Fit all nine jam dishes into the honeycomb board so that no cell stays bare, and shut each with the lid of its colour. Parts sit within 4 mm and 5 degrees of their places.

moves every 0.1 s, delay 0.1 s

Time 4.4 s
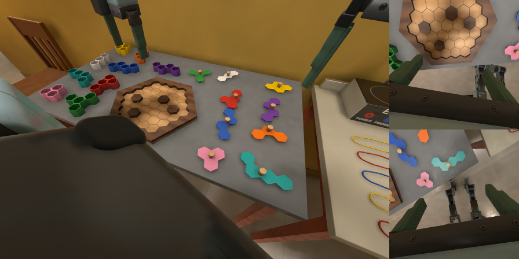C551 R552530287500600500575500434110e592495224 L456543356500600500575500434110e392501315 E542551

hold
R500497500e502505504 L500497500
R499489499e505510510 L500489500e499492500
R499480499501500499500e504508513 L500480499501500499500e498484499
R500474500e500502513 L499474499e499478498
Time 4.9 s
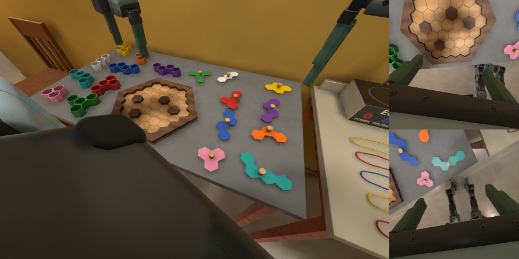C551 R552529288500600501575500434110e594500227 L457543357500600500575500434110e392503316 E542551

R500473499e497499512 L499472499e501475498
R500477500e496496509 L500476500e501475499
R500481500e496492505 L501481501e501476499
R501488501499500500500e498490501 L501487501e501479500
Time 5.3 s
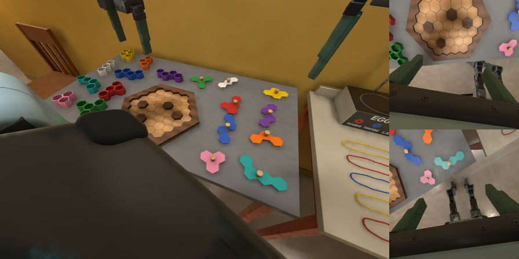C551 R554529290501600501575500434110e596510234 L459542359501600501575500434110e394503318 E542551

R501497502499500501500e499494500 L500496501499500501500e501486502
L500502501
R501503501
hold
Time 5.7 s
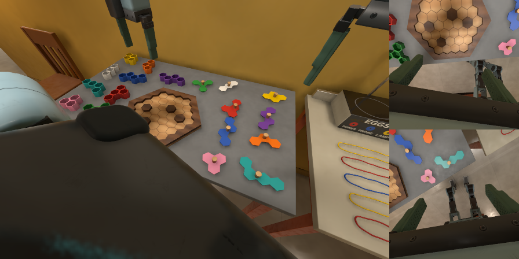C551 R556533293500600500575500434110e597513236 L461546362500600500575500434110e396502320 E542551

hold
hold
B500502502
R500499500 B501507505
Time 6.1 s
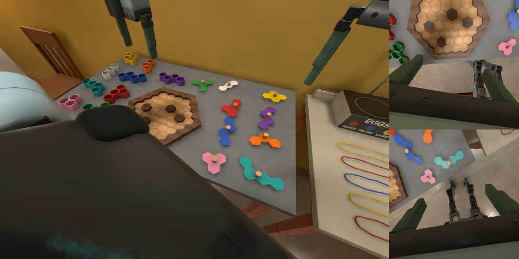C551 R556533293500600500575500434110e597513236 L461546362500600500575500434110e396502320 E542551

B503512510
B504517514
B504522518
B504527521
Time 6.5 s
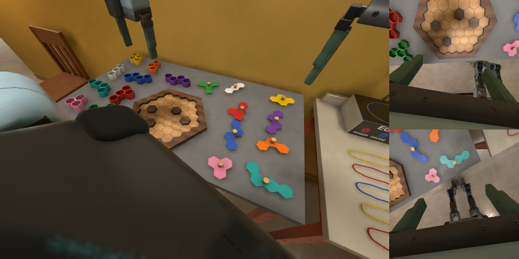C551 R556533293500600501575500434110e598513235 L461546362500600500575500434110e398502319 E542551

B505530524
B506532526
B506535528
B506536529
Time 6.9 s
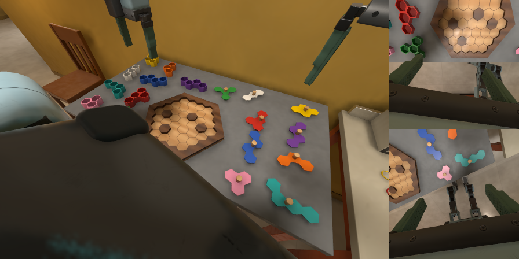C551 R556533293500600501575500434110e598513234 L461546362500600500575500434110e399502319 E542551

B506537529
B506537530
B506536529
B506535528
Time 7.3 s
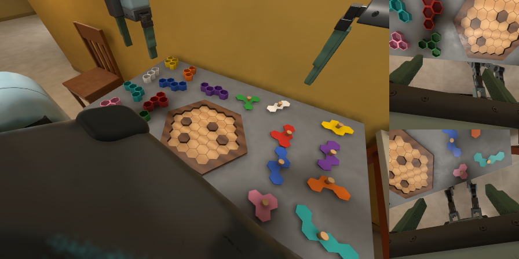C551 R556533293500600500575500434110e598513233 L461546362500600500575500434110e399502319 E542551

B506533526
B505529524
B504525521
L501499498 B504522517
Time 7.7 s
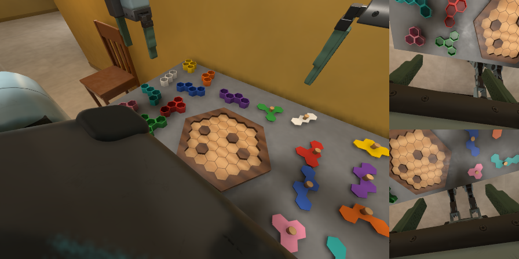C551 R556533293500600500575500434110e598513234 L461546362500600500575500434110e398502319 E542551

B503517514
B502512510
B501507506
hold
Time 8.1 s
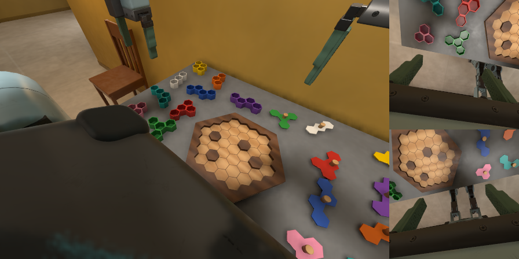C551 R556533293500600500575500434110e597513235 L461546361500600500575500434110e397502319 E542551

hold
hold
hold
hold
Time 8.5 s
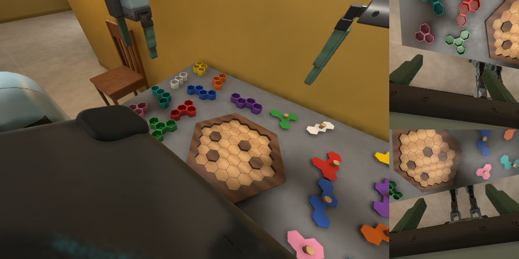C551 R556533293500600501575500434110e597513236 L461546362500600500575500434110e396502320 E542551

R502500496500500500460 L496502501500500500460
R507500490500500500460e508494488 L491504501500500500460
R517500477500500500460e518486470 L478509503500500500460
R525501464500500500460e525482454 L466514506500500500460e477529495
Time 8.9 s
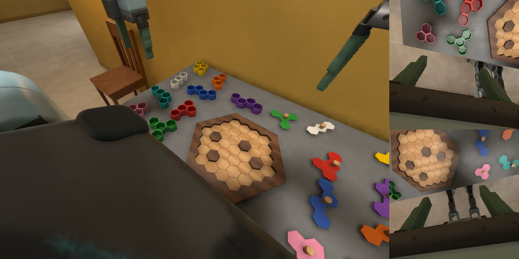C551 R559533290500600500575500434083e598512234 L458547362500600500575500434089e395504320 E542551

R529509457500500500460e528485444 L461519508500500500460e477529492
R530516455e525488440 L461520509500500500460e479522488
R532524453e524499439 L463525512500500500470e483510485
R535534450e526517440 L465532517e488503487
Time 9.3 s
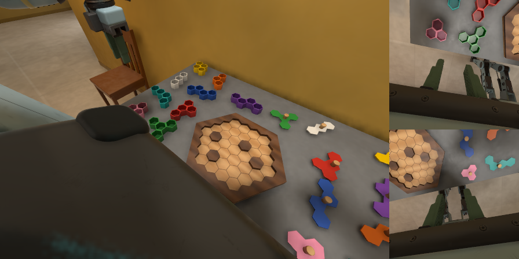C551 R572538272501600501575500434036e610505212 L442555366501600500575499434031e385516316 E542551

R536539448e525530440 L474537523
R537540448e519533438 L487540529
R537541448e512534434 L500543532
R536540448e504534433 L510542533e514549530
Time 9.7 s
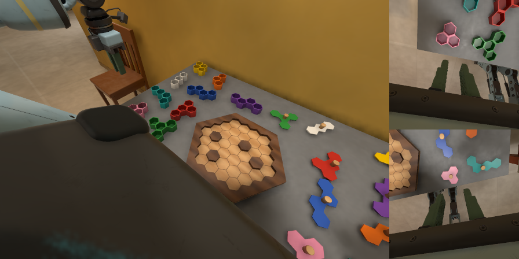C551 R587555249500600501575500434036e620516185 L432572376501600500575500434023e383520315 E542551

R535538450e497532435 L516539531
R532535453499501500500 L518535529e526573528
R531534454 L520533528e532561524
R533536452499500500500 L525532530
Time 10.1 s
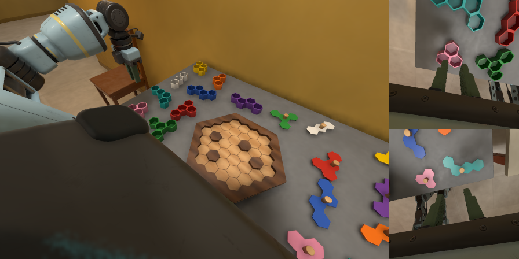C551 R602571228500600501575500434036e619530157 L438588389501600499576499435023e391546328 E542551

R535539450 L528535530501500501500
R533538452 L530535531
R528535459 L529534530
R518524474 L527531529
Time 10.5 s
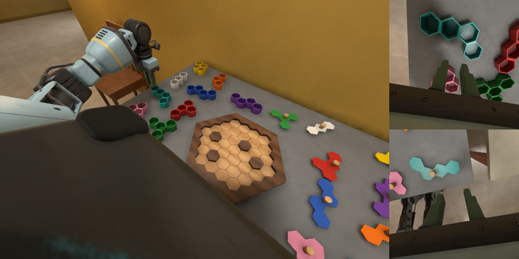C551 R616587208500600500575500434036e608540134 L449603402500600499576499434023e408563337 E542551

R509514487 L523526525
L515518516
R501501499 L508509508
hold
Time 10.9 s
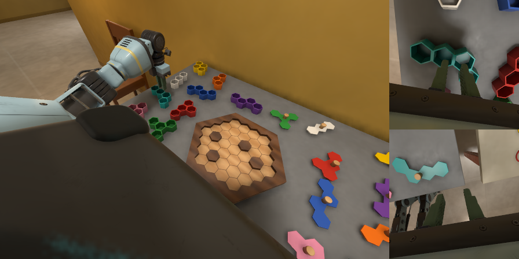C551 R620592203500600500575500434036e603542127 L457613410500600499576500435023e424567341 E542551

L501501501501500500500
hold
L500500500
L499501499
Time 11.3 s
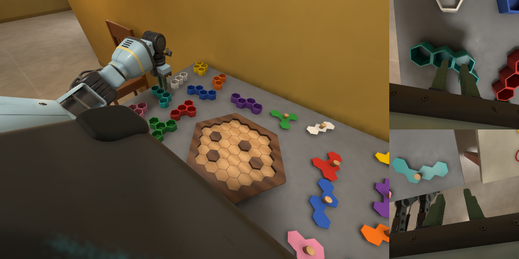C551 R620592203500600500575500434036e603542127 L458614411500600500576500435023e425568342 E542551

L497505497500499499500
L497512496500498499500
L498522497
L500527499
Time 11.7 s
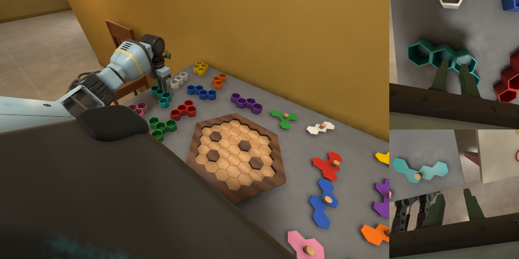C551 R620592203500600500575500434036e604542127 L457617409500600500577500436023e423569341 E542551

L500522500
L500513500500500500477
L500505501
hold
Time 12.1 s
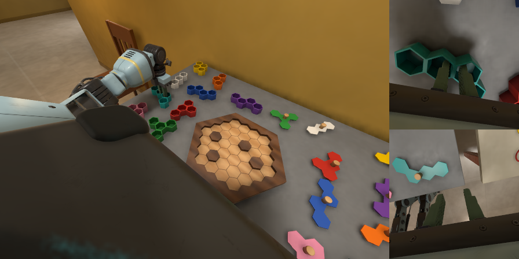C551 R620592203500600500575500434036e604542127 L457626409500600500577500436011e424572340 E542551

L500500500
L500498499
L502493498
L507483493500502500500
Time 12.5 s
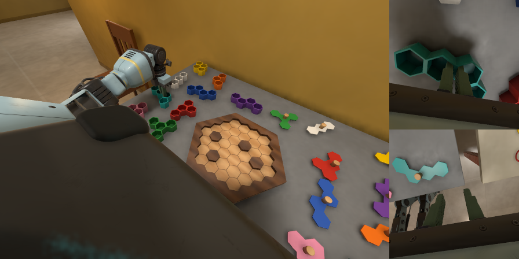C551 R620592203500600500575500434036e604542127 L457625409500600500577500436007e424572340 E542551

L518470483500505500500
L529465472500508500500
L539473462500511500500e496498499
L544485457499513500500
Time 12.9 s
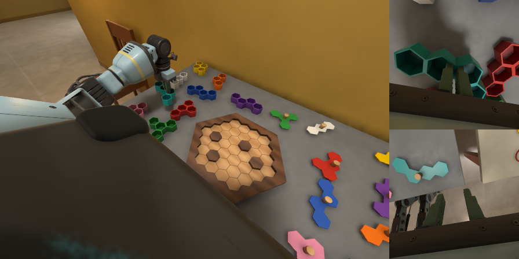C551 R620592203500600500575500434036e604542127 L466613401501600501571500430007e421571340 E542551

L546495455499513500500
L547500455499513500500e511504502
L547500455499514500500e514501504
R500500500 L546499456500514500500e518499505
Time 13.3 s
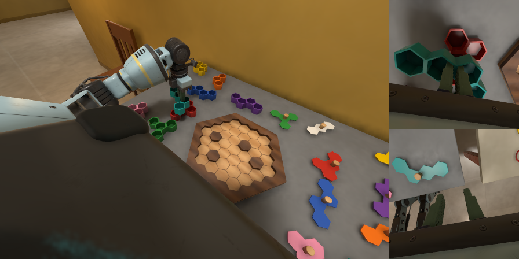C551 R620593203500600500575500434036e604542127 L486611382500600500556500417007e424573339 E542551

L547500456500513500500e522498506
L547500456500513500500e526497506
L546500456499513500500e530496506
L546499457499513500500e534498505
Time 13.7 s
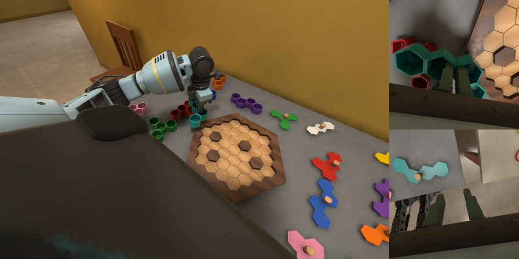C551 R620593203500600500575500434036e604542127 L507611363500600501538501408007e433572342 E542551

L546500457500513500500e537496504
L546500456500513500500e541498501
L546498457500513500500e543495499
L546500457500513500500e545494497
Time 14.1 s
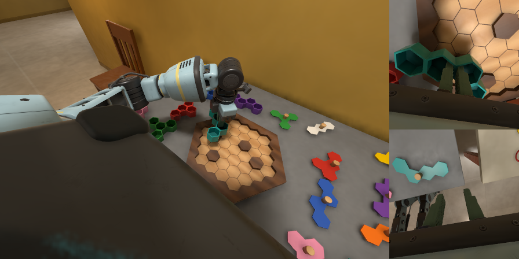C551 R620593203500600500575500434036e604542127 L527611345500600500519500402007e449571344 E542551

L546499457500513499500e547496493
L546500457500513500500e549500487
L546501457500513500500e550501483
L545504458500513500500
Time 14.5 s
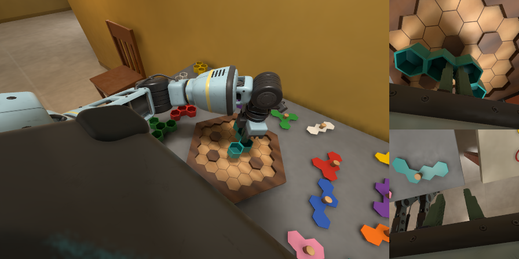C551 R620592203500600500575500434036e604542127 L547611326500600500500500400007e470569340 E542551

L541508461500512500500
L535508468500510499500
L523507479500507499500
L511505490
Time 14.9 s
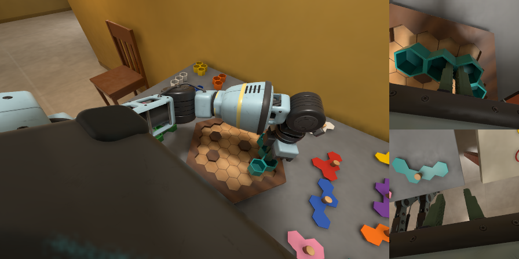C551 R620592203500600500575500434036e603542127 L564614311500600500483500401007e489570331 E542551

L503502497
hold
L500499500
hold
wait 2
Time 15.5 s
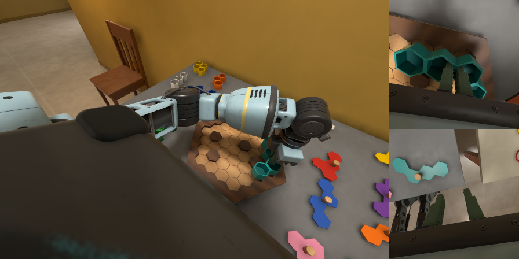C551 R620592203500600500575500434036e604542127 L566615309501600500482500402007e492570329 E542551

L500500501
L501501501499500501500
L501503501
L501504500
L500505500
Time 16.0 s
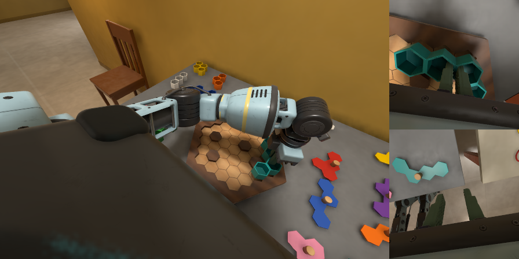C551 R620592203500600500575500434036e604542127 L566616309500600499482499402007e492570329 E542551

L500505500
L500505501
L500504501
L500504500
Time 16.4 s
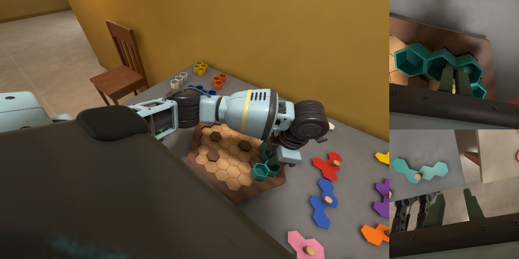C551 R620592203500600500575500434036e604542127 L566618310500600499482499402007e492571328 E542551

L500505500
L500505500
L500505500
L500505500
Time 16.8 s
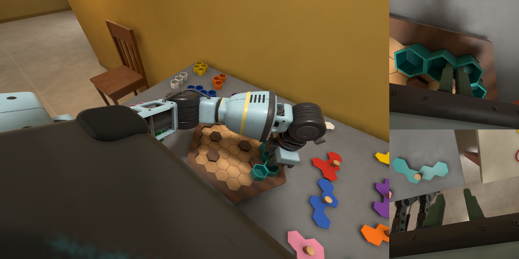C551 R620592203500600500575500434036e604542127 L566620310500600499482499402007e492572328 E542551

L500505500
L500503500
hold
L500500500
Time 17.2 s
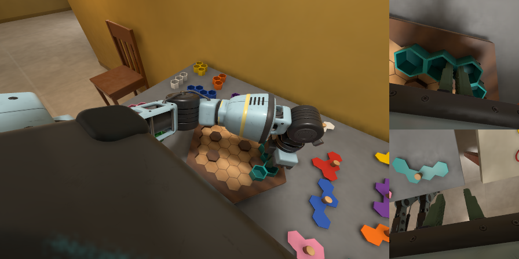C551 R620592203500600500575500434036e604542127 L566622310500600499482499402007e492573328 E542551

hold
L500501500500500500511
hold
hold
hold
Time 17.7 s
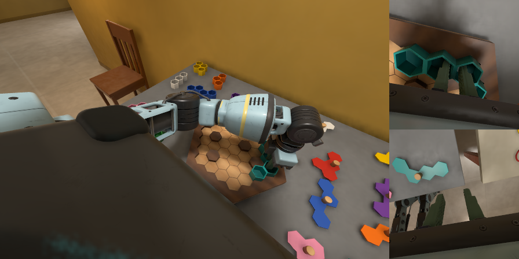C551 R620592203500600500575500434036e604542127 L566622310500600499482499402018e491573328 E542551

L500499500
L500495500
L500488500500500500505
L497478501
L491468503e495485510
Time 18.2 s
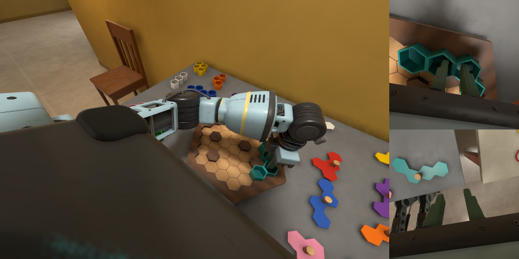C551 R620592203500600500575500434036e604542127 L566619310500600499482499402023e492572328 E542551

L478472508e482484518
L461485513e466486526
L448495518e452493528
L442499521e444499524
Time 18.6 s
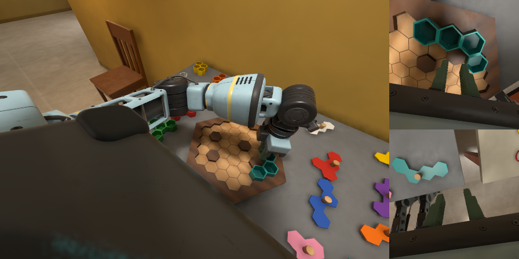C551 R620593203500600500575500434036e603542127 L554609314500600500482500402023e484566336 E542551

L439500521e439501520
L438501521
L439501521
L439501522
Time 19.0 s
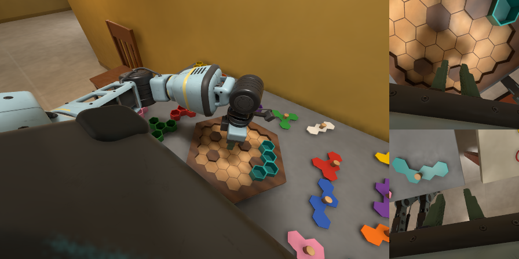C551 R620592203500600500575500434036e604542127 L528609323501600500482500402023e458566344 E542551

L439501522
L439501521
L440500521
L440500521
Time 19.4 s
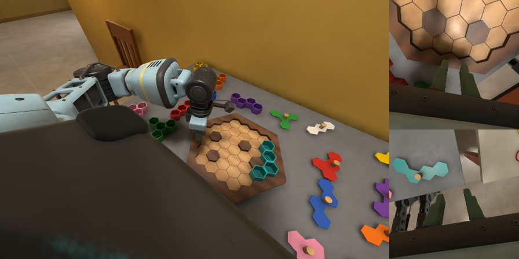C551 R620592203500600500575500434036e604542127 L501609332500600500482500402023e429563344 E542551

L440502522
L440505522499500500500
L443510520
L447514519
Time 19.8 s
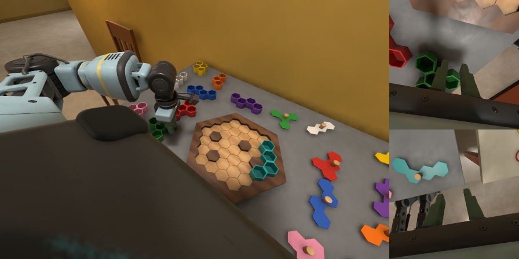C551 R620592203500600500575500434036e604542127 L475610341501600499481500402023e401552335 E542551

L461513514
L478509508
L491505503
hold
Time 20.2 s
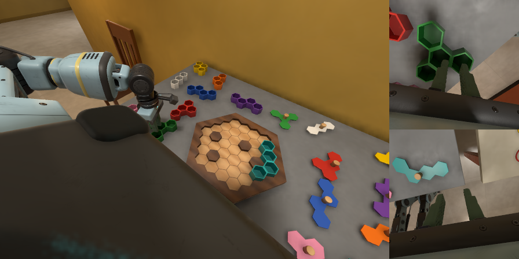C551 R620592203500600500575500434036e604542127 L461615346500600499481499402023e389544326 E542551

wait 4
L501500500
hold
L501500500
hold
hold
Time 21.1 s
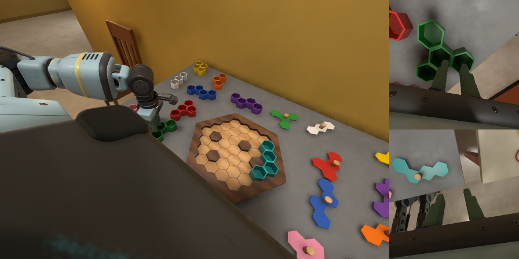C551 R620592203500600500575500434036e604542127 L461615346500600500481500402023e388543326 E542551

L501504502
L501509504501499500500
L501516504
L500521502
L500519500
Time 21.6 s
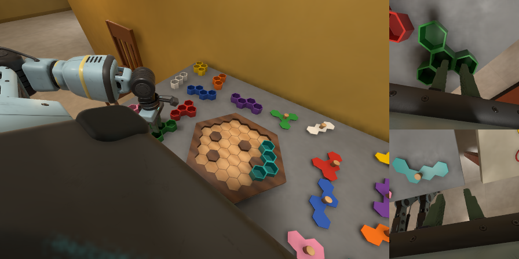C551 R620592203500600500575500434036e604542127 L461619348500600500482500402023e389545327 E542551

L500512500500500500477
L500505500
hold
L500500500
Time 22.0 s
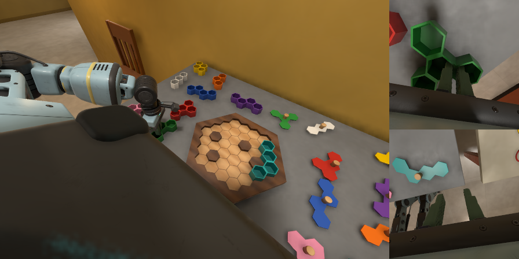C551 R620592203500600500575500434036e604542127 L461625348500600500482500402007e390547327 E542551

hold
L502495499
L506488498
L519474496
L533464494
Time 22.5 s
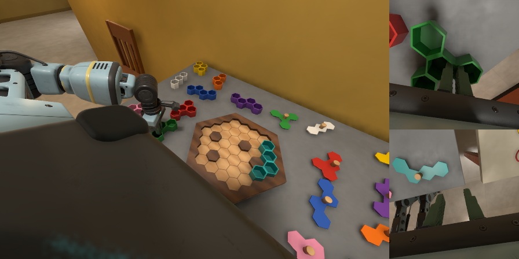C551 R620592203500600500575500434036e604542127 L462622347500600500482500402007e391547328 E542551

L546466491
L554476489e547522527
L559488488e556523527
L560495488e560522523
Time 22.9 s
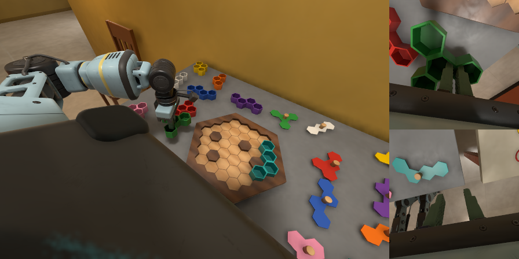C551 R620592203500600500575500434036e604542127 L481610344500600500483500402007e404554336 E542551

L559499488
L558499488
L559500488501500500500
L559500488
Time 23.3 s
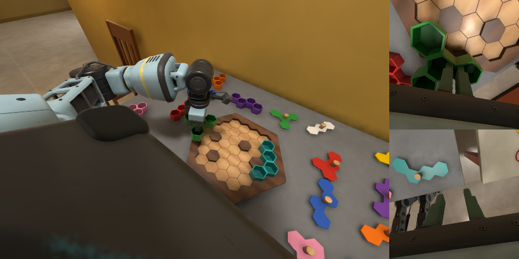C551 R620592203500600500575500434036e604542127 L506608339500600499483499402007e430563345 E542551

L559500488
L559500488e559501495
L559500488
L558502488
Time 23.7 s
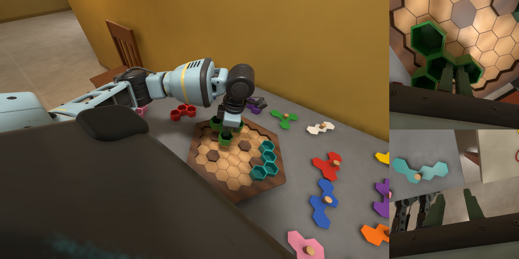C551 R620592203500600500575500434036e604542127 L532609334499600500483499402007e457566344 E542551

L553505489
L546506492
L530505495
L516503497
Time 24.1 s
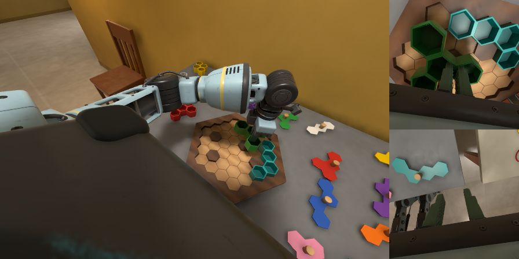C551 R620593203500600500575500434036e604542127 L555611329499600499483499402007e480566338 E542551

hold
L501501500
hold
hold
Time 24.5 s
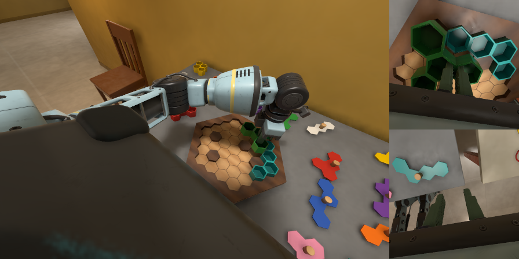C551 R620593203500600500575500434036e604542127 L559612328500600500483500402007e483566336 E542551

hold
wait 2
L499499501
hold
hold
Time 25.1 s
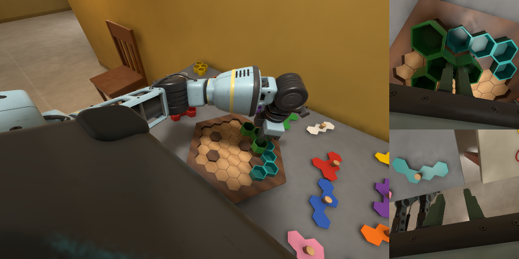C551 R620593203500600500575500434036e604542127 L559612328500600500483500402007e483566336 E542551

hold
L501500500
L502501500500500499500
L502502500
L501504500
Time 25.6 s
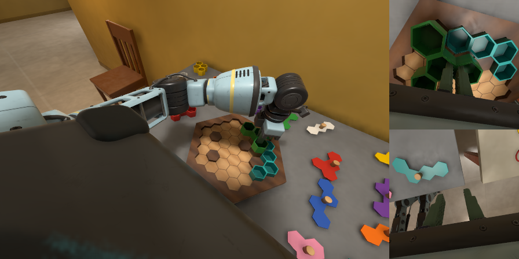C551 R620593203500600500575500434036e604542127 L559612328500600499483500402007e483566336 E542551

L500505500
L500505500
L500505500
L500505500
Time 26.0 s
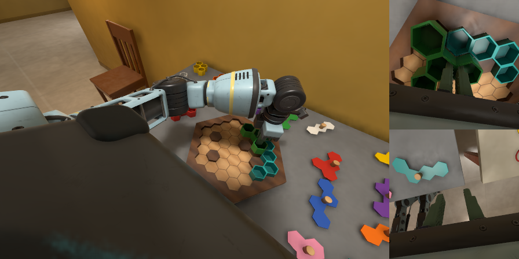C551 R620593203500600500575500434036e604542127 L560614328501600499483500401007e483567336 E542551

L500505500
L500504500
L500504500
L500505500
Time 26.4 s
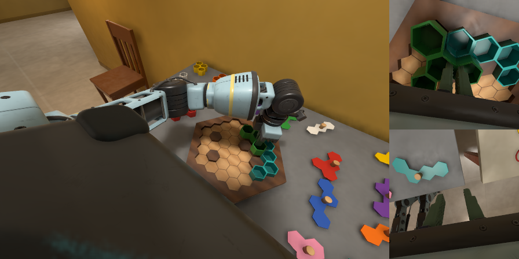C551 R620593203500600500575500434036e604542127 L560616328500600499483500402007e483568335 E542551

L500505500
L500505500
L500505500
L500505500
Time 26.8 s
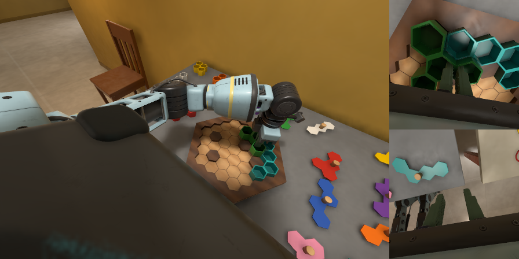C551 R620593203500600500575500434036e604542127 L560619328501600499483500402007e483569335 E542551

L500504500
L500504500
L500505500
L500505500
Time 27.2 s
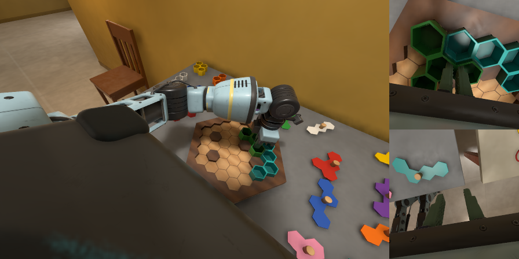C551 R620593203500600500575500434036e604542127 L559621328500600499483500402007e483570335 E542551

L500503500
L500501500
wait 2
L500501500500501500511
hold
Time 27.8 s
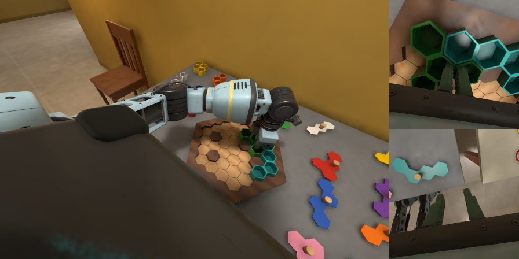C551 R620593203500600500575500434036e604542127 L559622328500600499483499402007e483571335 E542551

L500501500500500500500
hold
L500496500
L500490500
L498480501500500500505e499488505
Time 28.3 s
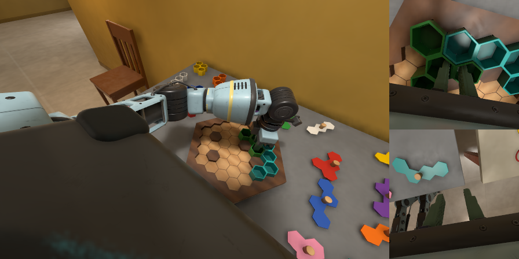C551 R620593203500600500575500434036e604542127 L559622328500600499482499402018e483571335 E542551

L494470503
L483471507
L467483514
L453494520
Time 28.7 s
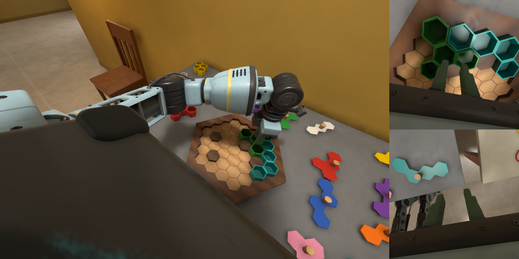C551 R620593203500600500575500434036e604542127 L556611330501600499482500402023e480566338 E542551

L445498523
L442500524
L442500524e441495510
L442501524e441492506
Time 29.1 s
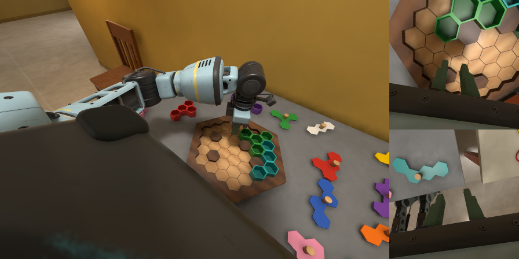C551 R620593203500600500575500434036e604542127 L534609339501600500482500402023e458566344 E542551

L442501524
L442501525
L442500525
L443500524
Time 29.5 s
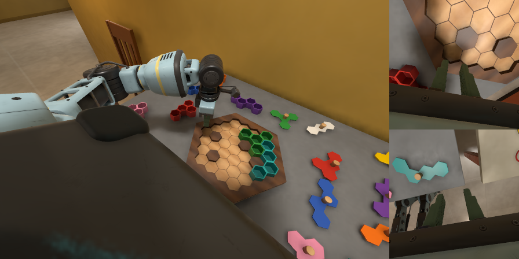C551 R620593203500600500575500434036e604542127 L509609350501600500482500402023e432562345 E542551

L443501524499501501500
L442500525
L442500525
L442500525
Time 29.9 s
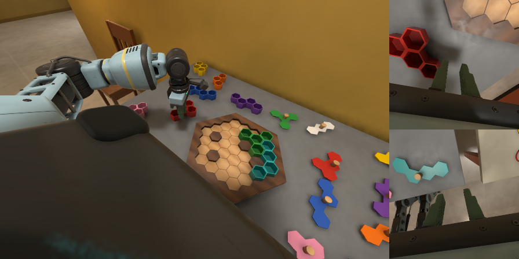C551 R620593203500600500575500434036e604542127 L483609360500600499481499402023e409556339 E542551

L442501525
L442502525
L443504525
L445507524
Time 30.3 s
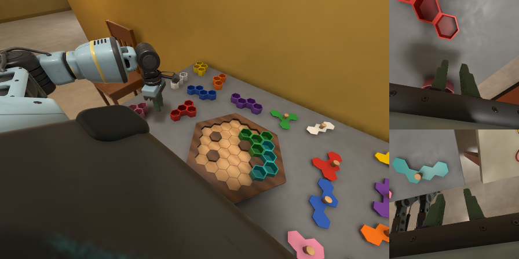C551 R620593203500600500575500434036e604542127 L458610371500600499481499402023e393547330 E542551

L449511522
L461511517
L476508510
L490504504
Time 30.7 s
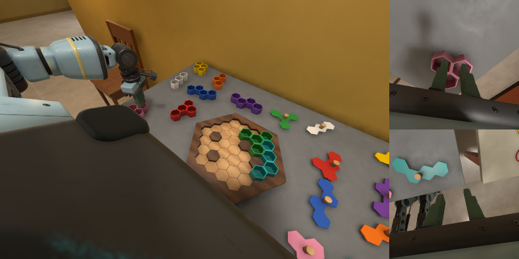C551 R620593203500600500575500434036e604542127 L437613380500600499481499402023e387541324 E542551

L497502501
hold
L500500500
hold
L499502499
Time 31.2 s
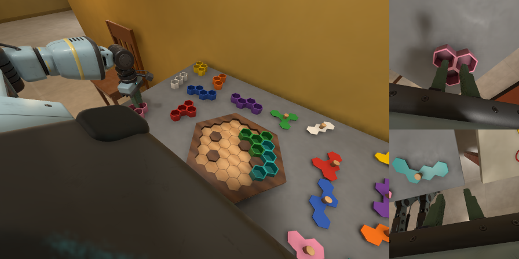C551 R620593203500600500575500434036e604542127 L434614381500600499481499402023e386541324 E542551

L499506498501499499500
L499513498501498499500
L499522499
L500523500
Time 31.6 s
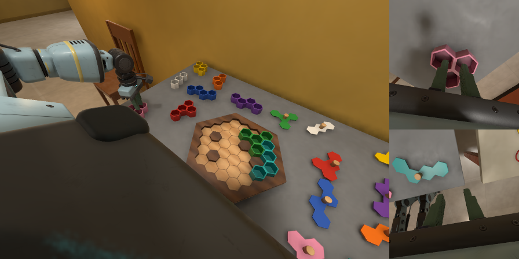C551 R620593203500600500575500434036e604542127 L433618380500600500482501402023e386540323 E542551

L500517500
L500509500500500500477
hold
hold
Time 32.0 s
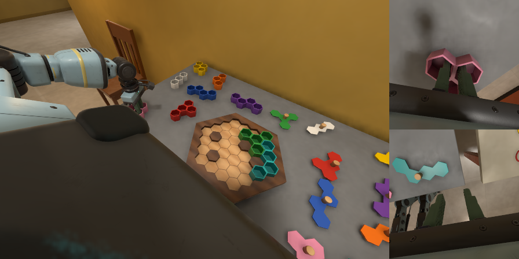C551 R620593203500600500575500434036e604542127 L433625380500600500483500402009e387542324 E542551

hold
L501496500
L502489499
L509480495500496500500
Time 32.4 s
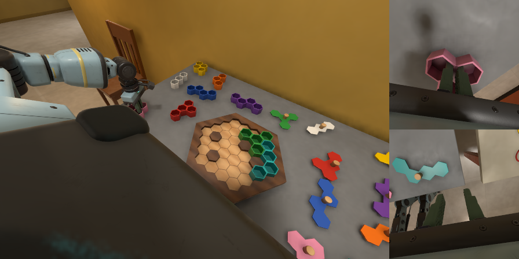C551 R620593203500600500575500434036e604542127 L433624380500600500482500402007e387542324 E542551

L521473487500492500500
L536475479500487500500
L547486472499482501500
L554496468499480501500
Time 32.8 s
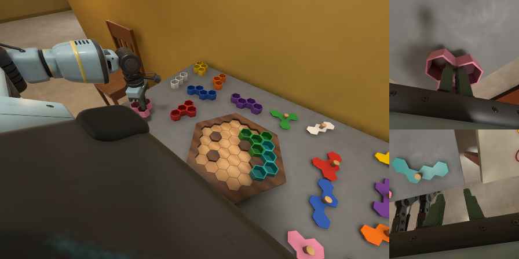C551 R620593203500600500575500434036e604542127 L445614374500600501497501400007e387541324 E542551

L557499467500479500500e521518518
L557499467500479499500
L557499467500479500500
L556500467499479500500
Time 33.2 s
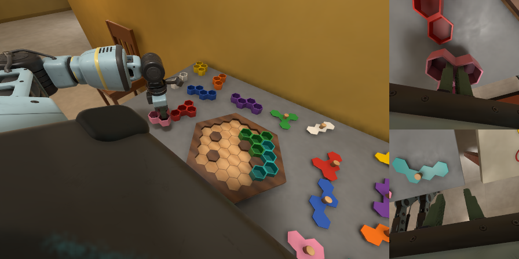C551 R620593203500600500575500434036e604542127 L469614360500600501528501404007e396549332 E542551

L556500467499479500500
L556500467500478500500
L557501467500478500500e553522516
L555503469500480499500
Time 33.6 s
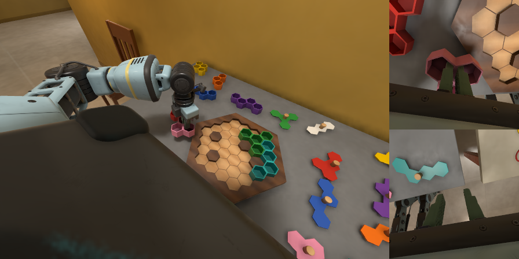C551 R620593203500600500575500434036e604542127 L494614345500600500557500418007e414560340 E542551

L550506471500481499500
L539507477500485500500
L523505486499491500500
L511503494499495499500
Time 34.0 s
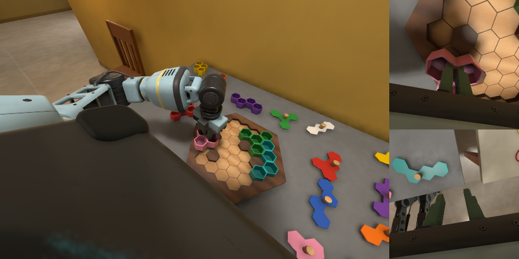C551 R620593203500600500575500434036e604542127 L513616334500600500575500434007e436568344 E542551

hold
L500500500500500500500
hold
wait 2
L500501502501500500500
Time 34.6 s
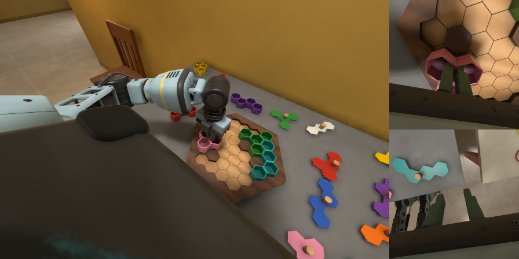C551 R620593203500600500575500434036e604542127 L515617334500600499577499436007e439570344 E542551

L500502503
L500504501
L500505500
L500505500
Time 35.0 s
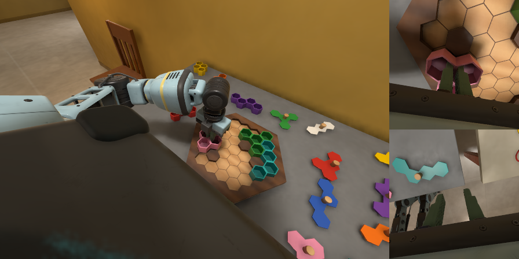C551 R620593203500600500575500434036e604542127 L515618334500600500577500436007e439570344 E542551

L500505500
L500505500
L500505500
L500505500
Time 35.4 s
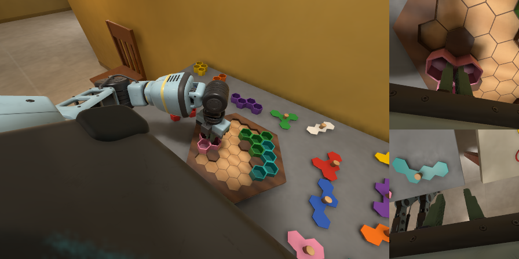C551 R620593203500600500575500434036e604542127 L515621334500600500577500436007e439571343 E542551

L500504500
hold
hold
hold
L500500500500500500511
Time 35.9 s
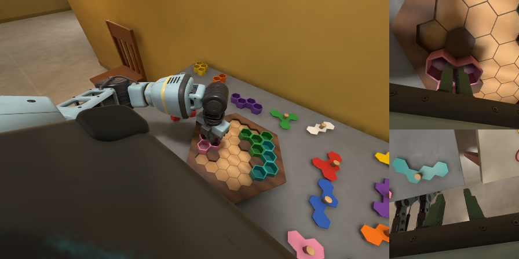C551 R620593203500600500575500434036e604542127 L515622334500600500577500436007e439572343 E542551

hold
hold
hold
L500497500
L500491500
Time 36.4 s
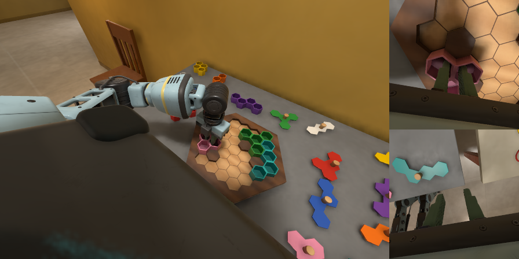C551 R620593203500600500575500434036e604542127 L515622334500600500577500436018e439572343 E542551

L499482502500500500506
L497473505500498501500
L492475516500495501500e493484505
L484486531500490500500
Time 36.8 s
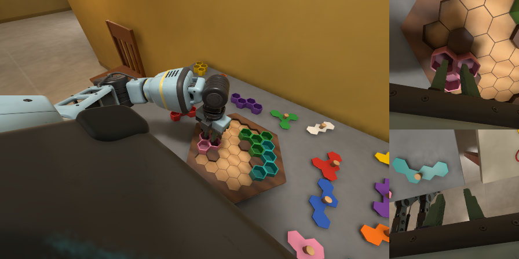C551 R620593203500600500575500434036e604542127 L514615335500600500577500437024e439569344 E542551

L477495543500486500500
L473499551500484500500
L471501555500484500500
L471502556500483500500
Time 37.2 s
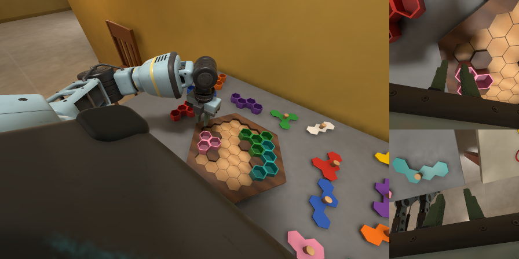C551 R620593203500600500575500434036e604542127 L505611352500600500588501452024e430564344 E542551

L472504553500483500500
L475507548501485500500
L480507537501488500500e495495500
L488505522501493500500
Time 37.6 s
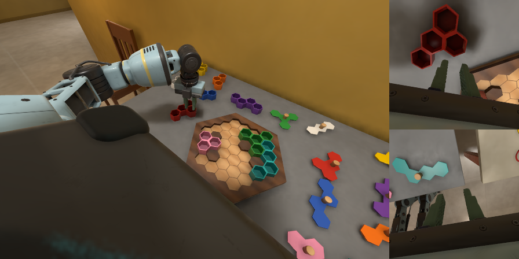C551 R620593203500600500575500434036e604542127 L493613375500600500597500475024e423562343 E542551

L495502511501497500500
hold
L500500500500500500500
hold
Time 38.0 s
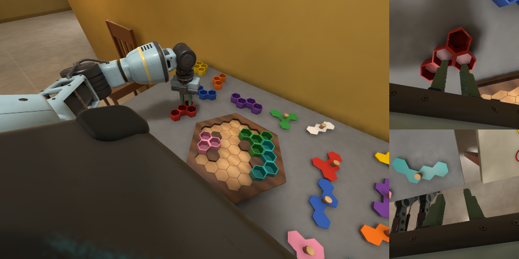C551 R620592203500600500575500434036e604542127 L490614381500600500598501481024e423561343 E542551

L500500500
L500502500
L500507499500499500500
L500515499499498500500
L500524500
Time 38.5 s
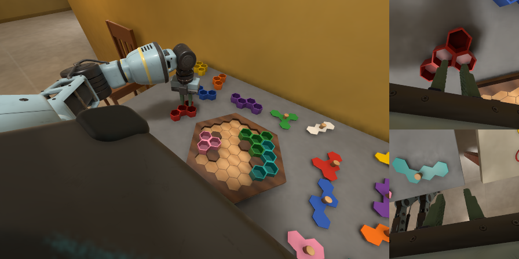C551 R620592203500600500575500434036e604542127 L489615381500600500598501482024e423561343 E542551

L501525500
L501518500
L500509500501500499477
hold
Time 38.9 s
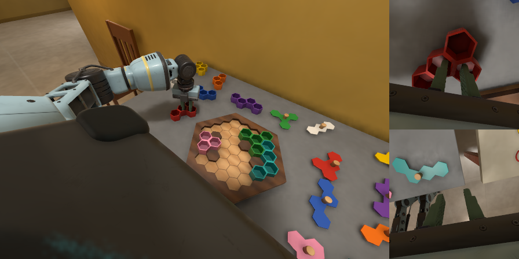C551 R620592203500600500575500434036e604542127 L490624381499600499599500483024e423564342 E542551

L500501500500500500500
hold
L501497500
L501491499500501500500
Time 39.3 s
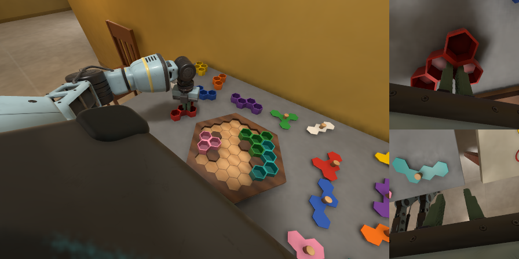C551 R620592203500600500575500434036e604542127 L490625381500600500599500483007e423565342 E542551

L507479494500503500500
L518465485500507500500
L531463474500512500500
L541474466500516500500e526496507
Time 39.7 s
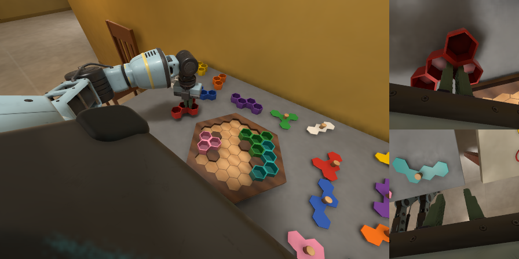C551 R620592203500600500575500434036e604542127 L493617378500600500597500478007e425563343 E542551

L547488461500519501500
L549496459500520501500
L547501461500519500500
L543503464500517500500
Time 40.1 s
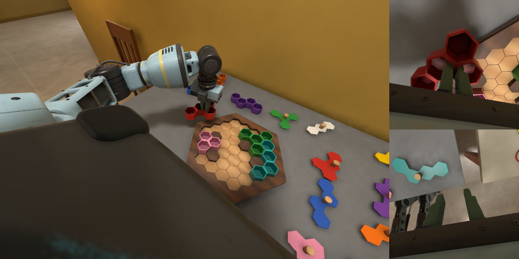C551 R620592203500600500575500434036e604542127 L513610362499600500588501453007e438563346 E542551

L533503472499513500500
L520502483500508499500
L509501493500504499500
hold
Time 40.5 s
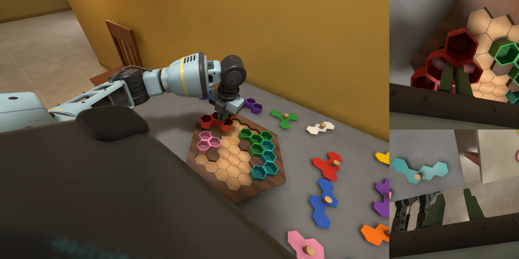C551 R620593203500600500575500434036e603542127 L527611350500600500577500436007e451566345 E542551

hold
hold
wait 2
L500500499501499500500
L500502498
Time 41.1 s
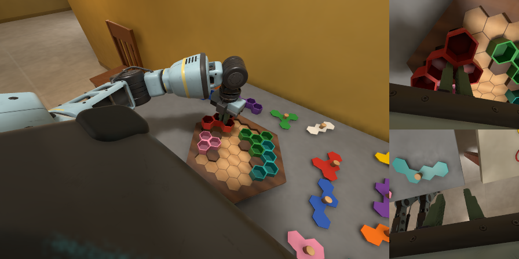C551 R620592203500600500575500434036e604542127 L528611349500600500576500435007e452566345 E542551

L500504498e500498500
L500505500
L500505501
L499506500
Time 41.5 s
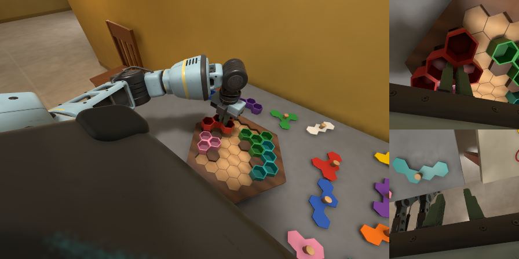C551 R620593203500600500575500434036e604542127 L528613349500600501577500436007e452566345 E542551

L500505500
L500505500
L500505500
L500505500
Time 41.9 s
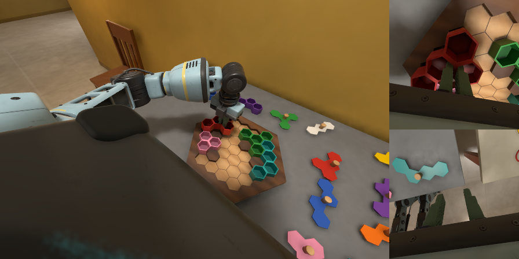C551 R620593203500600500575500434036e604542127 L528615349500600500577500436007e452568345 E542551

L500505500
L500505500
L500505499
L500505499
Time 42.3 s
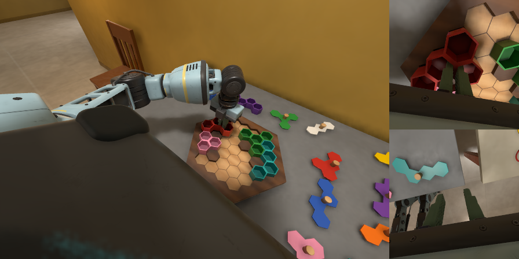C551 R620593203500600500575500434036e604542127 L528618349500600500577500436007e451569344 E542551

L500504500
L500504500
L500505500
L500506500
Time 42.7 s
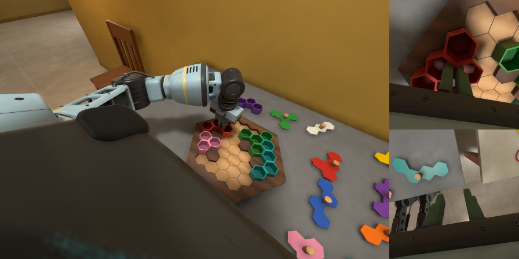C551 R620593203500600500575500434036e604542127 L528620349500600500577500436007e451569344 E542551

L500505500
L500504500
hold
hold
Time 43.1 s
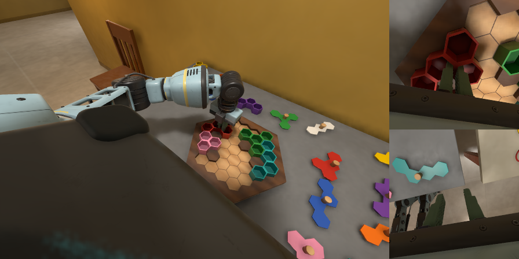C551 R620593203500600500575500434036e604542127 L528622349500600500577500436007e451570344 E542551

L500500500500500500511
hold
hold
hold
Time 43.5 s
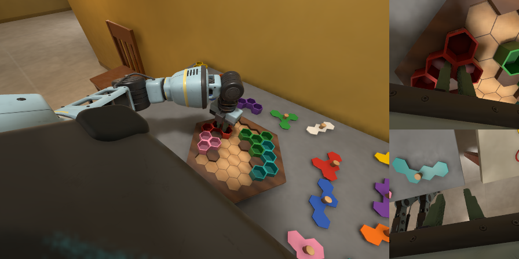C551 R620593203500600500575500434036e604542127 L528622349500600500577500436018e451570344 E542551

L500499500
L500494500
L500487501500500500505
L497475503500501500500
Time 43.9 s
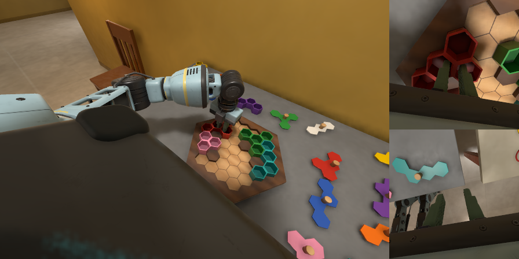C551 R620593203500600500575500434036e604542127 L528620349500600500577500436023e451570344 E542551

L492468507500503500500
L481474519500507500500
L469488530500511501500
L461496539500515501500e467487503
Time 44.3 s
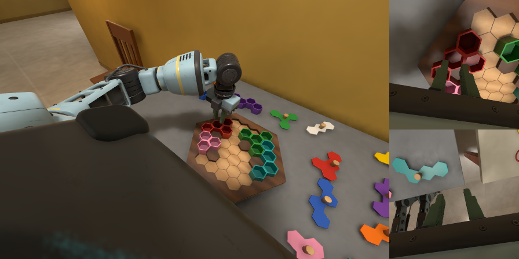C551 R620593203500600500575500434036e604542127 L522610355500600500572500430023e448565346 E542551

L457499542500517500500
L456500544500517500500
L456500544500517500500
L455500544500517501500
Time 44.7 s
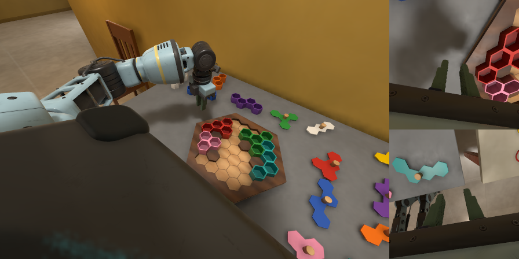C551 R620593203500600500575500434036e604542127 L504609373500600500553500415023e433560346 E542551

L455500544500517501500
L456500544500517500500
L456500544500517500500
L455502545500518500500e493492500
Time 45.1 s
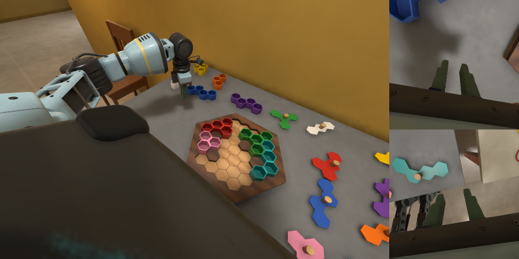C551 R620593203500600500575500434036e604542127 L484609392500600500530500405023e424558344 E542551

L456504545501518500500e498493501
L459509541501516501500e504497501
L465512535501514501500
L477511524501510501500
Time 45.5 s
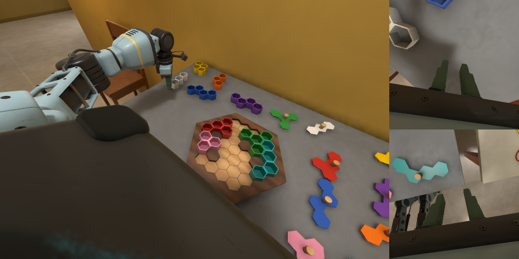C551 R620592203500600500575500434036e604542127 L465612409500600499506499400023e423555345 E542551

L488506513501505500500
L497503505
hold
hold
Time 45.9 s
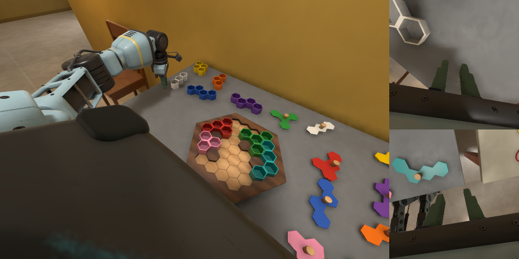C551 R620593203500600500575500434036e604542127 L460614414500600500499500400023e426556345 E542551

L500500500
hold
B501502498
B503506495
B505511491
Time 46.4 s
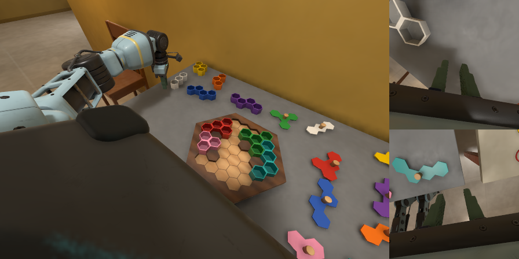C551 R620593203500600500575500434036e604542128 L460614415500600500499500400023e426556345 E542551

B507516488
B508520485
B510524482
B512527479
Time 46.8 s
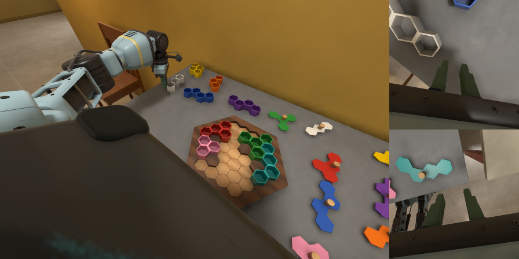C551 R620593203500600500575500434036e605542127 L460614414500600500499500400023e426556344 E542551

B514530476
B515533474
B516535473
B516536472
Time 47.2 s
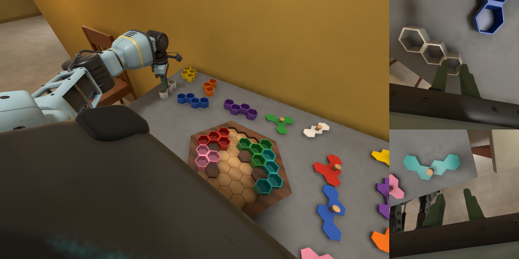C551 R620593203500600500575500434036e605542127 L460614414500600500499500400023e426556343 E542551

B516536472
B517537471
B517537471
B517536471
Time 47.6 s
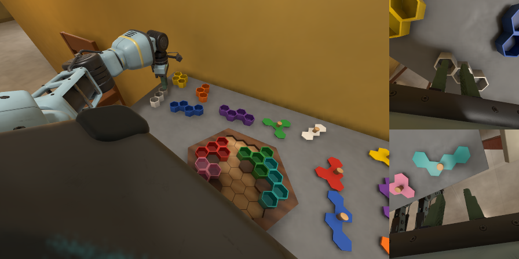C551 R620593203500600500575500434036e606542127 L460614414500600500499500400023e426556343 E542551

B516535473
B515533475
B513531476
B512528478
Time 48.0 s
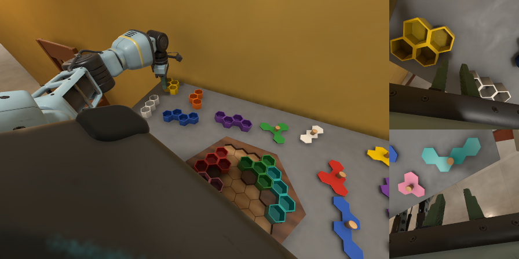C551 R620592203500600500575500434036e605542126 L460614414500600500499500400023e426556343 E542551

B511524481
B509520484
B507516487
B505512491
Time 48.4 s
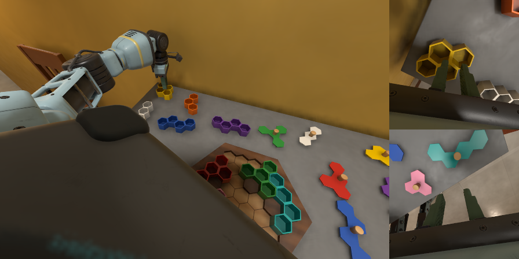C551 R620593203500600500575500434036e604542127 L460615414500600500499500400023e426556344 E542551

B503507495
hold
hold
hold
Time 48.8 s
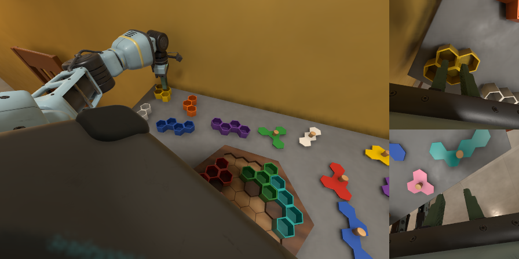C551 R620592203500600500575500434036e604542127 L460614414500600500499500400023e426556345 E542551

hold
hold
L499505498500499500500
L499510495
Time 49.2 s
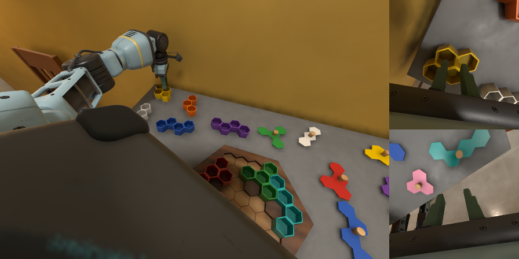C551 R620593203500600500575500434036e604542127 L460615414500600500499500400023e426556345 E542551

L500519496
L500526498
L501523500
L500515500500499499477
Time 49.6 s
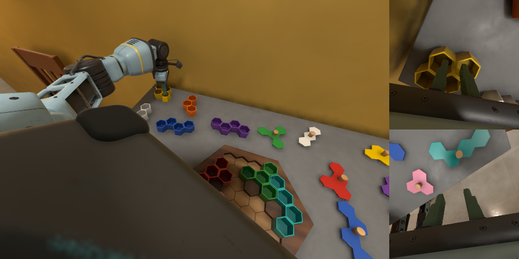C551 R620593203500600500575500434036e604542127 L460623413500600500500500400023e426559344 E542551

L500507500
L499502500500500500500
hold
L501499500
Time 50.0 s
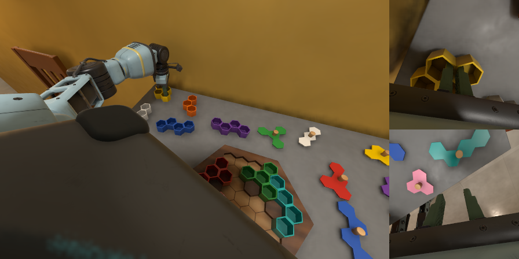C551 R620593203500600500575500434036e604542127 L460626413500600500501500400007e426560344 E542551

L501494499
L502486496
L507472487
L514462476499499500500
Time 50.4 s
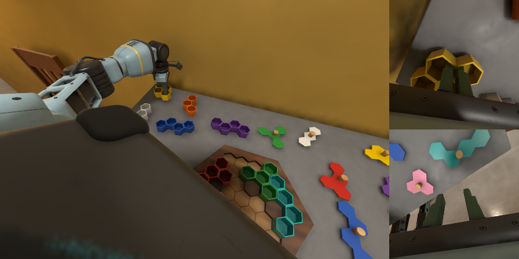C551 R620593203500600500575500434036e604542127 L461622412500600500501500400007e425559344 E542551

L522462462499498500500
L529469452
L532482447499499500500e486493496
L533494447499498500500e493497498
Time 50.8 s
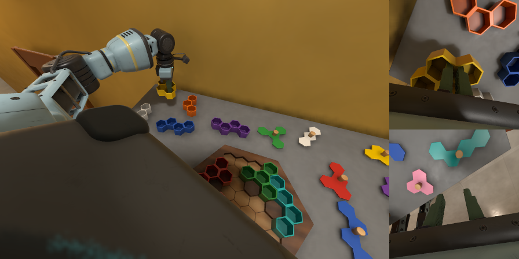C551 R620593203500600500575500434036e604542127 L471607395500600501502501400007e416555342 E542551

L533500446499498500500e498501499
L533500446499498500500
L533499446499498500500
L533501446499498500500
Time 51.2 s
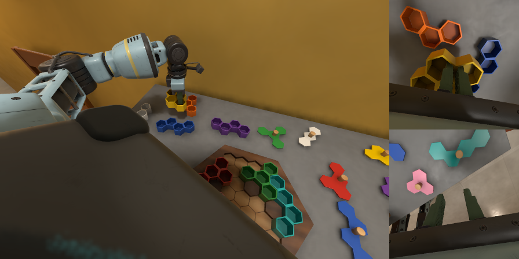C551 R620593203500600500575500434036e604542127 L485606373500600500506500400007e415555342 E542551

L534500447499498500500
L533500447
L533500447500499500500e529507507
L532500447500498500500
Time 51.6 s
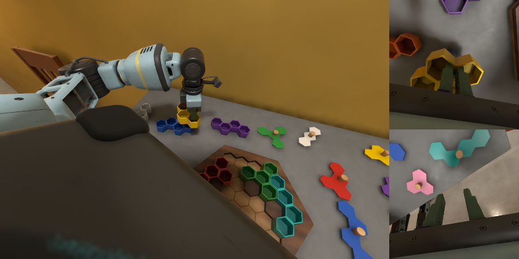C551 R620593203500600500575500434036e604542127 L500607350500600500508500400007e422559343 E542551

L533499448499498500500
L533499448499498500500
L533500448500498500500
L532500448500498500500e550504499
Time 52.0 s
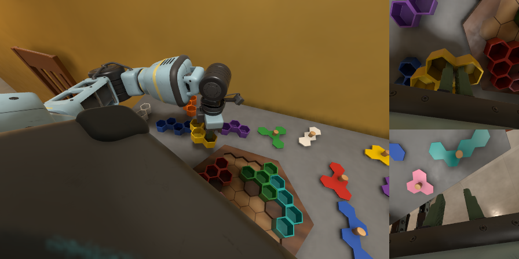C551 R620592203500600500575500434036e604542127 L514606327500600500511500401007e438563346 E542551

L532500448e552497497
L532499449500498500500e554493495
L532500448e555493491
L532500448500498500500e556497485
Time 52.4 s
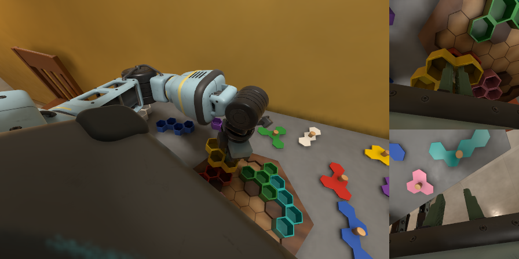C551 R620592203500600500575500434036e604542127 L529606305500600500514500401007e461563345 E542551

L532502449500498500500e555503478
L532505450e552507473
L530508453499499500500e546508472
L526511459499498500500e537508473
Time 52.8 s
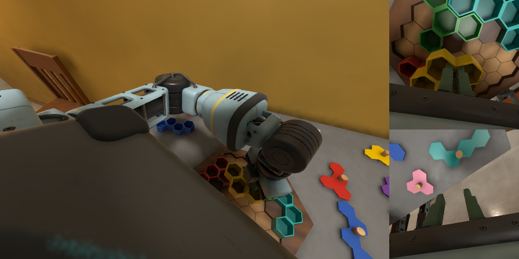C551 R620593203500600500575500434036e604542127 L543608283499600500516500401007e485564336 E542551

L517509472
L509505486
L503503495500500499500
hold
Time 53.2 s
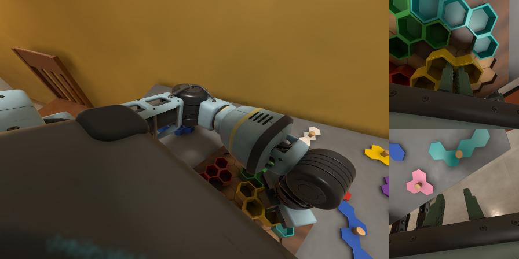C551 R620593203500600500575500434036e604542127 L550611273499600499518499402007e496567327 E542551

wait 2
L500500499
L500500498
L501502497500501500500
L501504498
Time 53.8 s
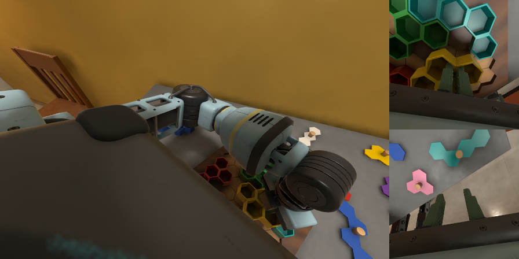C551 R620593203500600500575500434036e604542127 L550612272500600499518499402007e496567327 E542551

L500505500
L500504501
L500504500
L500505500
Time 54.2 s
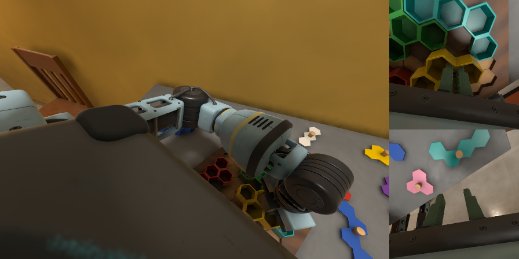C551 R620593203500600500575500434036e604542127 L550613272500600499517499401007e496568327 E542551

L500505500
L500505500
L499505500
L499505500
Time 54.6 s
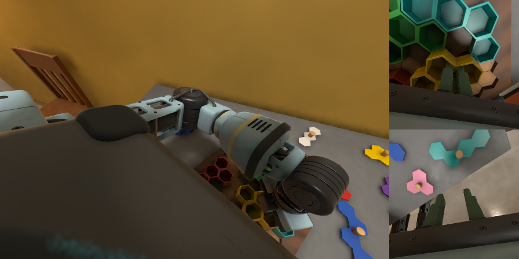C551 R620593203500600500575500434036e604542127 L550616272500600499517499401007e496569326 E542551

L500505500
L501505500
L500505500
L500505500
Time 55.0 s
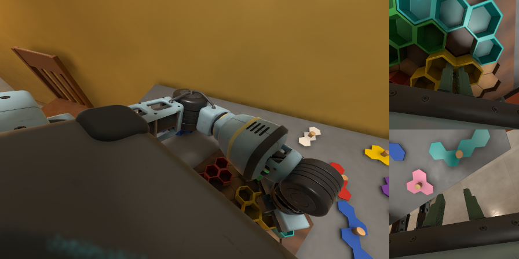C551 R620593203500600500575500434036e604542127 L550618272500600499517499401007e496570326 E542551

L500505500
L500504500
L500504500
L500505500
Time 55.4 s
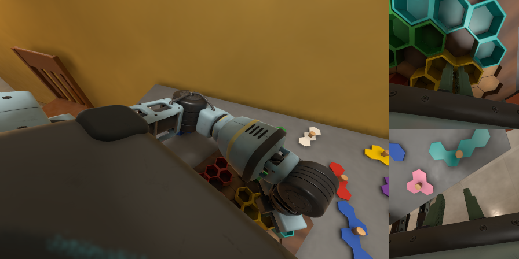C551 R620593203500600500575500434036e604542127 L550620272500600499517499401007e495571326 E542551

L500504500
L500502500
hold
hold
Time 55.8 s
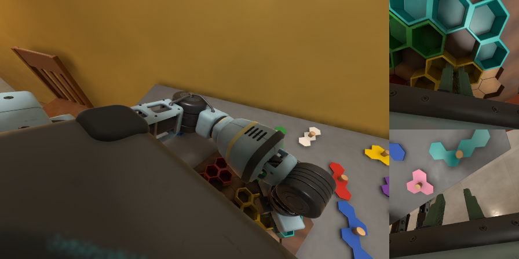C551 R620593203500600500575500434036e604542127 L550622272500600499517499401007e495572326 E542551

L500500500500500500511
hold
hold
hold
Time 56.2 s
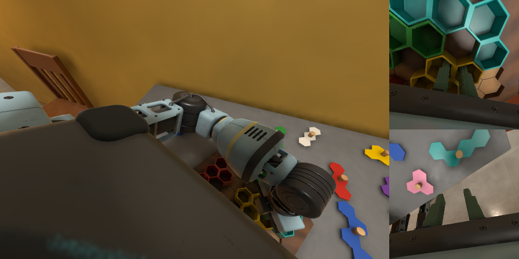C551 R620593203500600500575500434036e604542127 L550622272500600499517499401018e495572326 E542551

L500497500
L500490500
L499480502500501500505
L498469507500503500500
L497470519500509500500
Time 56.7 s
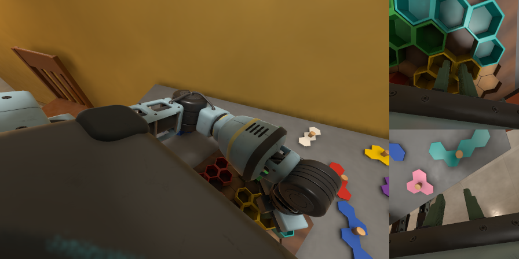C551 R620593203500600500575500434036e604542127 L550618272500600499516499401022e495570326 E542551

L495481536501518501500
L493492551501525501500
L492497560500529500500
L491499563499531500500e462485525
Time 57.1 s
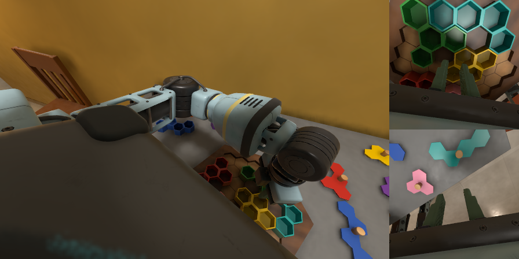C551 R620593203500600500575500434036e604542127 L548609286500600500492500400023e488563334 E542551

L491499564500531500500
L492499563501531500500
L492499563501532500500
L492501564500532501500
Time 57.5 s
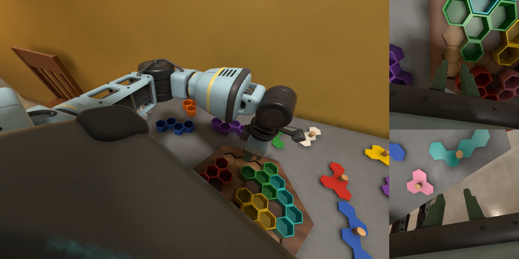C551 R620592203500600500575500434036e604542127 L544608313500600500449500414023e472558343 E542551

L492504564500532500500
L492508561501531500500
L492513556501528500500
L494514544501522500500
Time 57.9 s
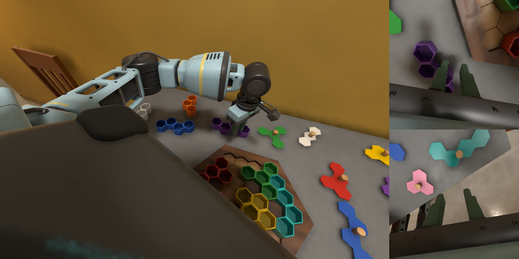C551 R620592203500600500575500434036e604542127 L539610341500600500416500446023e463555346 E542551

L496511526501514500500e497499501
L499506512500507500500
hold
hold
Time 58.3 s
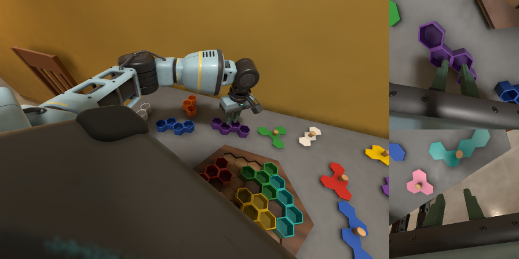C551 R620592203500600500575500434036e604542127 L537614354500600500406500466023e461555346 E542551

hold
hold
hold
L502504501501499500500
L504510501
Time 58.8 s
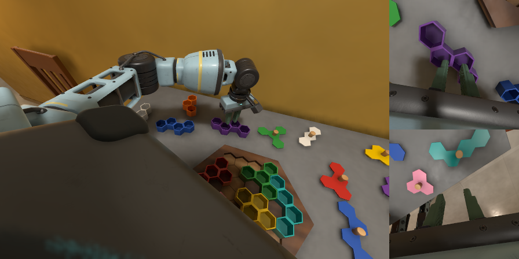C551 R620592203500600500575500434036e604542127 L538615354500600500406500467023e461555346 E542551

L503519501500499499500
L501525501
L500522500500500500500
L500514500500500500477
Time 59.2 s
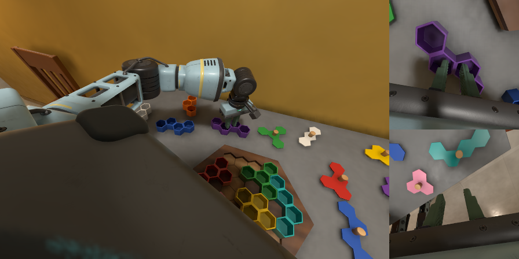C551 R620592203500600500575500434036e604542127 L538623354500600501406501465023e462559345 E542551

hold
L500502500
hold
L500499499
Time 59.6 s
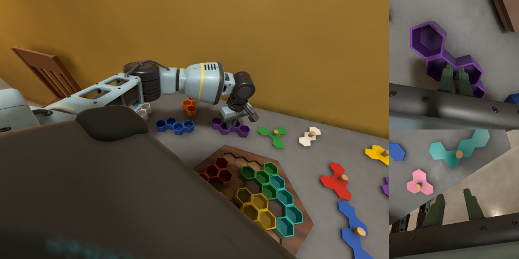C551 R620592203500600500575500434036e604542127 L539625354500600501406501465007e462561345 E542551

L500495499
L500488497
L498474486500499500500
L496463473500497500500e494483504
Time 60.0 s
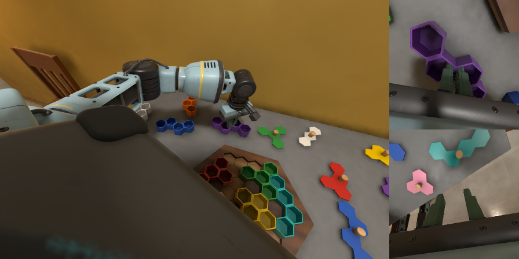C551 R620592203500600500575500434036e603542127 L538622353500600501406501465007e462560345 E542551

L494464459500495500500e496485503
L493472448500494501500e498491502
L492486441499494501500e503498500
L492495440499494500500
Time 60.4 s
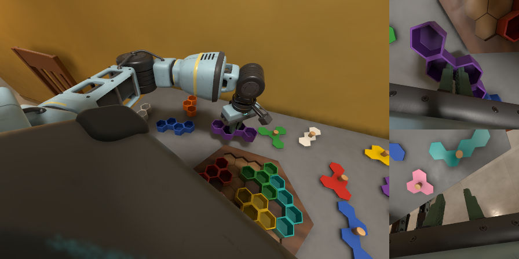C551 R620593203500600500575500434036e604542127 L536608334500600501409501458007e460555347 E542551

L492500440499494500500
L492501440499494501500
L492501440499494501500
L492501440500494500500
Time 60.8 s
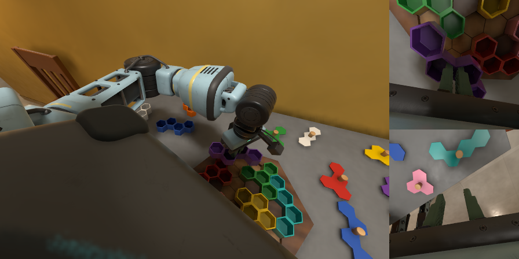C551 R620593203500600500575500434036e604542127 L533608308500600500413500450007e464557345 E542551

L492500440500494500500e530506489
L492500441499494500500
L492502441499494500500
L492504442500493500500
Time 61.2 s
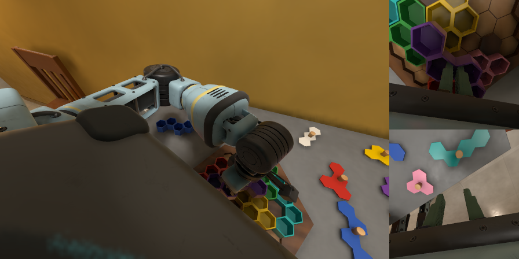C551 R620593203500600500575500434036e604542127 L530608283500600500418501443007e477560341 E542551

L493506447500494500500
L494507454499495500500e533504478
L496505469e523495486
L498502485500498501500e513492493
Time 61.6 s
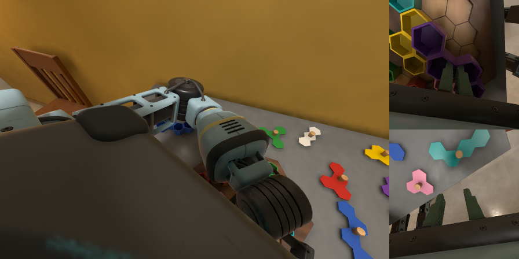C551 R620592203500600500575500434036e604542127 L527611261501600500423500436007e493565331 E542551

L499501495e505495498
hold
hold
hold
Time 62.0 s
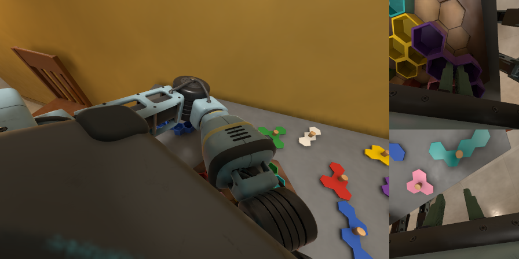C551 R620592203500600500575500434036e604542127 L527611258500600500424500435007e496563329 E542551

hold
L501501501500501500500
L501502501
L500504500
L500504500
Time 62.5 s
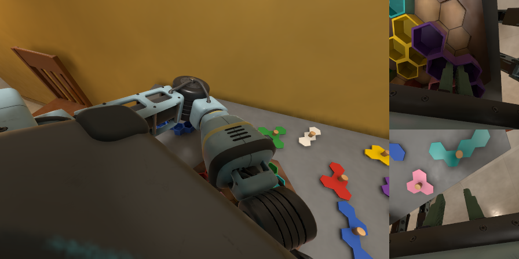C551 R620592203500600500575500434036e604542127 L527612259500600500423500436007e496563329 E542551

L500504500
L500505500
L500505500
L500504500
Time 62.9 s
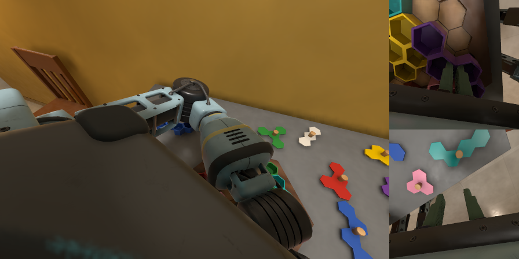C551 R620592203500600500575500434036e604542127 L527614259500600500423500436007e496564329 E542551

L500504500
L500505500
L500505500
L500505500
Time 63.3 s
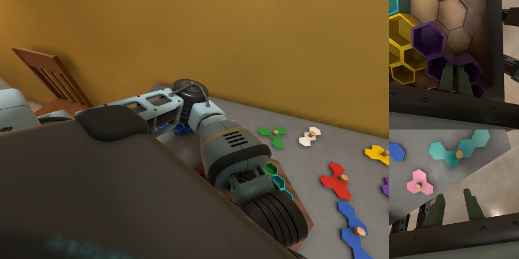C551 R620592203500600500575500434036e604542127 L527616259500600500423500436007e495565329 E542551

L500505500
L500505500
L500504500
L500504500
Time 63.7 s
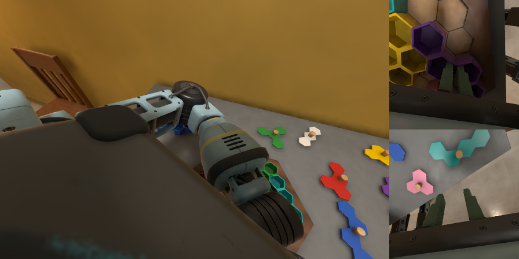C551 R620592203500600500575500434036e604542127 L527619259500600500423500436007e495566328 E542551

L500505500
L500504500
hold
hold
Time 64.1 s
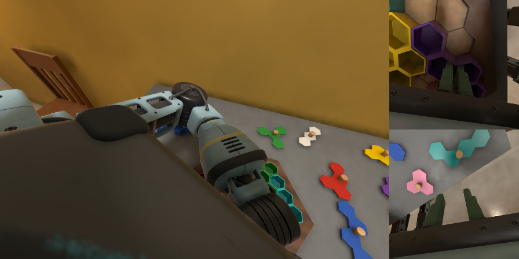C551 R620592203500600500575500434036e604542127 L527620259500600500423500436007e495567328 E542551

L500500500500500500511
hold
hold
hold
L500497500
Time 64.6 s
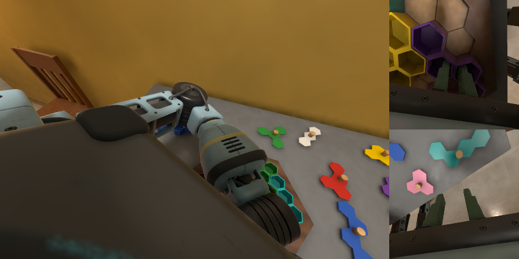C551 R620592203500600500575500434036e604542127 L527620259500600500423500436018e494567328 E542551

L500491500
L500481502500499500505
L498471506500497500500
L495473518500492500500
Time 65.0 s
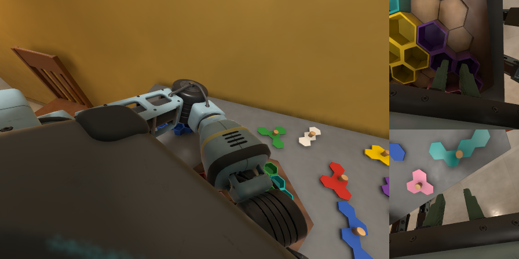C551 R620592203500600500575500434036e604542127 L527614259500600500424500435023e495565329 E542551

L490484534500484500500
L484494548500478500500
L480498556500474500500
L478500558500472500500
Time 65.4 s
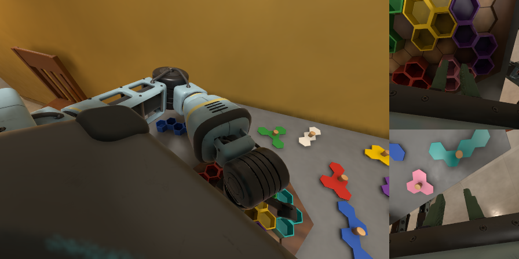C551 R620592203500600500575500434036e604542127 L522608275500600500443500418023e483561338 E542551

L477500557500471500500
L476500557500471500500e433490514
L475499557500472500500e434488508
L474499557500472500500e437489502
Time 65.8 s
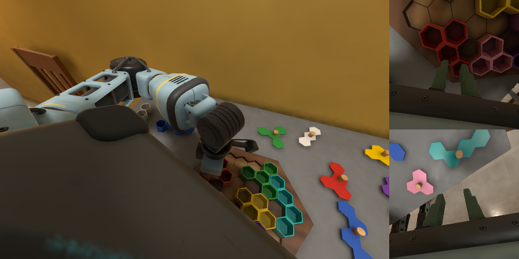C551 R620592203500600500575500434036e604542127 L512608301500600500483500401023e454558347 E542551

L472500556500471500500e441490496
L471500555501471500500e444490493
L470500555501472500500e448488490
L469502554500472500500
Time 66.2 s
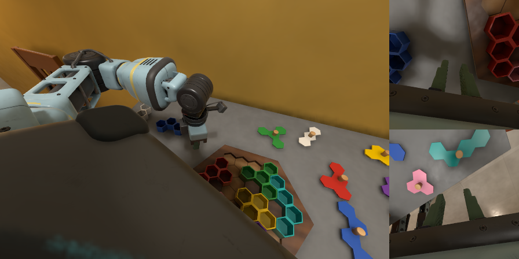C551 R620592203500600500575500434036e604542127 L499608325500600500525500403023e427554346 E542551

L467504554500471500500
L467509551500473500500
L469514546501475500500
L476515536501481500500
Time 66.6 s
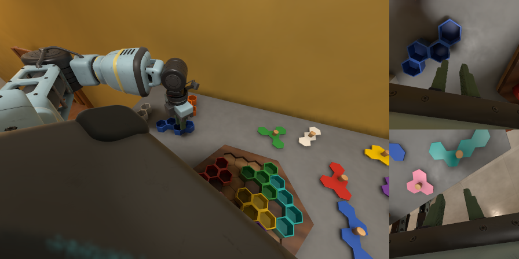C551 R620592203500600500575500434036e604542127 L484611347500600499562499422023e409550340 E542551

L485511521500489500500
L493505510500495500500
L498502503501498501500
hold
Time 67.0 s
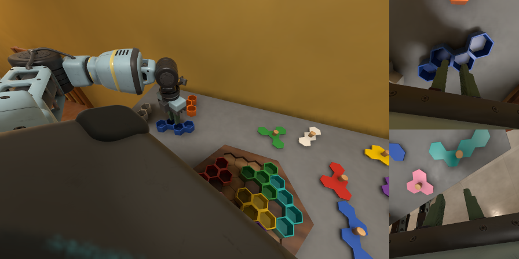C551 R620592203500600500575500434036e604542127 L478615356500600500574500432023e404550337 E542551

L501500499500500500500
hold
hold
L499504501500499500500
L498509502
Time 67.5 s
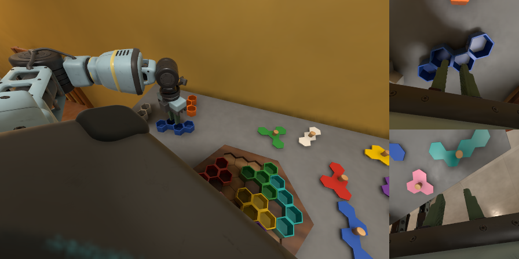C551 R620592203500600500575500434036e604542127 L478615356500600500574500433023e404550337 E542551

L499517502
L500522501
L500520500
L500513500500499500477
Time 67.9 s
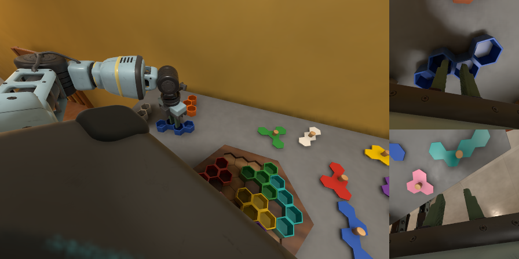C551 R620592203500600500575500434036e604542127 L478623356500600500574500433023e405552337 E542551

hold
L500501499
hold
L500499500
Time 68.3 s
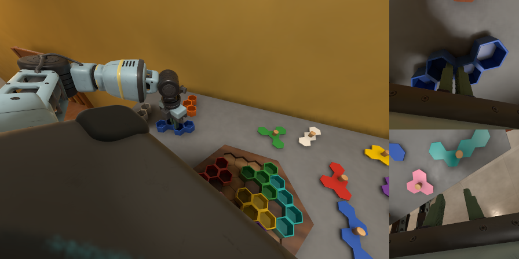C551 R620592203500600500575500434036e604542127 L478625356500600500575500434007e405553337 E542551

L500495499500501500500
L502487497500503500500
L509473489500508500500
L517462479500516500500e507490505
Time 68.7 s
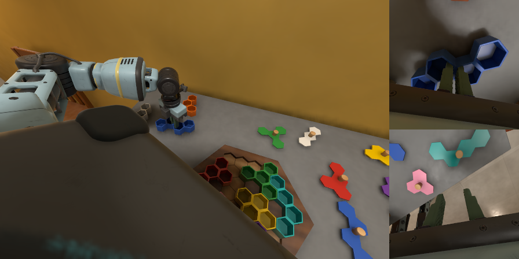C551 R620592203500600500575500434036e604542127 L479621355500600500573500431007e405552337 E542551

L527465466500525500500
L534476457500531500500
L537489452500534500500
L537496452500535500500
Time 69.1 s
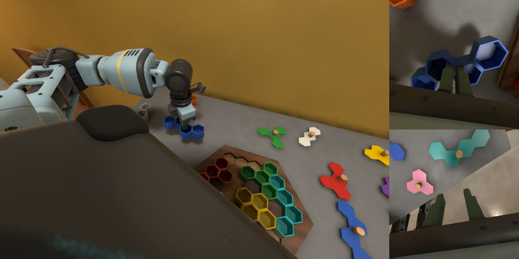C551 R620593203500600500575500434036e604542127 L491609340500600500541500409007e412551341 E542551

L537499452500535500500e548506514
L538500452499535500500
L538499452499535500500
L537500451500535500500
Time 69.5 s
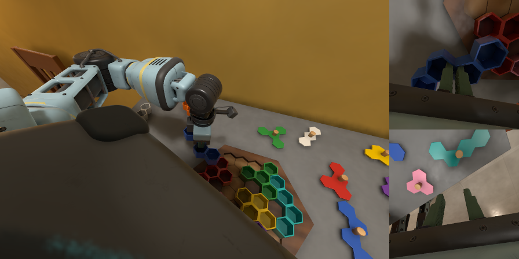C551 R620592203500600500575500434036e604542127 L508608319500600500489500401007e433554347 E542551

L537501452500535500500
L537502453500535500500
L535504457500532499500e557503489
L530506462500527499500e548502487
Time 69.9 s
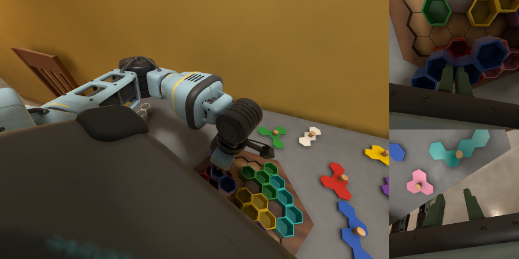C551 R620592203500600500575500434036e604542127 L524609298500600500441500419007e460558346 E542551

L520504474499518500500
L510503486499510500500
hold
L501500499
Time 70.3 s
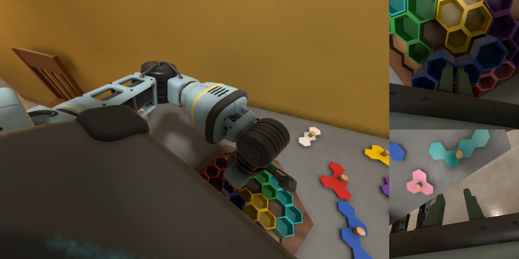C551 R620593203500600500575500434036e604542127 L532611288500600499423499436007e475559342 E542551

hold
hold
hold
L500500501501500500500
L501501502502500501500
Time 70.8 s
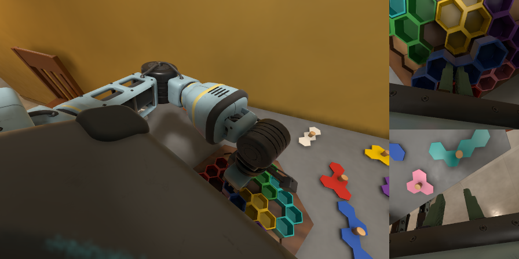C551 R620593203500600500575500434036e604542127 L532611288500600499424500436007e475559342 E542551

L501503501
L501505501
L500505500
L500505500
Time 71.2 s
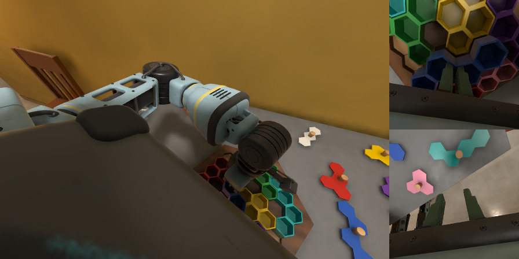C551 R620593203500600500575500434036e604542127 L532612289499600501423500436007e476559341 E542551

L500505500
L500505500
L500505500
L500505500
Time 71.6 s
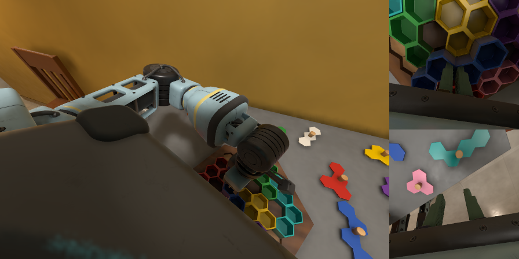C551 R620593203500600500575500434036e604542127 L532614289499600501423500436007e476561341 E542551

L500505500
L500505500
L500505500
L500505500
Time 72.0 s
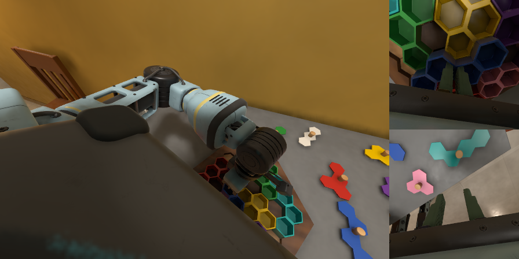C551 R620592203500600500575500434036e604542127 L532617289499600501424500436007e476562341 E542551

L500505500
L500505500
L500505500
L500505500
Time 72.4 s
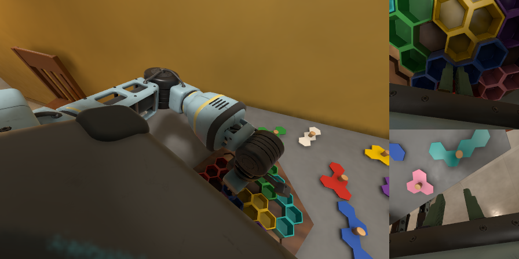C551 R620592203500600500575500434036e604542127 L532619289499600501424500436007e476563340 E542551

L500505500
L500505500
hold
hold
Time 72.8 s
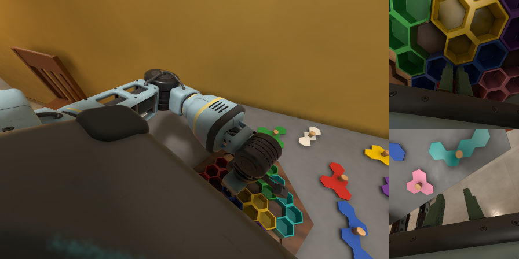C551 R620592203500600500575500434036e604542127 L532621289499600501423500436007e475564340 E542551

hold
L500501501500501500511
hold
L500500500501500500500
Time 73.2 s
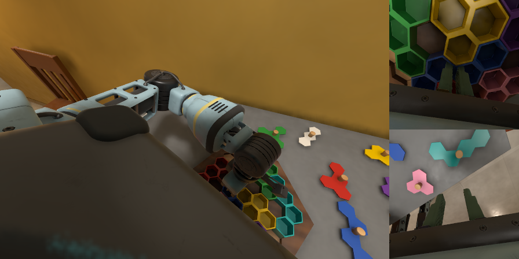C551 R620593203500600500575500434036e604542127 L532621289500600500423500436015e475565340 E542551

hold
L500496500
L499491500
L498481502500500500505
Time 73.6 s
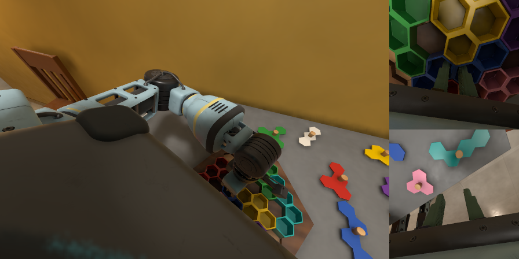C551 R620593203500600500575500434036e604542127 L532621289499600501423500436018e475564340 E542551

L495470504500499500500
L485471512500497500500
L472482522500494500500e465486514
L461493532499492500500e447490515
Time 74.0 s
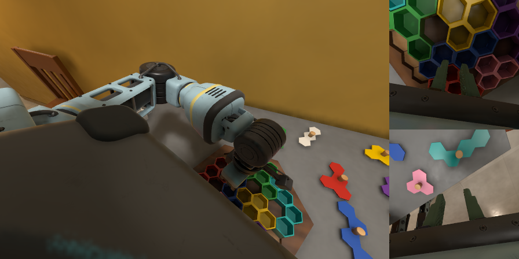C551 R620593203500600500575500434036e603542127 L529610291500600501424500434023e472559343 E542551

L454498538499490500500e434492513
L451500540500490500500
L452499540500490500500
L452500540500490501500
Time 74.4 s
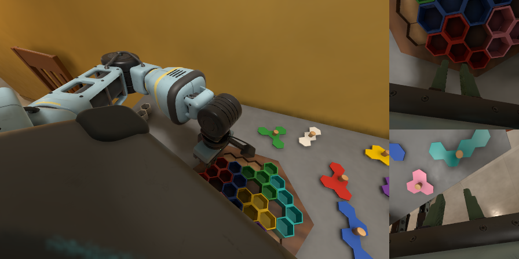C551 R620592203500600500575500434036e604542127 L510608307500600501434501425023e445555348 E542551

L452500540500490501500
L452500541500489500500
L452500541500489500500
L451500541500490500500
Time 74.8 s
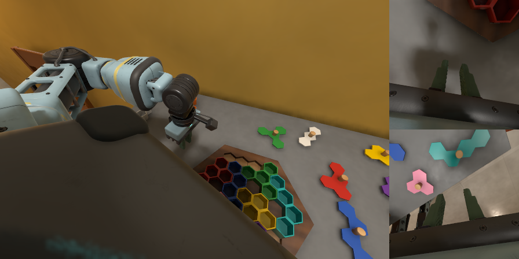C551 R620592203500600500575500434036e603542127 L489608324500600500446500416023e414550342 E542551

L452500541500490500500
L452500541500490500500
L452500541500490500500
L452501541500489500500
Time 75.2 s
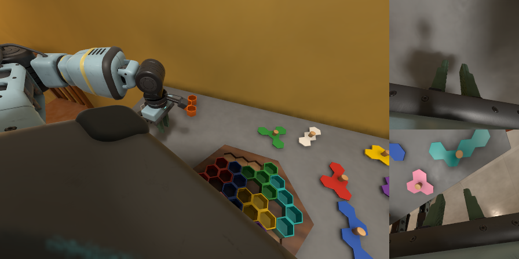C551 R620592203500600500575500434036e604542127 L468608342500600500460500408023e392544329 E542551

L452503541501489500500
L454508539501490500500
L458513536500491500500
L467513528500493500500e494501494
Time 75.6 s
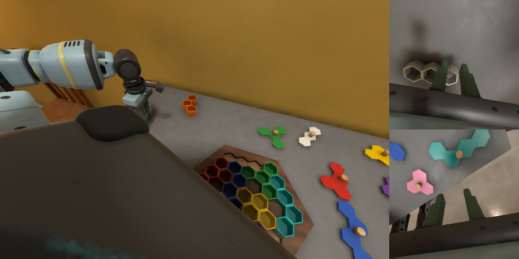C551 R620592203500600500575500434036e604542127 L447610359500600500475500403023e382540319 E542551

L480509517
L491504508501498501500
hold
L500500501
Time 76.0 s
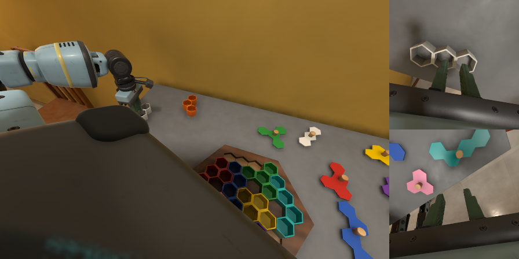C551 R620592203500600500575500434036e604542127 L437614367500600500481500402023e381540317 E542551

hold
hold
L499505498500499499500
L499510497
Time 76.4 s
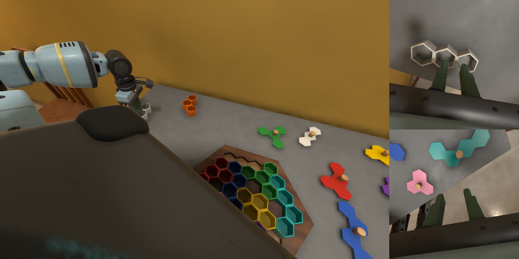C551 R620592203500600500575500434036e604542127 L437614368500600501482501402023e381540318 E542551

L499518498499499500500
L500525499
L500522499
L500513500500500499477
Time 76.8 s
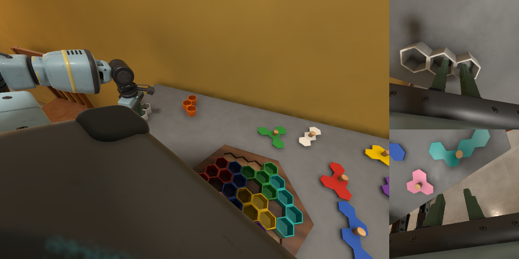C551 R620592203500600500575500434036e603542127 L436622367500600500483500401023e382540319 E542551

L499506500
hold
hold
L500499500
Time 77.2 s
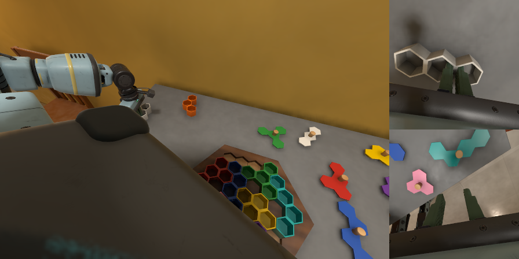C551 R620592203500600500575500434036e604542127 L436625367501600500483500401007e382541319 E542551

L501494500
L504486498500502500500
L514473493501507500500
L525462486501513500500
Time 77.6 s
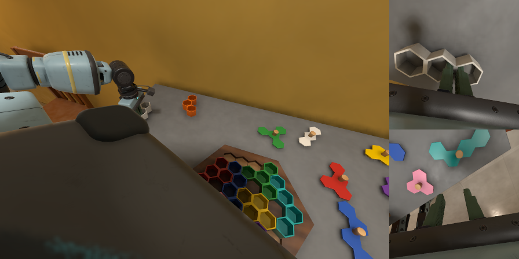C551 R620592203500600500575500434036e604542127 L437620366501600500481500402007e382540319 E542551

L539464479500519501500
L549475473500524501500
L554488471500527500500
L554496471500527500500
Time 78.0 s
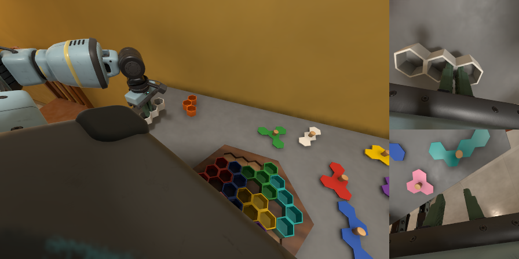C551 R620592203500600500575500434036e604542127 L455607357500600501452501412007e385541322 E542551

L554499471500527500500e536509530
L554500470500527500500e540510529
L555499471500527499500e546510528
L554501470499527500500e551510527
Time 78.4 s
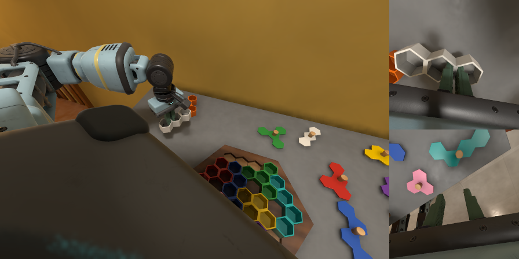C551 R620593203500600500575500434036e604542127 L479608344500600500421500439007e400546335 E542551

L555498471500527500500
L554499471501527500500
L555499471500527499500
L554500471500527499500
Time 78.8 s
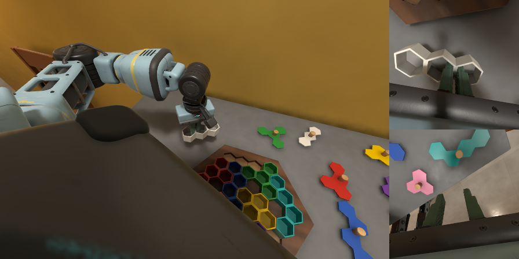C551 R620592203500600500575500434036e604542127 L503607331500600500403500475007e424550345 E542551

L554501471500527499500
L554503472500527500500e563503499
L550505474500525500500e558502495
L544507477501522499500e549504492
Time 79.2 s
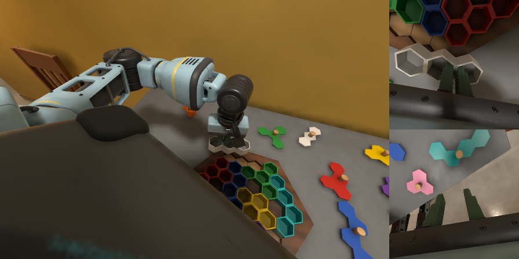C551 R620592203500600500575500434036e604542127 L527608319500600500401500515007e452553348 E542551

L529507484500515499500e532505493
L515504491500507499500
L505501497500502499500
L501500500
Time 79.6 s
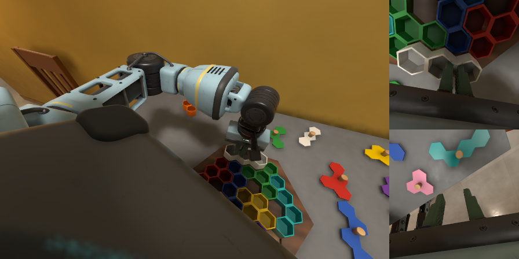C551 R620592203500600500575500434036e604542127 L538611313501600500406501534007e467555345 E542551

L500499501500500500500
L500500500
hold
L500501500
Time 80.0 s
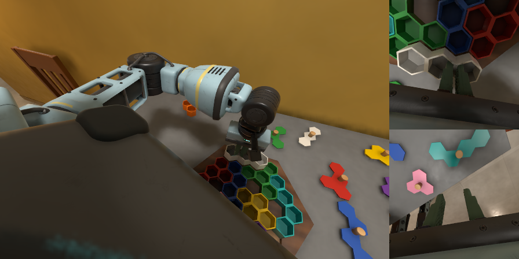C551 R620592203500600500575500434036e604542127 L538611313501600500406501534007e467555345 E542551

L500501501500501501500
L500503501
L500504500500500500500
L500505500
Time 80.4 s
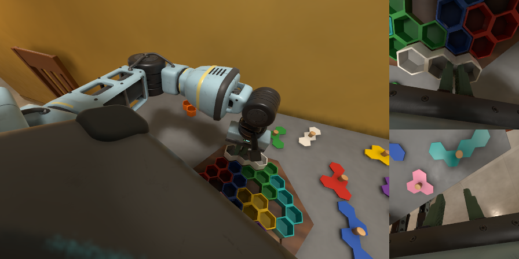C551 R620592203500600500575500434036e604542127 L538612313500600500406500535007e468555345 E542551

L500505500
L500505500
L500505500
L500505500
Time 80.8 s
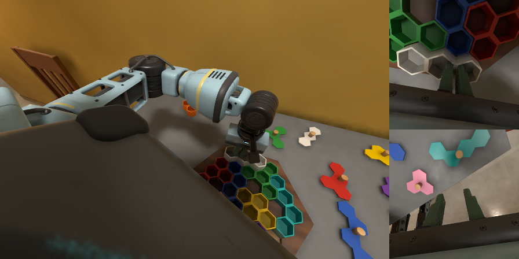C551 R620592203500600500575500434036e604542127 L538614313500600500406500534007e467556345 E542551

L500505500
L500505500
L500506500
L500506500
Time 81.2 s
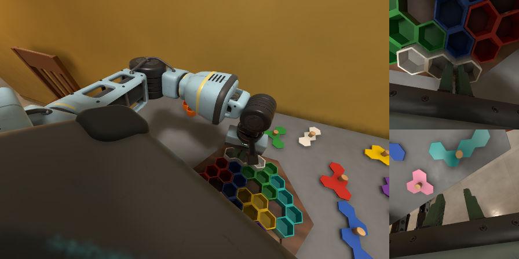C551 R620592203500600500575500434036e604542127 L538616313500600500406500534007e467557345 E542551

L500505500
L500504499
L500505499
L500505500
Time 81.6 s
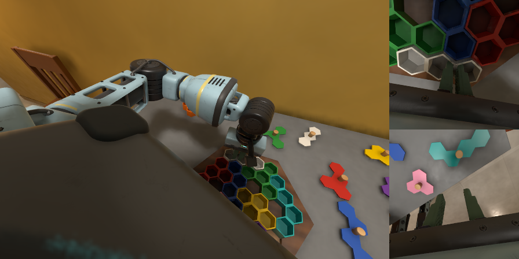C551 R620592203500600500575500434036e604542127 L538619313500600500406500534007e467559344 E542551

L500505500
hold
hold
L500500500
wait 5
L500500500500500500511
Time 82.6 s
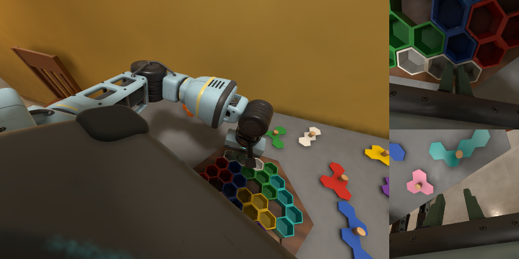C551 R620592203500600500575500434036e604542127 L538620313500600500406500534007e467560344 E542551

hold
hold
hold
L500497500
L500491500
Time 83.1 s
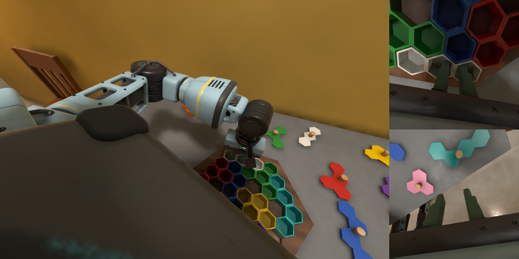C551 R620592203500600500575500434036e604542127 L538620313500600500406500534018e467560344 E542551

L499482502500499500506
L498473505500498500500
L493473514500493500500
L485483529500486500500
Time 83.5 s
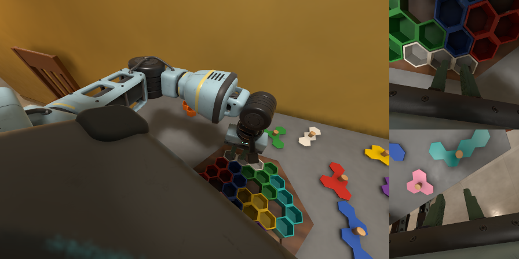C551 R620592203500600500575500434036e604542127 L537613314500600500406500533024e467556345 E542551

L477494542500480500500
L473499551500476500500
L471500554500475500500e460495504
L471500555500474500500e463494502
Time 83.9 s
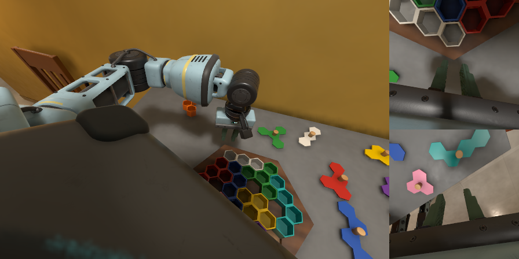C551 R620592203500600500575500434036e604542127 L529608331500600500400500506024e453554348 E542551

L471500556500474500500e467494501
L471500556500474500500
L471500555500474500500
L471499555500474500500
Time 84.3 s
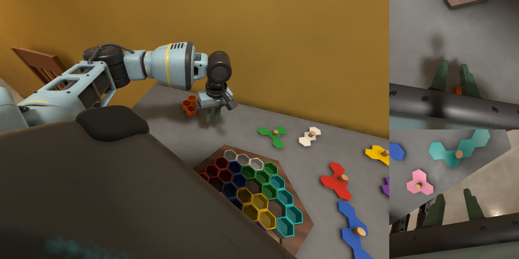C551 R620592203500600500575500434036e603542127 L515608355500600500405500468024e439551348 E542551

L470501555500474500500
L471503556501473500500
L472507554501474500500e497497500
L475511549501477500500
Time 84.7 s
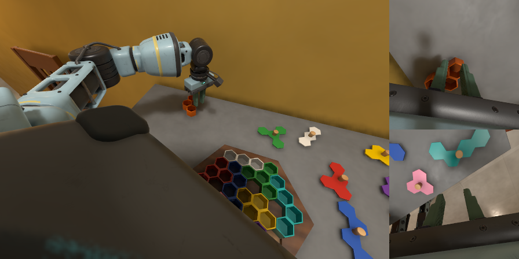C551 R620592203500600500575500434036e604542127 L502609378500600499425500433024e432551347 E542551

L480511539501482500500
L488510523500489501500
L495505511501495500500
L499502504
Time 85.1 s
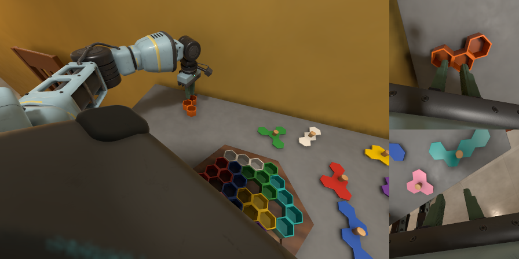C551 R620592203500600500575500434036e604542127 L493613395500600499446499416024e433552347 E542551

hold
hold
L500504498500499501500
L500510497
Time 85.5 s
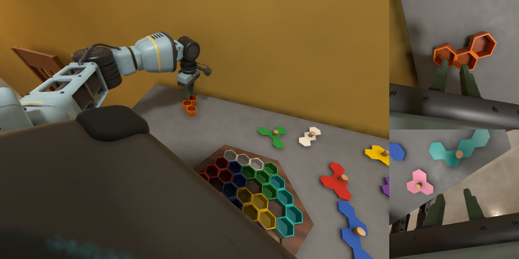C551 R620592203500600500575500434036e604542127 L493614396500600500448500415024e433552347 E542551

L501520498499499500500
L501526499
L501523500
L500514500500500500477
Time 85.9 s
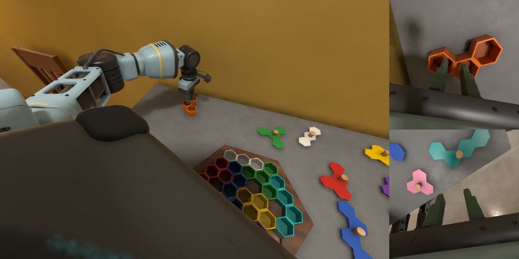C551 R620592203500600500575500434036e604542127 L493623395499600499449499414024e434555347 E542551

L500506500
hold
hold
L500499500
L500495499
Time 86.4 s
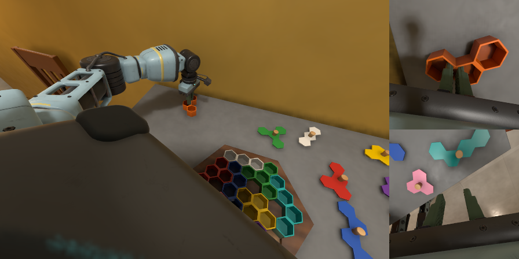C551 R620592203500600500575500434036e604542127 L493625395499600499449499414007e435557347 E542551

L501487496500499500500
L504473486500495500500
L508462473500491500500
L512461458500486500500e486484500
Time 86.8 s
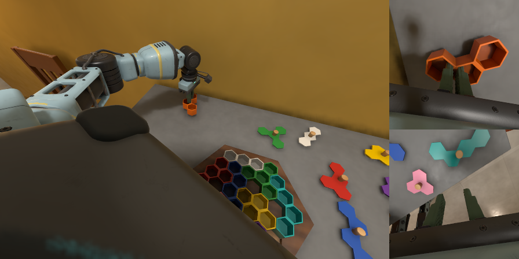C551 R620592203500600500575500434036e604542127 L494619392500600500451499413007e433555347 E542551

L516468447500482500500e488488499
L517482441499480500500e494495499
L518494440499480500500
L518500440499479500500
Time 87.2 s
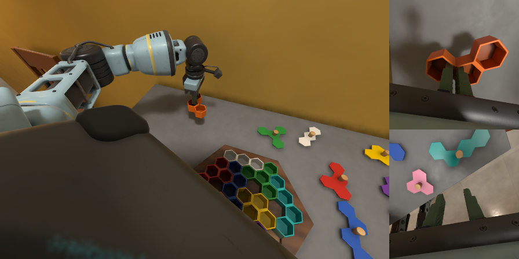C551 R620593203500600500575500434036e604542127 L500606372500600501474501403007e428550346 E542551

L518501440499479500500
L518500440499479501500e516503503
L518500440499480500500e521503503
L518500440499480500500e525506503
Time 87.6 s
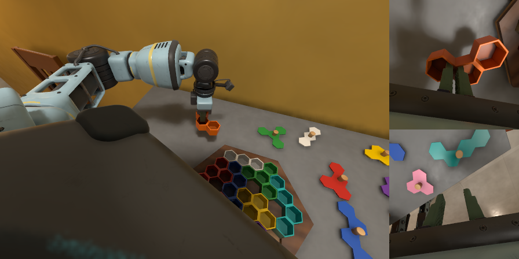C551 R620593203500600500575500434036e604542127 L508606347499600501505501400007e432552347 E542551

L518501440499479500500e531508502
L518501441499479500500e536508501
L518500441499479500500
L518500441500479500500
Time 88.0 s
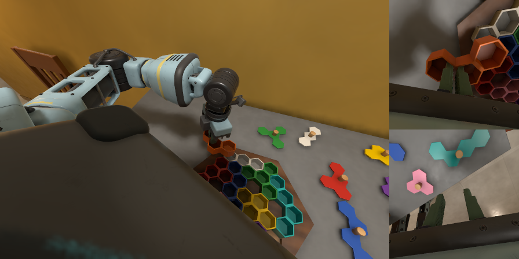C551 R620592203500600500575500434036e604542127 L517606321500600500535500406007e445554348 E542551

L518499442500479500500
L518500442499480500500
L518500442499480500500
L518500442500479500500e555508478
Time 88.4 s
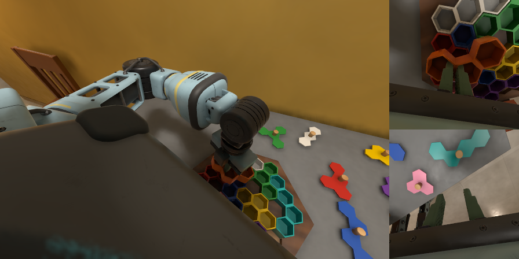C551 R620592203500600500575500434036e604542127 L525606295499600500561500421007e466559344 E542551

L518500442500479500500e556498475
L518502442500479499500e554493471
L517505442500479499500e550500466
L516508447500481499500e543508464
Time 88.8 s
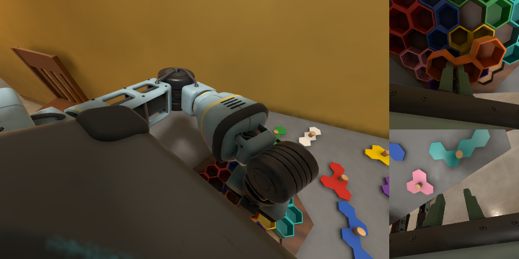C551 R620592203500600500575500434036e604542127 L533606270499600499582500443007e490560334 E542551

L514511454499484500500e534512466
L510508470500489500500
L505504484500494499500
L501502495
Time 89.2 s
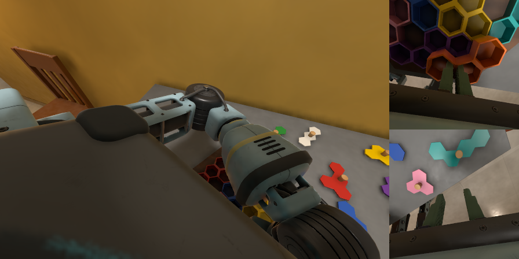C551 R620592203500600500575500434036e603542127 L539610251499600500593501464007e505563320 E542551

L500501499
hold
hold
L500500500501500500500
L500501500503500498500
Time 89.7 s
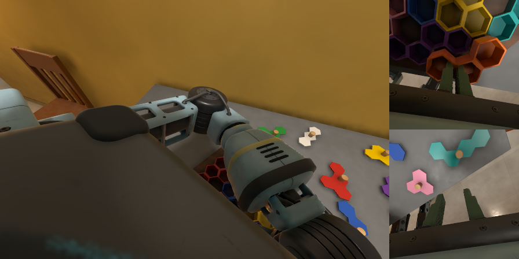C551 R620592203500600500575500434036e604542127 L539610249500600499594500466007e506564319 E542551

L500502500504500498500
L499504500
L500505500
L500505500
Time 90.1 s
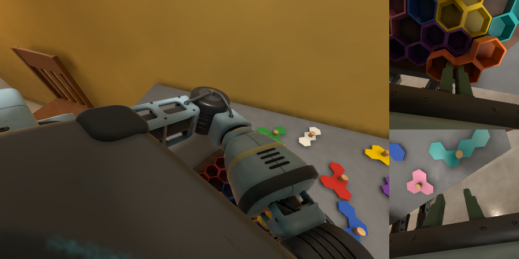C551 R620592203500600500575500434036e604542127 L539611249502600503594500466007e507563318 E542551

L500505500
L500506500
L500506500
L500505500
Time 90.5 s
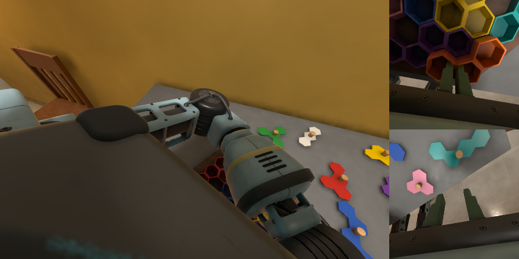C551 R620592203500600500575500434036e604542127 L539614249502600503594500466007e507565317 E542551

L500505500
L500505500
L500506500
L500506500
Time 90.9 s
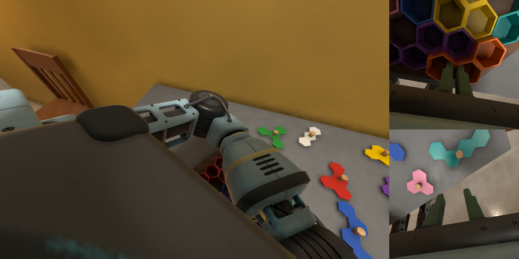C551 R620592203500600500575500434036e604542127 L539616249502600503594500466007e507566317 E542551

L500505500
L500505500
L500505500
L500505500
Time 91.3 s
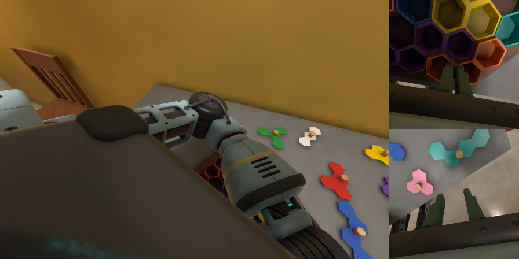C551 R620592203500600500575500434036e604542127 L539619249502600503594500466007e506567317 E542551

L499504500
hold
L500501500500500500500
hold
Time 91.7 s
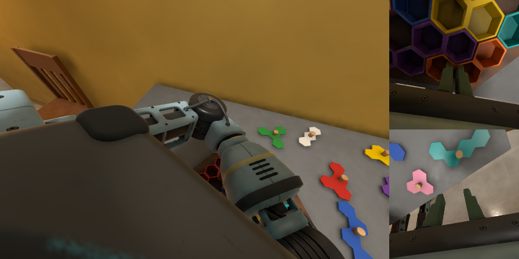C551 R620592203500600500575500434036e604542127 L539620249502600504594499466007e506568317 E542551

hold
E492500
E470500
E438500
E405500
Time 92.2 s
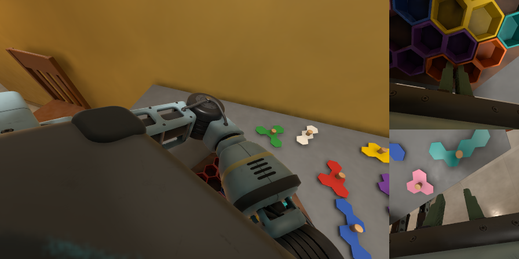C551 R621592207500600500577500437036e607542131 L538620250502600504595499469007e503568317 E540551

E379499
E366499
E368499
E385500
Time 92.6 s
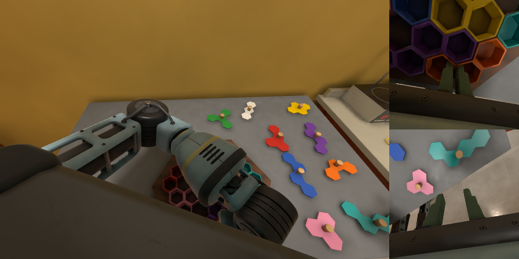C551 R620592263500600500597500478036e641542189 L526620265500600505599499514007e465568310 E514551

E415500
hold
hold
hold
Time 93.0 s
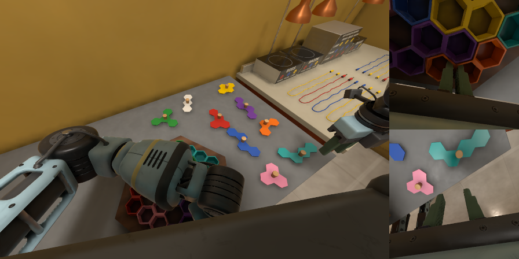C551 R597592309500600500598500519036e646542249 L510620273498600504585499553007e436568288 E490551

hold
hold
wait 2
L500501500499500500511
R499500500 L500500500
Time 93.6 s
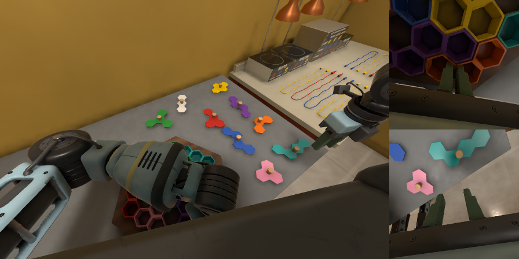C551 R595592311500600500598500522036e646542253 L509620273498600504583499555007e435568287 E488551

R495502499500497500500 L500494500
R487506497500491500500 L498485500500500500519
R470518493500480500500 L491470501
R454530490500469500500 L481458505500501500500e482471506
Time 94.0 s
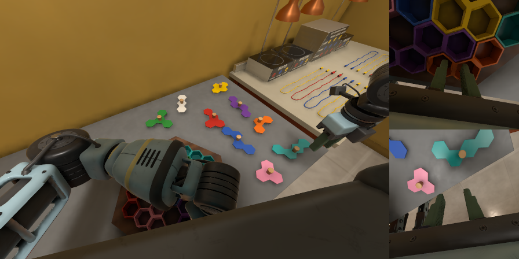C551 R592594310500600500596500527036e645542254 L509617273498600503583500555032e435567287 E488551

R447537489500464500500 L463452508500503500500e461454505
R448538489500465500500 L448453510499505500500e445456496
R462529491500475500500 L439465510499505500500
R479517495500487501500 L436479509499505500500
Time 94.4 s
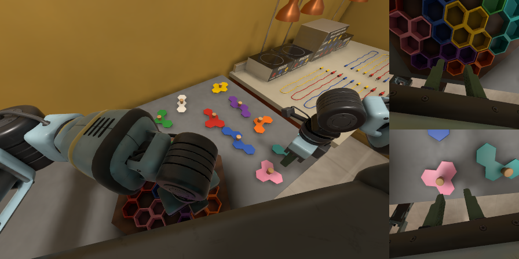C551 R571608306501600500572499569036e639543271 L494598276499600504586499552037e420552288 E488551

R493508498500495501500 L435491506499505500500
L435497504499506500500
L435500502498506500500
L435501501499505501500
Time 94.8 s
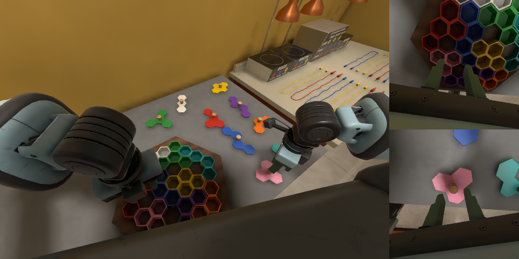C551 R566614304500600500563500578036e637544276 L467593279500600503589499545037e390549274 E488551

L436501498499505501500
L437500496499505500500
L437499494499506500500
L437500492499506500500
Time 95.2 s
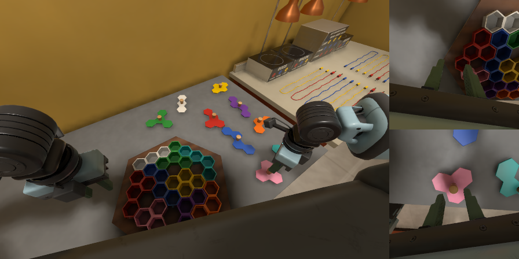C551 R566613305500600500563500578036e637544276 L439593278500600502593499538037e368548248 E488551

L437500490499505500500
L437500488500505500500
L437500486500506500500
L437501484499506501500
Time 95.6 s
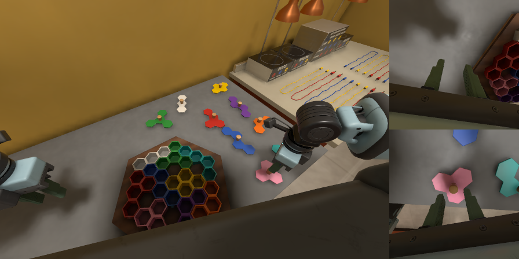C551 R566613305500600500563500578036e637544276 L411593274501600501595499530037e358545217 E488551

L441500483499505501500
L449500484500504500500
L465500489500503500500
L481500494500502501500
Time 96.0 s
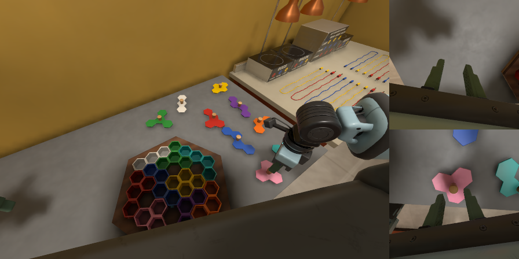C551 R566613305500600500563500578036e637544276 L386593266501600500597499523037e359540194 E488551

L493500498
hold
L500500500
hold
R499501500
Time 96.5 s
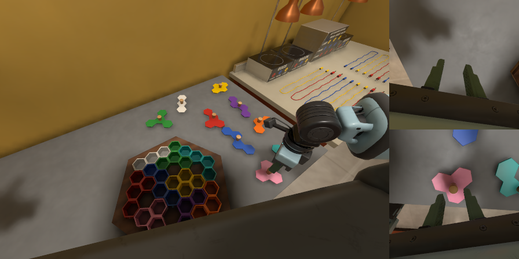C551 R566613305500600500563500578036e637544276 L381593265500600500598500521037e360539190 E488551

R499505499500499500500
R499511499
R500520499
R500527499
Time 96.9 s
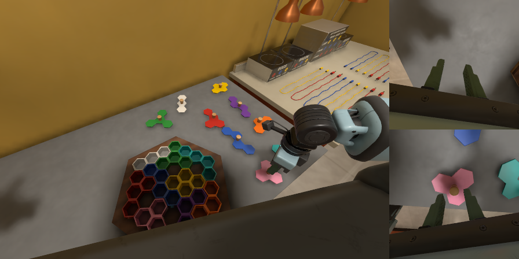C551 R566617304500600500562500578036e636545277 L381593265500600500598500521037e360539190 E488551

R500524500
R500515500500500500464
R500507500
hold
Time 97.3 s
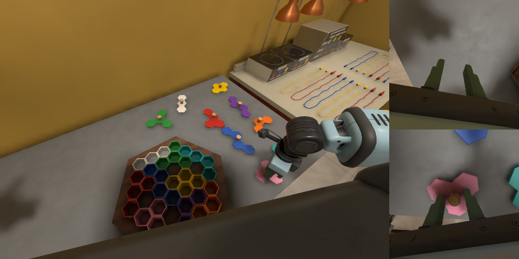C551 R566625304500600500562500578029e635548278 L381593265500600500598500521037e360539190 E488551

hold
R500499500
R499494500
R495486500
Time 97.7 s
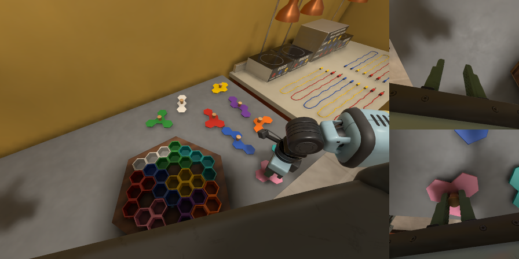C551 R566625304500600500562500578018e635548278 L381593265500600500598500521037e360539190 E488551

R482471500500501500500
R467460500500503500500e483487527
R452462499500504500500
R441471496500505499500
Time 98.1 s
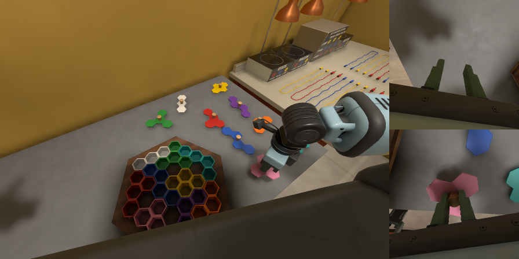C551 R556612304500600500565500576018e632545284 L381593264500600500598500521037e359539190 E488551

R437484492500505500500
R437495489500506500500e439498547
R438500486499506501500e436501539
R439500484500505501500e434502532
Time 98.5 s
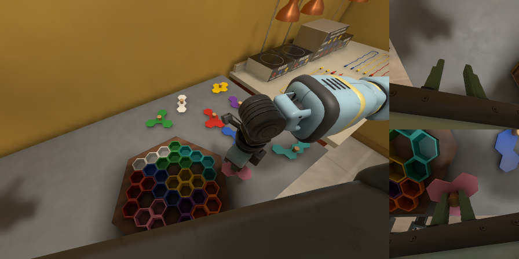C551 R529606300501600500571499571018e609542305 L381593264500600500598500521037e360539190 E488551

R440500480500505501500e432503525
R442501477500506500500e432504519
R443500474500506501500e432504512
R444500471500505501500
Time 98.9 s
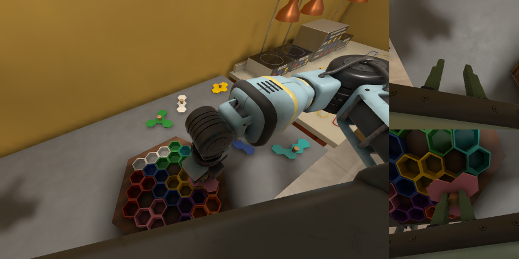C551 R504606290501600500576499565018e579544317 L381593264500600500598500521037e360539190 E488551

R445501468500505501500
R447502466500506500500
R452505465500505500500
R458507467500504501500e448506486
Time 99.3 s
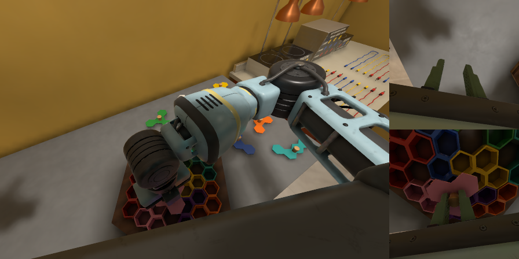C551 R481607276501600500582499558018e550546317 L381592264500600500598500521037e360539190 E488551

R472507477500503501500e466503489
R486504488
R495502496
R499500499
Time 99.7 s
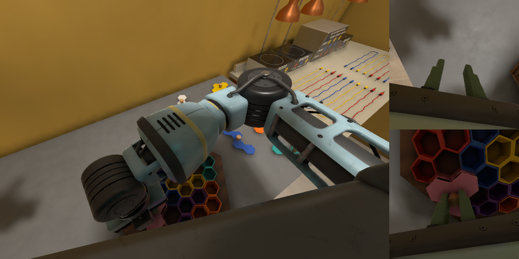C551 R470609267500600500583500555018e534548312 L381593264500600500598500521037e360539190 E488551

hold
hold
R501501500
R502503500501501501500
R502507500
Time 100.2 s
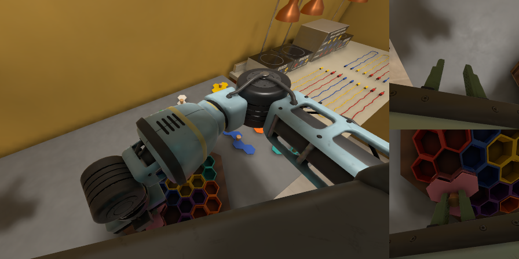C551 R470610267500600500584500555018e533548312 L381593264500600500598500521037e360539190 E488551

R501511500
R500511500
R499509500
R500508500
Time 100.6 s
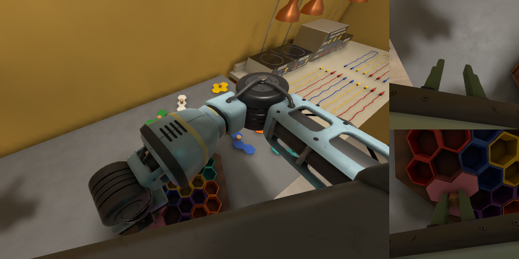C551 R471614267499600500584500554018e534550312 L381593264500600500598500521037e360539190 E488551

R500509500
R501511500
R501515500
R501518500
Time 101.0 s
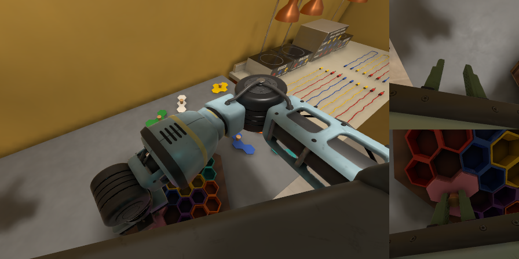C551 R470615268499600501584501554018e533552312 L381593265500600500598500521037e359539191 E488551

R501519500
R501519500
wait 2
R501513500
R501507500
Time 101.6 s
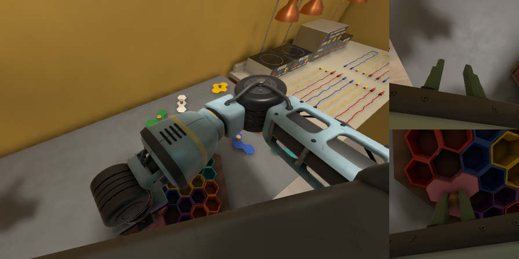C551 R470615268499600501584500554018e533552312 L381593265500600500598500521037e359539191 E488551

R501503500
R501500500499500500510
R501500500499500500509
R500500500 L500500500
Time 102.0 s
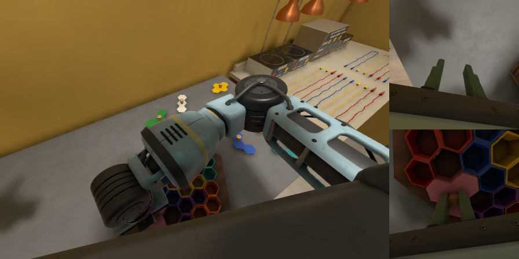C551 R471615267499600501584501554021e534552312 L381593264500600500598500521037e360539190 E488551

hold
R500499500500500499509
R500494500
R500487500
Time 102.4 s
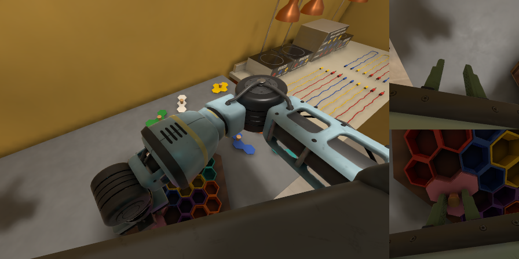C551 R471615267500600500584500554035e534552312 L381593264500600500598500521037e360539190 E488551

R503476502500498501500
R507468507500496500500
R518474517500490500500e523481509
R529486527500484500500
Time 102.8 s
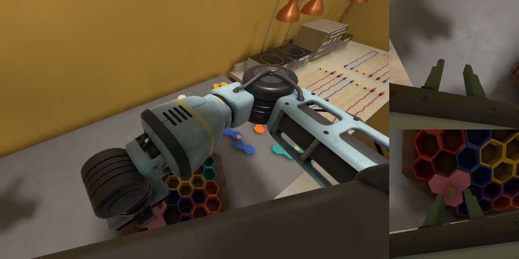C551 R473604269499600500581500558036e536547313 L381593264500600500598500521037e360539190 E488551

R538495536500479500500
R542498541500476500500
R544500543500475499500
R544500542500475499500
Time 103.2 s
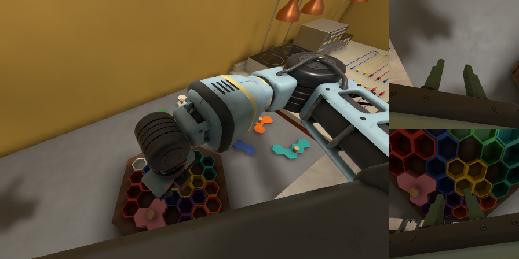C551 R489601285499600500559500581036e557543317 L381592264500600500598500521037e360539190 E488551

R544501542500474499500e559495496
R544501542500474500500
R544500542500474500500
R545500543500475499500
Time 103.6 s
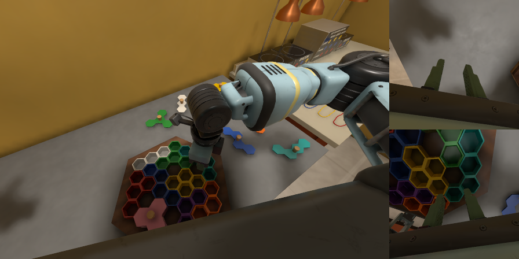C551 R508601304499600500524500597036e582542316 L381592264500600500598500521037e360539190 E488551

R545501543500475499500
R544502542500474500500e537497483
R544508542501474500500
R543516542501475500500
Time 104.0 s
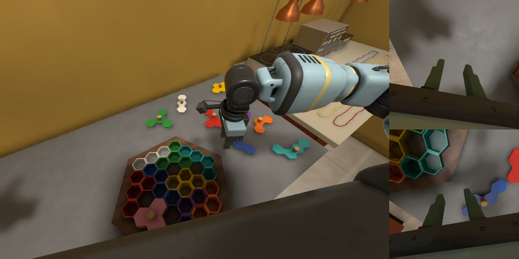C551 R527602323499600500487500599036e602542309 L381592264500600500598500521037e360539190 E488551

R540526538500476499500
R535531533500479499500
R524525523501486500500
R512515512501493500500
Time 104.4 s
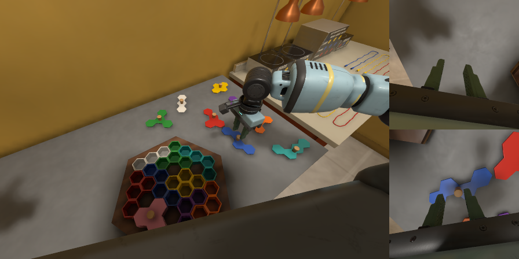C551 R543613338500600499456501590036e611546304 L381593264500600500598500521037e360539190 E488551

R504507504501497500500
hold
hold
hold
R498503500
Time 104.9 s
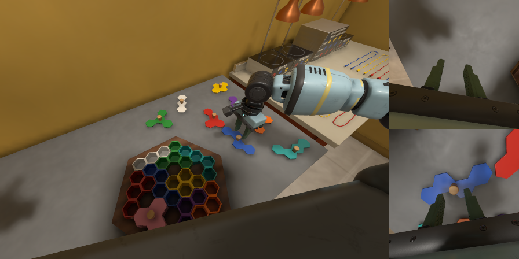C551 R545616340500600500453499588036e612547303 L381593264500600500598500521037e360539190 E488551

R496508499500499499500
R497517499e495504503
R499522500e496506502
R500519500e498506501
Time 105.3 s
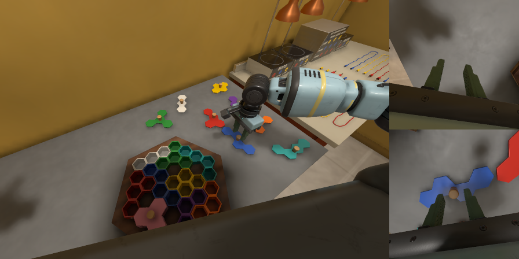C551 R544619340500600500452500588036e611548304 L381593264500600500598500521037e360539190 E488551

R500512500500500500464
R500505500
hold
hold
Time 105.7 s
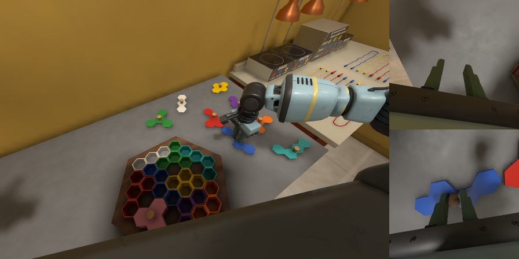C551 R544625340501600500452500588019e610550304 L381592264500600500598500521037e360539190 E488551

R500499500
R500494500
R498486499
R491472494
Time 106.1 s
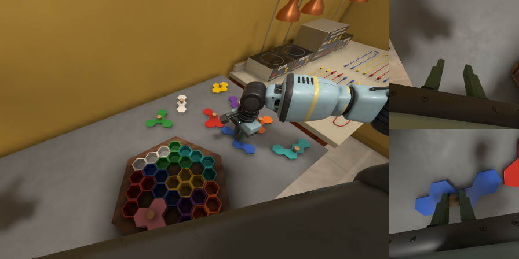C551 R544623340500600500452500588018e610550304 L381592264500600500598500521037e360539190 E488551

R481461487500499501500
R466464477
R455475470499498500500e473489516
R449487466e465493519
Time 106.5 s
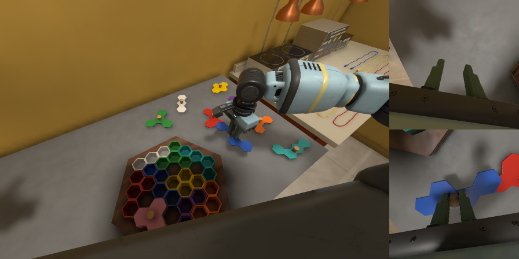C551 R533609332500600500451499587018e608545306 L381592264500600500598500521037e359539190 E488551

R447496465500499500500e460499519
R447500464500498500500e455502518
R447500465e452502515
R447500465500498501500e449503512
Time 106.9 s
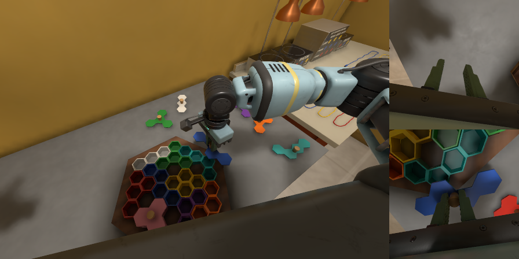C551 R511607317500600500448500586018e590544314 L381592264500600500598500521037e360539190 E488551

R447500465e446503509
R448502464500498500500e443505506
R448502465e442504502
R452505467500498500500e445506497
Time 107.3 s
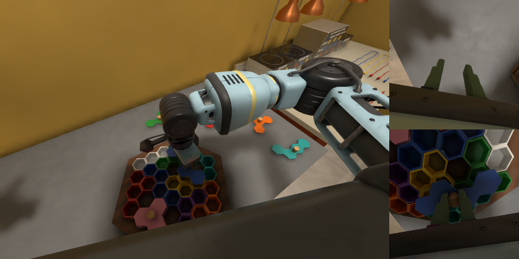C551 R488608301500600500446500584018e567545318 L381593264500600500598500521037e360539190 E488551

R458505472e453506494
R472504481e469504495
R486504490e485503497
R495501496
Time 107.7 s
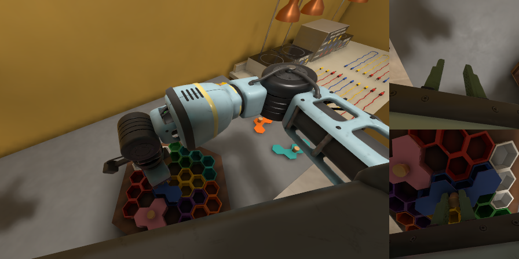C551 R473610291501600500445500584018e547547316 L381593264500600500598500521037e360539190 E488551

hold
hold
hold
R500501500499500501500
R500503500
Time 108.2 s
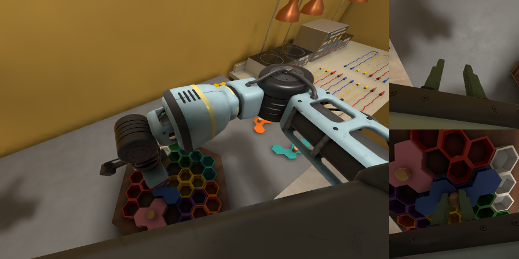C551 R472610290500600500445500584018e545548315 L381593264500600500598500521037e360539190 E488551

R500506500499500501500
R500508500
R500508500
R500508500
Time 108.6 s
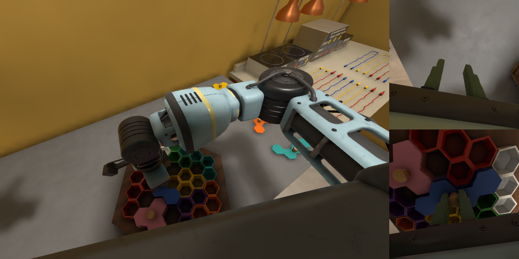C551 R472612290499600499445500584018e546550315 L381593264500600500598500521037e360539190 E488551

R500509500
R500510500
R500513500
R500517500
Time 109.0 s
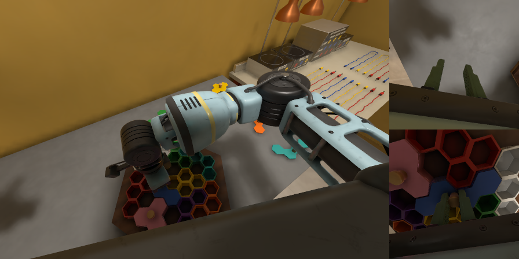C551 R472615290499600499445500584018e546551316 L381593265500600500598500521037e359539191 E488551

R500520500
R501522500
R501521500
hold
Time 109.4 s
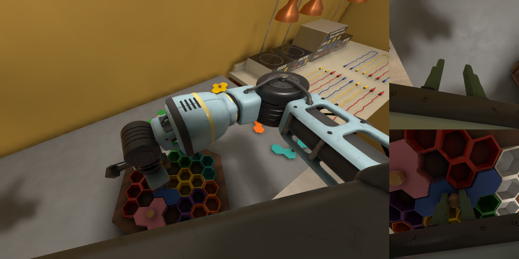C551 R472615291498600500445499584019e545552316 L380593265500600500598500521037e359539191 E488551

hold
R501514500
R501508500
R500504500
R500501500499499500510
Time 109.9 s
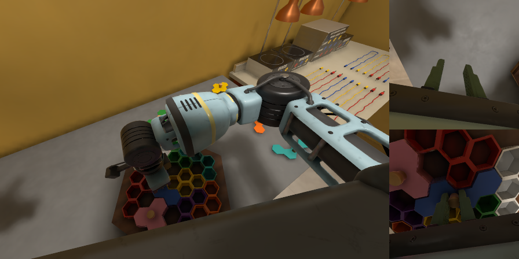C551 R472615290499600500445500584018e546552315 L381593264500600500598500521037e360539190 E488551

R500500500499499500509
hold
hold
R500499500500501500509
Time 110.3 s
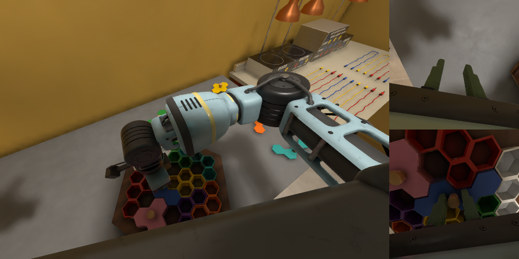C551 R472615290499600499445500583027e546552315 L381593264500600500598500521037e360539190 E488551

R500494500
R501487500
R504476501e503483502
R509468503500502500500
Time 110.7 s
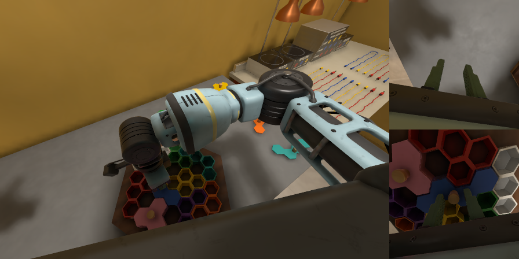C551 R473611290499600499445500584036e546550316 L381593264500600500598500521037e360539190 E488551

R523474507500506500500
R539486511500509499500
R551495514500511499500
R557499516500513500500
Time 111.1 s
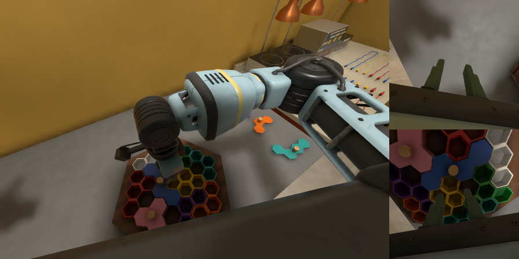C551 R485602294499600500454500589036e557544318 L381593264500600500598500521037e360539190 E488551

R559501516500514500500e564497495
R559501516499514499500e564496490
R559500516499514499500e563497484
R559500516500514499500e563499478
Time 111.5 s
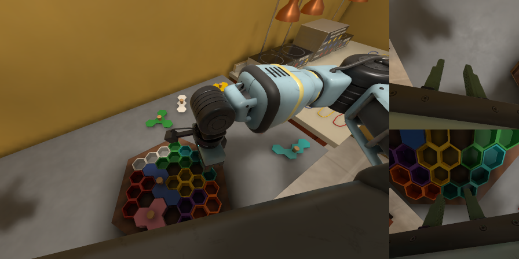C551 R510601301499600499473500596036e584543316 L381592264500600500598500521037e360539190 E488551

R559500517500514499500e559499473
R559501517500514499500e557499468
R559501516500514499500e555499463
R559500516500514499500e549499460
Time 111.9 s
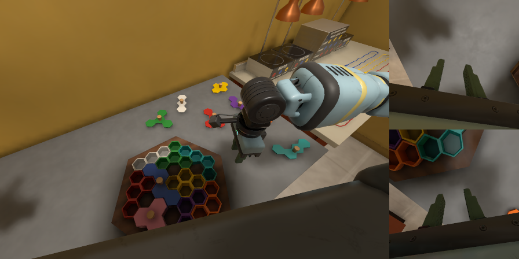C551 R536601309499600500494500600036e610542304 L381592264500600500598500521037e360539190 E488551

R559501516500514499500e544500458
R559501517500514500500e538500457
R559501517500514500500e533499457
R559502516500514499500
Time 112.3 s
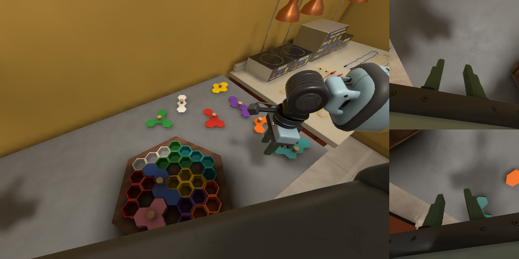C551 R561602316499600500515500599036e630542286 L381593264500600500598500521037e360539190 E488551

R559508516500514499500
R559516516500514499500
R554525515500513499500
R546531513500511499500
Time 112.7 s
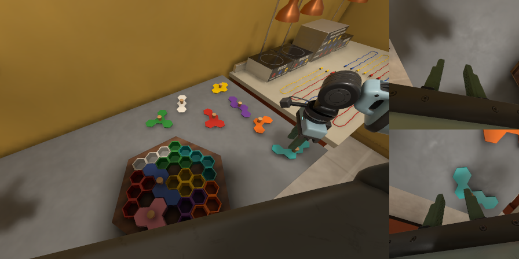C551 R586607324499600500536500593036e640543270 L381593265500600500598500521037e360539190 E488551

R531526508500507499500
R516515505500504500500
R506506502
hold
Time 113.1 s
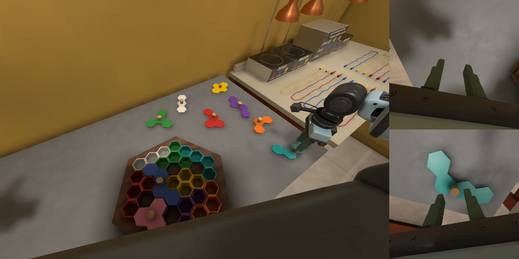C551 R598616327499600499544501590036e642544266 L381593264500600500598500521037e360539190 E488551

hold
hold
R499503500501500499500
R499508501
R500516501
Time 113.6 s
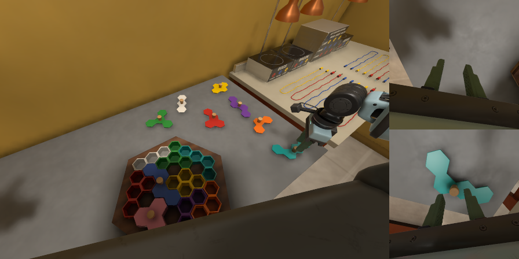C551 R598617327500600500544500590036e642544266 L381593265500600500598500521037e360539190 E488551

R500522500
R500519500
R500511500501500500464
R500505500
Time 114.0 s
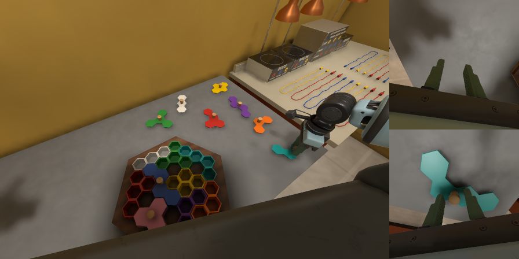C551 R598624327500600500544500590036e641546267 L381593264500600500598500521037e359539190 E488551

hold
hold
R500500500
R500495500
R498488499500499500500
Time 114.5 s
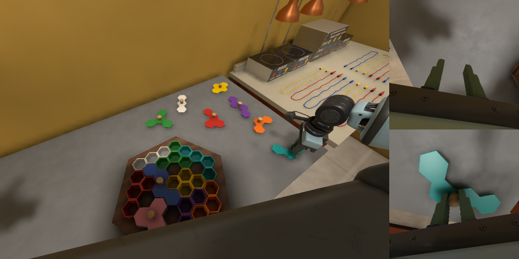C551 R598625327500600501544499590019e641546267 L381593265500600500598500521037e360539190 E488551

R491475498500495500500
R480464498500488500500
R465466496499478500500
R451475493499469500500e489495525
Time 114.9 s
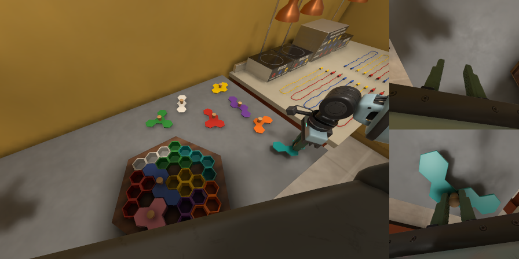C551 R594616327500600501537499593019e641545267 L381593265500600500598500521037e359539190 E488551

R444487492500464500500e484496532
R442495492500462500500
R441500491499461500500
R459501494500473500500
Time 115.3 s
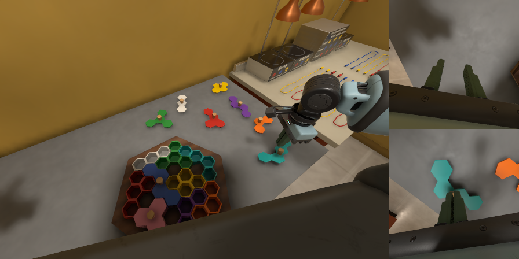C551 R571608323501600501486499599000e635543279 L381592264500600500598500521037e360539190 E488551

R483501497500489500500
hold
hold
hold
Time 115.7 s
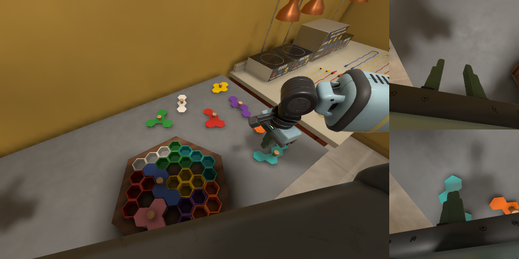C551 R561608321501600501462500593000e629544287 L381592264500600500598500521037e360539190 E488551

hold
R500500500500500500536
hold
hold
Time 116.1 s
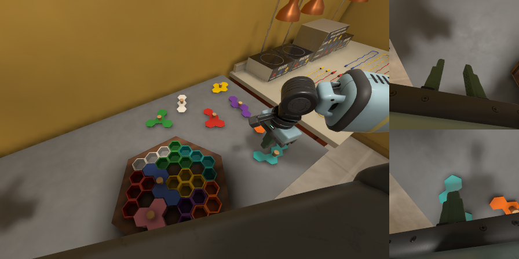C551 R561608321501600501463500593005e629544287 L381592264500600500598500521037e360539190 E488551

hold
hold
hold
R501500500500501500500
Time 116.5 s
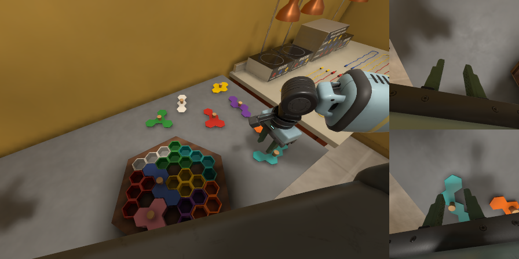C551 R561608321501600501462500593036e629544287 L381592264500600500598500521037e360539190 E488551

R503500500500503500500
R509500501500510500500
R517500501500520500500
R525504501500528500500
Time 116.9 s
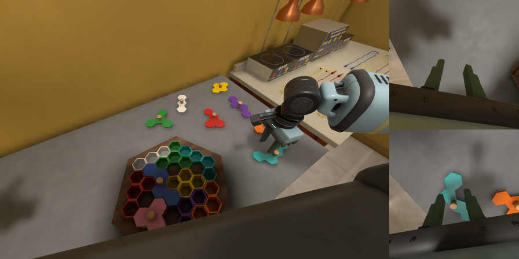C551 R563608321501600501473500596036e630544285 L381592264500600500598500521037e360539190 E488551

R529511501500532500500
R526518502500530501500
R519524502500522501500
R512527501500513500500
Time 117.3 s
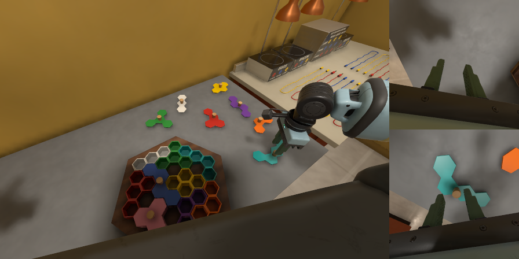C551 R574614322500600500516500599036e636545278 L381592264500600500598500521037e360539190 E488551

R505528500500506499500
R501523500
R500514500500500500500
R500506500500500500464
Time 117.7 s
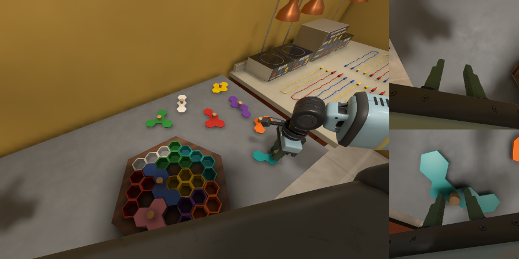C551 R576624322500600500524500597036e636548277 L381592264500600500598500521037e360539190 E488551

R500502499500500500500
hold
hold
hold
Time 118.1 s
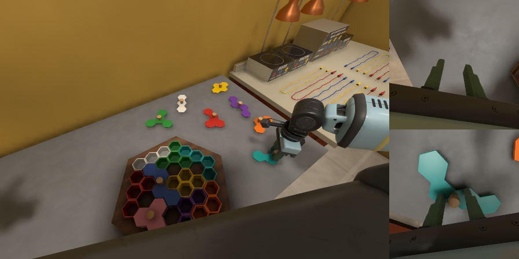C551 R577625322500600500525500597036e636548277 L381592264500600500598500521037e360539190 E488551

R500501500
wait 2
R500499500
R499494500500499500500
R493482500500494500500
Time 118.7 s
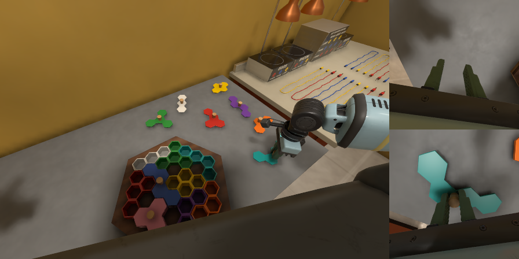C551 R577625322500600500525500597019e636548277 L381592264500600500598500521037e360539190 E488551

R483467498500487500500e497488507
R470463497500478500500e491489516
R459469496500470500500e484492525
R452481494499464500500
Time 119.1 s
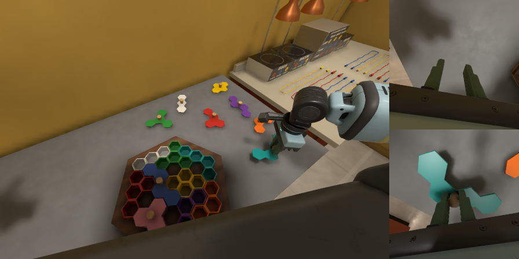C551 R569613321500600501506499600019e634545280 L381592264500600500598500521037e360539190 E488551

R450492494500462500500
R449499494500461501500
R449500493500461501500
R449500493500462501500
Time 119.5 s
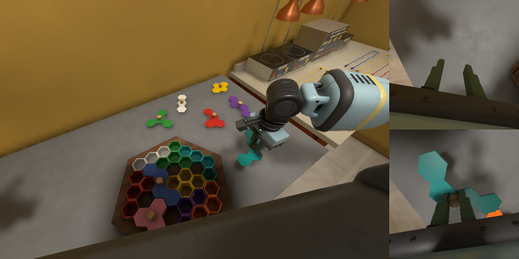C551 R548609318500600500452500588019e622544295 L381592264500600500598500521037e360539190 E488551

R449500494500462500500e457499531
R449501494500462500500e454498528
R449501494500461501500e453500524
R452503494500463501500e456503519
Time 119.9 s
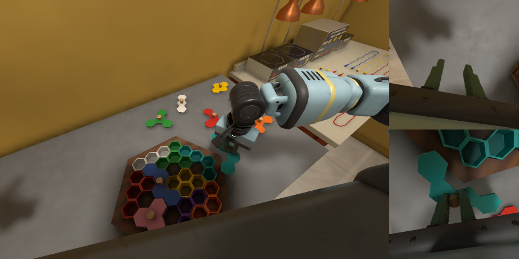C551 R526609315500600500412500547019e603545308 L381592264500600500598500521037e360539190 E488551

R457505494500467501500e458503515
R467504496500475501500
R481503497500485500500
R492501499500494500500
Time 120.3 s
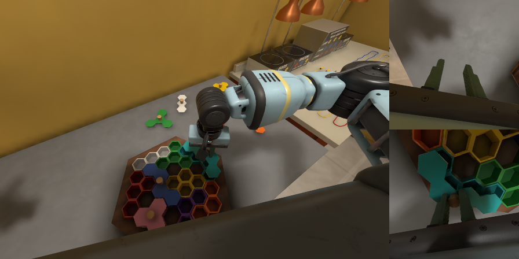C551 R508611312500600500400500500019e585546315 L381593264500600500598500521037e360539190 E488551

R498501500500498501500
hold
R500499500
hold
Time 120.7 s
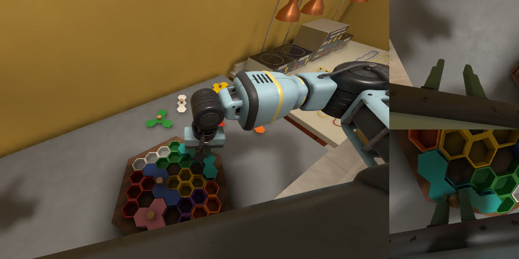C551 R506611312499600500400499494019e583546316 L381592264500600500598500521037e360539190 E488551

hold
R500501499500502499500
R501503499500503499500
R501507499
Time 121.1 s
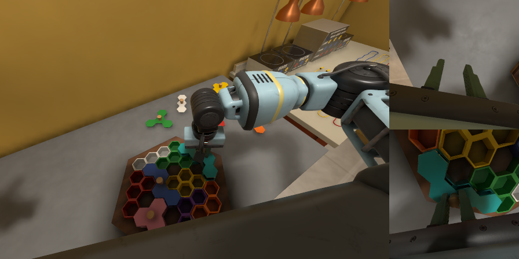C551 R506611312499600500400499495019e583546316 L381592264500600500598500521037e360539190 E488551

R500510500
R500511500
R500511500
R500511500
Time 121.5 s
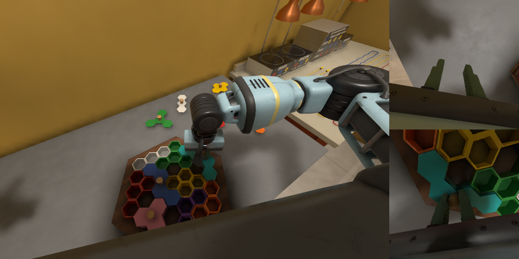C551 R506615312500600500400500497019e583548316 L381592264500600500598500521037e360539190 E488551

R501515500
R501518500
R501520500
hold
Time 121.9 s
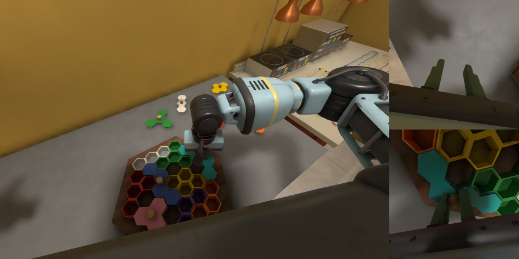C551 R506615313499600501400499497019e582549316 L381593265500600500598500521037e359539191 E488551

hold
R501514500
R501508500
R500504500
R500501500499500499510
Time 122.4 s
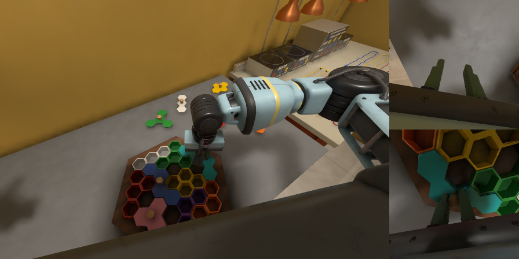C551 R506615312499600501400500497019e583549316 L381592264500600500598500521037e360539190 E488551

R500500500500500499509
hold
hold
R500499500500500500509
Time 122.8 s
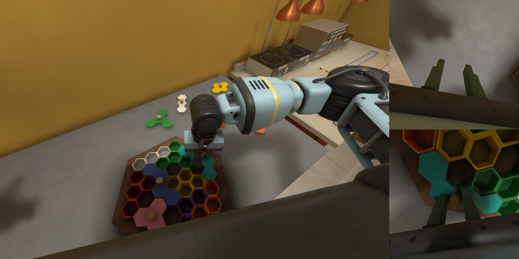C551 R506615312500600501400500497028e582548316 L381592264500600500598500521037e360539190 E488551

R500493500
R500486500
R502475502500501500500e504483500
R506467505499503500500
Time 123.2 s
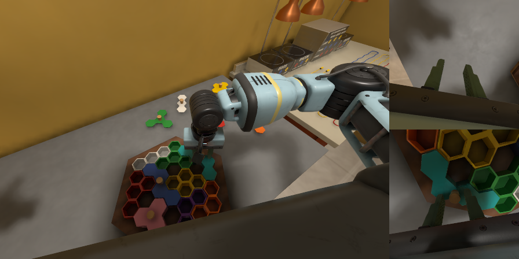C551 R506610312500600501400500497036e583547316 L381592264500600500598500521037e360539190 E488551

R516473514500510500500
R528487524500516500500
R540496534500522500500
R546499540500525500500
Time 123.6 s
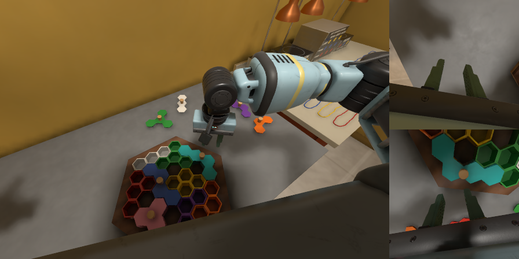C551 R515601320500600501401500515036e590541314 L381592264500600500598500521037e360539190 E488551

R548501542500527500500e533498485
R548501542500527500500e530497485
R548500543500527500500e525499486
R548500542500527499500e518501489
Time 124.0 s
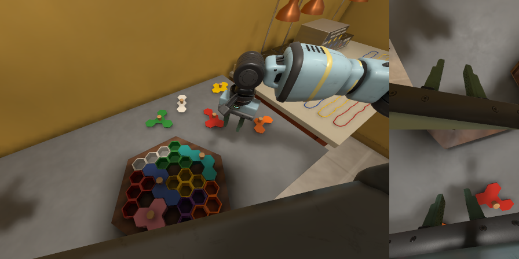C551 R535601338500600500415500552036e605540307 L381592264500600500598500521037e360539190 E488551

R548500542500527499500e514500491
R548502542500527500500e510501493
R548506542501527500500e506503496
R548513542501527499500e501506499
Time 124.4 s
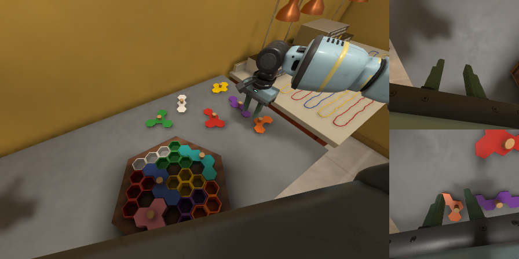C551 R556601357500600500443500582036e611541304 L381592264500600500598500521037e360539190 E488551

R544525538500525499500e494511505
R538531534501522499500
R526528523501515499500
R513517513501507500500
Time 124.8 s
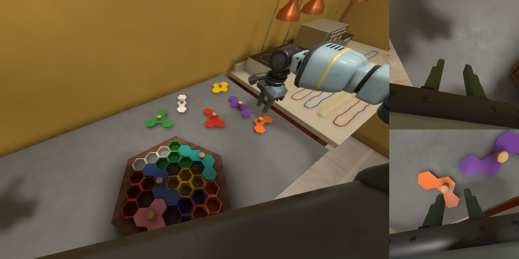C551 R574611372500600500475501597036e610545304 L381592264500600500598500521037e360539190 E488551

R504507505501502500500
hold
hold
hold
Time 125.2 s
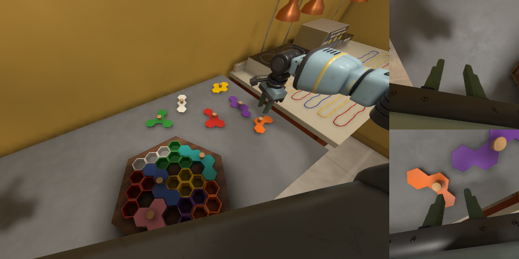C551 R576614374500600500478500598036e608547305 L381592264500600500598500521037e360539190 E488551

hold
B499497504
B497491511
B496485518
B495479525
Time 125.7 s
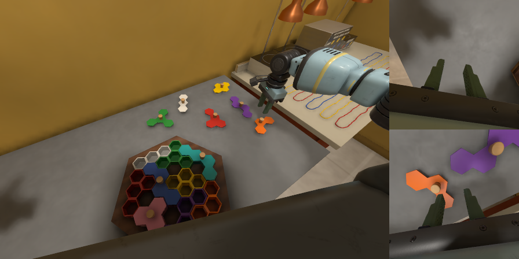C551 R576614374501600500478500598036e609547304 L381592264500600500598500521037e359539191 E488551

B493474531
B492470537
B491467540
B491465542
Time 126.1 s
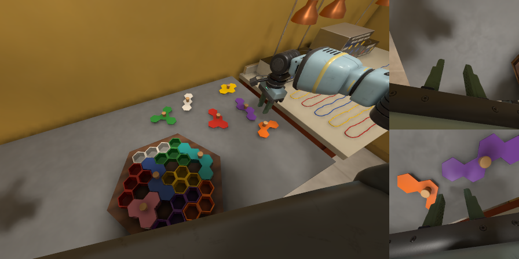C551 R576614374500600500478500598036e608547304 L381592264500600500598500521037e358539193 E488551

B491464543
B492464543
B492466541
B492469537
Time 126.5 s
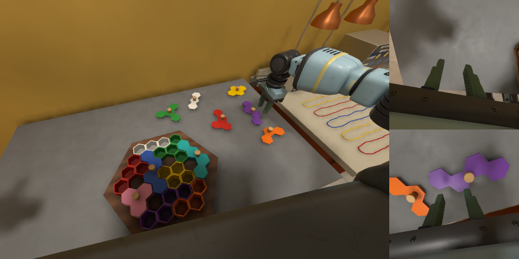C551 R576614374500600500478500598036e608547304 L381592264500600500598500521037e357539192 E488551

B493473533
B494478527
B496484521
B497489513
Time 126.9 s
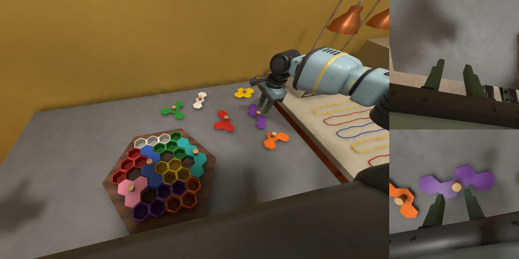C551 R576614374500600500478500598036e608547305 L381592264500600500598500521037e358539191 E488551

B499495506
hold
hold
hold
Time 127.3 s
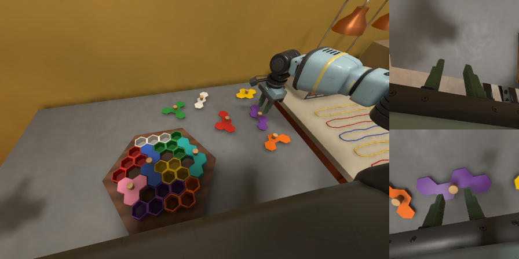C551 R576614374500600500478500598036e608547305 L381592264500600500598500521037e360539190 E488551

hold
hold
R499504499
R499509499
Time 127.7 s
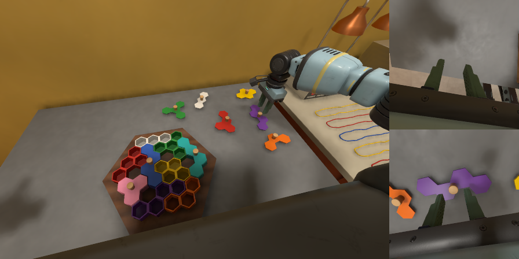C551 R576614374500600500478500598036e608547305 L381592264500600500598500521037e360539190 E488551

R499518499
R500524500
R500521500
R500513500500500501464
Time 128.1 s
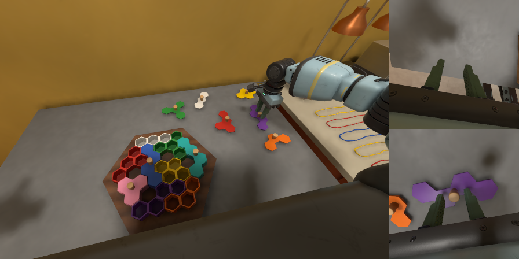C551 R576622374500600500478500598036e608550305 L381592264500600500598500521037e360539190 E488551

hold
hold
R500500500
R500499500
R499495499
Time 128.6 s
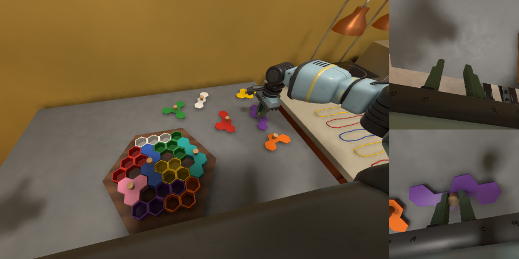C551 R576625374499600500478500598019e607552305 L381592264500600500598500521037e360539190 E488551

R497487498
R489473491500503500500
R479461482500506500500e511480495
R468457471500509500500e512478493
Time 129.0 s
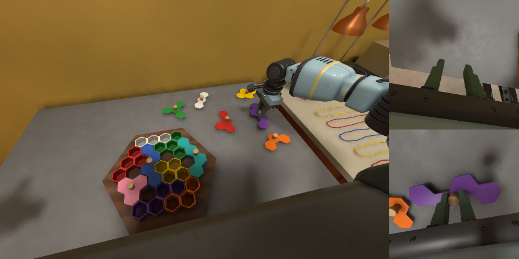C551 R573619372499600500480500598019e609549304 L381592264500600500598500521037e360539190 E488551

R460461463499512500500e507483496
R456475460499513500500e502489499
R454490458499513500500
R453497458499513500500
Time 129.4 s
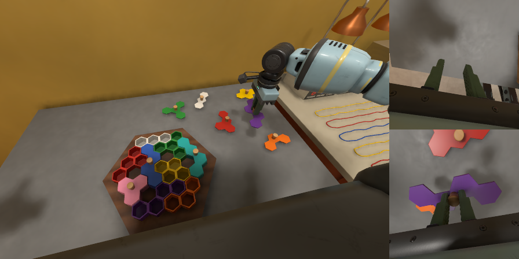C551 R558603358500600501496499600019e612542303 L381592264500600500598500521037e360539190 E488551

R453499458499514500500
R454500459500514500500e485499510
R454500459500513501500e480498512
R454500459499513501500e477499513
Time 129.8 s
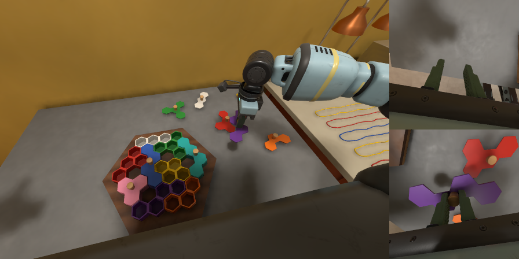C551 R538602339500600501516499599019e608542306 L381592264500600500598500521037e360539190 E488551

R454500458499513500500
R454500459500514500500
R454500459500514500500
R455500459500514501500e458500514
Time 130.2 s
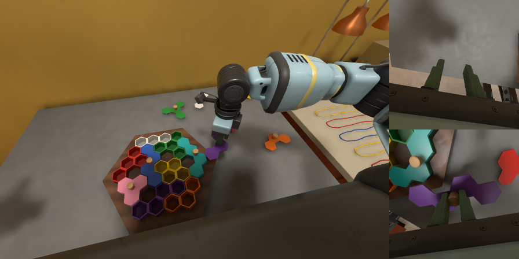C551 R519603321500600501535499594019e595542312 L381592264500600500598500521037e360539190 E488551

R455500459500513501500e454499512
R455499459500513500500e450501510
R454499459500514500500e446502507
R454504458499514500500e444504503
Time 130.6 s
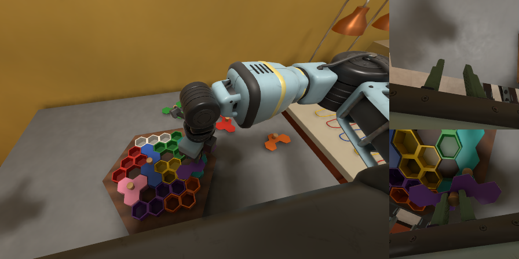C551 R499602303500600501553499585019e575542317 L381592264500600500598500521037e360539190 E488551

R455507459499513501500
R459512463500512501500
R465515468500511501500
R477512478500507500500
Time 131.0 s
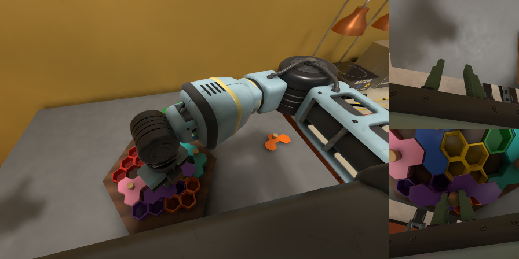C551 R481606286500600500568500573019e551545317 L381592264500600500598500521037e360539190 E488551

R488507489500503500500
R496503496
hold
R500500500
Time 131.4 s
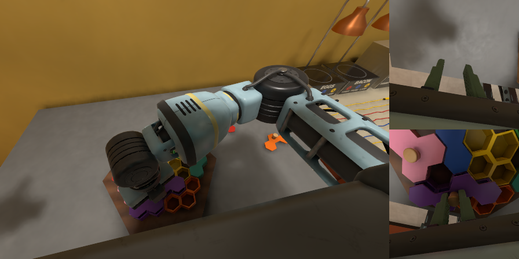C551 R474609279500600500573500568019e543548315 L381592264500600500598500521037e360539190 E488551

hold
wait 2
R500501500500501500500
R500503499500502501500
R500507499
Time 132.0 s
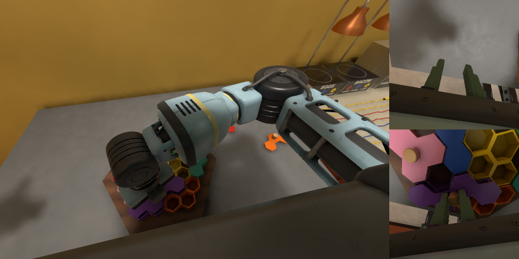C551 R474610279500600500574500568019e543548315 L381592264500600500598500521037e360539190 E488551

R501509500
R500509500
R500508500
R500509500
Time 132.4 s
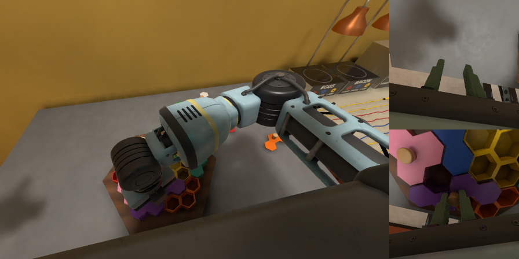C551 R474613279499600500574501567019e543551315 L381592264500600500598500521037e360539190 E488551

R500510500
R500512500
R500516500
R500518500500500499500
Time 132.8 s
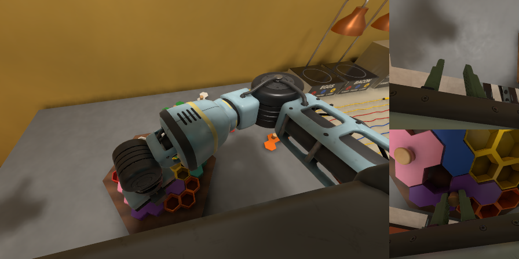C551 R473615279498600501574501567019e542552315 L381592264500600500598500521037e359539191 E488551

R500520500e498507499
hold
hold
hold
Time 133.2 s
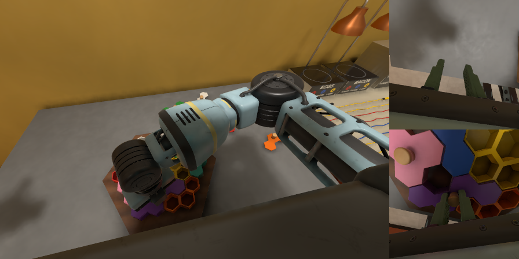C551 R473615280499600501574500567019e542551315 L381592264500600500598500521037e359539191 E488551

R500513500
R500507500
R500503500
R500500500499500500510
R500500500500500500509
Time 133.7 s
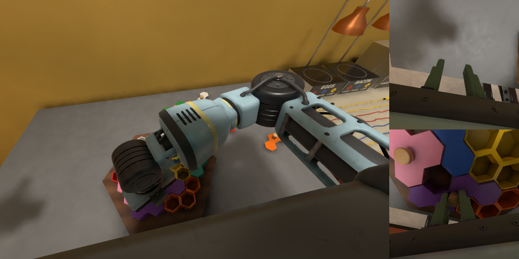C551 R474614279499600501574500567020e542551314 L381592264500600500598500521037e360539190 E488551

hold
hold
R500499499499500500509
R500493499
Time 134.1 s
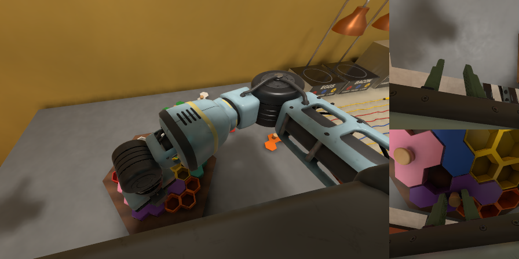C551 R474614279499600501574500567028e543551314 L381592264500600500598500521037e360539190 E488551

R501486501
R504474503
R510467506500501500500
R525475514500502499500
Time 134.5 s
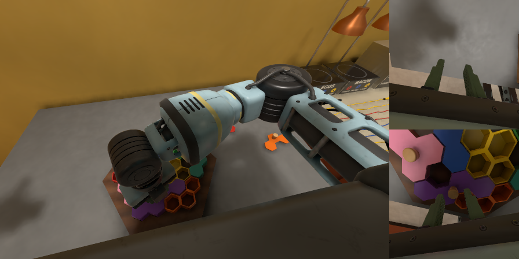C551 R475606280499600500574501567037e544548315 L381592264500600500598500521037e360539190 E488551

R540488522500503499500e544489507
R551496528500504500500e558493505
R555499531500504500500e566496501
R556501532500504500500e568499495
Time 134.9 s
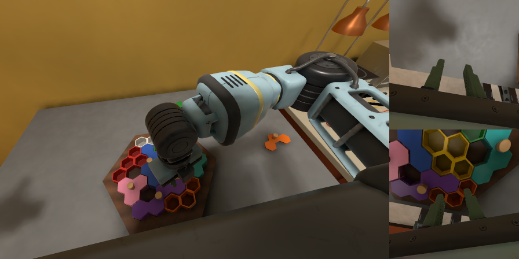C551 R493601290499600501577500563037e562543318 L381592264500600500598500521037e360539190 E488551

R556500532500504500500e568499489
R557500531500504499500e565499483
R557501531500504499500e561499478
R556501532500504499500e557498474
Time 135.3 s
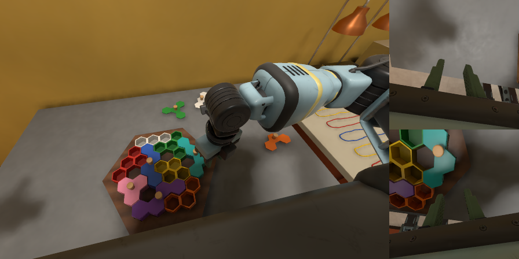C551 R517601304499600501581500559037e591542313 L381592264500600500598500521037e360539190 E488551

R556501531500504499500e553499471
R556500531500504500500e546499469
R556501532500504500500e542500468
R556500532500504499500e536500469
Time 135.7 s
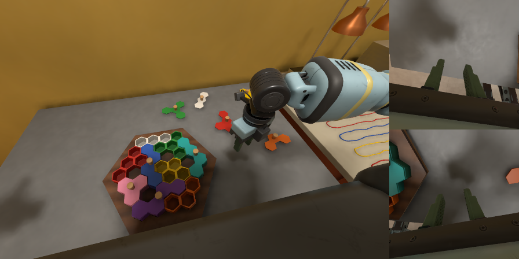C551 R541601318499600500584501554037e615542301 L381592264500600500598500521037e360539190 E488551

R557501532500504499500e529500471
R556506531500504499500e524502474
R555514531500504499500e519504478
R552525529500503500500e513507483
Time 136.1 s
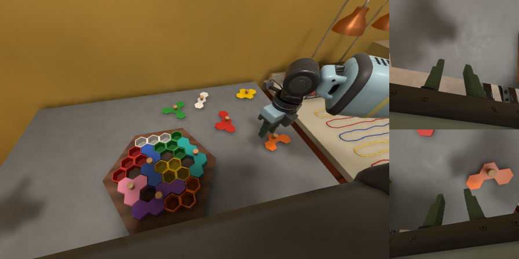C551 R565603332499600500587500549037e628542288 L381592264500600500598500521037e360539190 E488551

R546531526500503500500e508507489
R532527517
R516518509501501499500
R505507504
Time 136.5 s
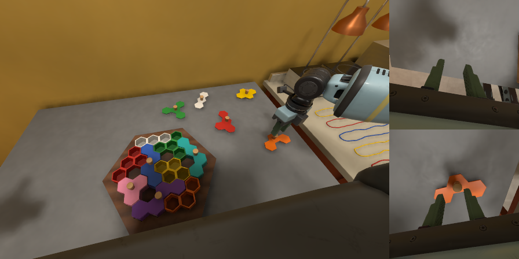C551 R582614341499600500589501545037e632545283 L381592264500600500598500521037e359539190 E488551

hold
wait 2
R500500500
R500502500
R500505501499499500500
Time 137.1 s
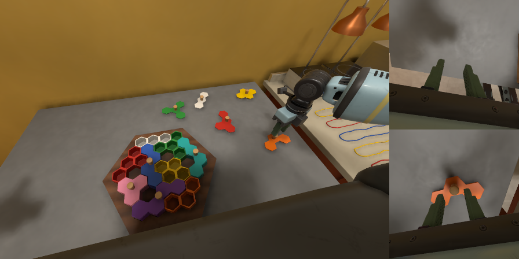C551 R583615342500600500589500545037e632545283 L381592264500600500598500521037e360539190 E488551

R500512502
R500520501
R500522500
R500515500
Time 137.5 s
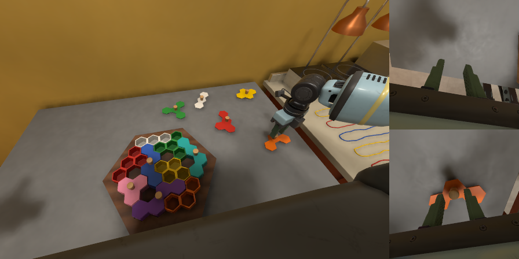C551 R583620342500600499589500546037e631547285 L381592264500600500598500521037e360539190 E488551

R500508499500500500464
R500503499
hold
hold
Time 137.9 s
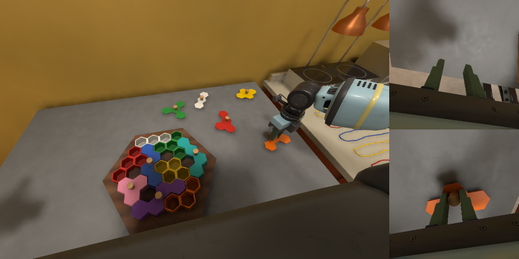C551 R583625342500600499589500546019e630548285 L381592264500600500598500521037e360539190 E488551

R499497500500499500500
R497491499500498500500
R491478494500491500500
R481463487500480500500
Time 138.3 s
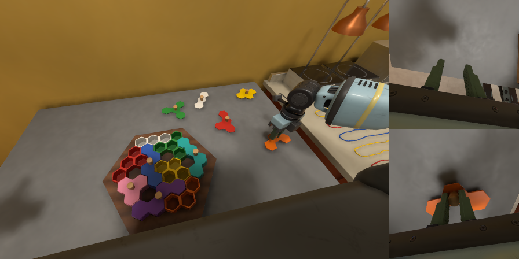C551 R582623342500600499588500547018e630548285 L381592264500600500598500521037e360539190 E488551

R472454481500470500500
R466455477500463500500e498485504
R463466475499459500500e494487509
R461482473499458500500e491494512
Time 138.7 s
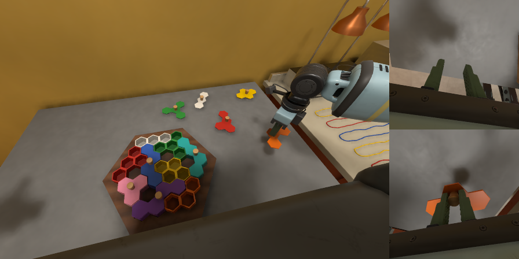C551 R572605334500600500562500578018e631543285 L381592264500600500598500521037e360539190 E488551

R461493473499458501500e487498515
R462499474499458501500e485499517
R462500474500458501500e481500519
R461500473500458501500e478500521
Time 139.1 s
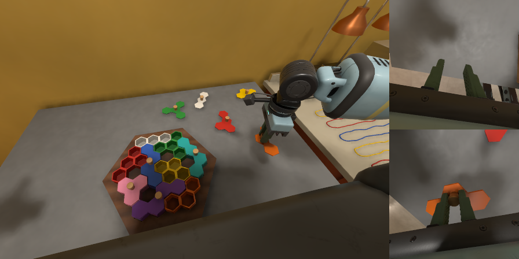C551 R555600323500600500503500600018e626541291 L381592264500600500598500521037e360539190 E488551

R462500473500458500500e476499522
R462500473499458500500e474500523
R462499474499459501500e469500523
R462500473499459501500e467500523
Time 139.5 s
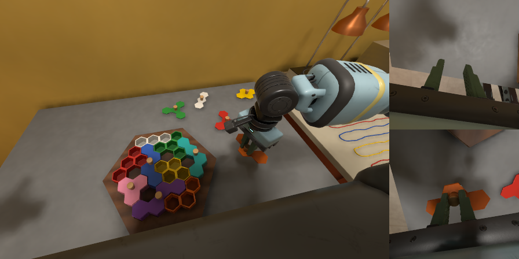C551 R539601311500600500443500582018e615541301 L381592264500600500598500521037e360539190 E488551

R462500473500458501500e462500523
R462500473500458501500e459500522
R462499474500458500500e456500520
R462499474500458501500e454499517
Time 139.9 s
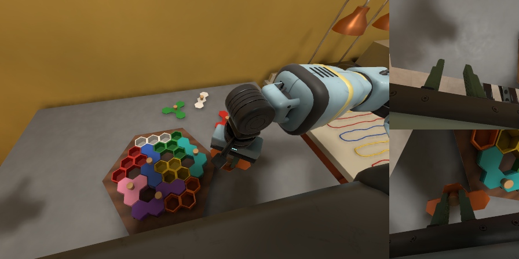C551 R523600299500600500406500533018e599541310 L381592264500600500598500521037e360539190 E488551

R461501473500459501500
R462502473499459500500
R463503475500460500500
R466507476500463501500
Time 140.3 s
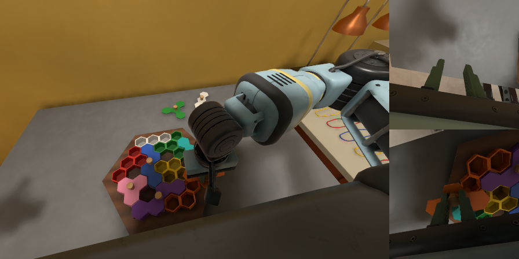C551 R506601287500600500404500472018e577541317 L381592264500600500598500521037e360539190 E488551

R474507481500471501500
R485505489500482501500
R493503495499492500500
hold
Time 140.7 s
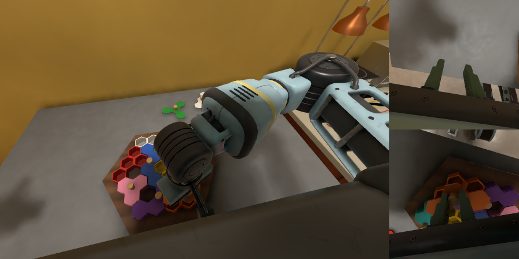C551 R495603279500600500425500434018e562543318 L381592264500600500598500521037e360539190 E488551

R500500500500500500500
hold
hold
R501501501500500501500
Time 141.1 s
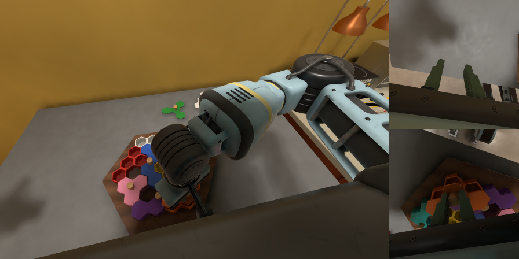C551 R494604278500600499426500432018e561544318 L381592264500600500598500521037e360539190 E488551

R501503501501500501500
R501507501501500501500
R500510500
R500511500
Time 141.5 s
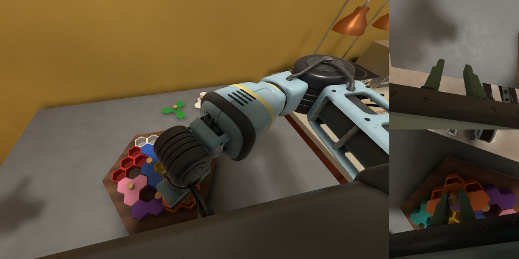C551 R495605279499600500426499432018e562544318 L381592264500600500598500521037e360539190 E488551

R500511500e498503499
R500512500
R500512500
R500510500
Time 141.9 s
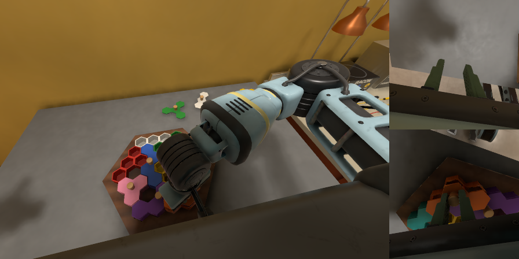C551 R495610279499600500426499432018e562547318 L381592264500600500598500521037e360539190 E488551

R500508500
R500508500
R500509500
R500511500
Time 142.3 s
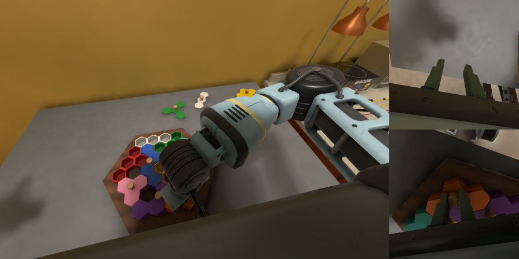C551 R495614279499600500426499432018e562549317 L381592264500600500598500521037e360539190 E488551

R500515500
R500518500
R500520500
hold
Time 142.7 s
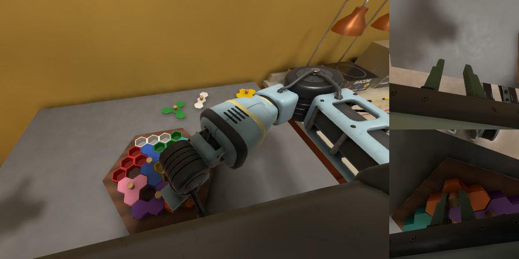C551 R494615279498600501427499432019e561550318 L381592264500600500598500521037e359539191 E488551

hold
R500513500
R500508500
R500504500
R500501500499500500510
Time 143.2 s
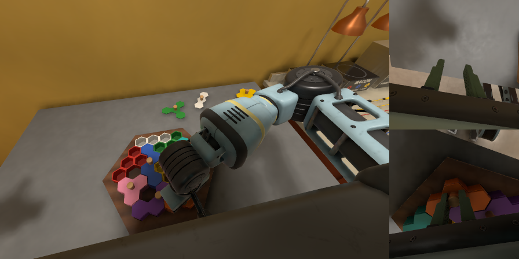C551 R495614279499600501427500432018e561550318 L381592264500600500598500521037e360539190 E488551

R500500500499500500509
hold
hold
R500499500500500500509
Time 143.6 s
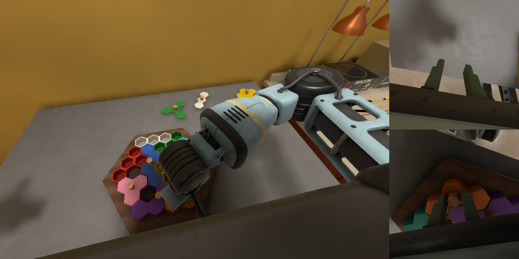C551 R495614279499600500427499432027e562550317 L381592264500600500598500521037e360539190 E488551

R500494500
R500486501
R501474504500502500500
R502467511500504500500
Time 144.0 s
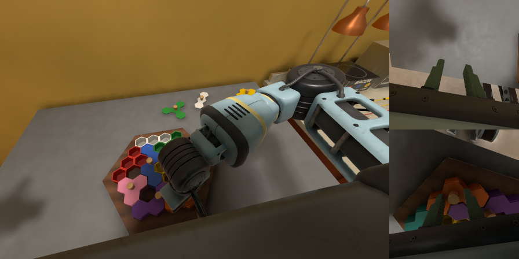C551 R495612279499600500426499432036e562548318 L381592264500600500598500521037e360539190 E488551

R505474527500510500500
R508487542500516500500
R511496554500521500500e529494498
R512499560500523500500
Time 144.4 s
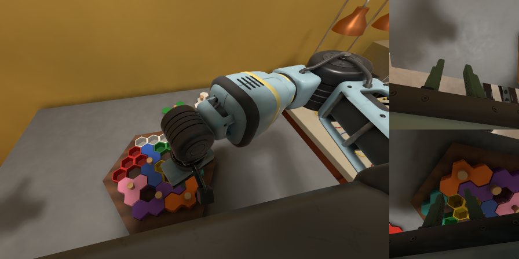C551 R497601290499600501418499443036e570542318 L381592264500600500598500521037e360539190 E488551

R512500562500524499500
R512500563500524499500
R512501563500524500500
R512502562500524500500e505499499
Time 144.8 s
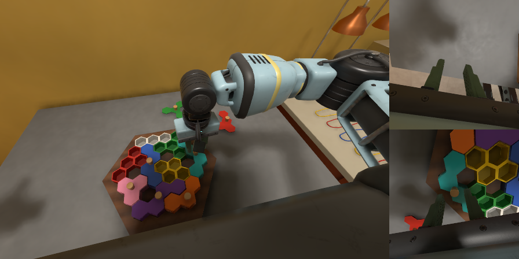C551 R501600316500600500403500476036e579541317 L381592264500600500598500521037e360539190 E488551

R512507562501524500500e499500500
R511513561501523500500e493506501
R510524557500521500500e487513502
R509532550500519500500
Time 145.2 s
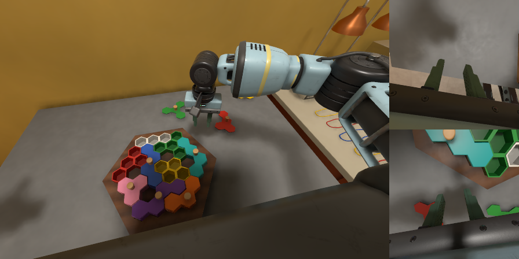C551 R506603343499600500401499511036e579543317 L381592264500600500598500521037e360539190 E488551

R506527534501513499500
R503517517501507499500
R500507506
R499503501
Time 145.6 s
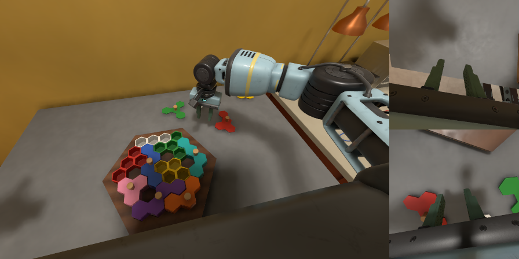C551 R509613359500600499405500531036e574548317 L381592264500600500598500521037e360539190 E488551

hold
hold
hold
hold
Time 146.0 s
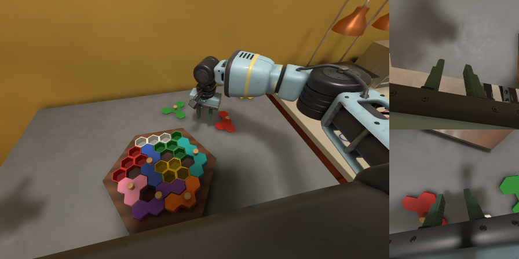C551 R509614359500600500405500531036e573549317 L381592264500600500598500521037e360539190 E488551

B504500503
B516500514
B533501527
B546501538
B552501543
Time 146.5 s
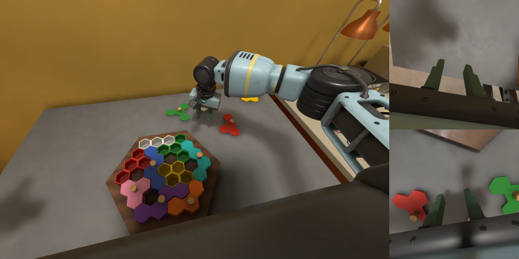C550 R509614360500600501405500531036e573549319 L380592264500600500598500521037e359539192 E488551

B549501542
B539501533
B524500520
hold
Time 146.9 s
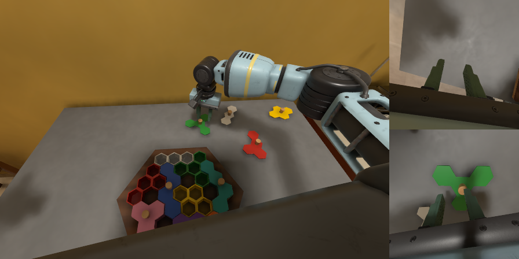C551 R509615359500600500405500531036e573549316 L381592264500600500598500521037e360539189 E488551

hold
hold
hold
hold
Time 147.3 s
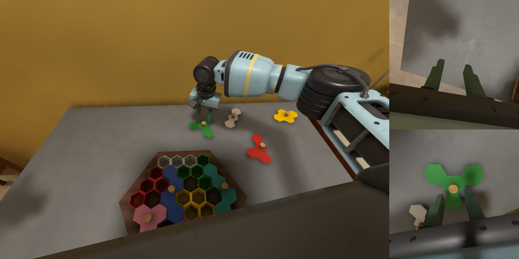C551 R509614359500600500405500531036e573549318 L381592264500600500598500521037e359539191 E488551

hold
hold
hold
hold
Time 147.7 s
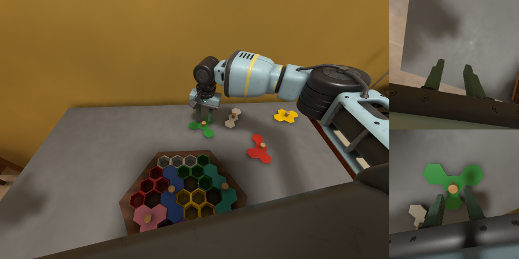C551 R509614359500600500405500531036e573549317 L381592264500600500598500521037e360539190 E488551

hold
R500504498
R500509497
R500518498
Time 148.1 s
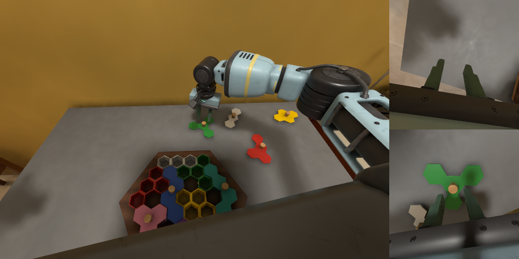C551 R509615359500600500405500531036e573549317 L381592264500600500598500521037e360539190 E488551

R500523499
R500521499
R500512500500500500464
R500506500
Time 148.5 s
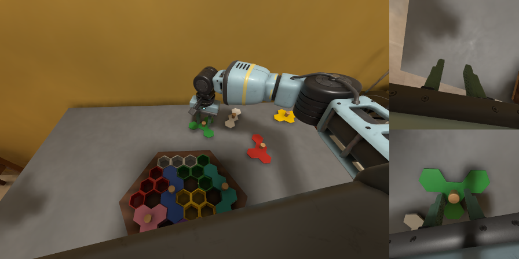C551 R509623358500600500405500531036e573553316 L381592264500600500598500521037e360539190 E488551

hold
hold
R500499500
R500495500
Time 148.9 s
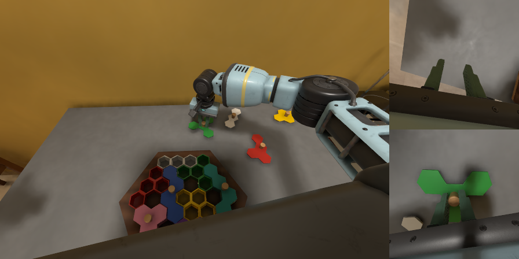C551 R509624358500600500405500531018e572554317 L381592264500600500598500521037e360539190 E488551

R499487497
R498474486500499500500
R496463473500498500500e515479500
R494465459500497500500e518479499
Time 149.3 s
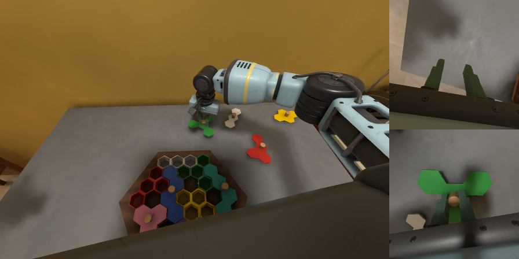C551 R508619355500600500405500531018e574552316 L381592264500600500598500521037e360539190 E488551

R493475447500497500500e517485498
R493488441499497500500e513494498
R492495440499497501500e508498498
R492501438499497500500e503501499
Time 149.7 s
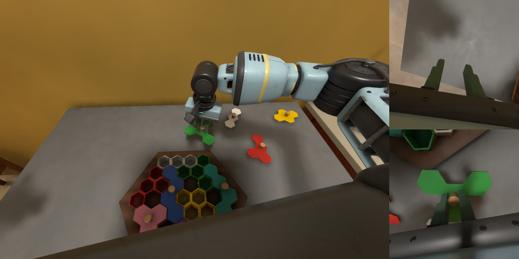C551 R506607335500600501404499527018e581545316 L381592264500600500598500521037e360539190 E488551

R492502439499497500500e497502501
R493504444499497500500e493504502
R494504453500497500500e491505502
R495503468e491504501
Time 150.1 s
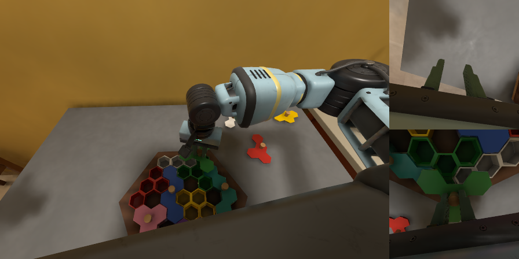C551 R503608309499600500403499523018e581545316 L381592264500600500598500521037e360539190 E488551

R497503483499499500500e495502501
R499501494
hold
hold
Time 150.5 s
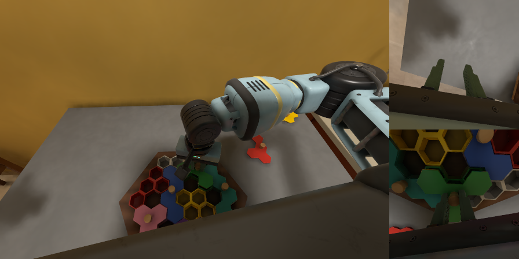C551 R502609300499600500402499521018e578547317 L381592264500600500598500521037e360539190 E488551

hold
R499501499
R499503499500500499500
R499506499
R499509500
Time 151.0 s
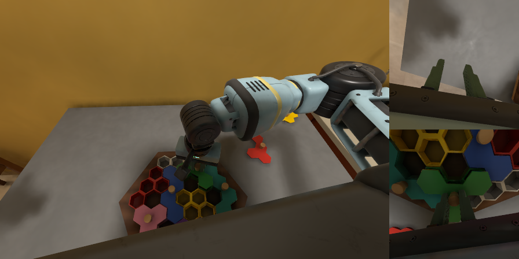C551 R502610300500600500402500521018e577547317 L381592264500600500598500521037e360539190 E488551

R500509500
R501508500
R500509500
R500510500
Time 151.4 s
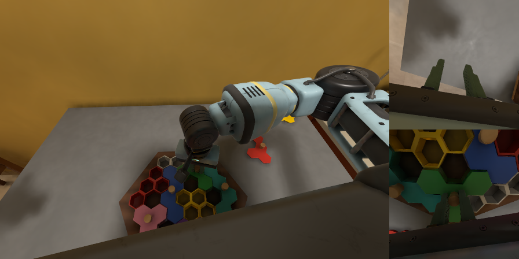C551 R502613300500600500402500521018e577549317 L381592264500600500598500521037e360539190 E488551

R500512500
R500517500
R500519500
R500521500
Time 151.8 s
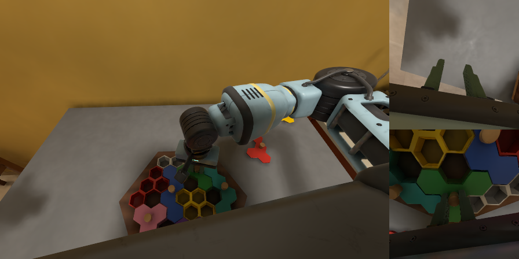C551 R501614301500600501402500521019e577550317 L381592264500600500598500521037e359539191 E488551

hold
hold
R500514500
R500508500
R500504500
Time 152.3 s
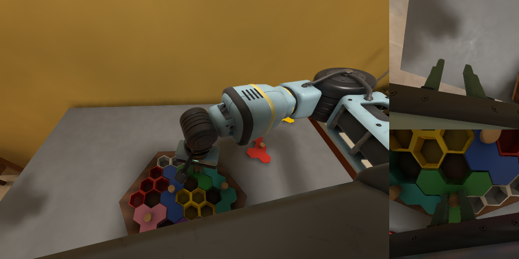C551 R501615300500600501402499520018e577550317 L381592264500600500598500521037e359539191 E488551

R500501500499500500510
R500500500499500500509
hold
R500500499
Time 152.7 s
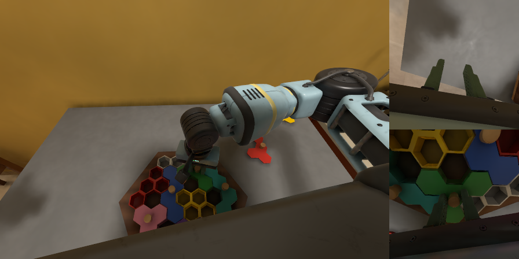C551 R502614300499600500402499520028e577550316 L381592264500600500598500521037e360539190 E488551

R500499499500500500509
R500493500
R500486501500501500500
R503475504500503500500
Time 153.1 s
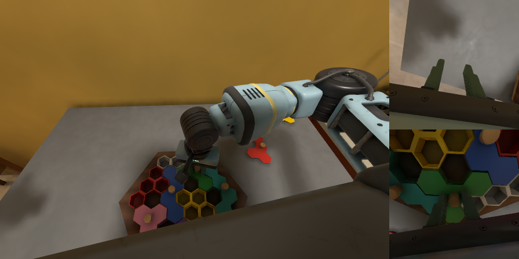C551 R502613300499600500402500520027e577549316 L381592264500600500598500521037e360539190 E488551

R506467510500506500500e509478499
R515474525500515500500
R523487539500525499500
R530497548500531499500
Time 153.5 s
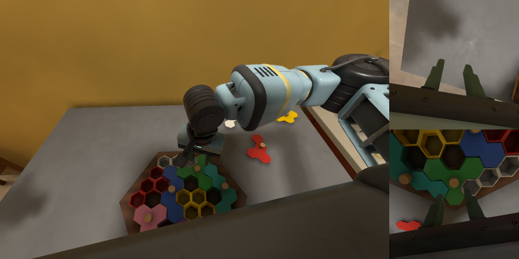C551 R505602306499600500405499532036e582543316 L381592264500600500598500521037e360539190 E488551

R533499553500534500500
R534501555500535500500
R534501555500535500500
R534501555501535500500e515498494
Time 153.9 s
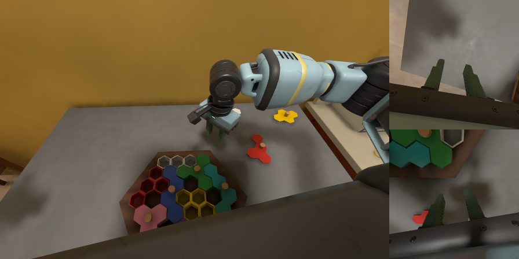C551 R518601328500600499432500573036e594543312 L381592264500600500598500521037e360539190 E488551

R534501555501536500500e508497497
R533505555501535500500e503501499
R532513554500534500500e497506501
R530525551500532499500
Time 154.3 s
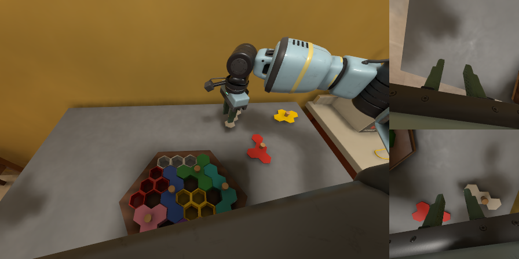C551 R532602352499600500478500598036e599542311 L381592264500600500598500521037e360539190 E488551

R527532544501529499500
R518528530501520499500
R509517516501510500500
R502507506501503500500
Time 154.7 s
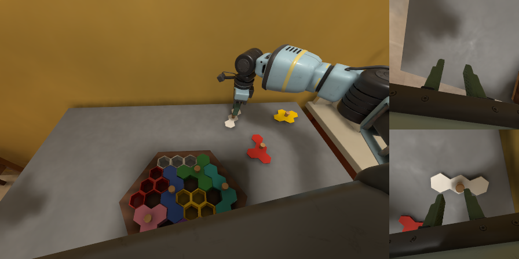C551 R544613370500600499520501598036e594548312 L381592264500600500598500521037e360539190 E488551

R500503501
hold
R499501500500500500500
hold
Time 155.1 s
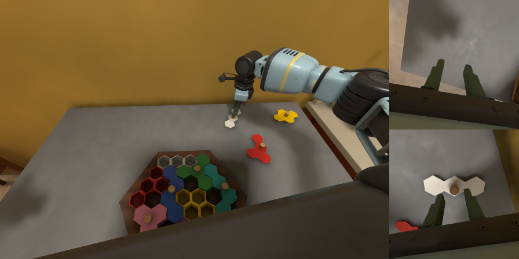C551 R545615372500600500523500597036e593549312 L381592264500600500598500521037e360539190 E488551

hold
R500504500
R500509501
R500517501
R499522500
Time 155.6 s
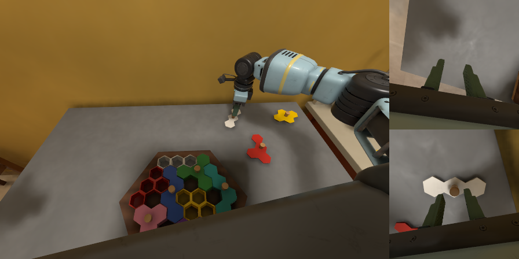C551 R544617372500600500523500597036e593550313 L381592264500600500598500521037e360539190 E488551

R500520500
R500512500500500500464
R500505500
hold
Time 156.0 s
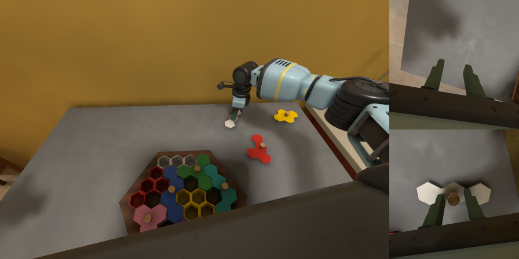C551 R544624372500600500523500597036e591554312 L381592264500600500598500521037e360539190 E488551

R500500500
hold
hold
hold
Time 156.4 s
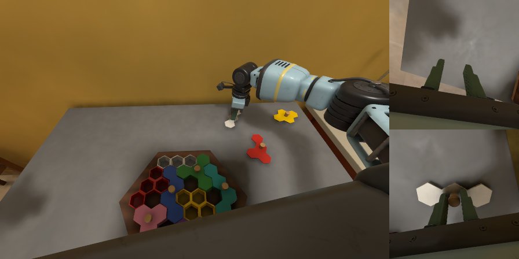C551 R544625372500600500523500597019e591554312 L381592264500600500598500521037e360539190 E488551

hold
R500499500
R499494499
R497487497500501500500e502490501
R489473490500505500500
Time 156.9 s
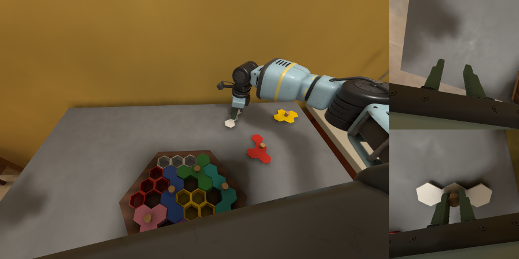C551 R544623372500600500523500597018e592554312 L381592264500600500598500521037e360539190 E488551

R480462480500509500500
R469464469500515500500
R461475460499519500500
R457487457499520500500e492493504
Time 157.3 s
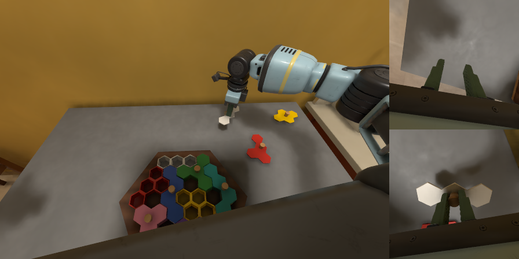C551 R534609362500600501539500592018e594547312 L381592264500600500598500521037e360539190 E488551

R456495456500521500500e487495505
R456500455500521500500e483499506
R456500455500521500500e477501507
R457501455499522500500e474503507
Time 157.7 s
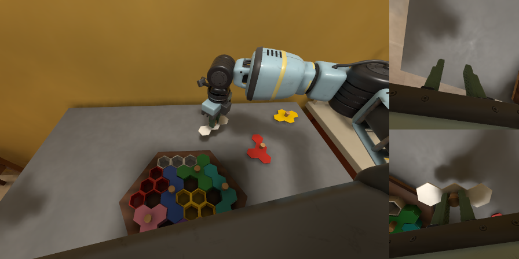C551 R515607342500600501565499576018e589545314 L381592264500600500598500521037e360539190 E488551

R456499456500522501500e472502506
R457502456500521500500e467503506
R457503457500521500500e463504505
R461505460500520500500e463506503
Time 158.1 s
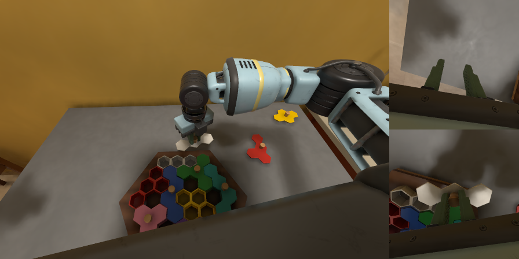C551 R497607323500600501586499552018e576546317 L381592264500600500598500521037e360539190 E488551

R466505465500517501500e467506501
R477505476499512501500
R488503487499506500500
R496501496500502500500
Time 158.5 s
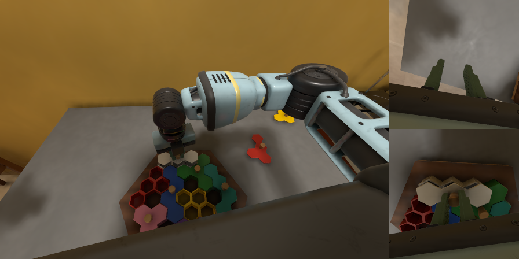C551 R485609310500600500595500532018e562548318 L381592264500600500598500521037e360539190 E488551

hold
hold
R500501501500501500500
R500502501
R500505501
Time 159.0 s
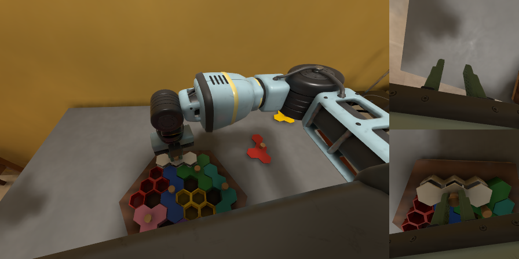C551 R484610309500600500595500531018e561549317 L381592264500600500598500521037e360539190 E488551

R500507500
R500508500
R500508500
R500509500
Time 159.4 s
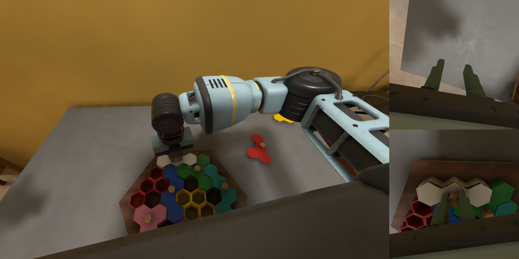C551 R484612309500600500595500531018e561550317 L381592264500600500598500521037e360539190 E488551

R500510500
R500512500
R500517500
R500520500
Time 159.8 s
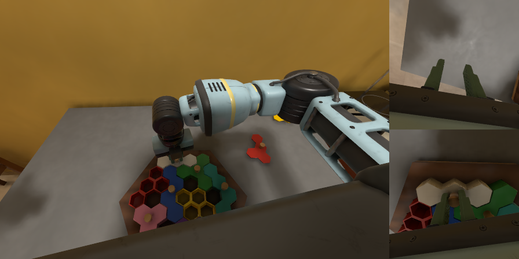C551 R484614310500600501595500531018e560552318 L381592264500600500598500521037e359539191 E488551

R500522500
R500521500499500500500
hold
hold
R500514500
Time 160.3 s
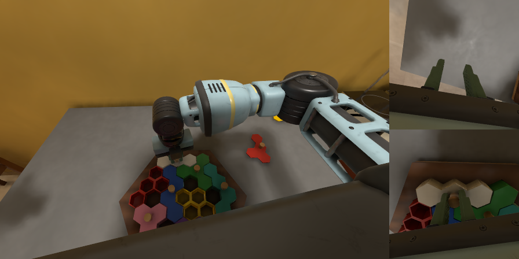C551 R484615310499600501595500530018e560552318 L381592264500600500598500521037e359539191 E488551

R500508500
R500504500
R500500500500500500510
R500499500500500500509
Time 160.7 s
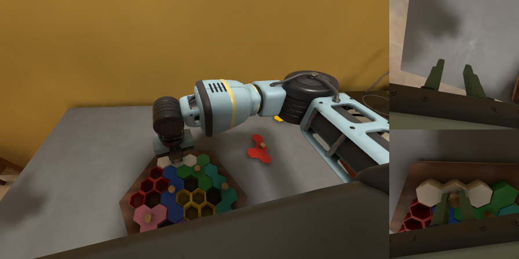C551 R484614309499600501595500530021e561552317 L381592264500600500598500521037e360539190 E488551

hold
hold
R500499500500500500509
R500494500
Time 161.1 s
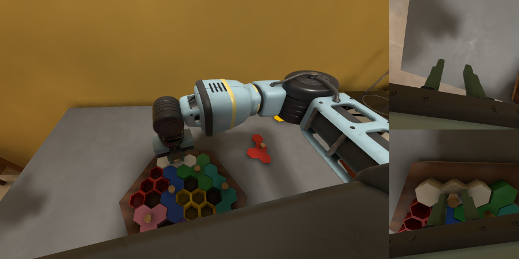C551 R484614309499600501595500530027e561552317 L381592264500600500598500521037e360539190 E488551

R500486500e501489501
R505474501e506482502
R512467503e514480502
R529475507
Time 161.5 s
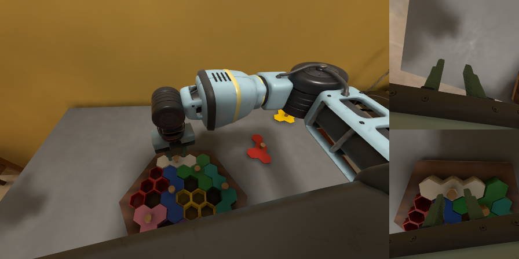C551 R486606310499600501595500530036e562547318 L381592264500600500598500521037e360539190 E488551

R545487511
R557497513
R561499515e561497487
R563500515e560497482
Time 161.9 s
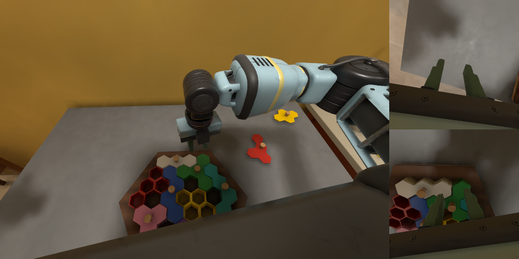C551 R505601314499600501595500530036e580544316 L381592264500600500598500521037e360539190 E488551

R563500515e559498477
R563502515499500499500e556499473
R563501515e552499469
R563507515e549501466
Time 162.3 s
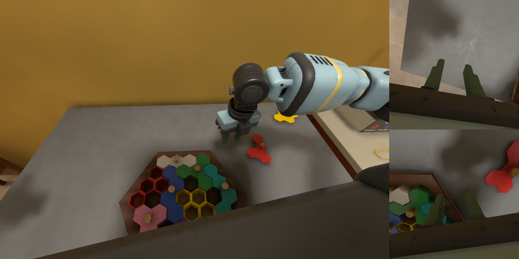C551 R533601322499600500595501530036e606543307 L381592264500600500598500521037e360539190 E488551

R562514515e543503465
R558524514
R551531512
R536528508
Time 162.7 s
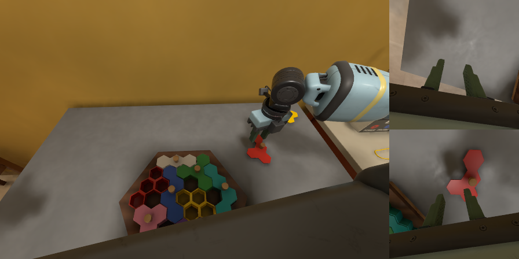C551 R558608328499600500595500530036e624544292 L381592264500600500598500521037e360539190 E488551

R519517505
R507507502
hold
hold
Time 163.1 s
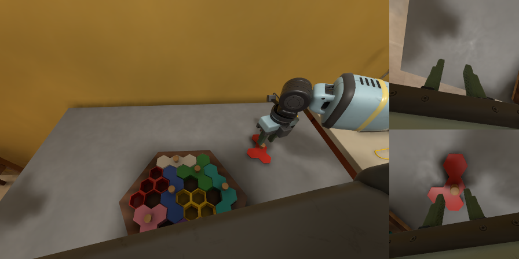C551 R566615330500600500595500530036e629547287 L381592264500600500598500521037e360539190 E488551

hold
R500504500
R500509500499499500500
R500517500
R500523500
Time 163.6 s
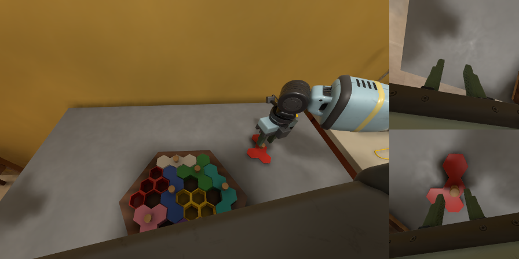C551 R566617330500600499595500531036e629548287 L381592264500600500598500521037e360539190 E488551

R500520500
R500512500500500500464
R500505500
hold
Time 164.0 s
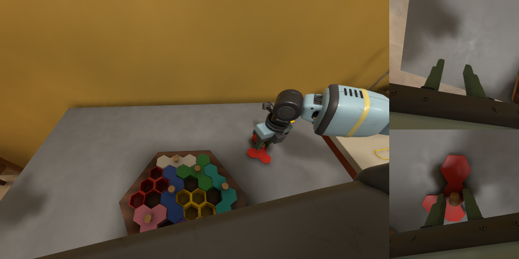C551 R566624330500600499595500531025e628550288 L381592264500600500598500521037e360539190 E488551

hold
R500499500
R499494500
R496486499500498500500
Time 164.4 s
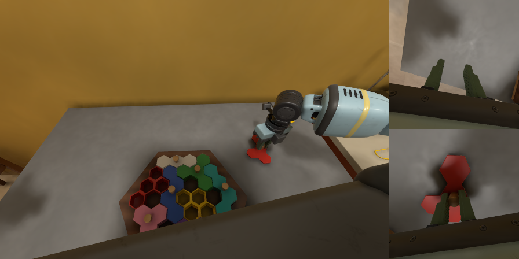C551 R566624330500600499595500531018e628550288 L381592264500600500598500521037e360539190 E488551

R485472494500490500500e497489505
R473460490500481500500e492485511
R458455485500471500500e483485520
R448458481500463500500
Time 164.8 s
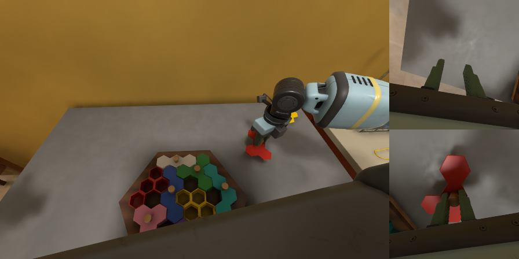C551 R558611327500600500587500550018e626546290 L381592264500600500598500521037e360539190 E488551

R444472478499460500500
R444486478499460500500
R444496478500459500500e455497531
R443499478500459501500e451497529
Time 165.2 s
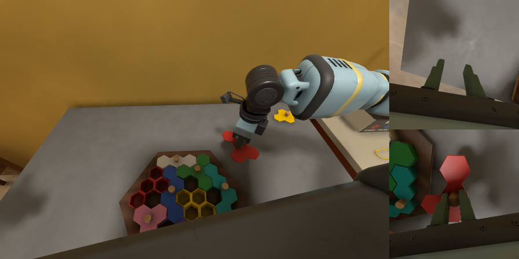C551 R534600317501600500544500590018e612543303 L381592264500600500598500521037e360539190 E488551

R443500478499460501500e448500526
R443500478499460501500e444502522
R443499478500459501500e442500518
R444500478500459501500e441500513
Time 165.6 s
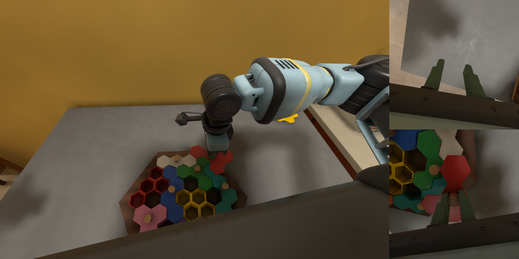C551 R509600307501600500484501599018e589543314 L381592264500600500598500521037e360539190 E488551

R444501478500460501500e440501508
R443500478500460501500e438501503
R443502478500459501500e439502499
R444503478500460501500e443502495
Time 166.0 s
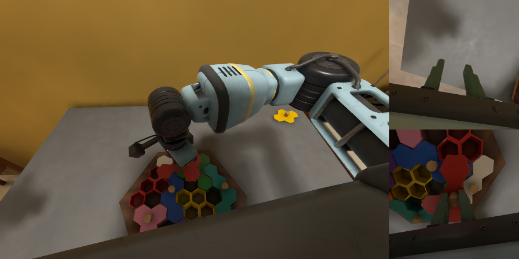C551 R485601297501600500430501572018e563543318 L381592264500600500598500521037e360539190 E488551

R449505480500463501500
R456507483500467501500
R470506489500478501500
R484504494500489501500
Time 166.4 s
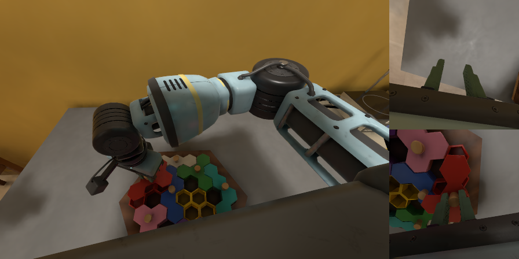C551 R464603289500600500404500527018e540544314 L381592264500600500598500521037e360539190 E488551

R494502498500496500500
R499500500500499500500
hold
hold
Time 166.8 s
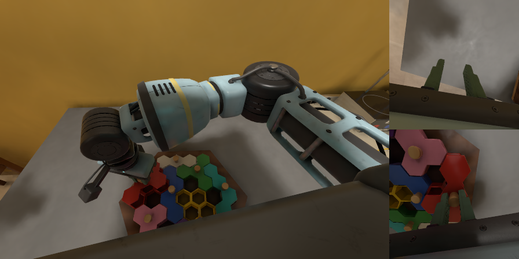C551 R462604288500600500402500521018e535545312 L381592264500600500598500521037e360539190 E488551

R502501500500499500500
R502503499500499501500
R502507499500499501500
R501510499
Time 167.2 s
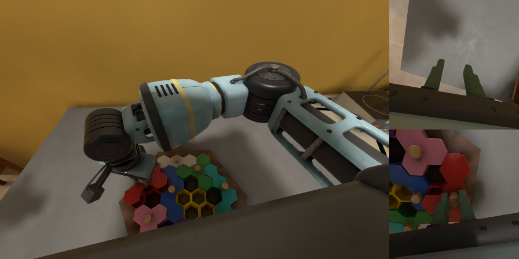C551 R462605288499600500402499520018e536545313 L381592264500600500598500521037e360539190 E488551

R500512500
R500512500
R500511500
R500511500
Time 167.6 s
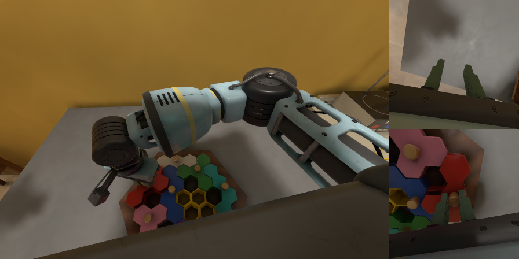C551 R463610288499600500402499520018e536548313 L381592264500600500598500521037e360539190 E488551

R500510500
R500508500
R500508500
R500510500
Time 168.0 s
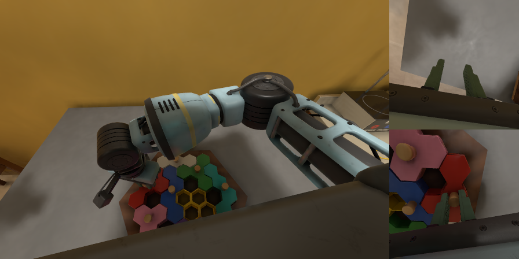C551 R462614288499600500402499520018e536551312 L381592264500600500598500521037e360539190 E488551

R500512500
R500517500e499505499
R500520500
R501522500
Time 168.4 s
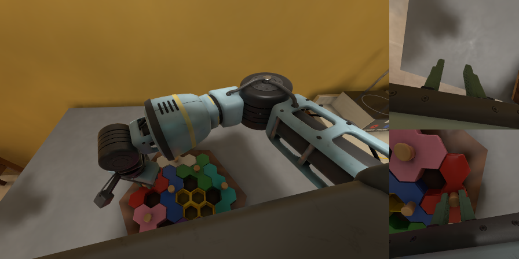C551 R462615288498600500402498519019e535551313 L381592264500600500598500521037e359539191 E488551

hold
hold
hold
R500514500
R500508500
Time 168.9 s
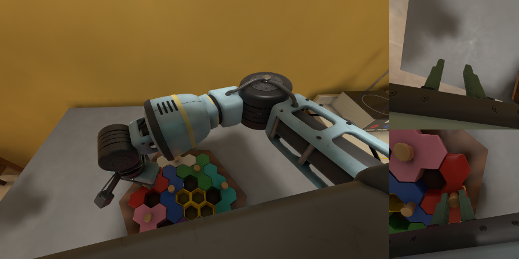C551 R462615288499600500402499519018e535551313 L381592264500600500598500521037e359539191 E488551

R500504500
R500501500500500500510
R500500500500500500509
hold
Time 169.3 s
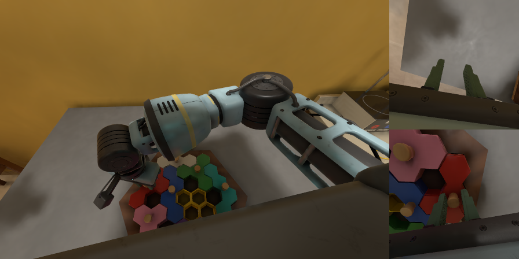C551 R462614288499600500402499519028e536550312 L381592264500600500598500521037e360539190 E488551

hold
R500499500499500500509
R500494500
R500487500
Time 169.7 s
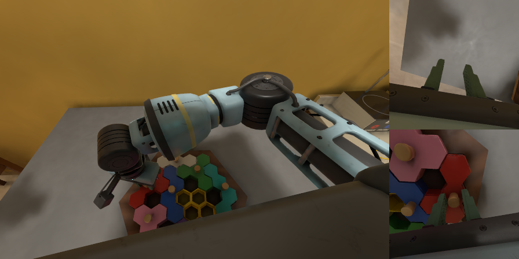C551 R462614288499600499402499519035e536551312 L381592264500600500598500521037e360539190 E488551

R502475501
R506467503500501500500
R517474510500503500500
R529486517500505500500
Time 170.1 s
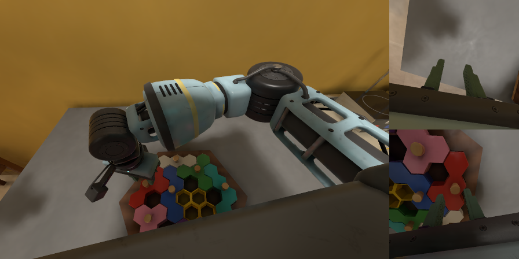C551 R464603289499600500402499520036e538546313 L381592264500600500598500521037e360539190 E488551

R542495525500507500500e545494510
R550499529500508499500e554495509
R554500531500508499500e558497505
R554501531500508500500e558499500
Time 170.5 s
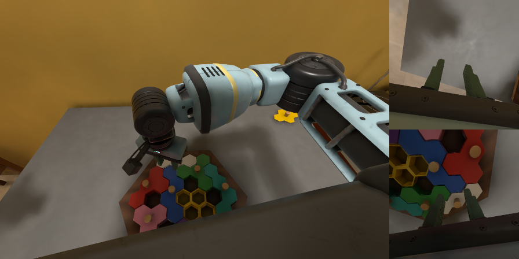C551 R483601300499600500405499531036e556543317 L381592264500600500598500521037e360539190 E488551

R554500532500508500500e558499496
R554501531500508499500e556500492
R554500531500508499500e554499488
R553500531500509500500e550498485
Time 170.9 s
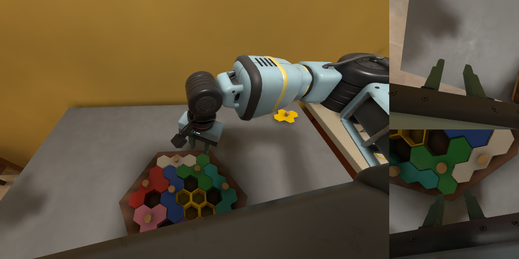C551 R506601314499600500409499542036e581543316 L381592264500600500598500521037e360539190 E488551

R553501531500509500500e546500483
R553500531500508499500e543500481
R554500532500508499500e540499479
R554501532500509500500e535499479
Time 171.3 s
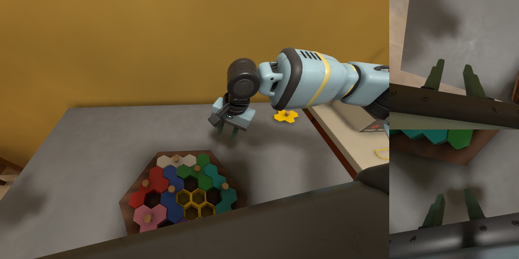C551 R529601328499600500415499553036e602542309 L381592264500600500598500521037e360539190 E488551

R554501531500509500500e531499479
R554500531500508499500
R553499531500508499500
R553501531500508499500
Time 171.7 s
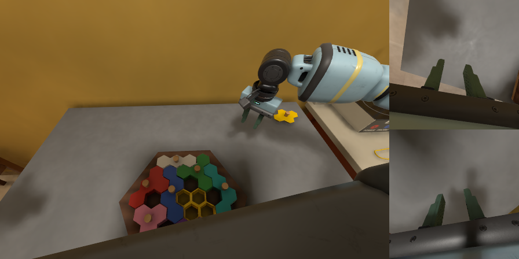C551 R552601342499600500423500564036e616542300 L381592264500600500598500521037e360539190 E488551

R554500532501508500500
R554500531501509500500e511498490
R554500531500509499500e506497494
R553501531500508499500e502499498
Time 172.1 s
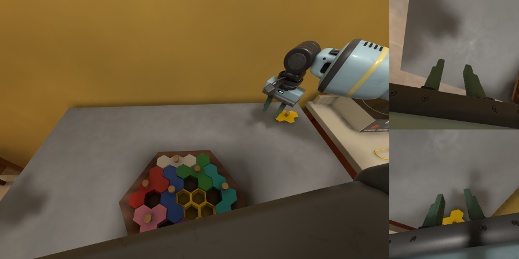C551 R575601355499600500432499573036e623542294 L381592264500600500598500521037e360539190 E488551

R553507532500508500500
R552516531500509500500
R548525529501508499500
R542531525501506499500
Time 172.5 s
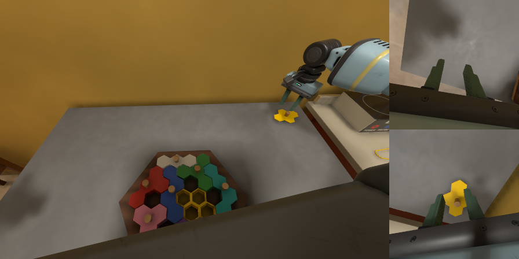C551 R598605369499600500442500581036e622543295 L381592264500600500598500521037e360539190 E488551

R528526517501504499500
R514516509
R504507504500501499500
hold
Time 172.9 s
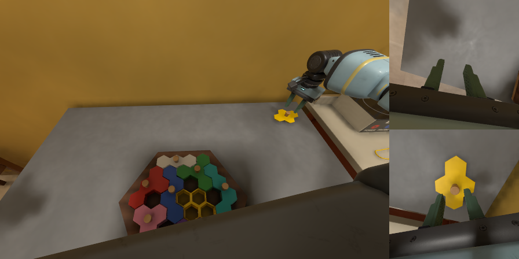C551 R609614375500600500446500584036e617548299 L381592264500600500598500521037e360539190 E488551

hold
hold
R499505500
R498510501501499501500
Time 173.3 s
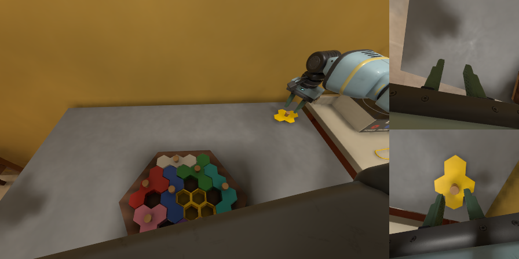C551 R609615375500600500446500584036e616548299 L381592264500600500598500521037e360539190 E488551

R498518501
R499523500500500500500
R500520500e495505503
R500512500500500500464
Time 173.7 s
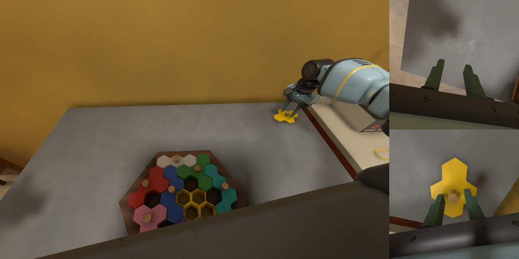C551 R608623376500600500446500584036e615552300 L381592264500600500598500521037e360539190 E488551

R500504500
R500502500
hold
R500499500
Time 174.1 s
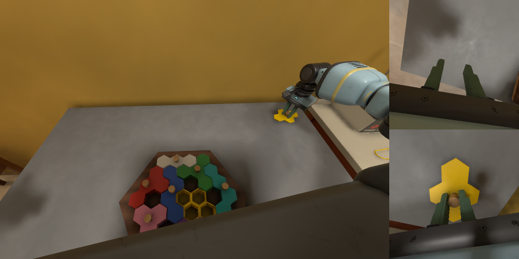C551 R608625376500600500446499584018e614552300 L381592264500600500598500521037e360539190 E488551

R499494499
R497486497500501500500
R487471489500503500500
R477458479500505500500
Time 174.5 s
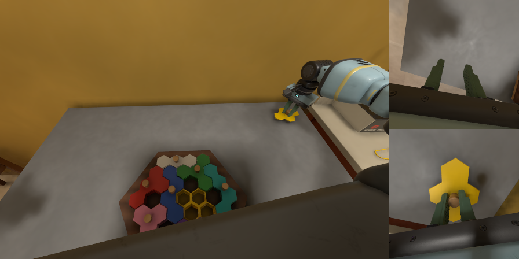C551 R607621375500600500446500584018e616551299 L381592264500600500598500521037e360539190 E488551

R467454469500507500500
R460458463499508500500
R455470460499509500500e515487484
R453484458499510501500e510491489
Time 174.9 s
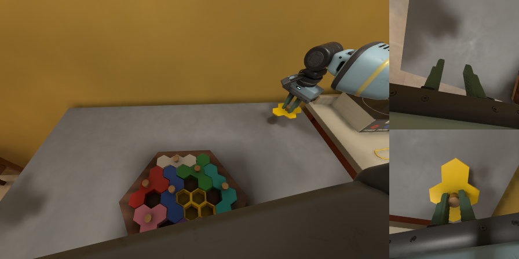C551 R592602361500600501455499590018e625544292 L381592264500600500598500521037e360539190 E488551

R452494456499510501500
R452498455499510501500
R451500455499510500500
R451500456499510500500
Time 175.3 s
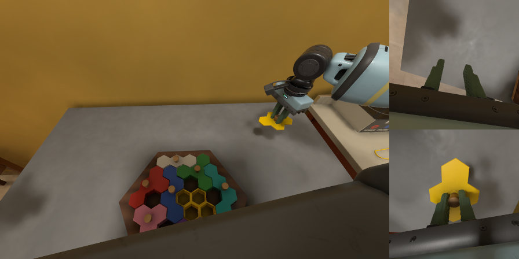C551 R572600342500600501469499595018e628542288 L381592264500600500598500521037e360539190 E488551

R451501456499510500500e491499511
R451501456499510501500e486498515
R451500456499510501500e482499519
R451500456499510501500e476500523
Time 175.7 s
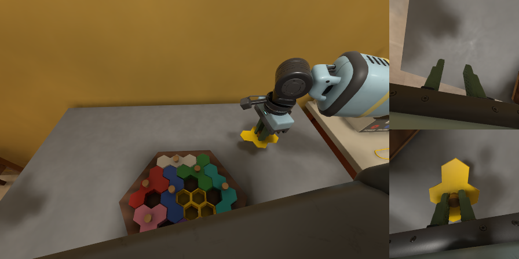C551 R552600323500600501484499599018e625542292 L381592264500600500598500521037e360539190 E488551

R451501456499510500500e470501527
R451500456499510500500e461501530
R452500456499510500500e455502530
R452500456500510501500e448502529
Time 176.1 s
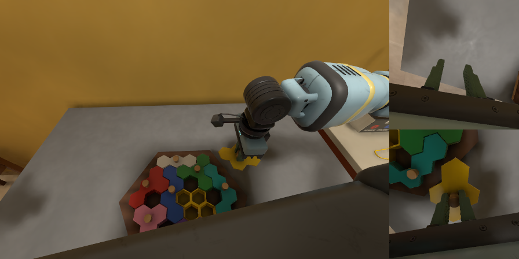C551 R531600304500600500498500600018e611542303 L381592264500600500598500521037e360539190 E488551

R452501457500510501500e441502527
R452504457499510500500e435505524
R455506459499509500500e434507517
R459510463500508501500e439510510
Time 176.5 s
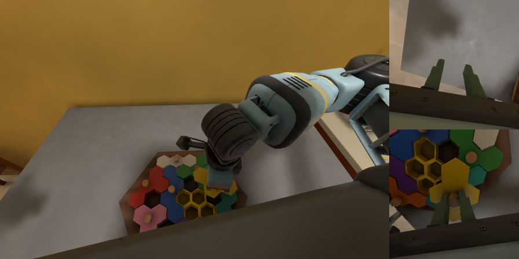C551 R511601285500600500513500599018e586543315 L381592264500600500598500521037e360539190 E488551

R471509474500506501500e456509505
R484506485500504501500
R494503494
hold
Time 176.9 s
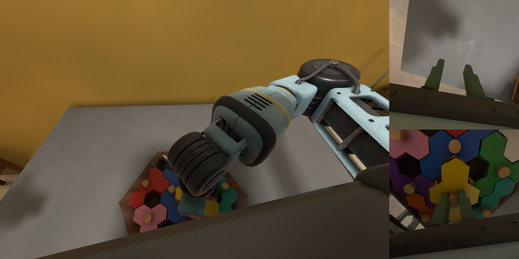C551 R501604275499600500521500598018e566546318 L381592264500600500598500521037e360539190 E488551

hold
hold
R499501501500500499500
R499503501500500498500
R500506500
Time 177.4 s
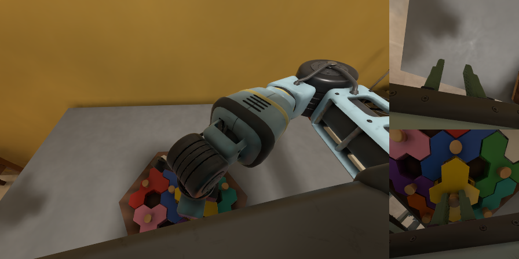C551 R500604275499600500521500598018e565546318 L381592264500600500598500521037e360539190 E488551

R500509500
R500511500
R501512500
R500511500
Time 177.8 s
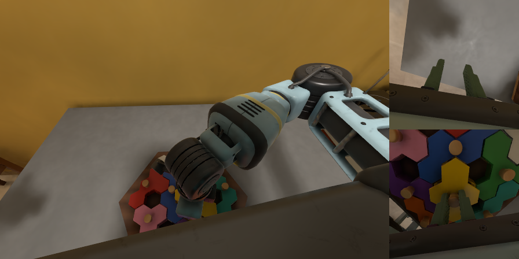C551 R500608275500600500521500598018e564549317 L381592264500600500598500521037e360539190 E488551

R500510500
R500510500
R500509500
R500508500
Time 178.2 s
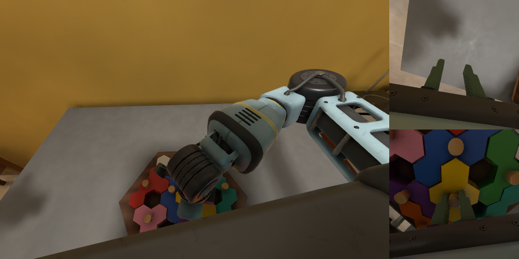C551 R500613275500600500521500598018e565552317 L381592264500600500598500521037e360539190 E488551

R500508500
R500510500
R500514500
R501516500
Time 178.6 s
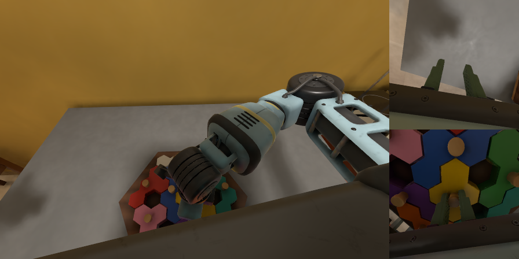C551 R500614275500600500521500598018e565553317 L381592264500600500598500521037e360539190 E488551

R501518500
hold
hold
R501512500
R501507500
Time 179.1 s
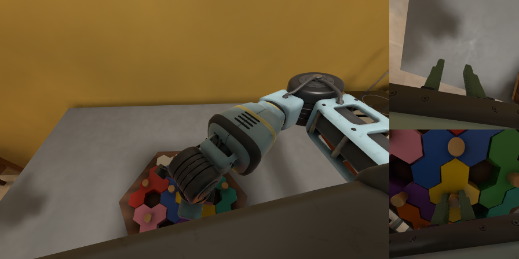C551 R500614275500600500520500598018e565553317 L381592264500600500598500521037e359539190 E488551

R501503500
R500500500500500499510
R500499500500500499509
hold
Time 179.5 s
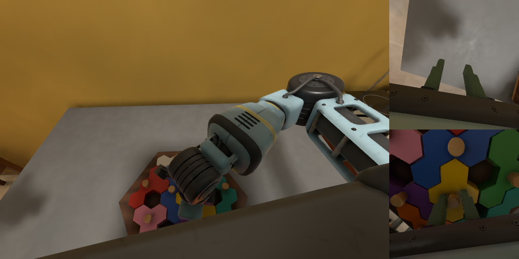C551 R500614275500600500520500598028e565553317 L381592264500600500598500521037e360539190 E488551

hold
hold
R500495500
R501487500500500500533
R502474503500501500500e505480502
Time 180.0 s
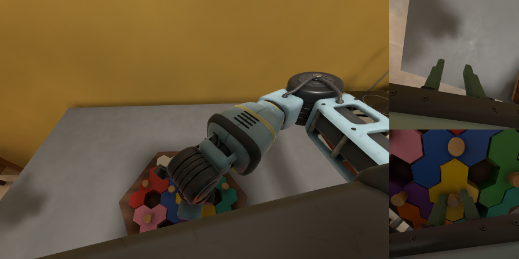C551 R500613275500600500520500598027e564552317 L381592264500600500598500521037e360539190 E488551

R506464508499502500500
R516465518499504500500
R527474528500507500500
R536486536500510500500
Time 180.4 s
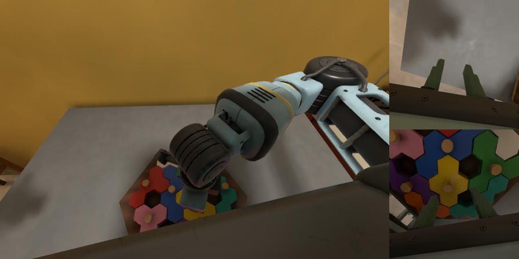C551 R504601279500600500523500597060e571544318 L381592264500600500598500521037e360539190 E488551

R543496539500511500500
R547500537500511500500
R549501534500512499500
R552501530500512499500e557497469
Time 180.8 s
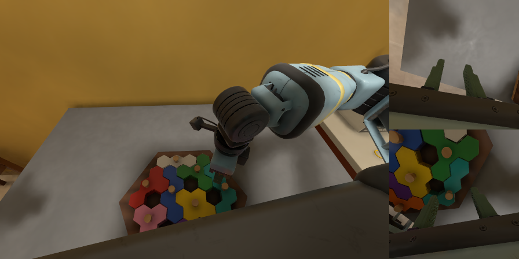C551 R521597295500600500538500592060e597542311 L381592264500600500598500521037e360539190 E488551

R553500527500511500500
R550500522500510500500
R544500517500509499500
R530500511501506499500
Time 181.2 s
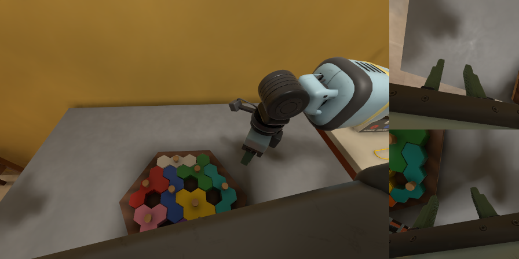C551 R543597307499600499553501585060e620542297 L381592264500600500598500521037e359539190 E488551

R516500505501503499500
R506500502
R501500501500501500500
hold
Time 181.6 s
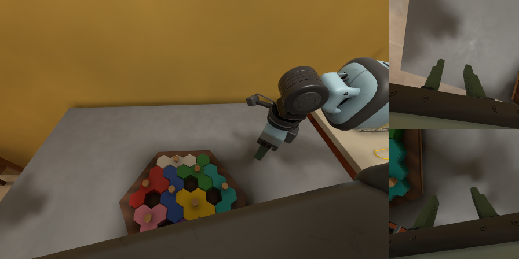C551 R552597310500600500558500581060e626542291 L381593264500600500598500521037e360539190 E488551

hold
hold
hold
hold
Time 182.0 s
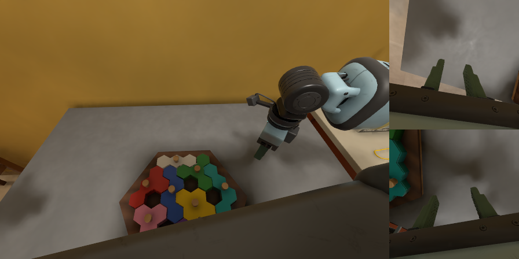C551 R551597310500600500559500581060e626542291 L381592264500600500598500521037e360539190 E488551

hold
hold
hold
hold
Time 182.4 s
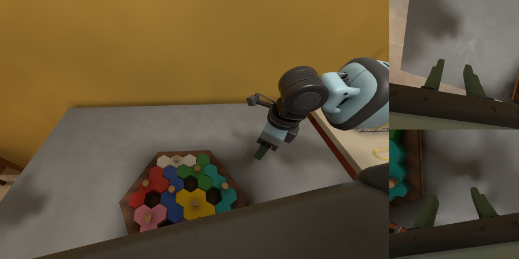C551 R551597310500600500559500581060e626542291 L381593264500600500598500521037e360539190 E488551

done
